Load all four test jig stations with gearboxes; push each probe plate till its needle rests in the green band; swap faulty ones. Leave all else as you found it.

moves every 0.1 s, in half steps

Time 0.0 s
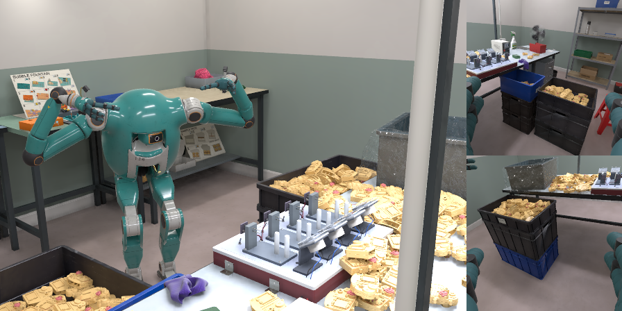C516 R364604787594528479477506403126t500425646i512574647m488574647e275653798 L479589833477508403403495522126t500575645i512426647m488426647e513644930

hold
R500496500 L500496500e507506483
R499488502e486480513 L499486502e515508460
R499476502e477464521 L499476502e513496459
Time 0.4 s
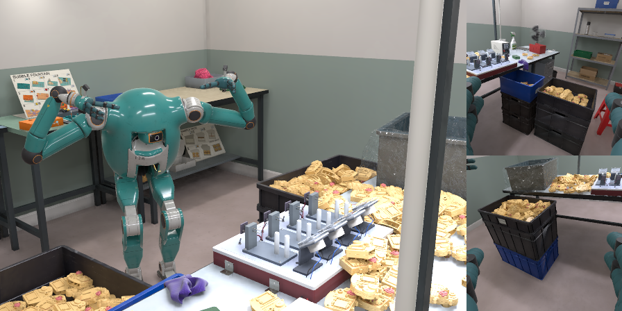C516 R364602787594528479477506403126t500425646i512574647m488574647e273652799 L479586834477507403403495523126t500575645i512426647m488426647e514645926

R499464502e479452522 L499464502e508478473
R499454502498500499500e480444519 L499454502500500500500e505462482
R500446500e481436514 L500446500e510452482
R500446500e485438510 L500448500e509452484
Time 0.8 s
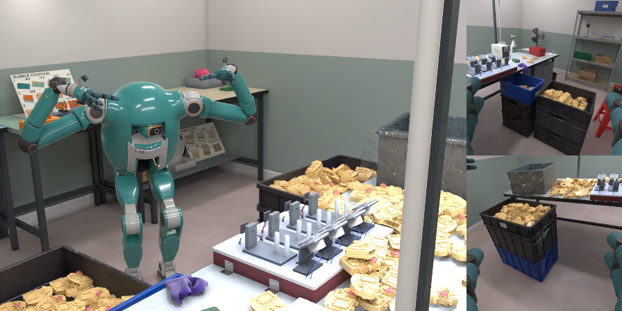C516 R363591788594528479477506403126t500425646i512574647m488574647e269640803 L478576834477507403403495523126t500575645i512426647m488426647e516638921

R500450500e488442509 L500450500498500499500e506456489
R500458500e492452510 L500458500e501462494
R499458502e494456511 L499458502e501462494
R499456502e494454511 L499456502e501460494
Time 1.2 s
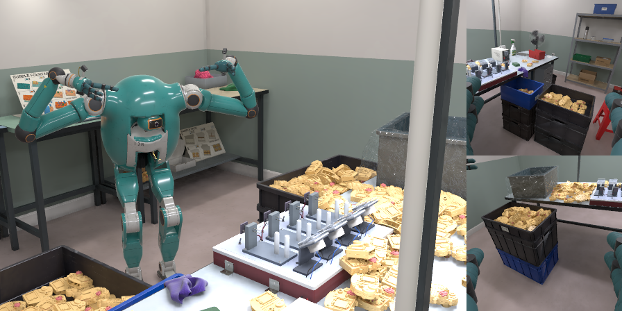C516 R363581788594528479477505403126t500425646i512574647m488574647e267628805 L478566834477506403403496523126t500575645i512426647m488426647e517629919

R500456500498500499500e493452512 L501454503e501458494
R500456500e493452512 L502456501e500458496
R499456502e493450512 L499456502e499458497
R499456502e493452512 L499458502e498460499
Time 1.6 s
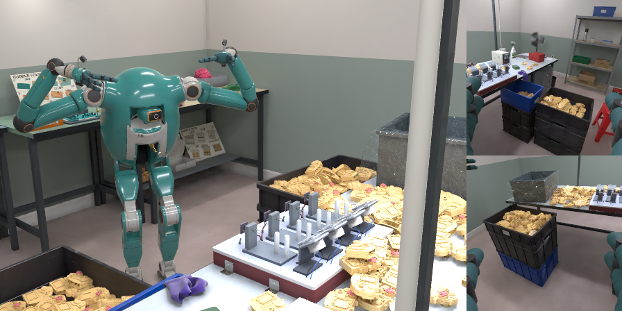C516 R363571788594527479477505403126t500425646i512574647m488574647e266618807 L478557835477506403403496523126t500575645i512426647m488426647e517619918

R499458502e495454513 L499460502e496462498
R500458500e494450515 L500456500e496460498
R500456500e492448518 L500456500e496458500
R500458500e491448520 L500458500e495460502
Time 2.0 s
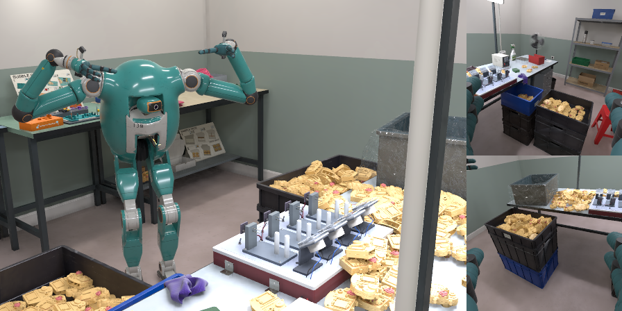C516 R363562788594527479477505403126t500425646i512574647m488574647e264607811 L478547835477506403403496523126t500575645i512426647m488426647e516610917

R501466498e492452523 L501466498e491466504
R502478496502500501500e492462527 L503478495e485476506
R502492496e493474521 L501492494502500501500e487488502
R500502496502500501500e494488511 L501502494e494496499
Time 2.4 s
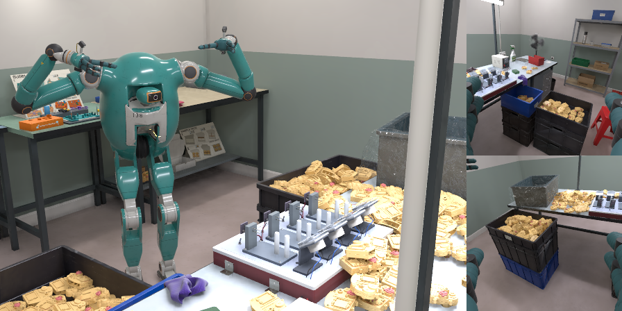C516 R364559788594528479477506403126t500425646i512574647m488574647e263598816 L478544834477507403403495523126t500575645i512426647m488426647e514605918

R500506496 Le500500496
L502496501501498498500
hold
R499496502500500500500 L499498502500500500500
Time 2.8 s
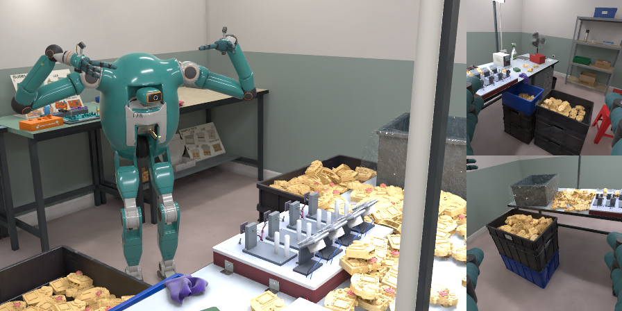C516 R364559787594528479477506403126t500425646i512574647m488574647e262599816 L479544833478508403403496522126t500575645i512426647m488426647e514605918

hold
B504499501
B510498504
B516497506
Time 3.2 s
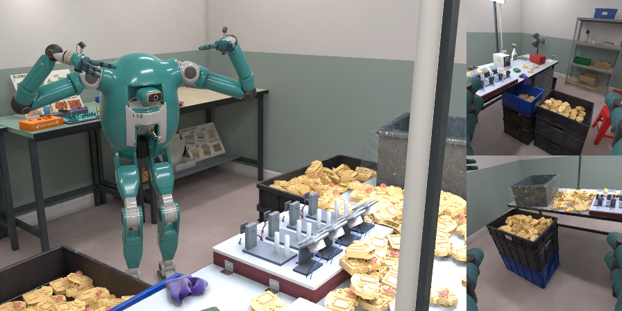C516 R365559785594528480478506403126t500425646i512574647m488574647e263598814 L479544832478508403403495522126t500575645i512426647m488426647e514605916

B522497508
R501500498 B528496510
B533495512
B538494513
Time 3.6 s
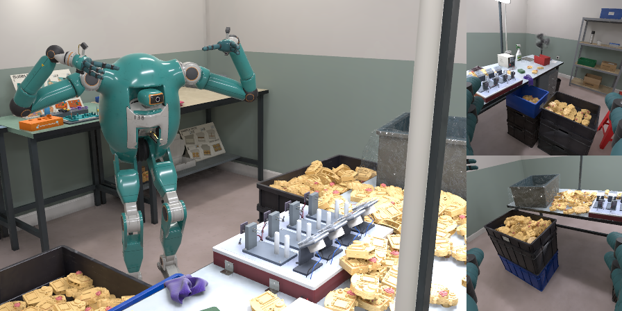C516 R371559772594528483481506402126t500425646i512574647m488574647e268598799 L484544823481508402402495519126t500575645i512426647m488426647e516605909

B543493515
B548493517
B552492519
B556491520
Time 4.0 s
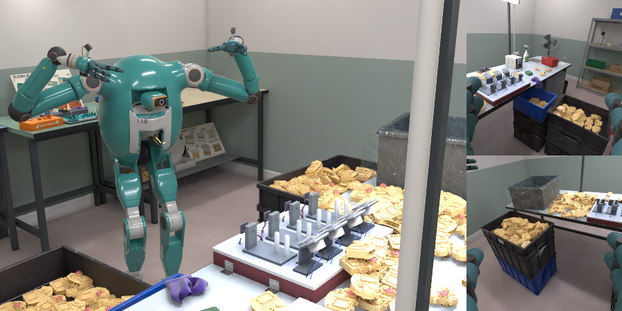C516 R381559751595528488486506401126t500425646i512574647m488574647e276598774 L492544807486508401401495514126t500575645i512426647m488426647e519605896

R501500498 B560491521
B563491522
B566491524
B569490525
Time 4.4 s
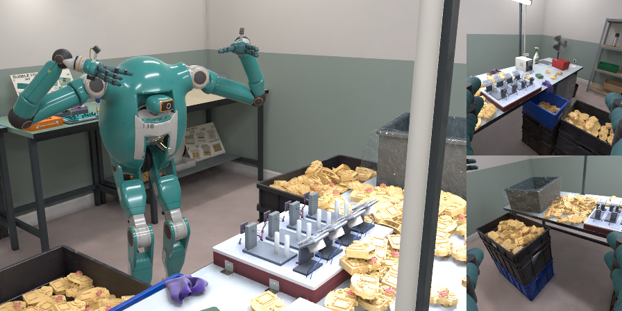C516 R397559724596528495493506400126t500425646i512574647m488574647e290598741 L503544788493508401400495507126t500575645i512426647m488426647e524605879

B571490525
B572489525
B573489526
B574489527
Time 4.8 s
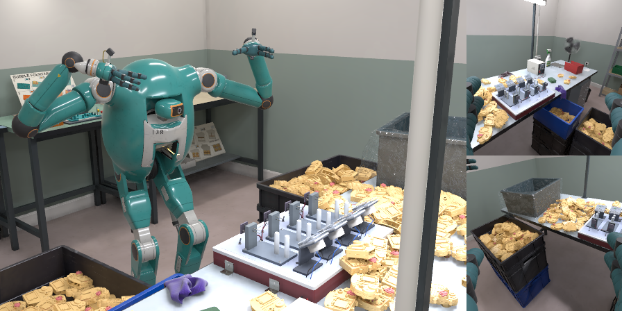C516 R417559695596528502500506400126t500425646i512574647m488574647e309598704 L518544767501508400400495499126t500575645i512426647m488426647e532605859

B574490527
B574490526
B573489526
B572489526
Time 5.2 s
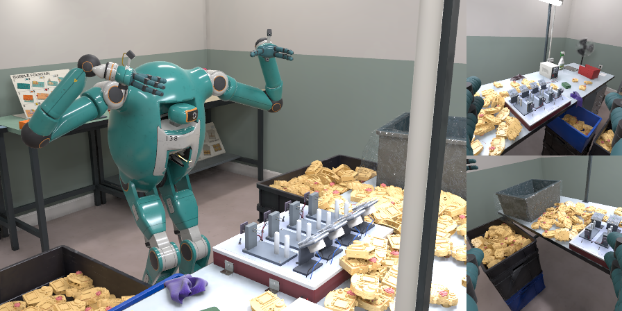C516 R440559667595528510508506401126t500425646i512574647m488574647e331598667 L535544747508508401401495491126t500575645i512426647m488426647e541605840

B570490525
B568490524
B565490523
B562491522
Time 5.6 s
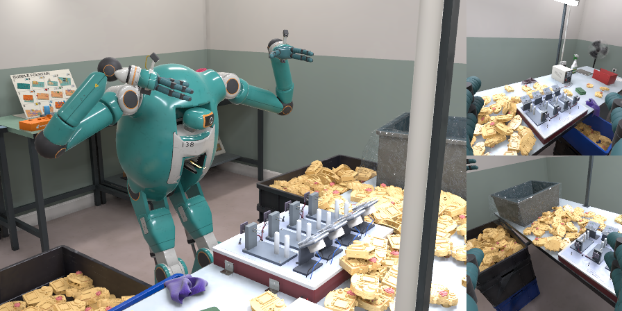C516 R462559643595528516515506401126t500425646i512574647m488574647e354598635 L551544730516508402401495484126t500575645i512426647m488426647e551605823

B558492521
B555492520
B551492518
B546493516
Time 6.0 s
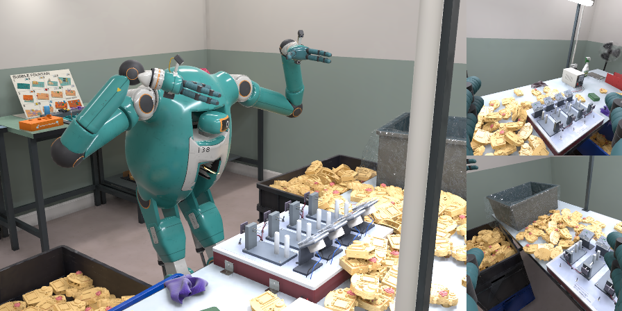C516 R481559626593528522521506402126t500425646i512574647m488574647e375598611 L565544717521508403402495478126t500575645i512426647m488426647e560605810

B541494515
B536494513
B531495511
B525496509
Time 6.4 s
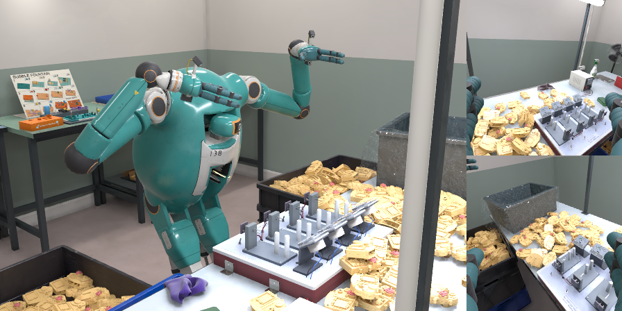C516 R494559615593528525525506403126t500425646i512574647m488574647e389598595 L574544709525508403403495475126t500575645i512426647m488426647e566605801

B519497507
B514497505
B508498503
hold
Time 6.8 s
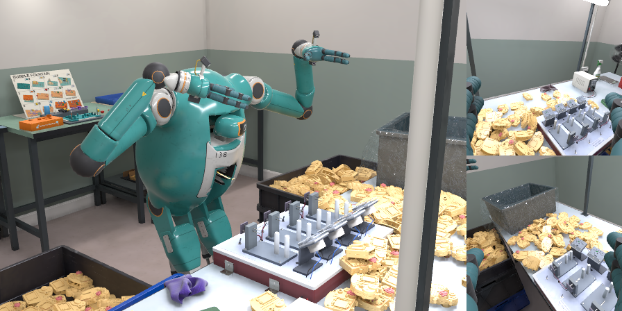C516 R498559611592528527526506404126t500425646i512574647m488574647e395598589 L578544707526508404404495474126t500575645i512426647m488426647e569605798

hold
hold
hold
hold
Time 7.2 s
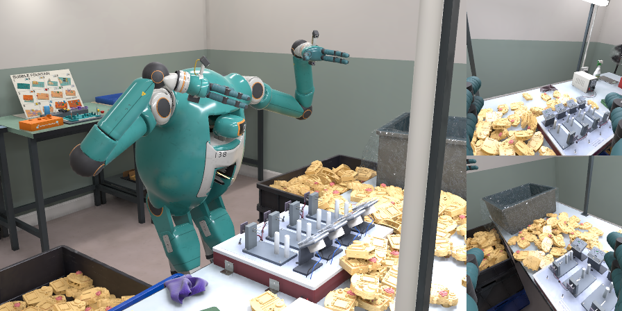C516 R498559612592528526526506404126t500425646i512574647m488574647e395598589 L577544707526508404404495474126t500575645i512426647m488426647e568605798

hold
hold
R516506495499502490500 L509512491501504498500
R536512488498504478500 L521528478504508497500
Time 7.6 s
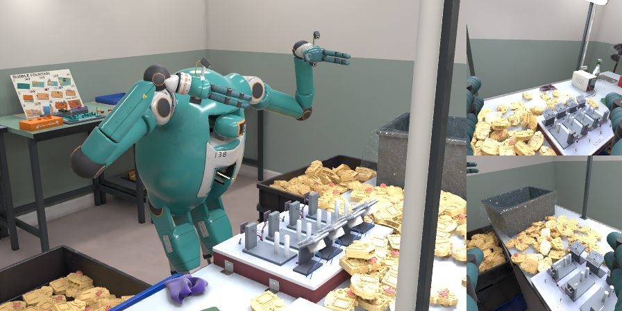C516 R500560611594524525525504403126t500425646i512574647m488574647e396600589 L579546706524508403403496475126t500575645i512426647m488426647e568606797

R563524480495510463500 L539548458505512498500
R585530474490514451500 L553564445510514499500
R600536468483518447500e561610534 L560576437514512499500
R603538466474524447500 L562580433521504500500
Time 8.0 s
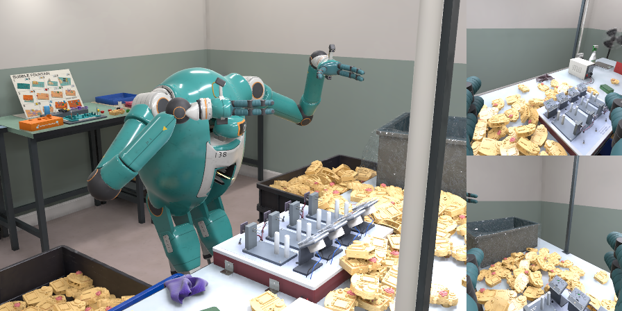C516 R519566604599493514513488402126t500425646i512574647m488574647e404618594 L589560693516516403401499484126t500575645i512426647m488426647e569611794

R598540467463528455500 L563584432528494504500
R590540470454530463500 L562582433535484508500
R578540470448530474500 L555578437539472512500e544422483
R568538471443530483500 L550572443541464516500e552408467
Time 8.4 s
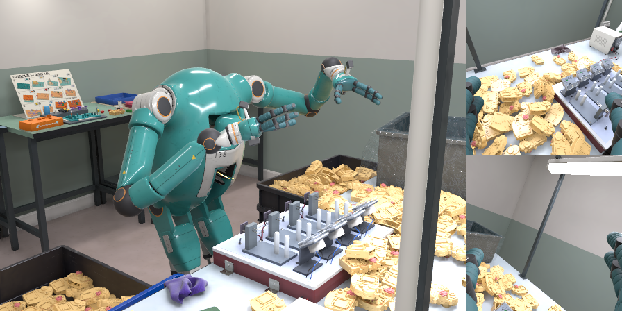C516 R537574597596471500486454412126t500425646i512574647m488574647e419633602 L602578679526542413404498471126t500575645i512426647m488426647e576600790

R557534472441526491500 L542562452542458519500e555408450
R546532475443522496500 L539554462542456519500e555432421
R536526476440520497500 L533540468540454519500e552458396
R533532477438518500500 L528540470539454521500e546472384
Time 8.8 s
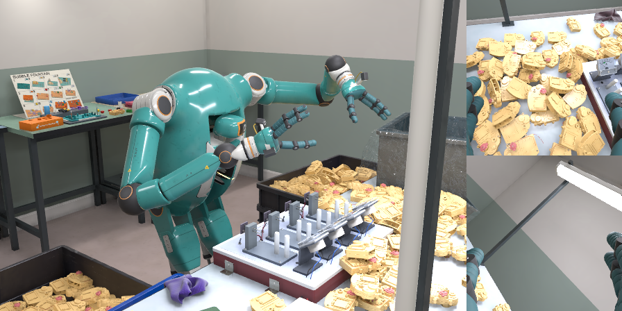C516 R547581592595468498472422444126t500425646i512574647m488574647e423631599 L610590672541569441419498441126t500575645i512426647m488426647e587586775

R528528479437514502500 L521530475533460518500
R522524480435512503500 L514518483525472512500
R517524482435510503500 L507512492515484506500
R514522483435508503500 L501504498505494503500
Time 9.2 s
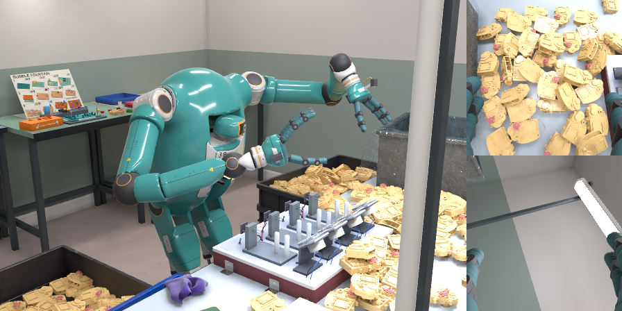C516 R551586588595470505471405489126t500425646i512574647m488574647e423620590 L613594669545581461431503428126t500575645i512426647m488426647e592583758

R513520484434508505500 L500502500502498501500
R510520485434506505500 L500500500
R506520485434504505500
R504520484434502505500
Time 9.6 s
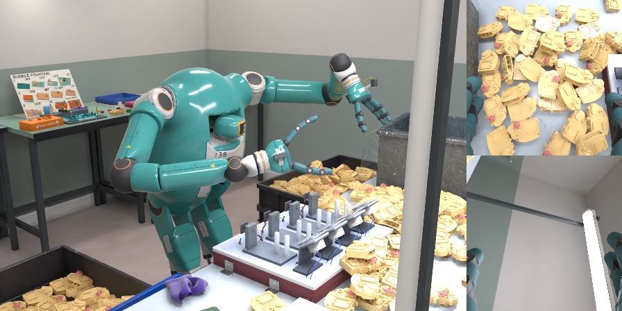C516 R553590585597478514474411538126t500425646i512574647m488574647e422608584 L613594669545581462431503427126t500575645i512426647m488426647e592582757

R503518486435498506500
R502516488436496504500
R500516488435494503500
R498518487434494505500
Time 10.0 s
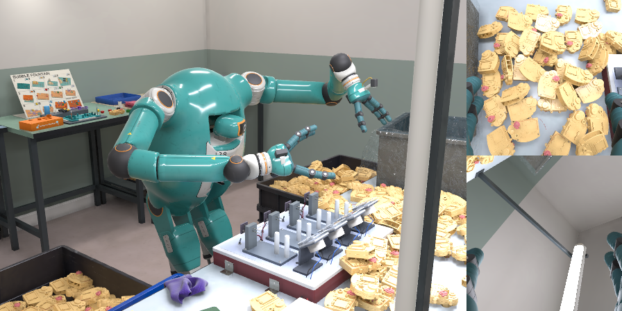C516 R553595583596491525475438575126t500425646i512574647m488574647e423597580 L613594669545581462431503427126t500575645i512426647m488426647e592582757

R498514487434492505500
R497514489435490503500
R496514491435486503500
R494514490435484506500
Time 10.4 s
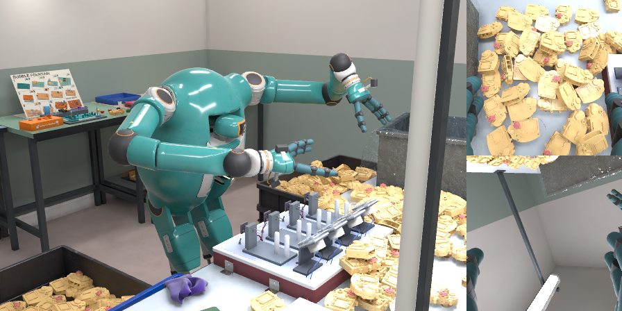C516 R552598581594508534468480593126t500425646i512574647m488574647e425587577 L613594669545581462431503427126t500575645i512426647m488426647e592582757

R491512491435482506500
R491514491436482504500
R493514492438480505500
R492512493437480506500
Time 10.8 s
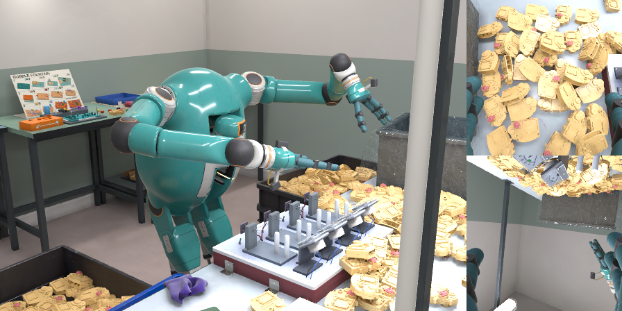C516 R551602579588529538455522587126t500425646i512574647m488574647e427578576 L613594669545581462431503427126t500575645i512426647m488426647e592582757

R490512492437478506500
R489512494439474507500
R489512494441470508500
R487512495442468509500
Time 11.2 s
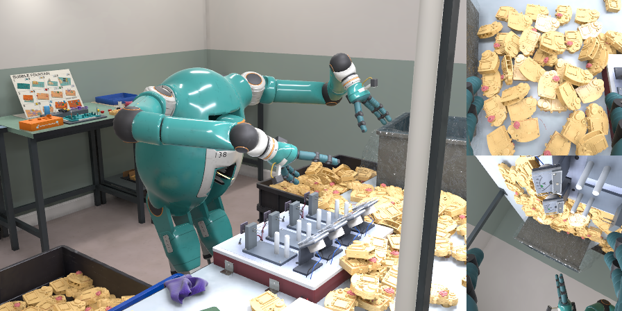C516 R548605578578551537438553558126t500425646i512574647m488574647e430571576 L613594669545581462431503427126t500575645i512426647m488426647e592582757

R487512495444468510500
R489510496441470511500
R489512496441468511500
R488512498443468512500
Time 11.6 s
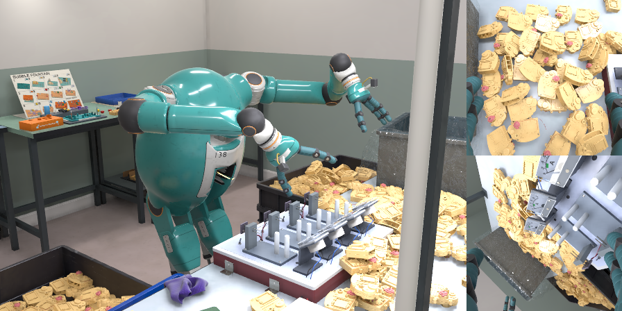C516 R545608576565571527424563516126t500425646i512574647m488574647e433565576 L613594669545581462431503427126t500575645i512426647m488426647e592582757

R486512497446466516500
R486510497448464519500
R486512497450462520500
R485514499451462523500e528470506
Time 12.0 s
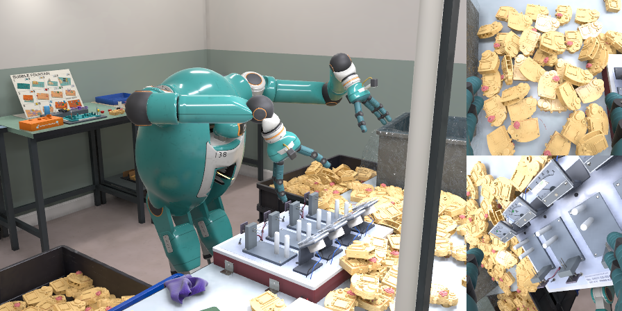C516 R541611575548587513418550472126t500425646i512574647m488574647e438560577 L613594669545581462431503427126t500575645i512426647m488426647e592582757

R485512499453462524500
R485510499450460525500
R482514499453462524500
R485512499453464522500
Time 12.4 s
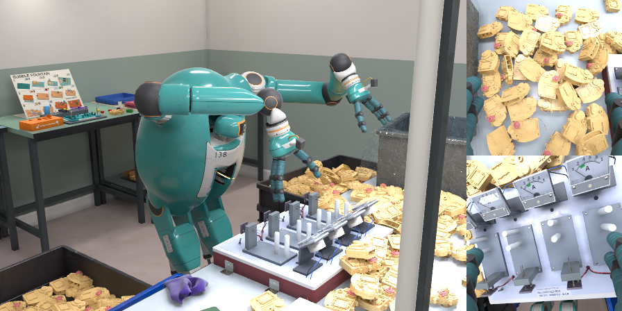C516 R538613575533594494424523440126t500425646i512574647m488574647e444555578 L613594669545581462431503427126t500575645i512426647m488426647e592582757

R487510499463470518500
R490508501472478514500
R496504500484488507500
hold
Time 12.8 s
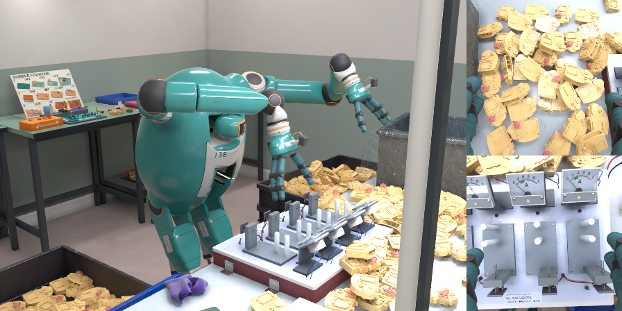C516 R535615574525594478434500425126t500425646i512574647m488574647e447554579 L613594669545581461431503427126t500575645i512426647m488426647e592582757

R500502500
R499502502500500500500
hold
R500500500
Lt500497500i500503500m500503500
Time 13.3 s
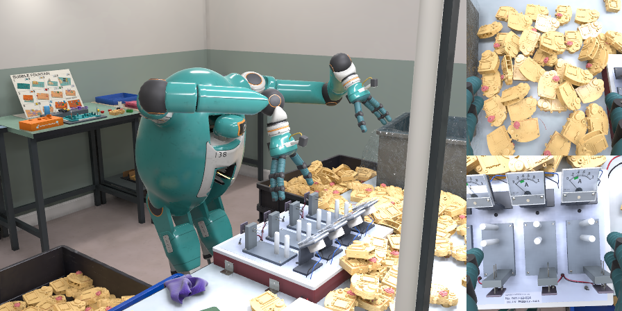C516 R535615574525594478434500425126t500425646i512574647m488574647e447554579 L613594669545581461431503427126t500575645i512426647m488426647e592582757

L492510507502504501500t500489500i500511500m500511500
L481524514505510503500t500488500i500512500m500512500
L464546528509518505500t500490500i500511500m500511500
L450566541511524506500t500492500i500511500m500511500
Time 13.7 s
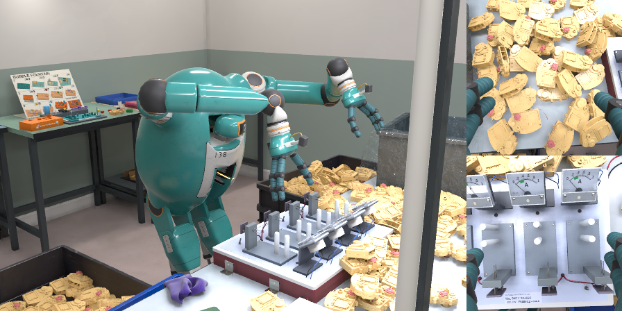C516 R535615574525594478434500425126t500425646i512574647m488574647e447554579 L608599672540583461426505433107t500563646i512439647m488439647e591584762

L440582547512528507500t500494500i500511500m500511500
L436590549513532509500t500494500i500509500m500509500
L437596548513532509500t500494500i500504500m500504500
L443598546511530508500i500499500m500499500
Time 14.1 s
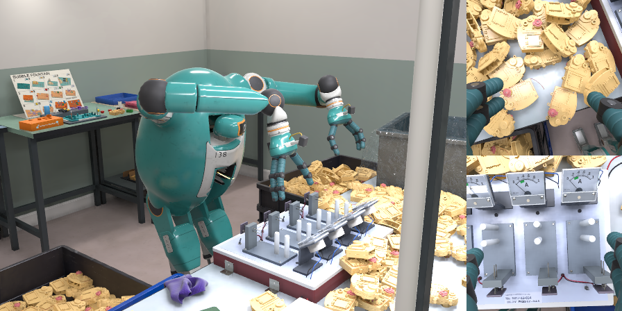C516 R535615574525594478434500425126t500425646i512574647m488574647e447554579 L593621684525589462411505454088t500555646i512449647m488449647e586589776

L444600544510528508500i500506500m500506500e468528558
L446602541508528507500t500502500i500501500m500501500
L457598529506524506500t500497500i500502500m500502500
L471594516504518505500t500482499i500511499m500511499
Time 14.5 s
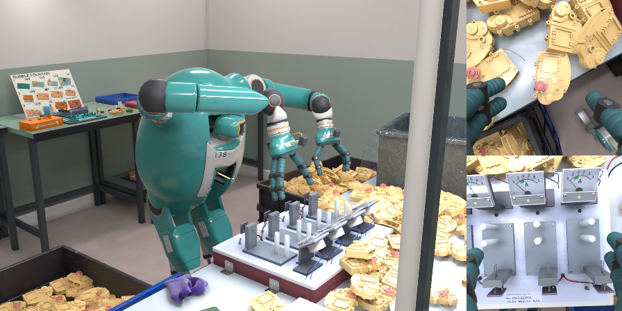C516 R535615574525594478434500425126t500425646i512574647m488574647e447554579 L583642692514592463404503471084t500552646i512451647m488451647e580595787

L486578501503510504500t500498500i500501500m500501500
L496560491t500502500i500497500m500497500
L502538488502502501500t500507500
L502520492
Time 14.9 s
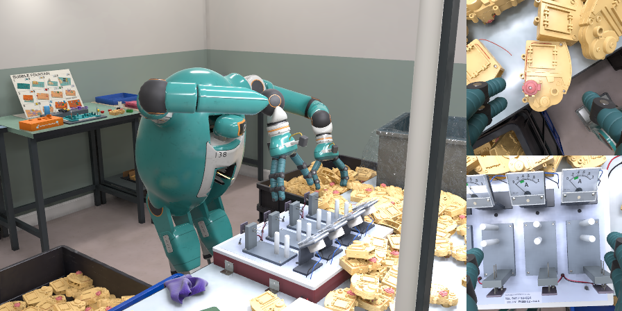C516 R535615574525594478434500425126t500425646i512574647m488574647e447554579 L582654690511593464403502475082t500550646i512451647m488451647e578602786

L502506496500500500500
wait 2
L500500500
L498502499
L499504497
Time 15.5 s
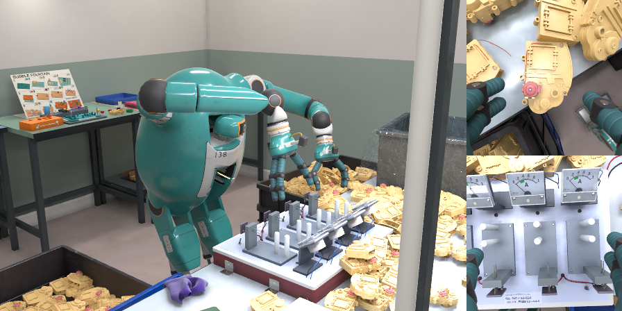C516 R535615574525594478434500425126t500425646i512574647m488574647e447554579 L582654690511592464403502475083t500550646i512451647m488451647e578603786

L500508496
L499510493502500501500
L498510492
L499508493
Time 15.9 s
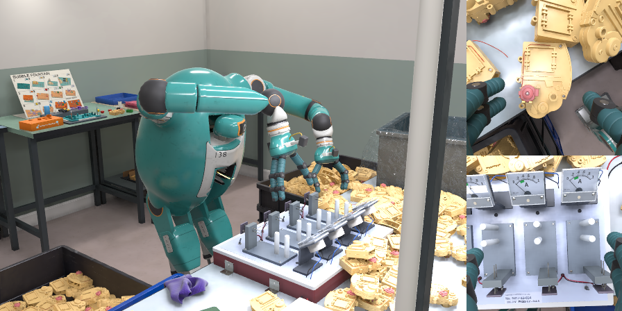C516 R535615574525594478434500425126t500425646i512574647m488574647e447554579 L581656689511593464403502475083t500550646i512451647m488451647e578605784

L501508494
L501510494
L500512496
L502512496
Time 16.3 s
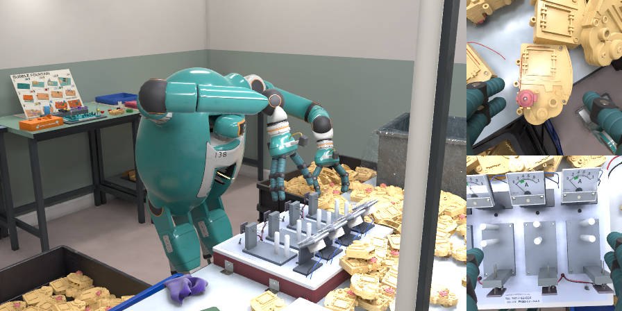C516 R535615574525594478434500425126t500425646i512574647m488574647e447554579 L582658687511593464403502475083t500550646i512451647m488451647e578606783

L502510496
L502510496
L502510496
L502512496
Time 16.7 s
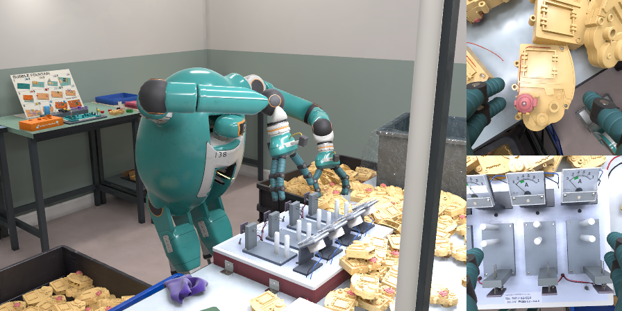C516 R535615574525594478434500425126t500425646i512574647m488574647e447554579 L582661687511593464403502475083t500550646i512451647m488451647e578608782

L500512496
L500510496
L500508496
L501508498
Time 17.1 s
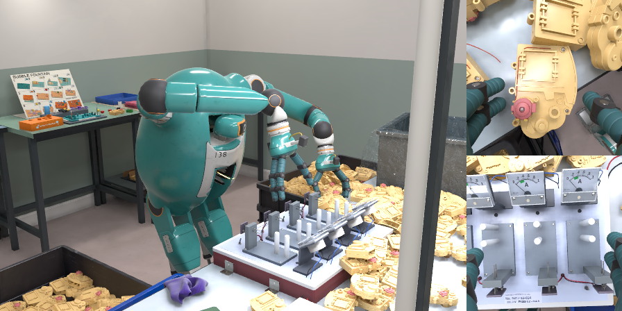C516 R535615574525594478434500425126t500425646i512574647m488574647e447554579 L582663686511593464403502475083t500550646i512451647m488451647e577609781

L501504498
hold
hold
R501498503505506498500t500502500i500498500m500498500 Lt500496500i500502500m500502500
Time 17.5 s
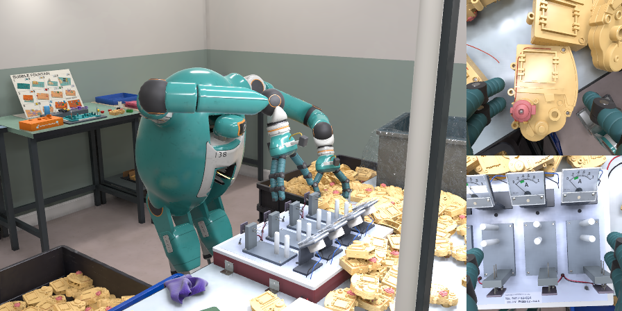C516 R535615574525594479434500425126t500425646i512574647m488574647e447554579 L582663686511593464403502475083t500550646i512451647m488451647e577610781

R502496505511512497500t500511500i500489500m500489500 Lt500488500i500510500m500510500
R501494510519522494500t500512500i500488500m500488500 Lt500488500i500511500m500511500
R504492514527530492500t500511499i500489499m500489499 Li500512500m500512500
R505490516532534492500t500508499i500490499m500490499 Lt500500499i500507500m500512500
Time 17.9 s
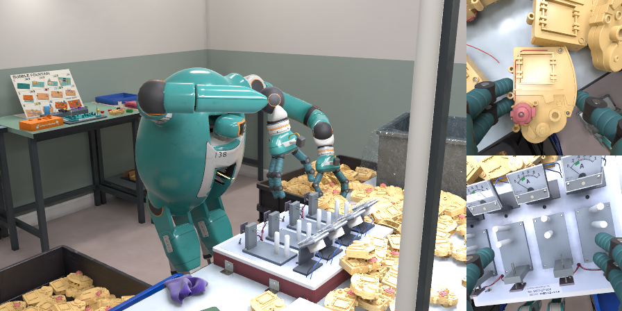C516 R536614577527596489422515439105t500438645i512560647m488560647e446554579 L582663686511593464403502475062t500540646i512461647m488461647e577610781

R505490516535536494500t500506500i500489500m500489500 Lt500495499i500503500m500504500
R505492516537538495500t500505500i500488500m500488500 Lt500480496i500511498m500511498
R505492516536538497500t500506500i500487500m500487500 Lt500466490i500520495m500519495
R504490518535538499500t500507500i500488500m500488500 L500494500t500464489i500525494m500525494
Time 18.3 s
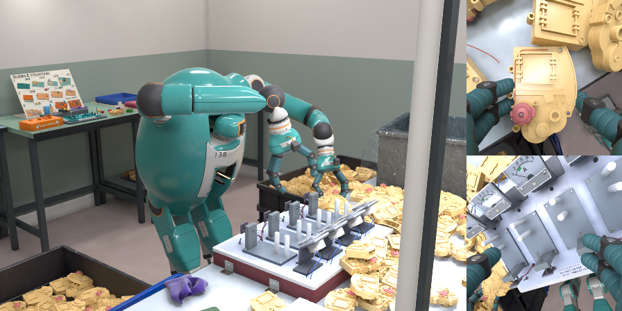C516 R537612581529595507410530469083t500446645i512546646m488546646e445556578 L582663686511593464403502475058t500537645i512462647m488462647e577610781

R504490518536538501500t500508500i500488500m500488500 L500486500t500464488i500529493m500529493
R504492518538538502500t500509500i500488500m500488500e500500500 L500470500
R506492519538536505500t500509500i500495500m500495500 L500454500502502501500
R505490516537536507500t500509500i500495500m500495500 L497434496501506498500
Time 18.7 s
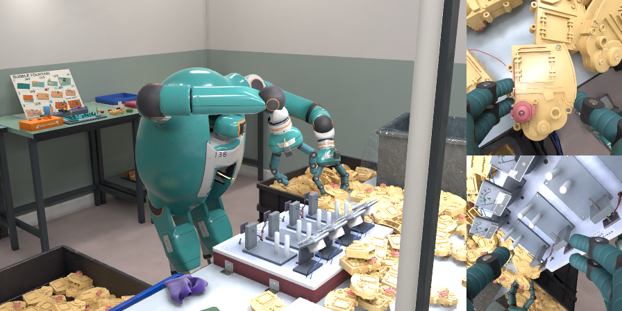C516 R538609586531592524405531504062t500456646i512535647m488535647e445556578 L582656685511593465403502476057t500537645i512462647m488463647e579607781

R505494516536536509500t500509500i500496500m500496500 L493422487500512496500
R506492517537534511500t500504500i500499500m500499500 L487420470499526490500
R506490519536534513500t500508499i500492499m500492499 L480422453500540484500
R504492518537532516500t500503500i500499500m500499500 L476428439498550478500
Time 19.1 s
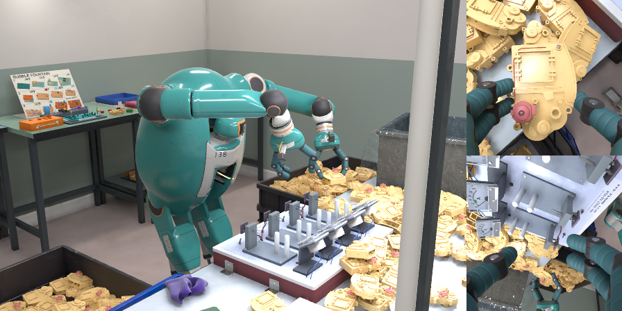C516 R539608590532586540408518536049t500464645i512530646m488530646e447558578 L579638678511592461401511498057t500537645i512462647m488463647e584600775

R505492516537532516500t500505500 L472434430498558474500
R505492516538532518500t500508499i500495499m500495499 L472440427498560471500
R506492519537530520500t500518496i500487497m500487497 L472442427498560471500
R506492519537528520500t500501500i500501500m500501500 L473448428498560471500
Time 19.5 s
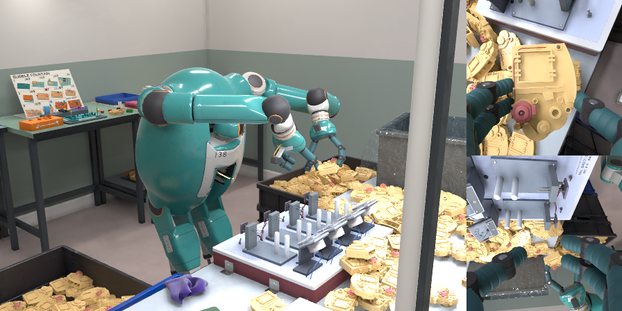C516 R541606594532577556418492557030t500476643i512523645m488523645e449561578 L573626662511588455414532540057t500537645i512462647m488463647e589596758

R506492519538528523500t500495501 L472452427497560469500
R504492518537528525500 L472456427498558467500e507486424
R504494518536526526500t500496501 L471458429498558467500
R505494516536522526500 L471462429496556466500
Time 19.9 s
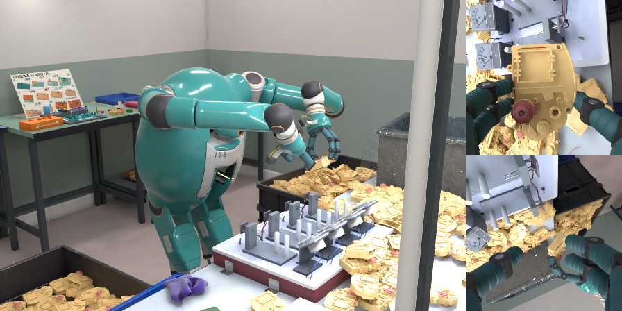C516 R542604598531566569436461566045t500468645i512530646m488530646e451563578 L567616647511585448448549570057t500537645i512462647m488463647e591592742

R505494516534520525500 L473466428497556464500
R505496512525516521500 L472472427498556462500
R502498508516510513500 L472474427496554461500
R503504511 L472478430496554461500
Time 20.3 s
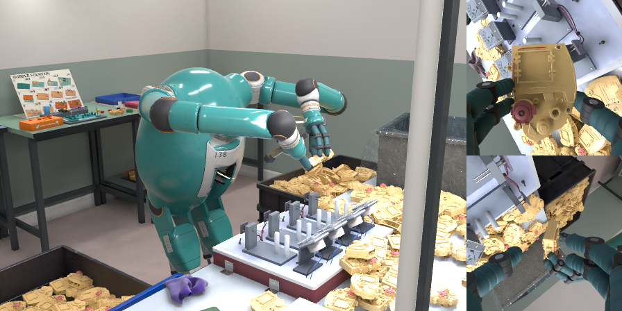C516 R542603601531558576448443564045t500468645i512530646m488530646e453565578 L561610631512580442495559581057t500537645i512462647m488463647e590587728

R506510517502502501500 L475482434498550462500
R508514523 L479488447499540470500
R508516523 L484492462498530478500
R506512515 L491496479498516487500
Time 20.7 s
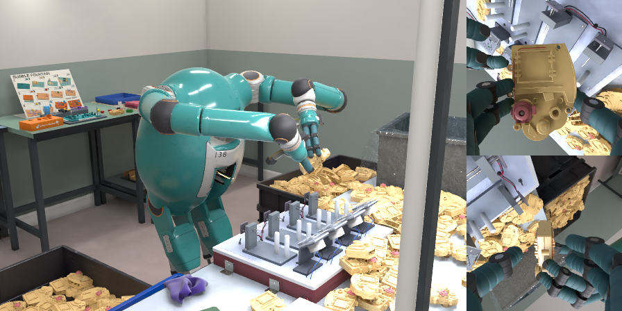C516 R544606605531557576449443564045t500468645i512530646m488530646e453567578 L557608620511578438529557577057t500537645i512462647m488463647e588582719

L497498494498506495500
hold
R499500502 L500500500
hold
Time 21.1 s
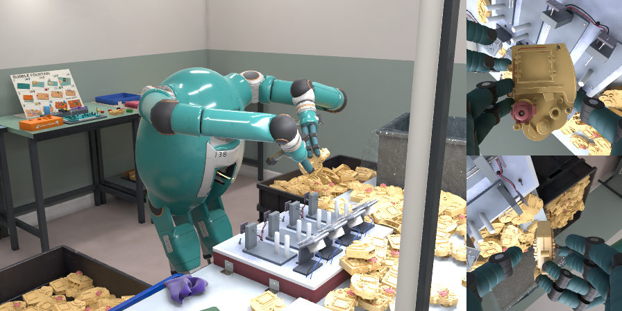C516 R544606606531557576449443564045t500468645i512530646m488530646e454567578 L557608620511577437531557576057t500537645i512462647m488463647e588582718

hold
R504504502503500499500
R507510508504502500500
R512516520506504501500
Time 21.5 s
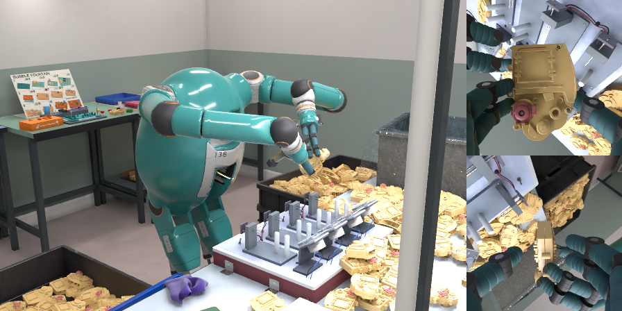C516 R545608607531556577449442563045t500468645i512530646m488530646e454568578 L557608620511577437531557576057t500537645i512462647m488463647e588582718

R514520528t500504500i500496500m500496500e508506502
R514522528503502499500t500505500e511504501
R512518525t500505500i500496500m500496500
R508514518t500505500i500496500m500496500
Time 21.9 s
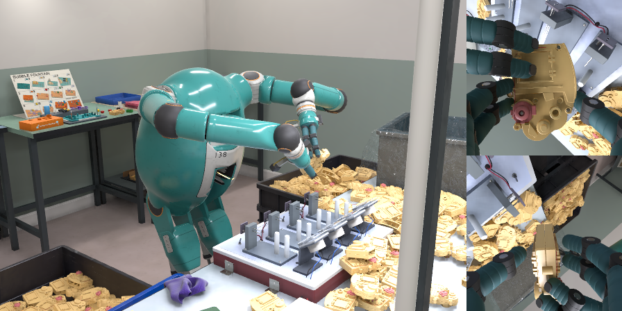C516 R548612613532554577450440563037t500473645i512527646m488527646e456569579 L557608620511577437531557576057t500537645i512462647m488463647e588582718

R504506509t500505500i500496500m500496500
Rt500505500i500496500m500496500
Rt500505500i500496500m500496500 L500500500
Rt500505500i500496500m500496500
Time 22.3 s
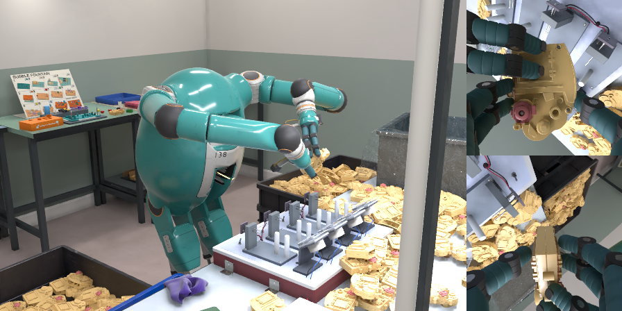C516 R548612613533554577450440563026t500479645i512522646m488522646e456570579 L557608620511577437531557576057t500537645i512462647m488463647e588582718

Rt500505500i500496500m500496500
Rt500505500i500499500m500496500
Rt500505500i500501500m500496500
R500500500t500505500m500496500
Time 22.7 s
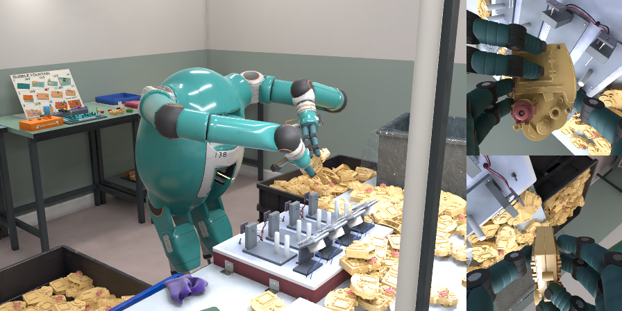C516 R548612613533554577450440563019t500484646i512522647m488518646e456570579 L557608620511577437531557576057t500537645i512462647m488463647e588582718

Rt500501500i500499500m500501500
Rt500511495i500489497m500491497
Rt500523488i500479493m500482493
Rt500531481i500473489m500474488
Ri500475489m500476489
Ri500474489m500475489 Lt500473493i500523495m500522495
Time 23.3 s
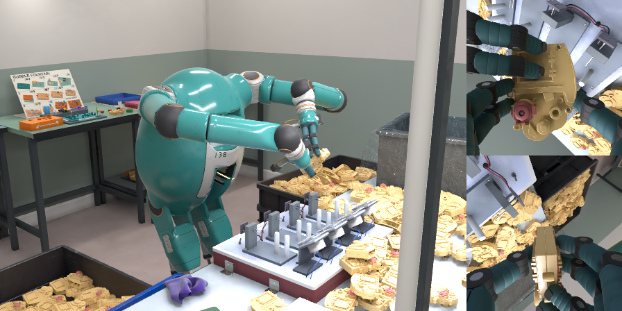C516 R548612613533554577450440563014t500487645i512520646m488516646e456570579 L557608620511577437531557576057t500537645i512462647m488463647e588582718

L500502500t500491499i500508499m500508499
Lt500501500i500499500m500499500
L501502498t500502500i500498500m500498500
L500500500t500503500i500497500m500497500
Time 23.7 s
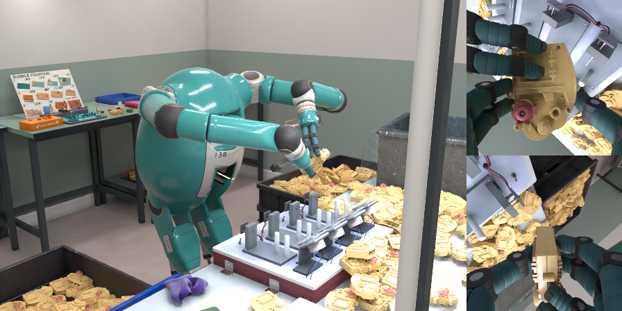C516 R548612613532554577450440563014t500487644i512520646m488516646e456570579 L557608620511577437531558576061t500539645i512461647m488461647e588582718

L497488510t500503500i500496500m500496500
L496474523t500511500i500489500m500489500
R501500498496496498500 L496466541504500500500t500509500i500491500m500492500
R502500496489492494500 L498470558510498499500t500504500i500498500m500498500
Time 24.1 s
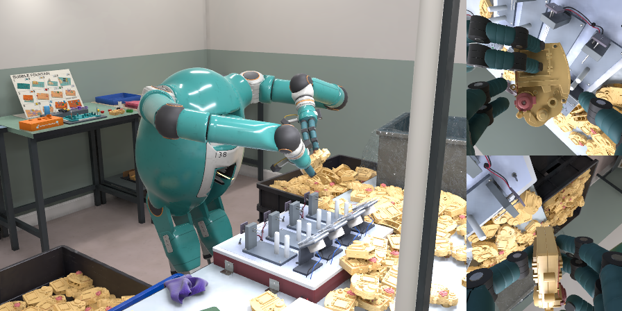C516 R548612613532555577449441563014t500487644i512520646m488516646e456570579 L556604625511578438531557577078t500548645i512452647m488452647e589579720

R508502490480482487500 L503498570519496494500t500508500i500494500m500494500
R511502483471472477500 L509532578529494493500t500515500i500487500m500486500
R513504480464464474500 L515564581535492494500t500515501i500483500m500483500e505508521
R514504478461458472500 L515582581538492493500t500512500
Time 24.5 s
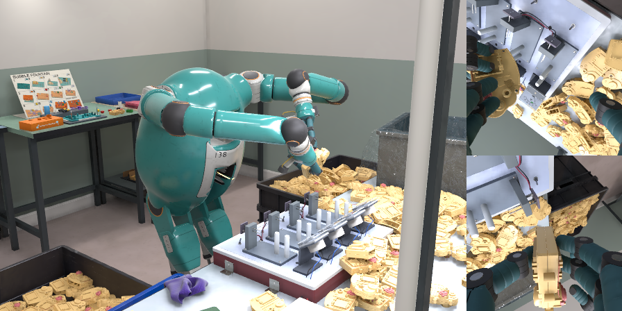C516 R550613610527565571430462561014t500487644i512520646m488516646e461568581 L558609641517587454529540587103t500561646i512440647m488441647e591577726

R515504476458454472500 L514594578538492493500
R515504476460452473500 L517596573536492492500
R516504479462450477500 L516596566532492492500e500520512
R516506479463448480500 L516598559529494493500e501510510
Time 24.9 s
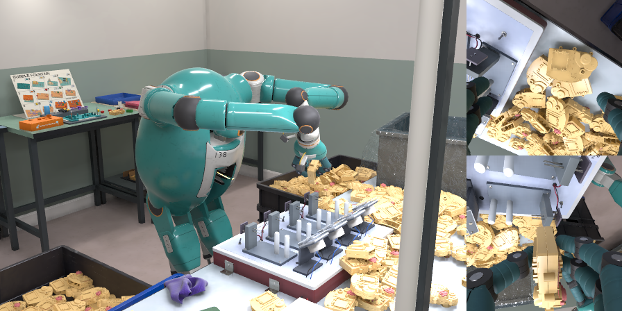C516 R553614605517580557408493538014t500487644i512520646m488516646e469565584 L561630658524595479526515596114t500566646i512434647m488435647e591582730

R515506476465446481500 L516592541521496495500e500516509
R515504476466444483500 L517582523514496499500
R514506478467444486500 L514562508507498499500
R516506479470442488500 L510540499
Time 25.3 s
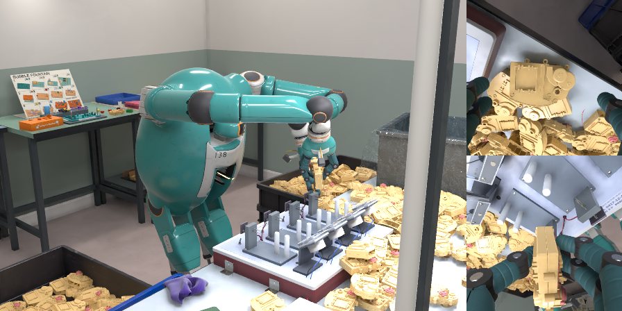C516 R556616599508591541401510497014t500487644i512520646m488516646e478563589 L565647664527596490523503597114t500567645i512434647m488435647e591586731

R514506478471440491500 L505520498
R514506478472440494500
R514506478474440497500t500529483m500475488 L500502500
R516508479475440500500
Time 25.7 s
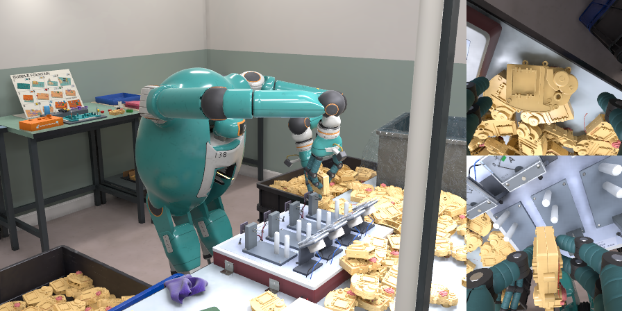C516 R559617594498597523412509453014t500487644i512520646m488516646e487561596 L566650664527596490524503597114t500567645i512434647m488435647e591588732

R514514483478446502500
R510522485483456502500
R506528489490472501500
R503530495495486502500
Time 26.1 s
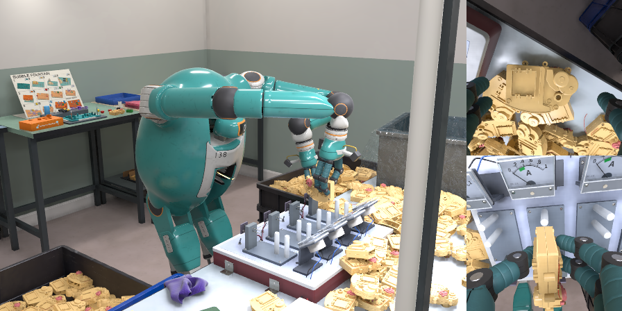C516 R561622591491599509432501427014t500487644i512520646m488516646e493563601 L566650664527596490524503597114t500567645i512434647m488435647e591588732

R501522498
R502510501
hold
hold
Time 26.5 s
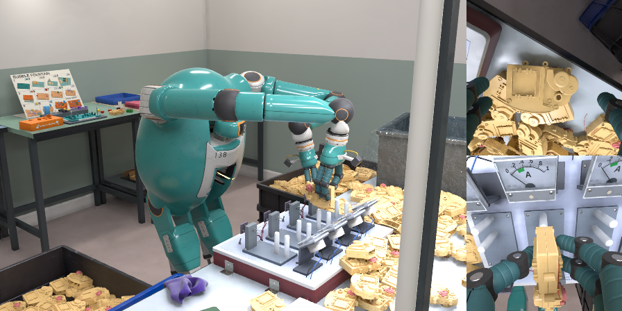C516 R561625590491599508434500425014t500487644i512520646m488516646e494564602 L565650664527596490524503597114t500567645i512434647m488435647e591588732

hold
L501500498
R499502502499498502500 L503502499501500503500
R500506504496496503500 L504506500500502504500
R501508507496496503500 L507508499500502504500
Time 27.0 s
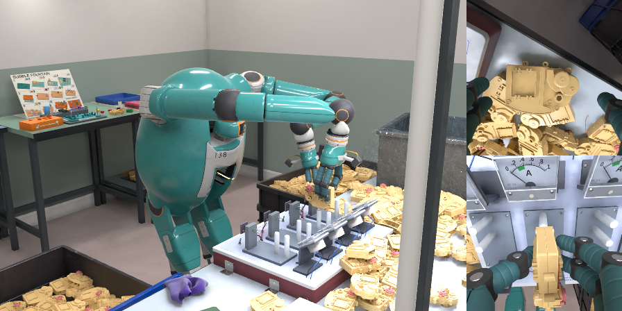C516 R561626591489599506435498424014t500487644i512520646m488516646e494564602 L566651664525596490524504597114t500567645i512434647m488435647e591588732

R500510504496496503500 L507508499501504507500
R499510502 L508508498501504507500
R499512502 L507510499501502507500
R499512502 L505510498500502504500
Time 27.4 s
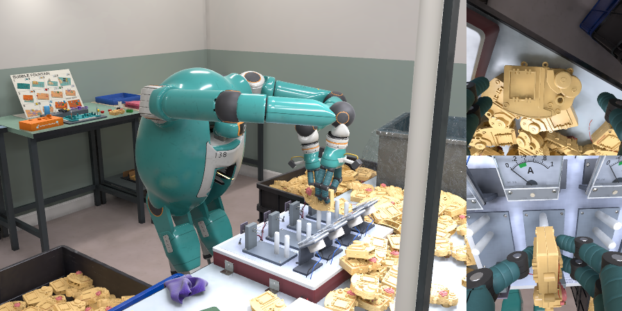C516 R561628592488599505436496423014t500487644i512520646m488516646e494565603 L567653663520598490526504596114t500567645i512434647m488435647e591588734

R500512500 L504510500
R500510500t500528484i500473488 L503512499
R500512500 L503512499
R500512500 L501512498
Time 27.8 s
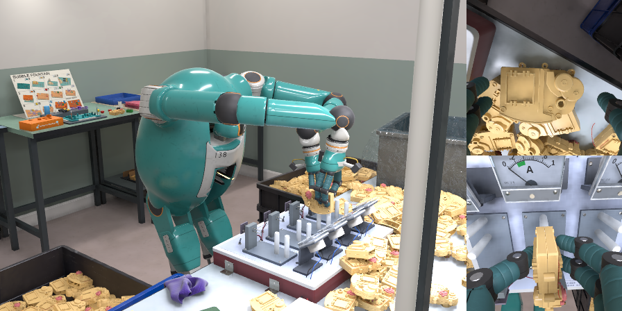C516 R561631592488599505436496423014t500487644i512520646m488516646e494567602 L568655663519598490527505596114t500567645i512434647m488435647e591589735

R500512500 L503510499
R500510500 L503510499
R500510500 L503512499
R500512500 L501512498
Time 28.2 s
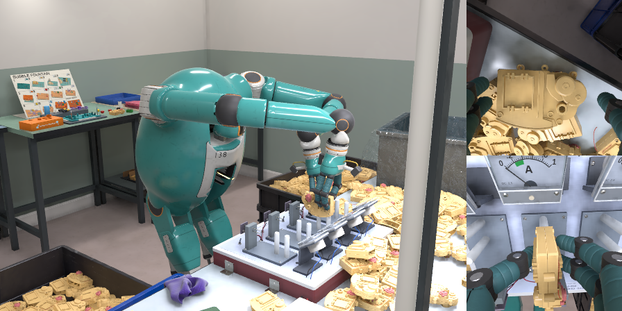C516 R561633591488599505436496423014t500487644i512520646m488516646e494568602 L569658663519598490527505596114t500567645i512434647m488435647e591591735

R500512500 L503510499
R500512500 L503510499
R500510500 L503508499
R500508500 L500506500
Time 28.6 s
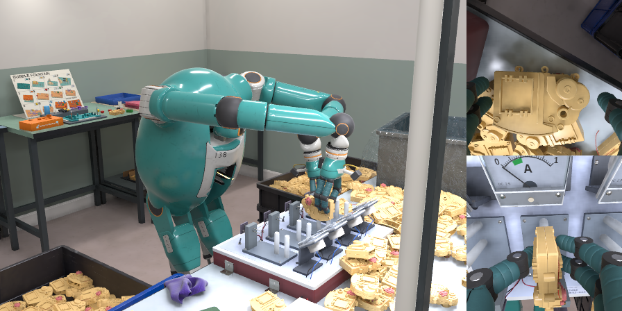C516 R561635592488599505436496423014t500487644i512520646m488516646e495569603 L569659663519598490527505596114t500567645i512434647m488435647e591592735

R500504500
hold
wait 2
R500502500 Lt500490500i500508500m500507500
R500508500 Lt500486500i500511500m500511500
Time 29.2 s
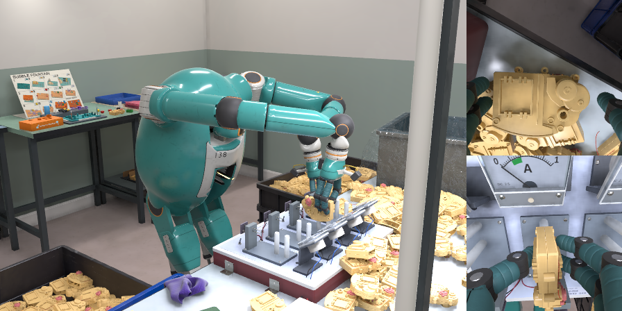C516 R561636592488599505436496423014t500487644i512520646m488516646e495570603 L569660663519598490527505596111t500565646i512436647m488437647e591592735

R500516500 Li500511500m500511500
R500520500 Li500511500m500511500
R500524500 Lt500502501i500503500m500503500
R500524500 Lt500486502i500513501m500513501
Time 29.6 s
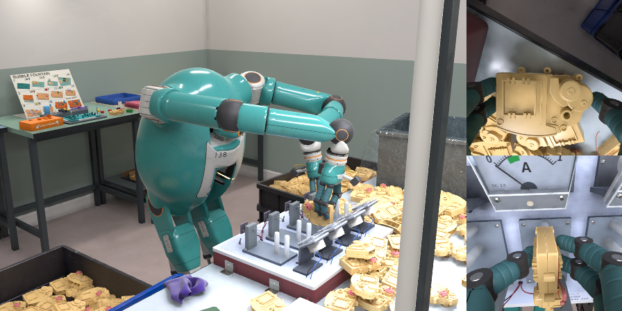C516 R561640592488599505436496423014t500487644i512520646m488516646e495572603 L569660663519598490527505596095t500558645i512446647m488446647e591592735

R500518500 Lt500469499i500522500m500522500
R500512500t500522489i500479491m500480491 Lt500463497i500525499m500526499
Rt500508497i500493498m500493498 L500498500t500463496i500530497m500529497
R500500500t500499500i500501500m500501500 L500492500t500461494i500531497m500530497
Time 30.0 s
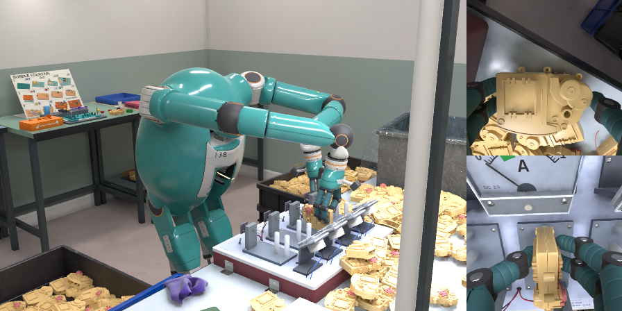C516 R561643591488599505436496423015t500486645i512520646m488516646e495573603 L569659663519598490527505596091t500555646i512447647m488447647e591592735

R503488499t500498500i500502500m500502500 L500478500
R504470500t500497500i500503500m500503500 L501462498
R504444500500500496500t500497500i500504500m500504500 L499440497499500502500
R501428503502500492500t500485500i500511500m500512500 L497424494495496504500
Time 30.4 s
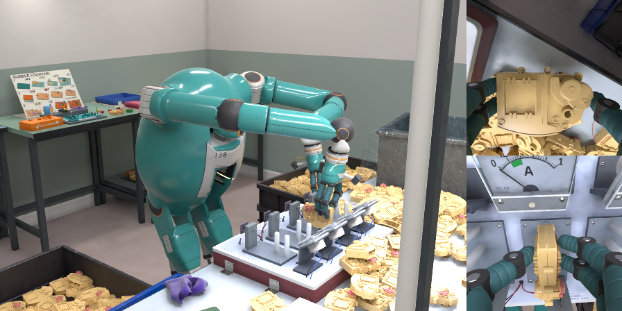C516 R562637591489599505436497423022t500483645i512523647m488520646e495570603 L569651662519598490527505596090t500555646i512447647m488448647e591587735

R491428509505500482500t500485500m500513500e448446453 L494414481486490513500
R480434516509500471500i500506500m500511500 L491412467477482521500
R470438522512500461500t500495500i500501500m500504500 L487414454469474531500
R467442527515500456500 L484420446465470538500
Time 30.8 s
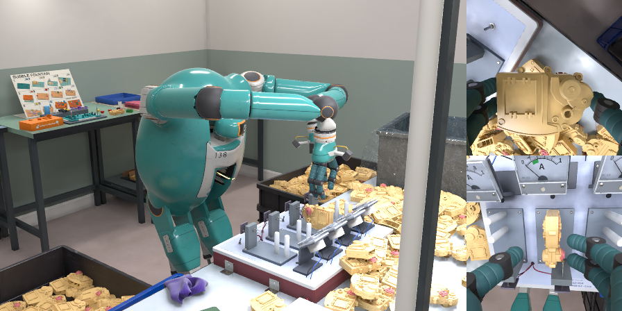C516 R559622595509599510437513423047t500468645i512532647m488532647e479560590 L567633656507597476512523597090t500555646i512447647m488448647e593581738

R463446530516500454500m500499500 L484428441462468543500
R465446531516500454500m500499500 L484436441463468546500
R466444529516500454500m500499500 L484444441466470550500
R466444529514500453500 L485452439469472552500
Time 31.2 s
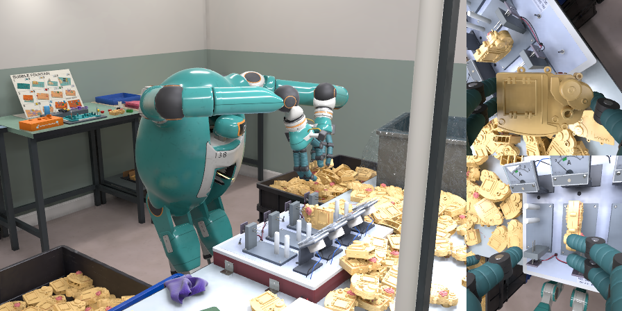C516 R552610601542589519447541426046t500468645i512531647m488532647e454558579 L563619642484586451478545586090t500555646i512447647m488448647e593584741

R466446529513500455500 L485460439472474555500
R468450528513500455500 L484466438473476558500
R478462527512500461500 L484476438477478558500
R490474526510500469500 L484482441480482557500
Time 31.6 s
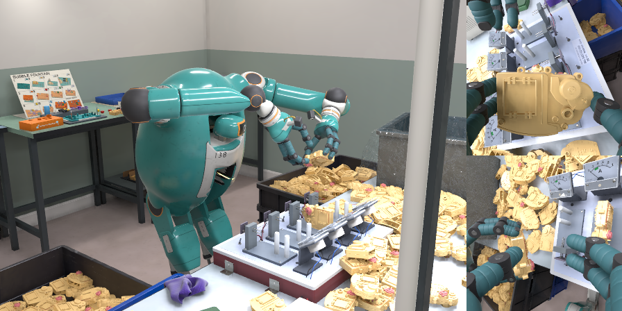C516 R547599607568569525463562431046t500468645i512531647m488531647e434559577 L558611629463563432444543571090t500555646i512447647m488448647e591594739

R506492522507500479500 L488488452483488548500
R515506515504500489500 L492494466487492536500
R512510507 L494498481493494521500
R507506504
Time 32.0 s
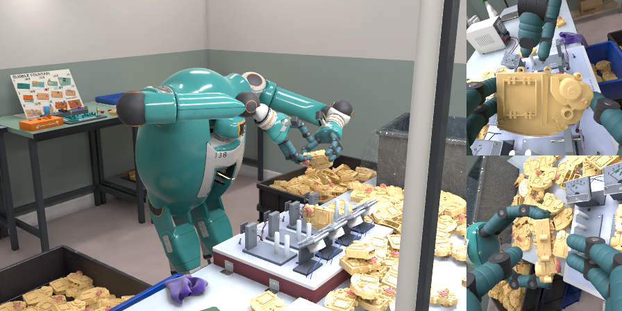C516 R549598611575561527470567433046t500468645i512531647m488531647e432561577 L556609621453545424429531563090t500555646i512447647m488448647e588603736

R502502501 L498500499499500502500
hold
hold
hold
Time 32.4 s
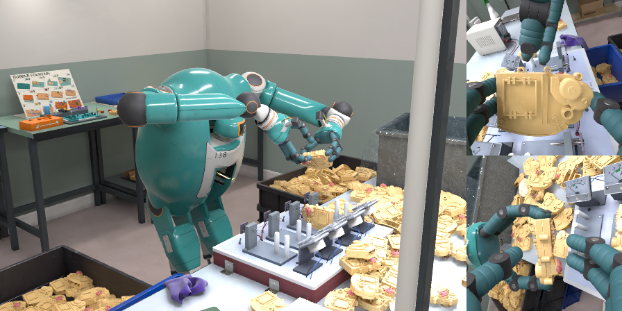C516 R549599611575561527470567433046t500468645i512531647m488531647e433561577 L556609620453544424428531563090t500555646i512447647m488448647e587603736

R506502501496498503500
R514506503494496503500
R525516509493496505500
R532524513494496506500
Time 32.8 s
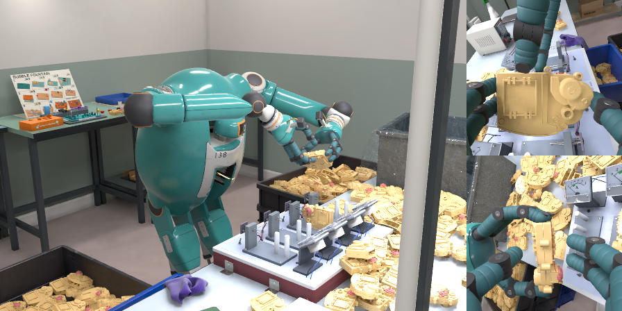C516 R553601612572564527470564429046t500468645i512531647m488531647e437562577 L556609620453545424428531563090t500555646i512447647m488448647e587603736

R533526511
R529524509t500504500i500496500m500496500e533506502
R521518507i500495500m500495500
R513510505t500504500i500495500m500495500
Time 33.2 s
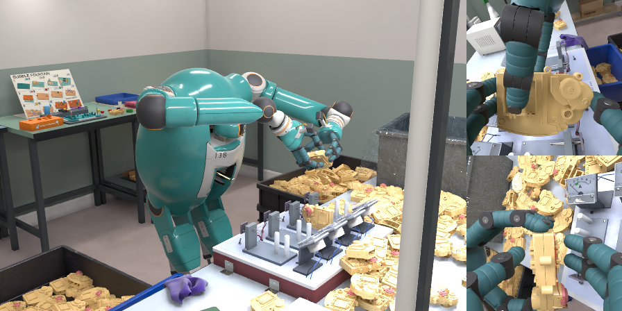C516 R558606614571565527469563429040t500471645i512528647m488528647e445563577 L556609620453545424428531563090t500555646i512447647m488448647e587604736

R505504503t500504500i500495500m500495500
Rt500504500i500495500m500495500
Rt500504500i500495500m500495500
Rt500504500i500495500m500495500
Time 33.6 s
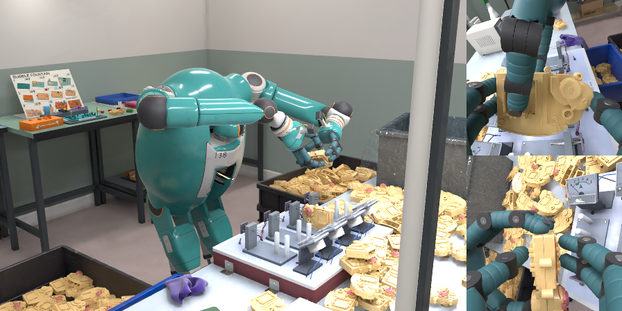C516 R559606614571565527469563429030t500476645i512522647m488522647e445563577 L556609620453545424428531563090t500555646i512447647m488448647e587603736

Rt500504500i500495500m500495500
Rt500504500i500495500m500495500
Rt500504500i500495500m500498500
Rt500504501i500500499m500501500
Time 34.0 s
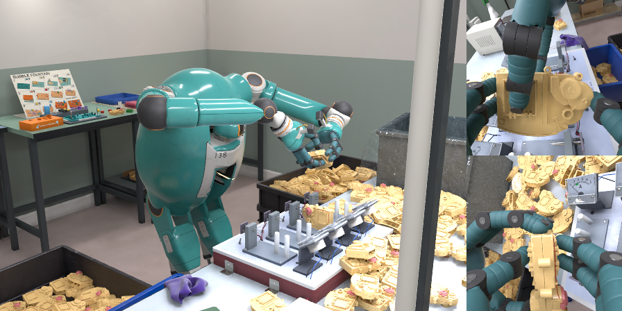C516 R559606614571565527469563429021t500481645i512518647m488519647e445563577 L556609620453545424428531563090t500555646i512447647m488448647e587603736

Rt500504501i500501500m500501500
Rt500504500
Rt500506500
Rt500506497i500494498m500494498
Rt500518491i500484494m500484494
Rt500528483i500475489m500475489
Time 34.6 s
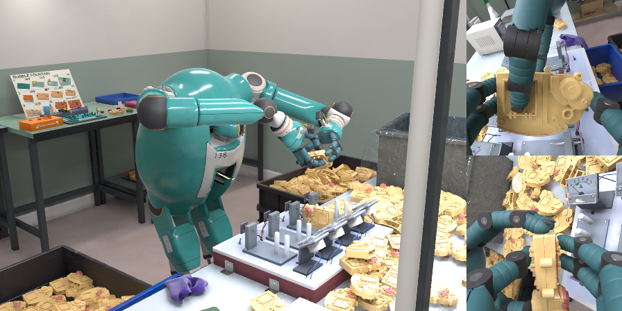C516 R559606614571565527469563429017t500485645i512519646m488519646e445563577 L556609620453545424428531563090t500555646i512447647m488448647e587603736

Rt500530481i500474488m500474488
Rt500529483
Rt500529483i500475489
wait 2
Lt500480500i500515500m500515500
L500500500t500501500i500500501m500500501
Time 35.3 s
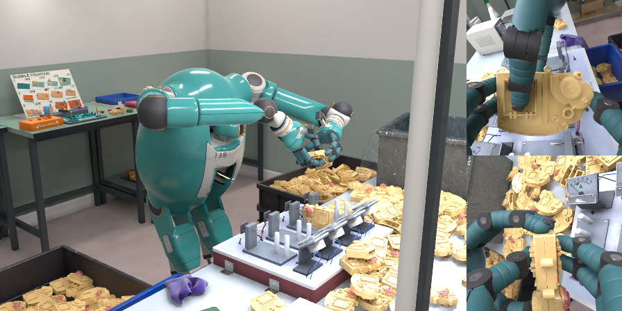C516 R559606614571565527469563429015t500487644i512518646m488519646e445563577 L556609620453545424428531563091t500555646i512447647m488448647e587603736

Lt500502500i500499500m500499500
L502500501t500502500i500498500m500498500
R500500500 L508494511t500503500i500497500m500497500
L515488527502498501500t500508500i500492500m500492500
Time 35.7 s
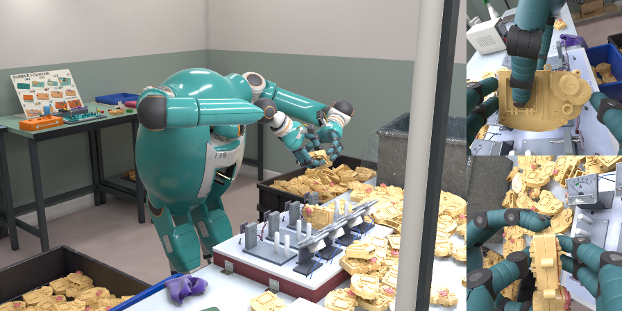C516 R559606614571565527469563429014t500487644i512517646m488519646e445563577 L557608622453545424428531562097t500559646i512444647m488445647e588603737

R504502500497500505500 L526484548507494504500t500508500i500491500m500491500
R512506500493502512500 L533486564518488510500t500496500i500504500m500504500
R526516498486506526500 L539496574529476518500t500483500i500511500m500511500
R539526496478510540500 L541510579538468523500t500484500
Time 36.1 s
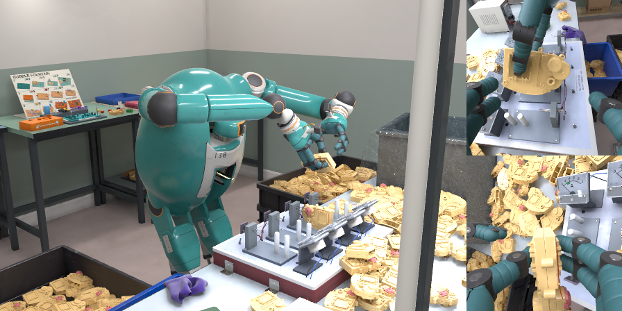C516 R562609613562576520459553425014t500487644i512517646m488519646e452562578 L564607636459553426418514556089t500553646i512446647m488447647e590598749

R550530496472512551500 L542518582541462525500i500511500m500510500
R555532496470514554500 L540522581543458526500i500504500m500504500
R554536498470514554500 L537524582543454526500i500504500m500504500
R548538496472512551500 L537526582541452525500t500505500i500502500
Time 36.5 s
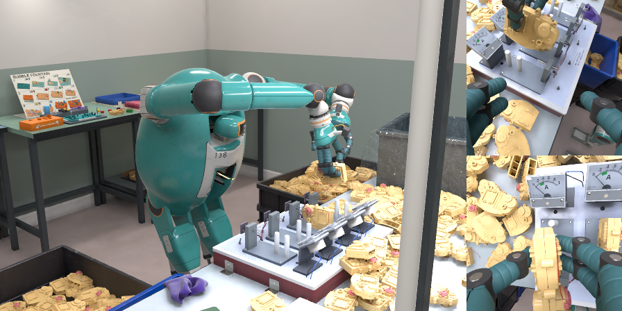C516 R572617612528596498438517423014t500487644i512517646m488519646e480556592 L573612654470568433405484526078t500548646i512453647m488453647e590588764

R536542497477508538500 L538526580538450523500t500491500i500513499m500513499
R522542498485506524500 L538528580536448522500t500497500i500502500m500501500
R508532498 L538530580532446520500t500486499i500509499m500509499
R503520499498502504500 L538532580532444517500t500502499i500495500m500495500
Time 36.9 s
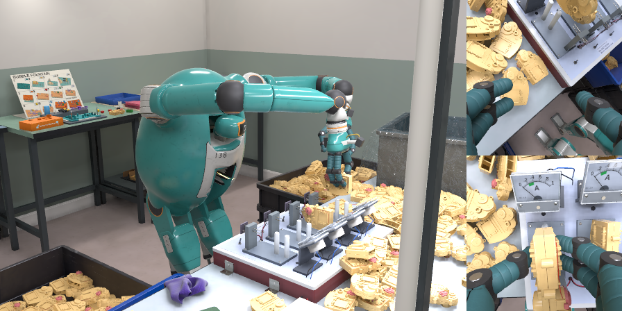C516 R576624611513599489434500425014t500487644i512517646m488519646e495559604 L582618671484580443407468482063t500541646i512460646m488460647e587578778

R501510498 L538534580530442516500i500496500
L539534579528440515500t500506500
R500500500 L538536580525440512500
L538538580525440509500
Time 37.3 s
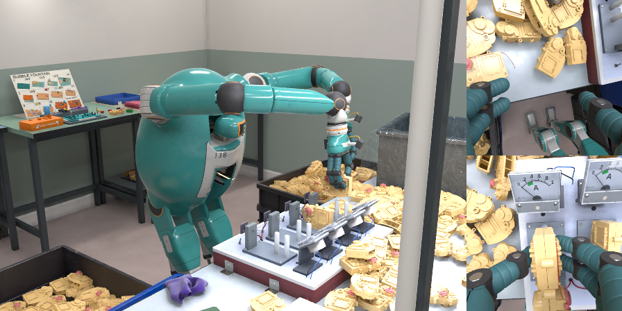C516 R576625611513599489434500425014t500487644i512517646m488519646e495560604 L591626689498590456429468438073t500546645i512455647m488455647e582569787

L538540580523438508500
L539540579519436506500
L541542579516434504500
L539544579515436501500
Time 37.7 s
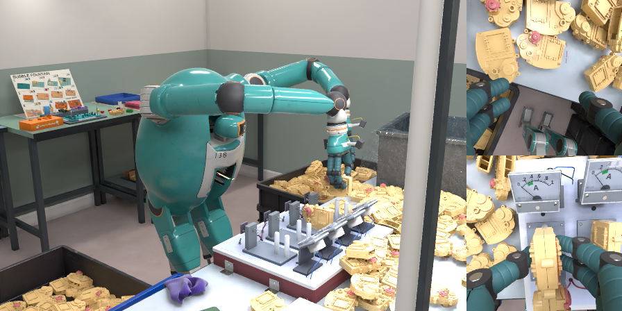C516 R576625611513599489434500425014t500487644i512517646m488519646e495560604 L600635706512595471467476409074t500546645i512455647m488455647e577562793

L536550568512444500500
L531554551508454498500
L526558528505470498500
L518556508503484499500
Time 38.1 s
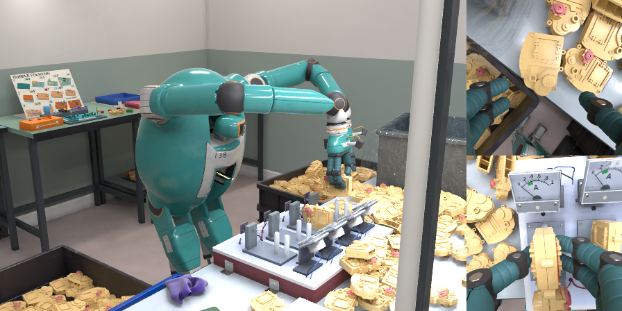C516 R576625611513599489434500425014t500487644i512517646m488519646e495560604 L606645716519596480493481402074t500546645i512455647m488455647e576563795

L510542499
L505522496
L502508496
Rt500528484m500473488
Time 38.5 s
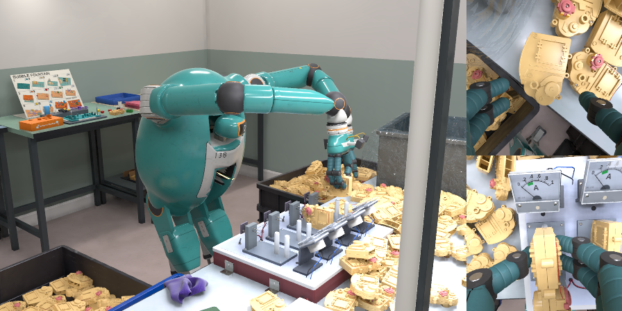C516 R576625611513599489434500425014t500487644i512517646m488519646e495560604 L607651715520596481496482402074t500546645i512455647m488455647e578568794

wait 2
R500502500 L500502500
R500504500498502499500 L502504501
R501506503 L503506499502500501500
R501508503498504499500 L503508499
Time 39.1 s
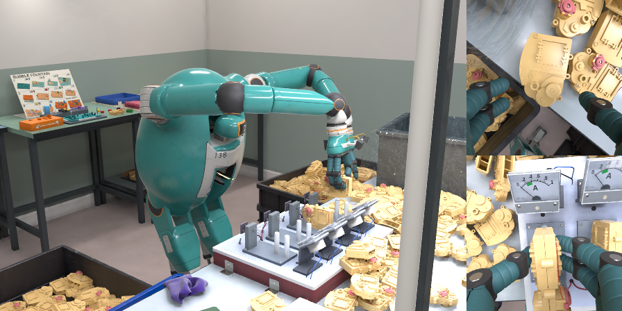C516 R576626611513598488433500425014t500486644i512517646m488519646e495560604 L607652715520596482496482402074t500546645i512455647m488455647e578569793

R499512502 L503510499e505502491
R500512500 L504512497
R500512500 L504510497
R500514500 L501512498501502503500
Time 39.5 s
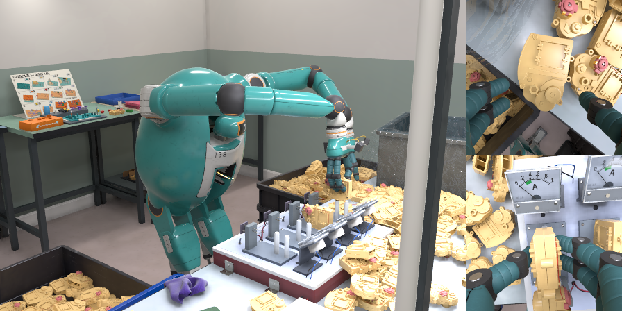C516 R576628612513598487432499426014t500486644i512517646m488519646e496561605 L608654715520596482496482402074t500546645i512455647m488455647e579570792

R500512500 L501510498
R500510500 L504510497
R500510500 L503512499
R500510500 L501512498
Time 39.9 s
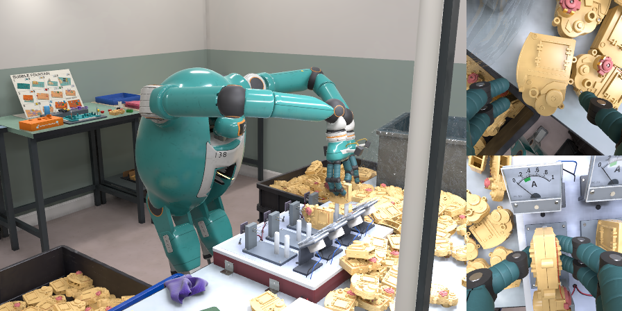C516 R576631612513598487432499426014t500486644i512517646m488519646e496562605 L609657714518597482495483402074t500546645i512455647m488455647e580572792

R500512500 L501512498
R500512500 L504510497
R500510500 L504510497
R500510500 L502512496
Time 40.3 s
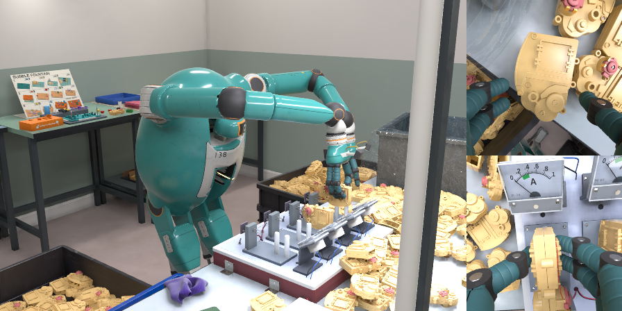C516 R576633612513598487432499426014t500486644i512517646m488519646e496563605 L609659714518597482495483402074t500546645i512455647m488455647e580574791

R500512500 L501512498
R500512500 L503510499
R500508500 L503510499
R500504500 L501508498
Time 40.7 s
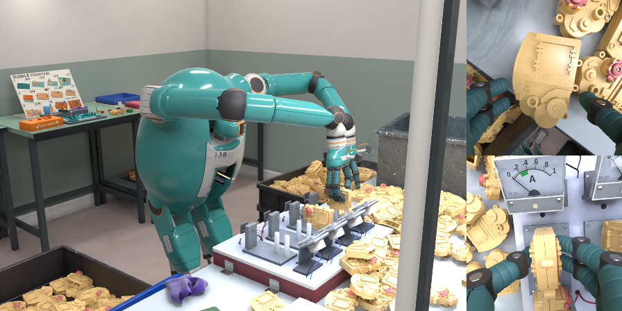C516 R576635612513598487432499426014t500486644i512517646m488519646e496565605 L609661714518597482495483402074t500546645i512455647m488455647e580576790

L501504498
hold
hold
R500504500 Lt500496500i500504500m500504500
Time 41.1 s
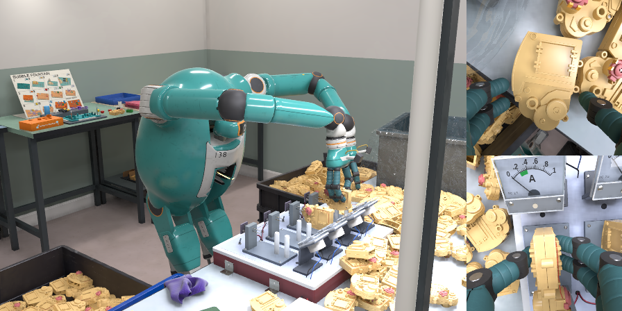C516 R576636612513598487432499426014t500486644i512517646m488519646e496565605 L610662713518597482495483402073t500546645i512455647m488455647e580577790

R500508500 Lt500488500i500512500m500512500
R500516500 Lt500488500m500512500
R500520500 Lt500488500i500512500m500512500
R500524500 Lt500501500i500499500m500512500
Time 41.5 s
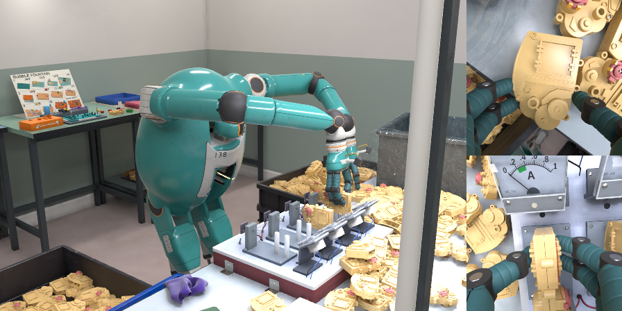C516 R576638612513598487432499426014t500486644i512517646m488519646e496566605 L610662713518597482495483402058t500539646i512461647m488465647e581577790

R501522498 Lt500493499i500505499m500504499
R501518498 L500498500t500478495i500516497m500513497
R500512500t500522489i500482493m500479491 L500492500t500464489i500525494m500521494
R498508499t500508497i500494498m500492498 L500476500t500463487i500528493m500525492
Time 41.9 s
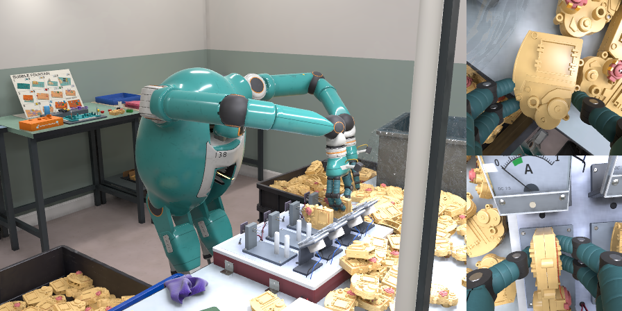C516 R576642611513598487432499426015t500486644i512517646m488519646e497569605 L610661713518597482495483402055t500537646i512462647m488467647e580576790

R498500499t500499500i500501500m500501500 L500460500t500463487i500530492m500527492
R497484501t500498500i500502500m500502500 L497442496t500464487
R495468504t500498500i500503500m500503500 L494430490
R490446506501500498500t500497500i500504500m500504500 L483422472496504503500
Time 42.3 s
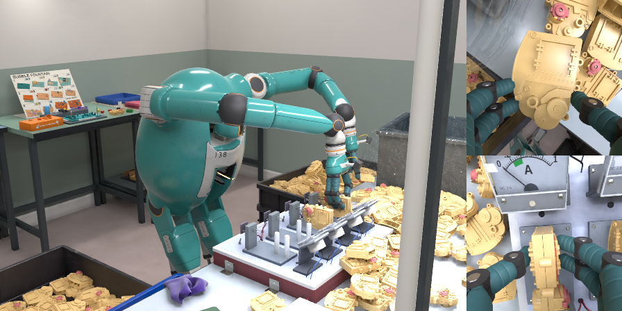C516 R576640612513598487432499426021t500483645i512519646m488521647e496567604 L609650712519597482495483402054t500536645i512462647m488467647e580570791

R484434507505500496500t500485500i500512500m500512500 L469422453491508504500
R477432501509500491500t500483500i500512500e461454467 L456428430487512507500
R471440495514500487500i500508500m500506500 L447438414486516508500
R466448491519500483500t500496500i500503500m500501500 L442444406484516509500
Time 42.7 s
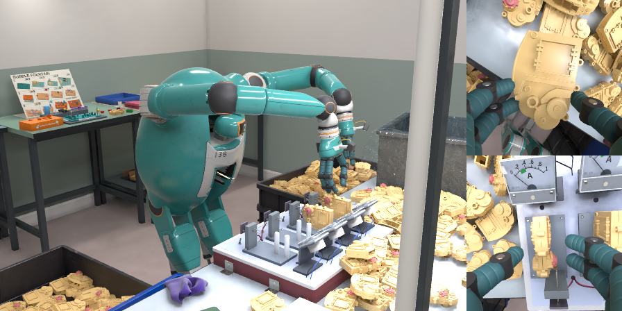C516 R571626612520598493433508427047t500467645i512531646m488532647e488558598 L600635698513595473488474404054t500536645i512462647m488467647e582569788

R464454487522498480500 L442446406484516509500
R462452486524498481500 L441446404482516508500
R462454486524498481500 L441450404483516506500
R463456489525498479500 L439456403483516506500e527524430
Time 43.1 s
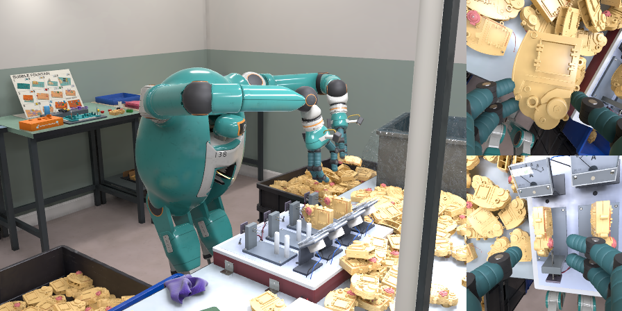C516 R564615610534594509436530429047t500468645i512531646m488531647e471557587 L587623678503592460479462410054t500536645i512462647m488467647e588576775

R464456487525500479500 L440458401480516507500
R464454487524500481500 L439462400480516507500
R464456487524498481500 L439466400480516507500
R464456487524498481500 L439470400479516505500
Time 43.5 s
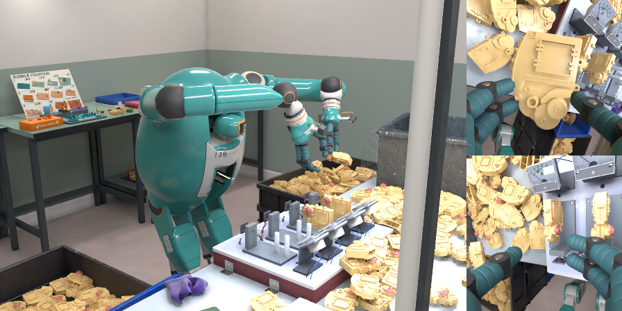C516 R556606608547585524442551436047t500468645i512531646m488531647e455558580 L574615656493585448471448419054t500536645i512462647m488467647e592581758

R464458487524498481500 L438474397479516505500
R469464490521498482500 L436478396478514506500
R478474495519498486500 L439480400478514506500
R494490503515498490500 L446486411480512503500
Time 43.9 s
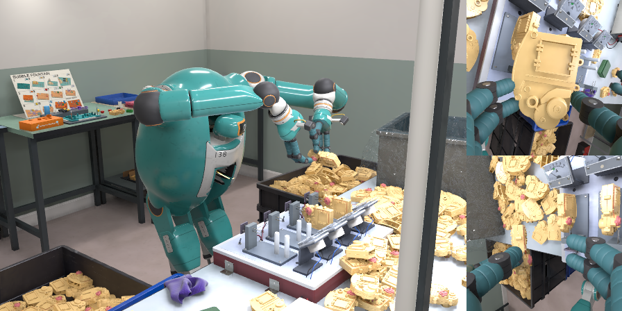C516 R550598606557573537451567444047t500468645i512531646m488531647e442561577 L560610634483576437465436432054t500536645i512462647m488467647e592587738

R507506508508498493500 L457490428485510503500
R509512509 L474494456489506503500
R508508507 L488498480
L496500495
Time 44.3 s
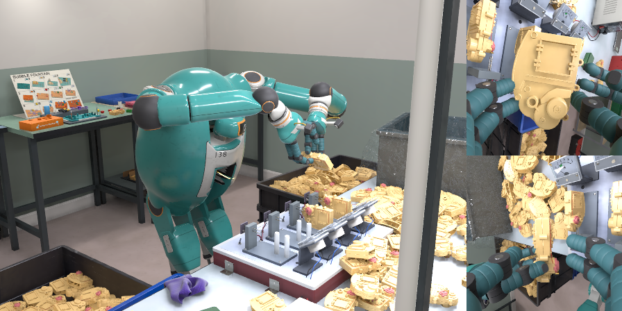C516 R551599608559570541454571446047t500468645i512531646m488531647e442563577 L553608623479571432463430439054t500536645i512462647m488467647e590590729

L498500499498500499500
hold
hold
R505504503499500502500
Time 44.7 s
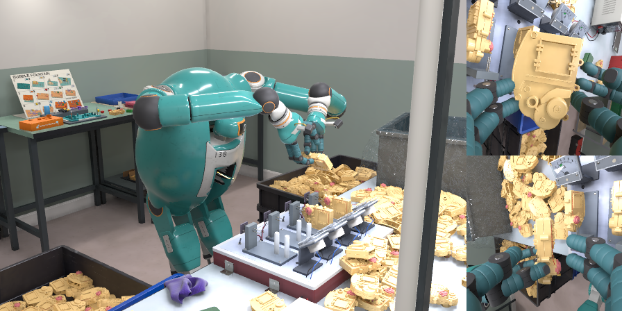C516 R551599608559570541453570447047t500468645i512531646m488531647e443563577 L553608623479570432463430439054t500536645i512462647m488467647e590590729

R512510507498500504500
R521520512498500504500
R526528514496500503500
R525530516496500503500
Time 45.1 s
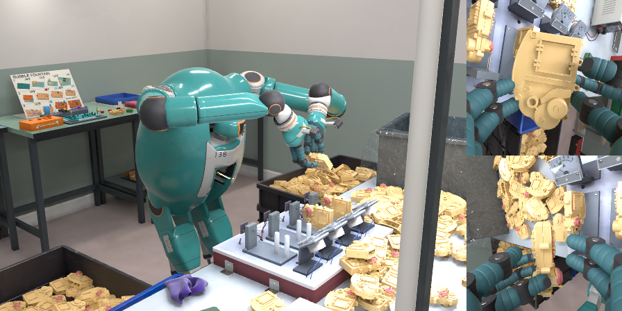C516 R555603610557572539452568445047t500468645i512531646m488531647e448564577 L553608623479570432463430439054t500536645i512462647m488467647e590590729

R523526517t500504500i500497500m500496500
R515518510t500505500i500496500m500495500
R509512505t500505500i500496500m500495500
Rt500505500i500496500m500495500
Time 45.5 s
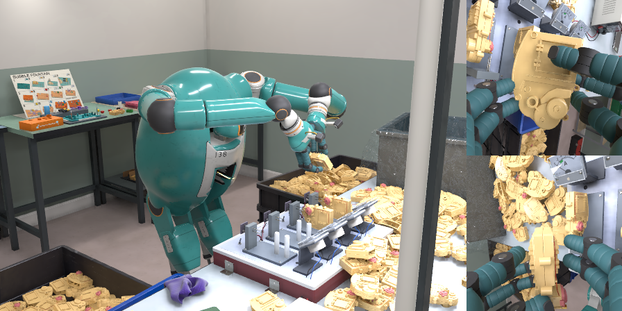C516 R559607612557573539451568445039t500472645i512528646m488527647e452566578 L553608623479570432463430439054t500536645i512462647m488467647e590590729

Rt500505500i500496500m500495500
Rt500505500i500496500m500495500
Rt500505500i500496500m500495500
Rt500505500i500496500m500495500
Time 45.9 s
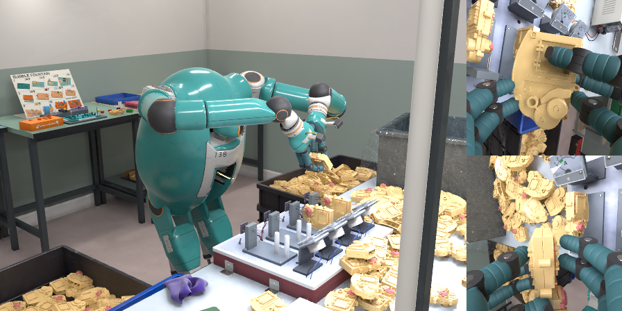C516 R559608612557573539451568445028t500478645i512524646m488521647e452566578 L553608623479570432463430439054t500536645i512462647m488467647e590590729

Rt500505500i500496500m500495500
Rt500505500i500496500m500495500
Rt500505500i500496500m500495500
Rt500499500i500496501m500500499
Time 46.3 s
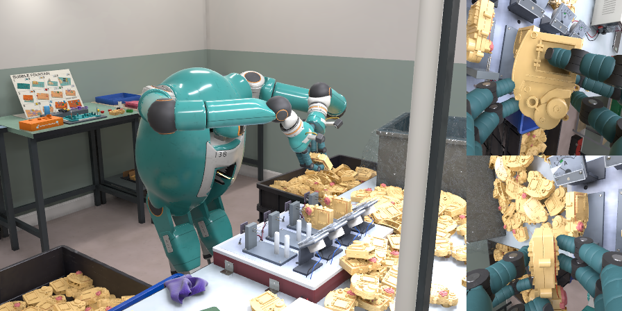C516 R559608612557573539451568445019t500483646i512519646m488518647e452566578 L553608623479570432463430439054t500536645i512462647m488467647e590590729

Rt500501499i500501500m500498499
Rt500513495i500492497m500489496
Rt500526488i500483493m500479492
Rt500532481i500476489m500473487 Lt500473492i500523495m500521494
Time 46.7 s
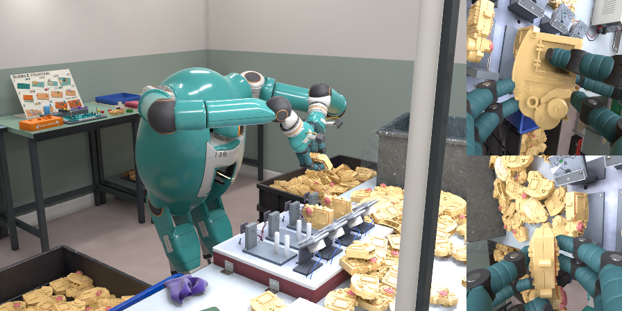C516 R559608612557573539451568445016t500485645i512518646m488516646e452566578 L553608623479570432463430439054t500536645i512462647m488467647e590590729

Rt500531482i500476489m500474488 Lt500490498i500508499m500507499
Ri500475489 L501502498t500501500i500499500m500499500
Lt500502500i500498500m500498500
L500500500t500503500i500497500m500497500
L504490509t500503500i500496500m500496500
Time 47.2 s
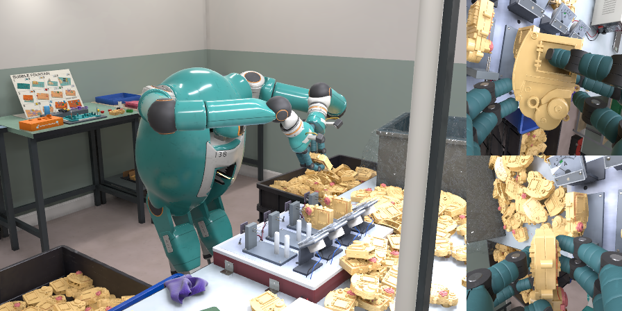C516 R559608612557573539451568445014t500486644i512518646m488515646e452566578 L553608623479570432463430439060t500540645i512460647m488464647e590590729

L508480523502500501500t500510500i500490500m500487500
R496502491496500503500 L517478539509496500500i500493500m500489500
R492506477491500509500e502482501 L529486550520488502500t500503500i500499500m500495500
R481512451479502518500 L542510553536478501500t500507500i500495500m500492500
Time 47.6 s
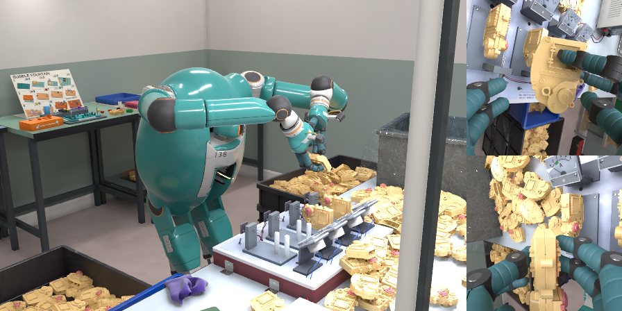C516 R558608610555575537450565443014t500486644i512518646m488515646e452565578 L557605630481575436466434433077t500548645i512452647m488454647e592586734

R471520425468502526500 L549538552547470501500t500514500i500486500m500485500
R463524405459500532500 L554556548553464499500t500517501i500482500m500481500
R459528395455500539500 L554568548554462498500t500513500
R461530396455500539500 L555576549553458495500
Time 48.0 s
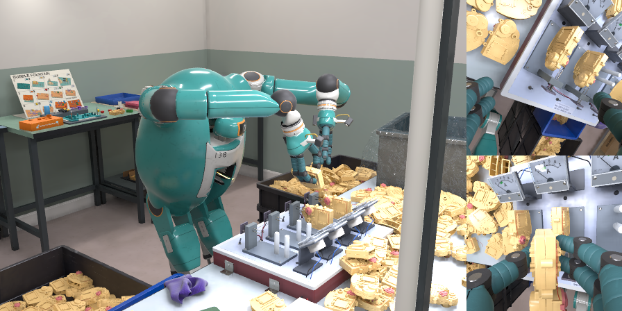C516 R550614591535593513438534429014t500486644i512518646m488515646e454558580 L569616642494593464486464408110t500564646i512437647m488436647e592580732

R463534405457500536500 L555582549551458489500
R472540427467500530500 L554588548549458486500
R481540451478500520500 L551592544545460484500t500501500
R491534475487500511500 L543592538535468487500
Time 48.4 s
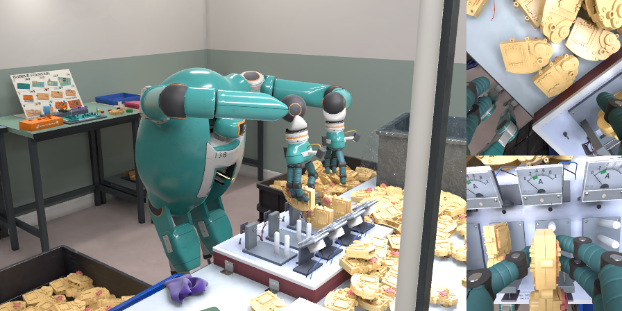C516 R543622574515598491434503425014t500486644i512518646m488515646e460557581 L581635653509600500515499401114t500566646i512435647m488434647e590582726

R498524492t500529483i500474488m500476489 L533588527524478490500
R500510500 L522570519513490493500
L510552510
L504530505499500497500
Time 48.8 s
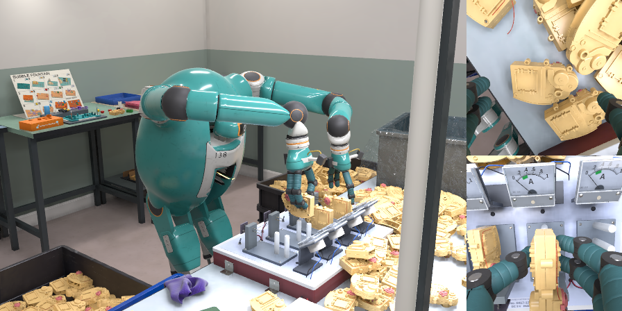C516 R543625573513598488434500425014t500486644i512518646m488515646e461559581 L586650658513598513525509404114t500566646i512435647m488434647e589588724

L502514501
hold
hold
hold
R500502500
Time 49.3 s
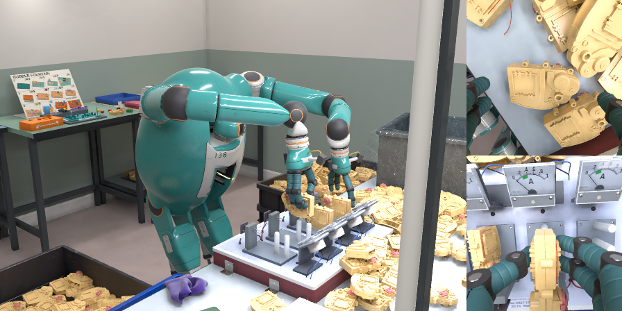C516 R543625573513598488434500425014t500486644i512518646m488515646e461559581 L586652658514598512525508404114t500566646i512435647m488434647e589589724

R500504500 L501502503497500501500
R501506498498498499500e499496502 L503506504495500502500
R503510499496496498500 L503508504492500502500
R502510501498494499500 L503508504490500501500
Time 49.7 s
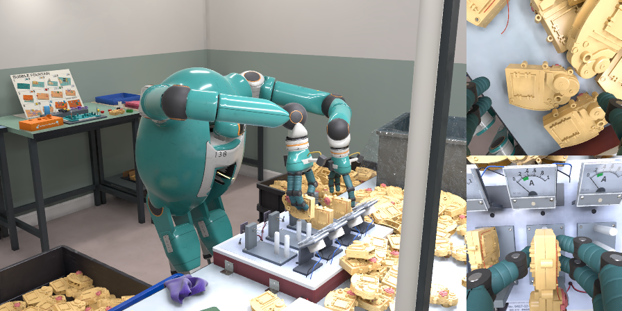C516 R543626573514598487435499424014t500486644i512518646m488515646e460558582 L587653658513599508525504403114t500566646i512435647m488434647e589589727

R499514502500496500500 L503512506490500501500
R500510500 L503510504493502501500
R501510498 L504510502495502502500
R501512498 L502512501
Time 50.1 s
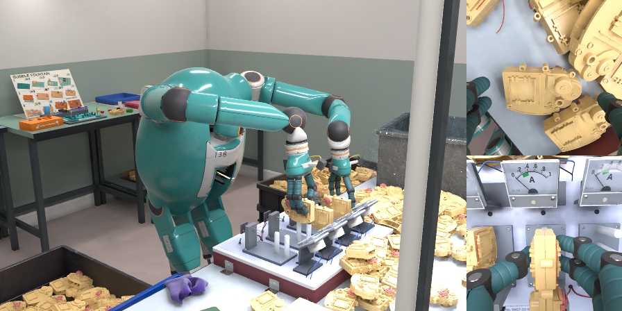C516 R543629573514598487436499423014t500486644i512518646m488515646e461560581 L587656659512599503524500403114t500566646i512435647m488434647e590591731

R500512500 L502512501
R500512500 L502512501
R500512500 L502512501
R500510500 L500512500
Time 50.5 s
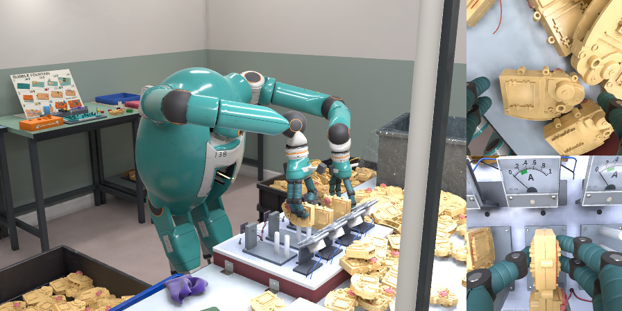C516 R543631573514598487436499423014t500486644i512518646m488515646e461561581 L587658659512599503524500403114t500566646i512435647m488434647e590592731

R500510500 L500512500
R500512500 L502512501
R500512500 L502512501
R500512500 L503510499
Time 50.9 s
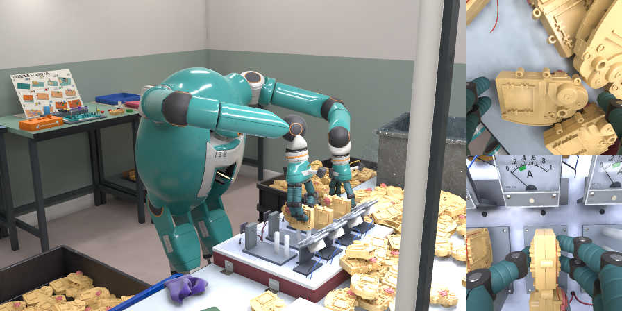C516 R543634573514598487436499423014t500486644i512518646m488515646e461562581 L588661659512599503524500403114t500566646i512435647m488434647e589593731

R500510500 L503508499
R500510500i500473487 L502508501
R500506500
R500504500
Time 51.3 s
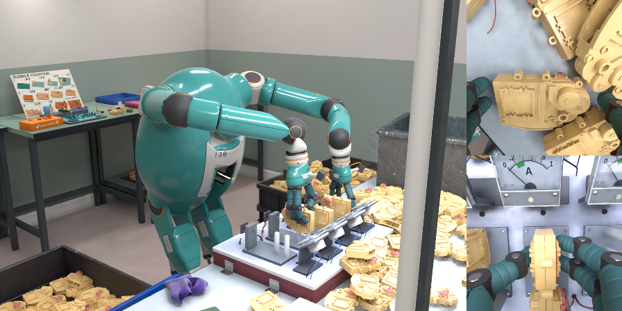C516 R543636573514598487436499423014t500486644i512518646m488515646e461563581 L588662659512599503524500403114t500566646i512435647m488434647e589594731

hold
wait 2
R500504500 Lt500491500i500507500m500508500
R500508500 Lt500488500i500511500m500511500
R500516500 Lt500489500i500511500m500511500
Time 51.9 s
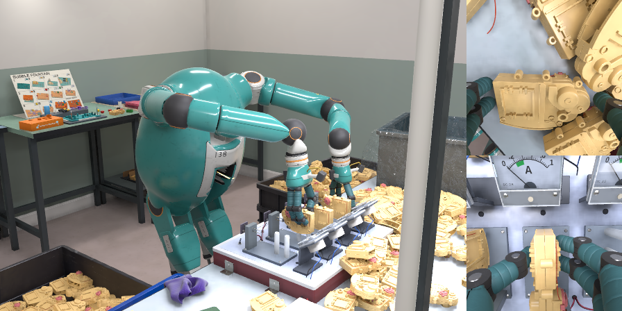C516 R543637573514598487436499423014t500486644i512518646m488515646e461564581 L588662659512599503524500403101t500559646i512441647m488441647e589594731

R500520500 Lt500493500i500511500m500511500
R500524500 Lt500503500i500499500m500499500
R500522500 Lt500493502i500508501m500508501
R500518500 Lt500477501i500517501m500518501
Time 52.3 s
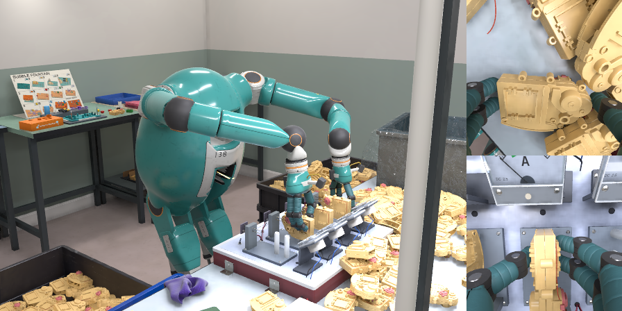C516 R543641573514598487436499423014t500486644i512518646m488515646e462566581 L588662659512599503524500403094t500557646i512446647m488446647e589594731

R500514500t500522489i500479491m500482493 Lt500462496i500531497m500532497
Rt500508497i500493498m500494498 L500498500
R500502500t500499500i500501500m500501500 L500492500t500465494i500529496m500532496
R499490502t500498500i500502500m500502500 L498476499i500528496
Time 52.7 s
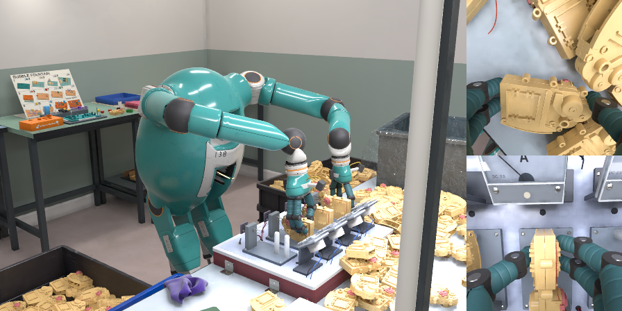C516 R543643573514598487436499423016t500485645i512519646m488516646e462567581 L588662659512599503524500403085t500552647i512452647m488449647e589594731

R495472504t500497500i500503500m500503500 L499460497t500464494
R494446511500498500500t500497500i500503500m500504500 L499440497498502499500
R495430518504494500500t500486500i500512500m500513500 L495426497498506499500
R504428525509488500500t500485500i500512500m500515499 L486416488492518498500
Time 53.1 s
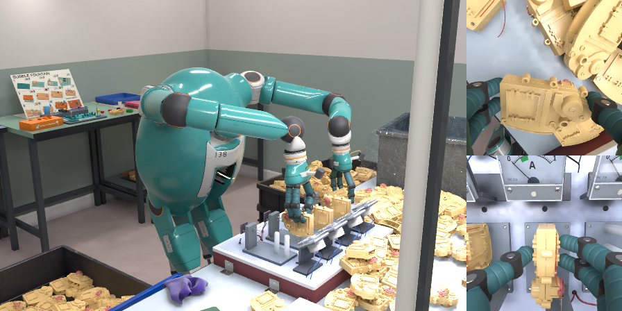C516 R542633575515598489438500422029t500478645i512525646m488523647e460562581 L587649659512599501522499402085t500552646i512452647m488449647e591588732

R512436532512480502500t500489500i500508500 L479416477486532497500
R520444538517472502500t500496500i500501500m500504500 L469422465481546494500
R524448543520468502500m500499500 L464428457477556492500
R526450544520468502500 L461434455475560488500
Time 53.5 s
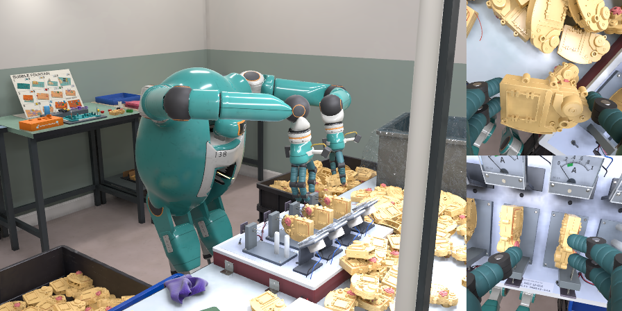C516 R545621582515599501451508413048t500468645i512532646m488533646e463559582 L582634653514598487496487401085t500552646i512452647m488449647e592581733

R524448543521468500500 L460436453474560486500
R526448544520468497500e529488514 L459444455474558481500
R526450544521468495500 L460448453474556477500e503482499
R524450543521470495500 L460454453475556475500
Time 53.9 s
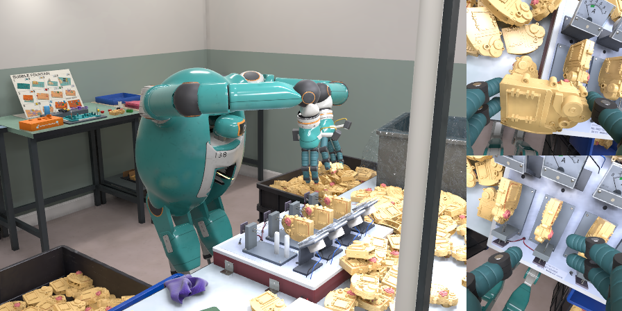C516 R551610592513597518473521406047t500468645i512531646m488531646e469557585 L574621642514591462452473416085t500552646i512452647m488449647e592577733

R526448544520470493500 L460458453475554470500
R526452544520470493500 L459466455474552468500
R526452544520470493500 L461470455474550465500
R523458545518472492500 L462474454473548462500
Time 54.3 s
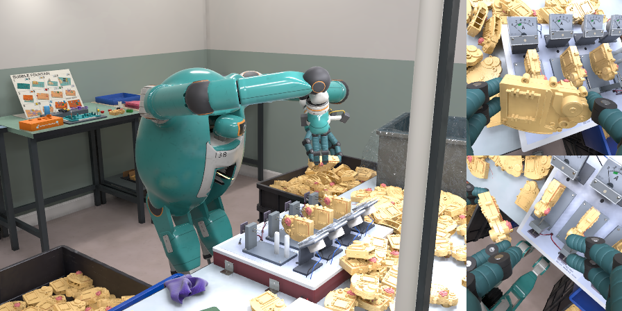C516 R557598603512592538499538408046t500468645i512531646m488531646e477556589 L564612630514577438415477452085t500552646i512452647m488449647e592576731

R520472543516476491500 L462480454474544460500
R515492535513484493500 L465486460477538462500
R511510526508490498500 L472490468481530469500
R506514517 L482496479488518480500
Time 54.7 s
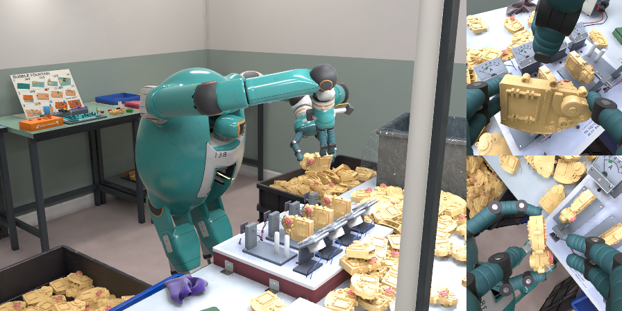C516 R560595610510587547512546412046t500468645i512531646m488531646e481558592 L557608622513563423402494479085t500552646i512452647m488449647e591579728

R504510509 L491498491494508490500
L497498496
hold
R500502500 L500500500499500502500
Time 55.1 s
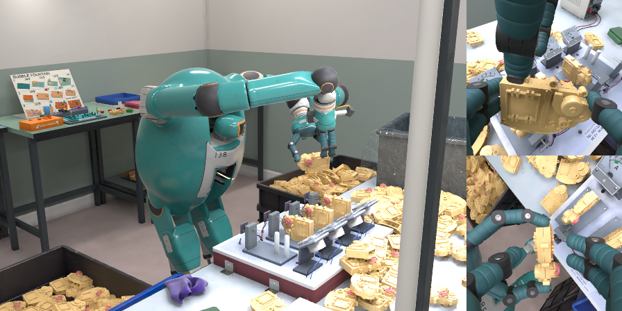C516 R561597612510587548513547413046t500468645i512531646m488531646e482558592 L555608620512559420401501485085t500552646i512452647m488449647e591579727

L502500501
hold
R500500500501500498500
R496504503500502496500
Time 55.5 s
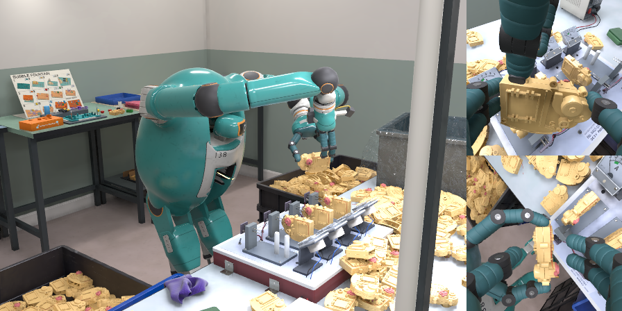C516 R561597612511587548513547413046t500468645i512531646m488531646e482559592 L555608620512558420401500485085t500552646i512452647m488449647e591580728

R493510505500506491500
R490520510501508489500
R489530517502508488500
R496538520503506490500
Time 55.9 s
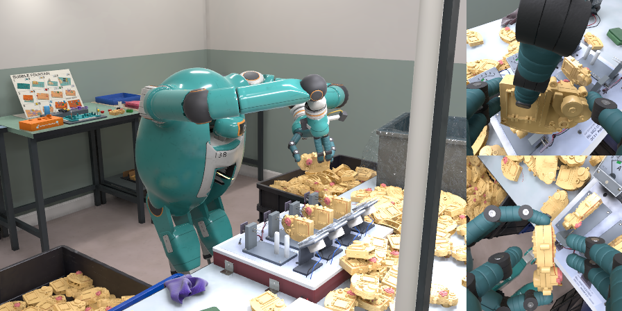C516 R559602615520585548512547412046t500468645i512531646m488531646e474562587 L555608620512558420401500485085t500552646i512452647m488449647e591580728

R503538520t500504500i500496500m500496500
R506530517501502498500i500495500
R504520514t500504500m500496500
R502510505t500504500i500495500m500496500
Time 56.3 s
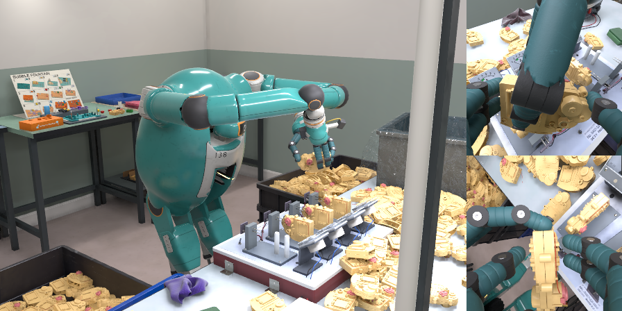C516 R560608618522585548512547412038t500472645i512527646m488528646e473565586 L555608620512558420401500485085t500552646i512452647m488449647e591580728

R501506503t500504500i500495500m500496500
Rt500504500m500496500
Rt500504500i500495500m500496500
Rt500504500i500496500m500496500
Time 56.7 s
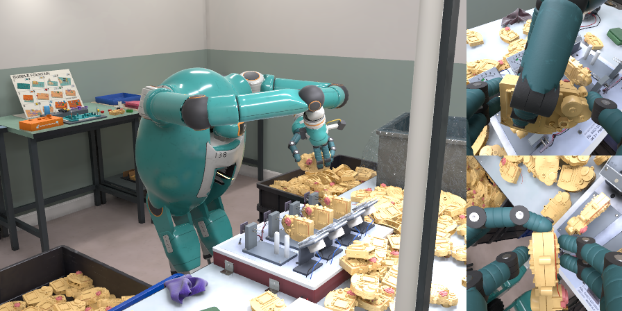C516 R560608618522585548512547412028t500477645i512521646m488523646e473566586 L555608620512558420401500485085t500552646i512452647m488449647e591580728

Rt500504500i500495500m500496500
Rt500504500i500495500m500496500
Rt500504500i500495500m500496500
Rt500504500i500501500m500501500
Rt500504500m500501500
Rt500499500i500499500m500499500
Rt500508497i500491497m500491498
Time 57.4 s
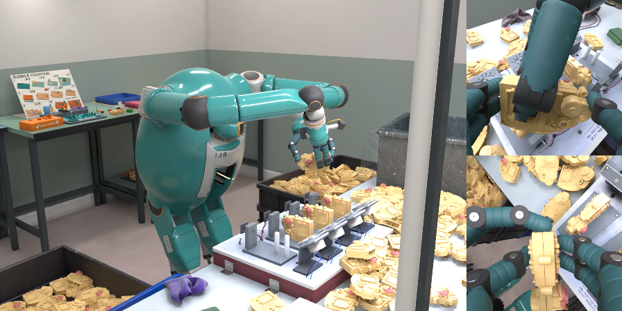C516 R560608618522585548512547412020t500483645i512518647m488521647e473566586 L555608620512558420401500485085t500552646i512452647m488449647e591580728

Rt500515493i500484495m500485495 Lt500474498i500521498m500524498
Rt500517492i500484494m500485494 L499500497t500491500i500507500m500508500
Rt500519491i500484494m500484494 L499502497t500501500i500499500m500499500
Rt500520490i500483493m500483493 Lt500502500i500498500m500498500
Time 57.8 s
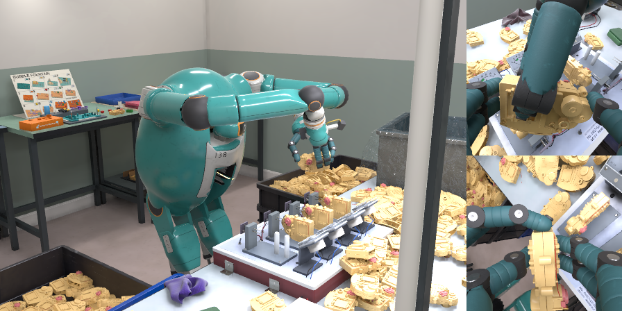C516 R560608618522585548512547412015t500485644i512515646m488518646e473566586 L555607620512558420401500485088t500554646i512450647m488447647e591580727

L500500500t500503500i500497500m500497500
L498492512t500503500i500496500m500497500
L496480528t500510500i500489500m500489500
R496500491497502501500 L495464547t500508500i500491500m500491500
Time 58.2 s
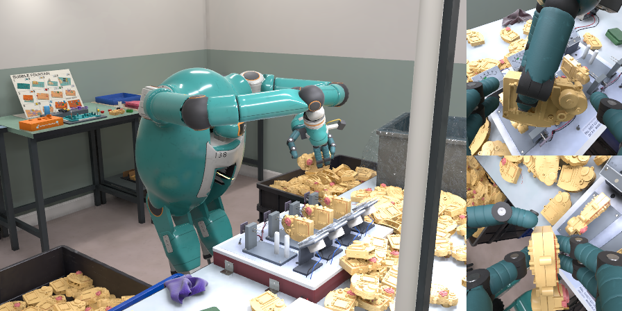C516 R560608618522585548512547412015t500485644i512515646m488518646e473566586 L555605624512558420401500485103t500561646i512442647m488440647e592578729

R487504477495508504500 L499454556499498502500t500502500i500497500m500497500e508458548
R472508451490516510500 L515448543497492510500t500506500i500493500m500493500e507462550
R461512426485524515500 L539450517493486517500t500512500i500487500m500489500e505476541
R451516407480532516500 L569456483488480525500
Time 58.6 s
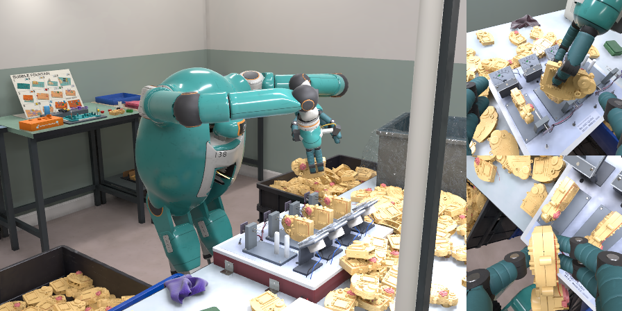C516 R554610606521590538496539408015t500485644i512515646m488518646e468563584 L560594630513556418403491478124t500571646i512430647m488429647e593571739

R445516397477538517500e448472483 L591456459484474533500i500493499
R443514391478538515500e449472485 L600456448482472536500
R443516391479538513500t500521490i500483493m500481493 L597460448482472536500
R442520393477540513500t500520490i500484493m500482493 L580470455486478529500i500499500
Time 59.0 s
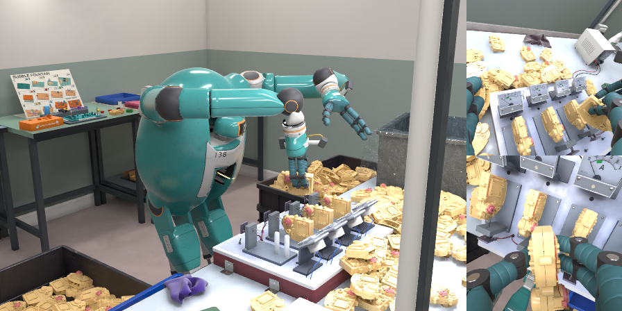C516 R541614582518597517466522409015t500485644i512515646m488518646e457559580 L581585619516551415415463462126t500575646i512427647m488426647e593573739

R444516394475540512500 L559474467488484521500
R445518397475540509500t500519491 L533484482492490511500
R447522402477538505500 L513496493
R456528419480530503500
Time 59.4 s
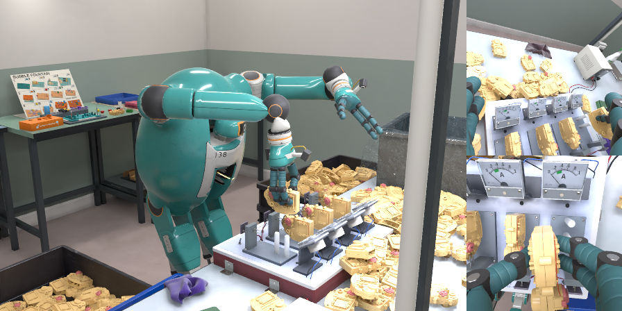C516 R529619560515599495440505420015t500485644i512515646m488518646e448557578 L587583616517548414421455459126t500575646i512426647m488426647e593574736

R469534440486522501500 L500500500
R483532468492512502500i500484494
R493526487
R499516497
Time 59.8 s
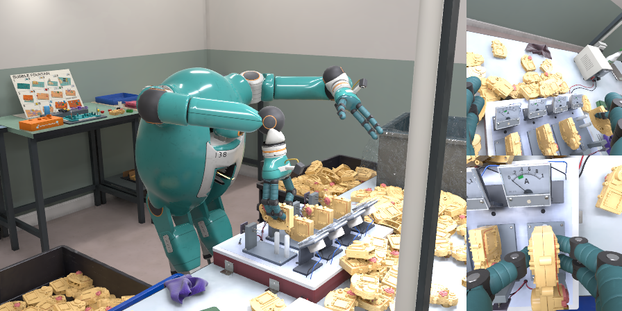C516 R526625554513599489434500425015t500485644i512515646m488518646e446559578 L587583616517548414420455459126t500575646i512426647m488426647e593574736

hold
hold
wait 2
R501500503500502500500
hold
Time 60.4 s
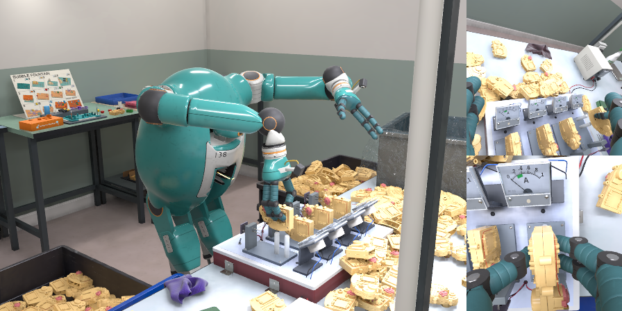C516 R526625554513599489434500425015t500485644i512515646m488518646e446560578 L587583616517548414420455459126t500575646i512426647m488426647e593574736

R500504500
R501508498502502501500
R500512500e506498501
R500512500
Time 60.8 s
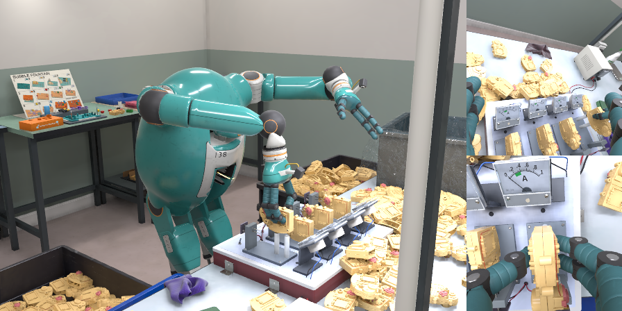C516 R526627554512599489433500426015t500485644i512515646m488518646e447560578 L587583616517548414420455459126t500575646i512426647m488426647e593574736

R498510499
R498512499
R500510500
R500510500
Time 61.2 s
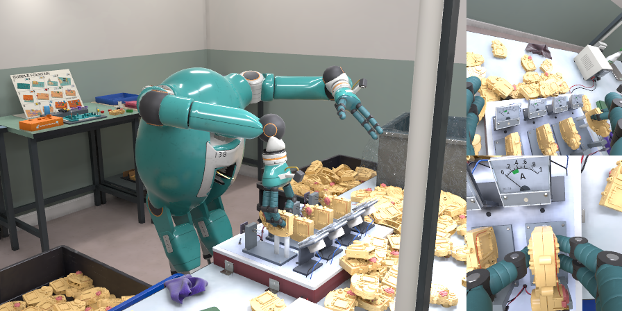C516 R526629554512599489433500426015t500485644i512515646m488518646e447561578 L587583616517548414420455459126t500575646i512426647m488426647e593574736

R500512500
R500512500
R500512500
R500512500
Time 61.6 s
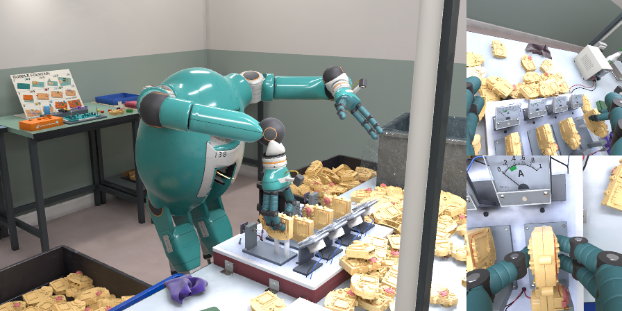C516 R526632554512599489433500426015t500485644i512515646m488518646e447562578 L587583616517548414420455459126t500575646i512426647m488426647e593574736

R500512500
R500512500
R500512500
R500510500
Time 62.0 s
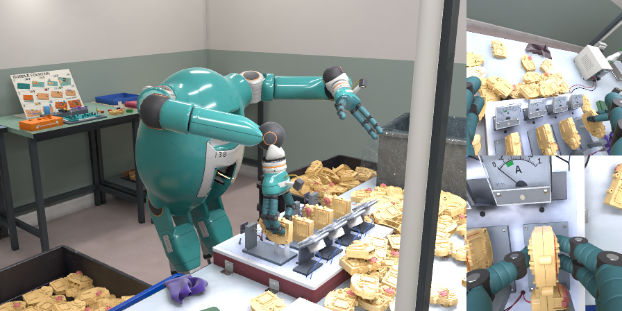C516 R526635554512599489433500426015t500485644i512515646m488518646e447563577 L587583616517548414420455459126t500575646i512426647m488426647e593574736

R502508501
R502506501
R500504500
hold
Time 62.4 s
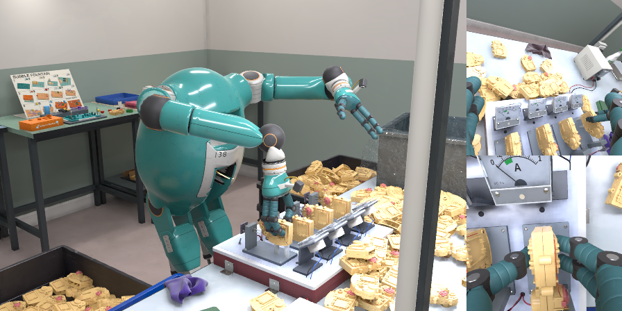C516 R526636554512599489433500426015t500485644i512515646m488518646e447564577 L587583616517548414420455459126t500575646i512426647m488426647e593574736

R500502500
hold
hold
R500504500
R500508500
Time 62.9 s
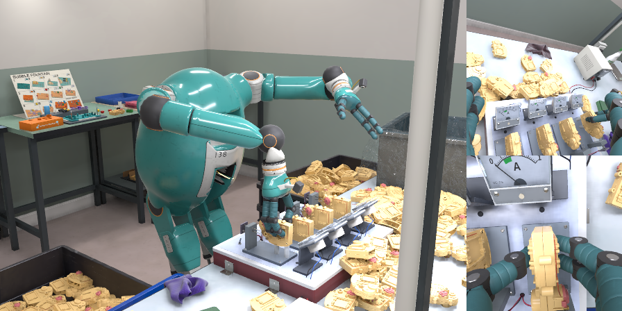C516 R526636554512599489433500426015t500485644i512515646m488518646e447564577 L587583616517548414420455459126t500575646i512426647m488426647e593574736

R500516500
R500520500
R502522501
R502522501
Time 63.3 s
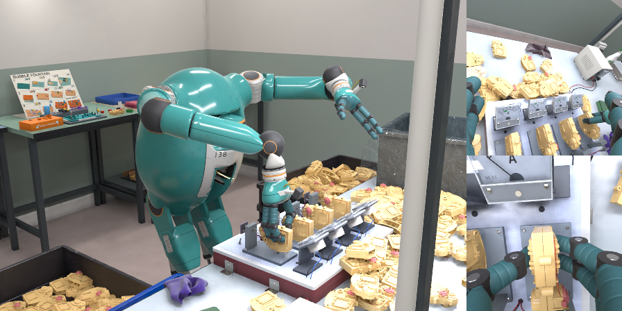C516 R526641554512599489433500426015t500485644i512515646m488518646e447566577 L587583616517548414420455459126t500575646i512426647m488426647e593574736

R500520500
R500514500t500516493i500487495m500485494
Rt500505498i500495498m500495498
R500498500t500499500i500501500m500501500
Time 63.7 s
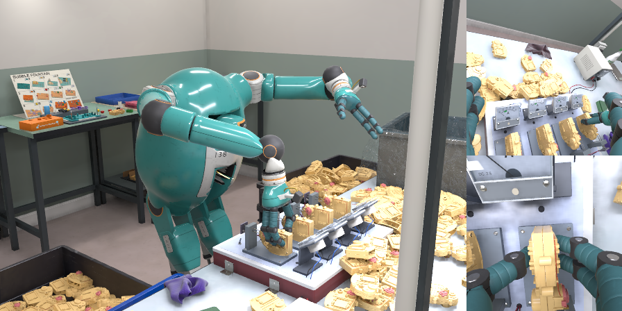C516 R525643554512599489433500426016t500484644i512516646m488519646e448567577 L587583616517548414420455459126t500575646i512426647m488426647e593574736

R499488502t500498500i500502500m500502500
R495472504t500497500i500503500m500503500
R487448511t500496500i500504500m500504500
R476434523498500499500t500488501i500514500m500511500
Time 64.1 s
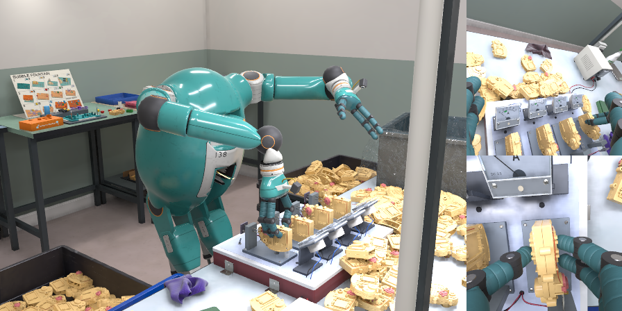C516 R524635556512599489433500426025t500479645i512520646m488523646e445564577 L587583616517548414420455459126t500575646i512426647m488426647e593574736

R458440543493500496500t500486501i500514500
R438456562490500492500m500506500
R424476577487500491500t500495500i500504500e405466507
R417496584487500491500t500499500e405472511
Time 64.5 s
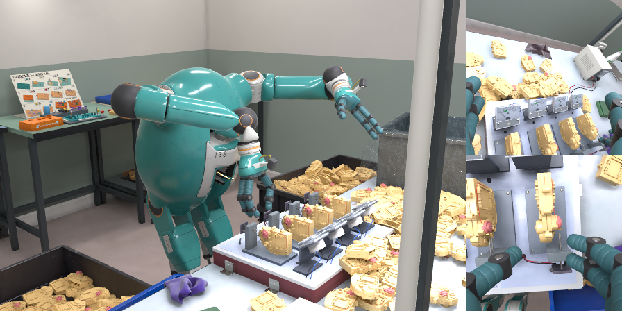C516 R510627569518596480433497426047t500468645i512532646m488531646e429556578 L587582616517548414420455459126t500575646i512426647m488426647e593574736

R423516581489500492500i500499500
R438534567490498492500
R462546541494498494500
R482556520
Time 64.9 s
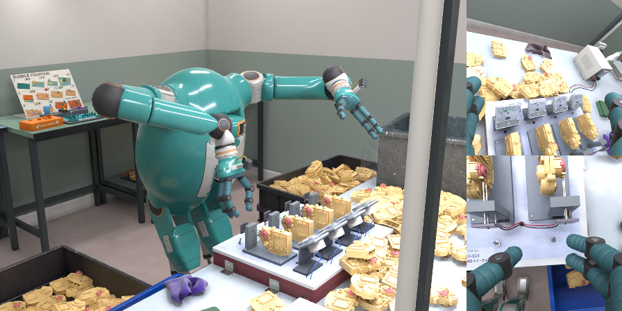C516 R499634581523594474433496426046t500468645i512531647m488531646e416556580 L587583616517548414420455459126t500575646i512426647m488426647e593574736

R494552506
R499538502
R500520500
R500508500
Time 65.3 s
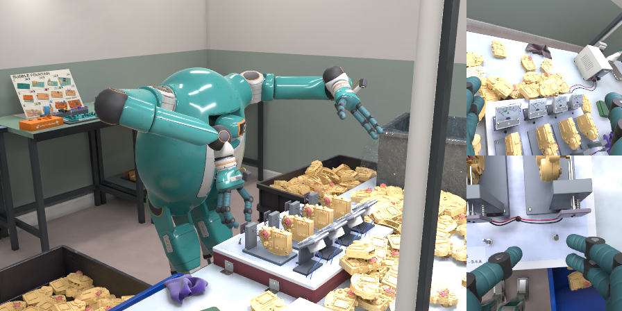C516 R499641582523594474433496426046t500468645i512531647m488531646e418559579 L587583616517548414420455459126t500575646i512426647m488426647e593574736

hold
L500500500
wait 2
R504500497
R507502495
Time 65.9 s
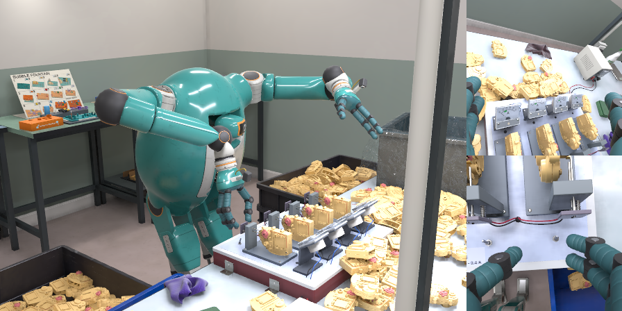C516 R499641581523594474433496426046t500468645i512531647m488531646e418560579 L587583616517548414420455459126t500575646i512426647m488426647e593574736

R511502492
R513502489
R517500486
R518500485
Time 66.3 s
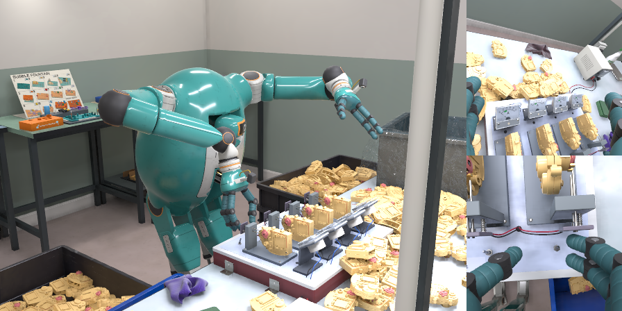C516 R502642579523594474433496426046t500468645i512531646m488531646e420560578 L587583616517548414420455459126t500575646i512426647m488426647e593574736

R517500486
R514500487
R509498491
R506498494
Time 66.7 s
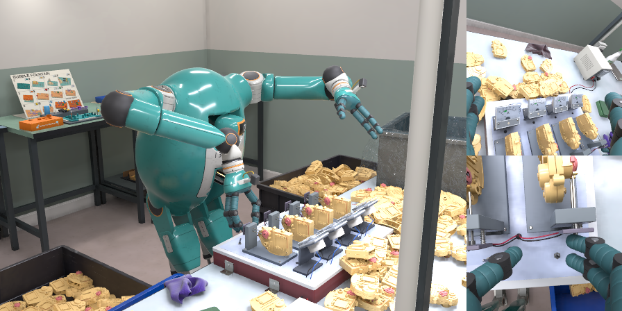C516 R504642577523594474433496426046t500468645i512531646m488531646e422561578 L587583616517548414420455459126t500575646i512426647m488426647e593574736

R506498494
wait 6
Ri500501501
hold
hold
hold
hold
Ri500499500
hold
hold
R503496499i500499499
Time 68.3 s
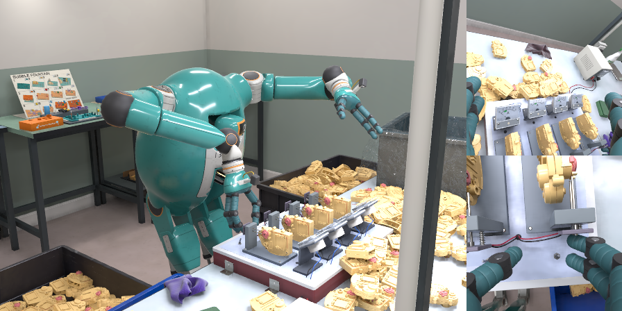C516 R504642577523594474432496426047t500468645i512532647m488531646e422561578 L587582616517548414420455459126t500575646i512426647m488426647e593574736

R497496505i500498499e495490502
R491498516
R492498527
R509500546501498498500
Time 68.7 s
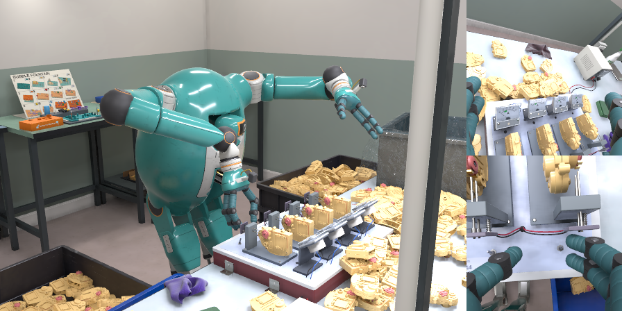C516 R503642581523594474433496426046t500468645i512530646m488531646e422560578 L587583616517548414420455459126t500575646i512426647m488426647e593574736

R532500563502498496500
R553500575505498496500i500501500
R562498573505498496500e580512496
R555498553504498497500
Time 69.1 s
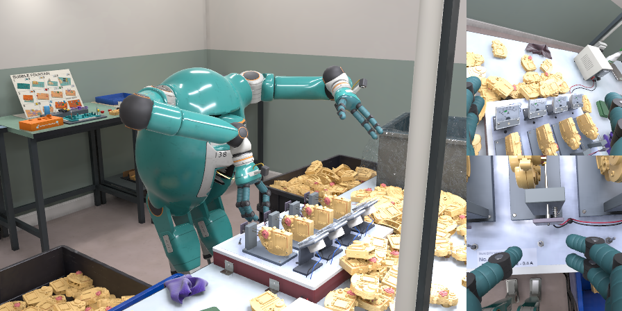C516 R515641596527594477434500425046t500468645i512531646m488531646e434563577 L587582616518548414420455459126t500575646i512426647m488426647e593574736

R541498525
R528500504
R519500490
R514500487
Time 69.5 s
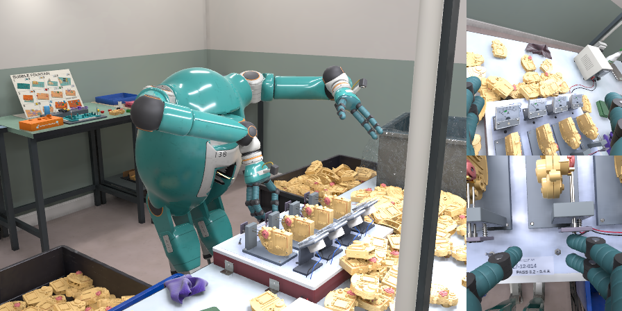C516 R520641597527594478434501425046t500468645i512531646m488531646e441564577 L587583616517548414420455459126t500575646i512426647m488426647e593574736

R513500489i500499500
R511498492
hold
R507498495
hold
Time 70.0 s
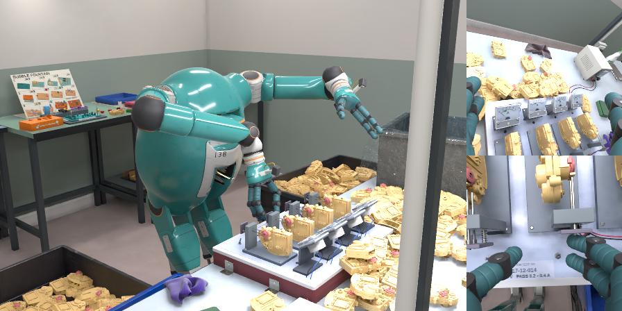C516 R521642596526594478434501425047t500468645i512532646m488531646e442564577 L587582616517548414420455459126t500575646i512426647m488426647e593574736

hold
Ri500498501
hold
hold
hold
hold
Ri500497499
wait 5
Ri500496499
hold
hold
R503496499
R497496505
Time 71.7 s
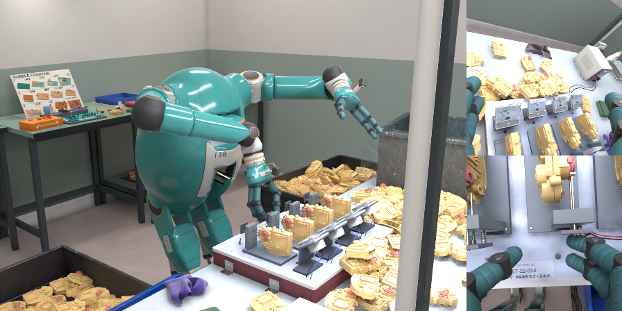C516 R521642596526594478434501425046t500468645i512531646m488531646e442564577 L587582616517548414420455459126t500575646i512426647m488426647e593574736

R491496516
R490498526501498498500
R507498545i500498500
R530500562503498499500i500500501
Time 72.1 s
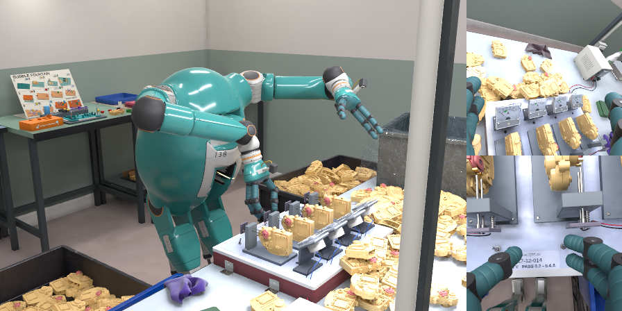C516 R520641602528594478434502425045t500468645i512528646m488531646e443565577 L587583616517548414420455459126t500575646i512426647m488426647e593574736

R554498573504496497500i500502501e577508513
R562498573505498496500e585508519
R555498553504498497500i500502500
R541500529503498499500
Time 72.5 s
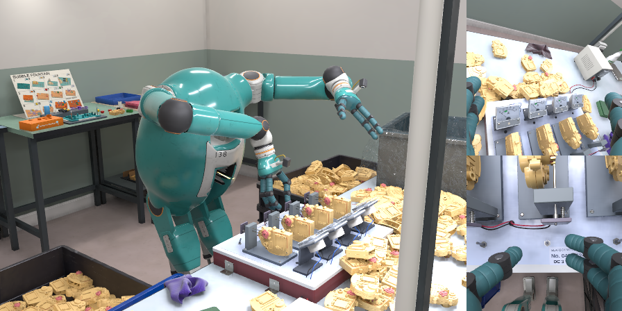C516 R532641616530594481436505424046t500468645i512530647m488531646e459567580 L587583616517548414420455459126t500575646i512426647m488426647e593574736

R529498505
R521500491501500498500
R517500486
R514500487
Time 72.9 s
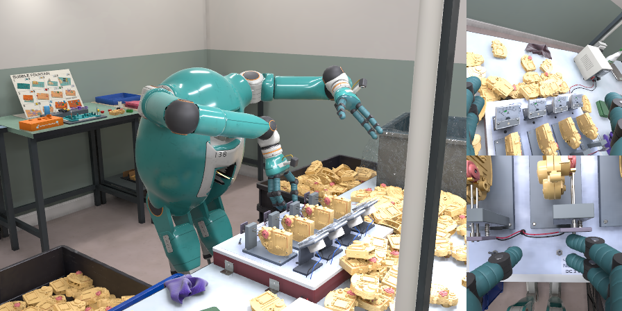C516 R537641616530594482436506424046t500468645i512531647m488531646e462568581 L587583616517548414420455459126t500575646i512426647m488426647e593574736

R510498490
R508498493
hold
hold
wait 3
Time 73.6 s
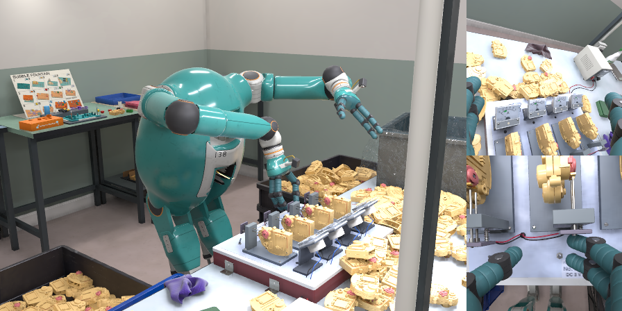C516 R537641615530594482435506424047t500468645i512532647m488531646e463568581 L587582616517548414420455459126t500575646i512426647m488426647e593574736

Ri500498500
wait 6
Ri500497500
hold
hold
R504496497
R498496504
R491496513i500497499
R488498525
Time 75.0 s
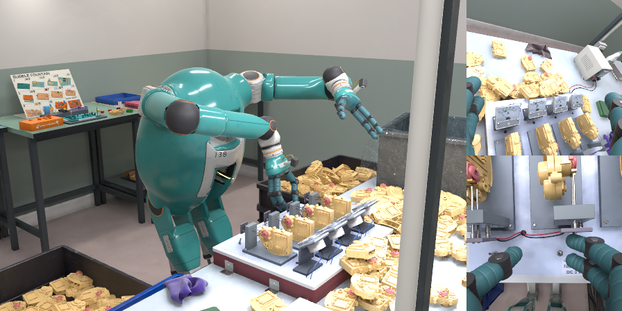C516 R536641616530594482435506424046t500468645i512531647m488531646e463568581 L587583616517548414420455459126t500575646i512426647m488426647e593574736

R506498542501498498500
R528498561503498499500i500499500
R551498574505498498500i500502500e572506535
R564500574505498498500e577506542
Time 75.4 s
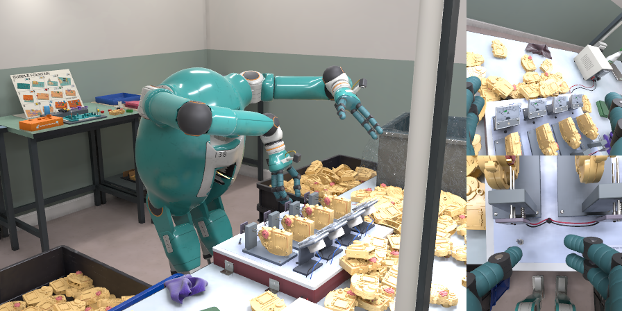C516 R542641628531594484436509423045t500468645i512529646m488531646e472569585 L587583616517548414420455459126t500575646i512426647m488426647e593574736

R557500554504498497500e562506536
R543498530
R528500506
R521498491
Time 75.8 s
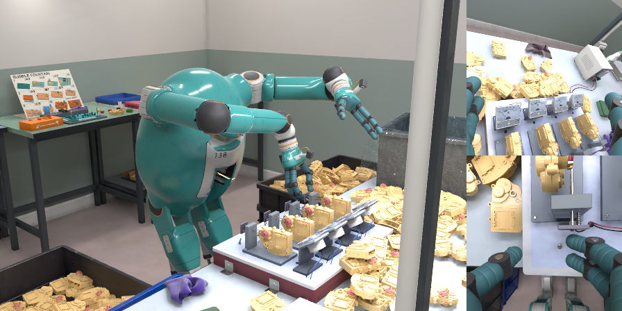C516 R552641636532594486437510423046t500468645i512531646m488531646e482570591 L587583616517548414420455459126t500575646i512426647m488426647e593574736

R517500486i500500501
R514500487
R510498490i500500501
R508498493
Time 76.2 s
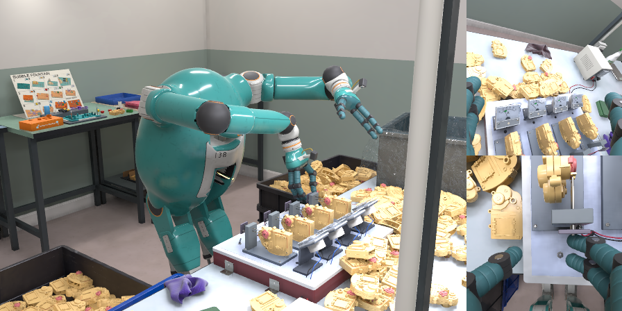C516 R554641634532594487437510423047t500468645i512532647m488531646e482571591 L587583616517548414420455459126t500575646i512426647m488426647e593574736

hold
hold
hold
Ri500498499
Ri500497499
hold
hold
hold
Ri500496500
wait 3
Ri500496499
Ri500495499
hold
hold
R504496497
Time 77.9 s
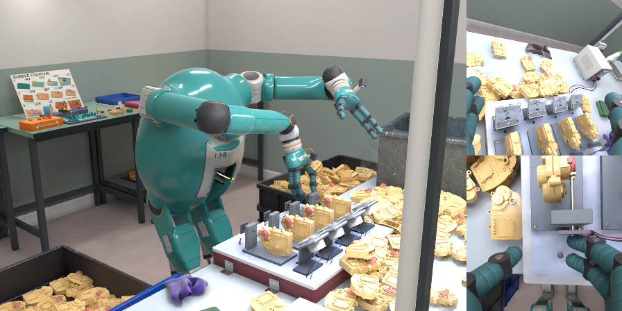C516 R554641634532594487436511424047t500468645i512532647m488531646e482571591 L587582616517548414420455459126t500575646i512426647m488426647e593574736

R498496504
R490494510
R481490517
R480472516500498500500
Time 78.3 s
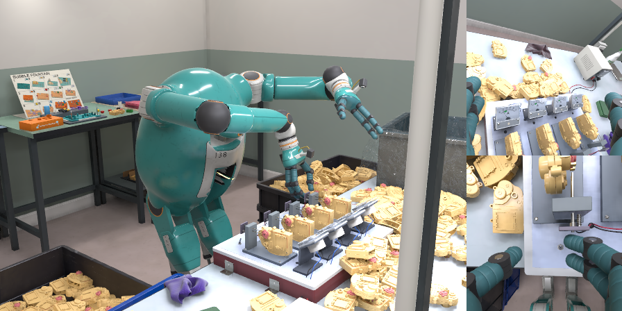C516 R551639637533594486437511423045t500468645i512528646m488531646e482570591 L587583616517548414420455459126t500575646i512426647m488426647e593574736

R482452513
R487430499i500502500
R487418482t500496500i500507501m500504500
R487412457t500488500i500516501m500512500
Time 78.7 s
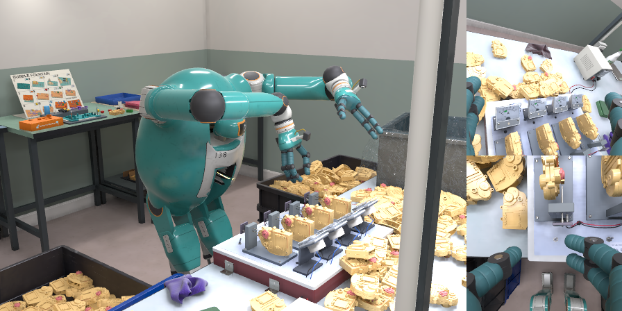C516 R548624635533594487437511423049t500466645i512531646m488532646e479562590 L587583616517548414420455459126t500575646i512426647m488426647e593574736

R484414434t500480500i500522500m500520500
R483418422t500477500i500524500m500524500
R484426425m500517500e440460481
R489446446
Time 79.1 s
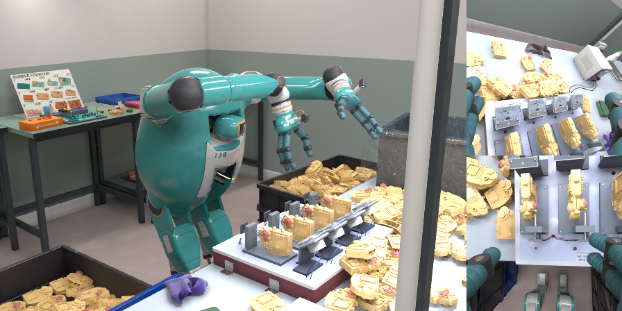C516 R545607619533594487437511423097t500443646i512556647m488556647e466553584 L587583616517548414420455459126t500575646i512426647m488426647e593574736

R493466467
R497486485
hold
hold
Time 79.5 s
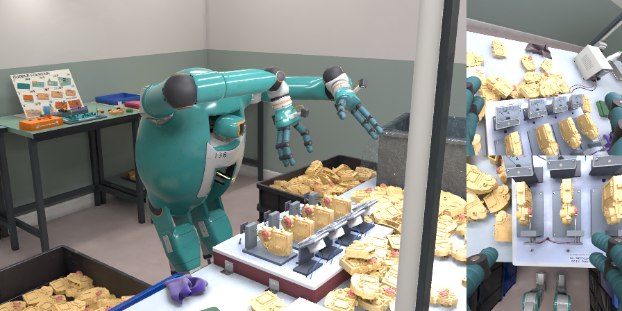C516 R544604617532594487437511423100t500441645i512558647m488557647e462551584 L587583616517548414420455459126t500575646i512426647m488426647e593574736

R500500500
hold
hold
hold
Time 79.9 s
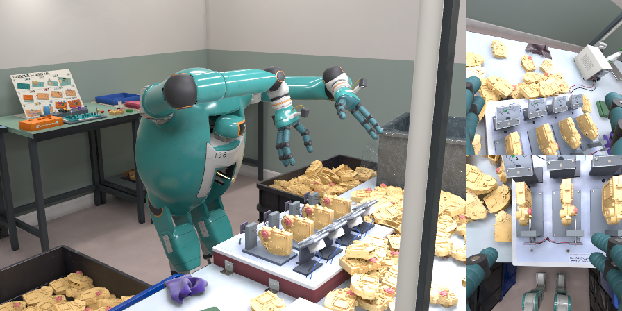C516 R544604616532594487437511423100t500441645i512558647m488557647e462551584 L587583616517548414420455459126t500575646i512426647m488426647e593574736

hold
hold
hold
hold
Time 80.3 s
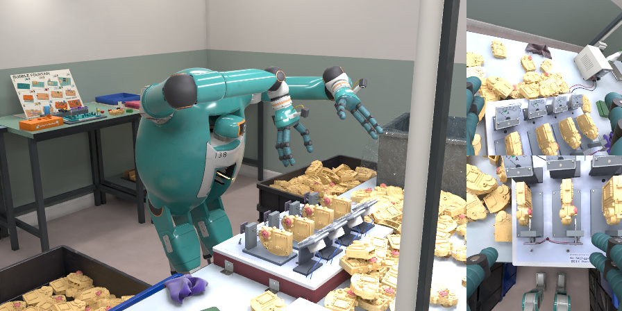C516 R544604616532594487437511423100t500441645i512558647m488557647e462551584 L587583616517548414420455459126t500575646i512426647m488426647e593574736

done
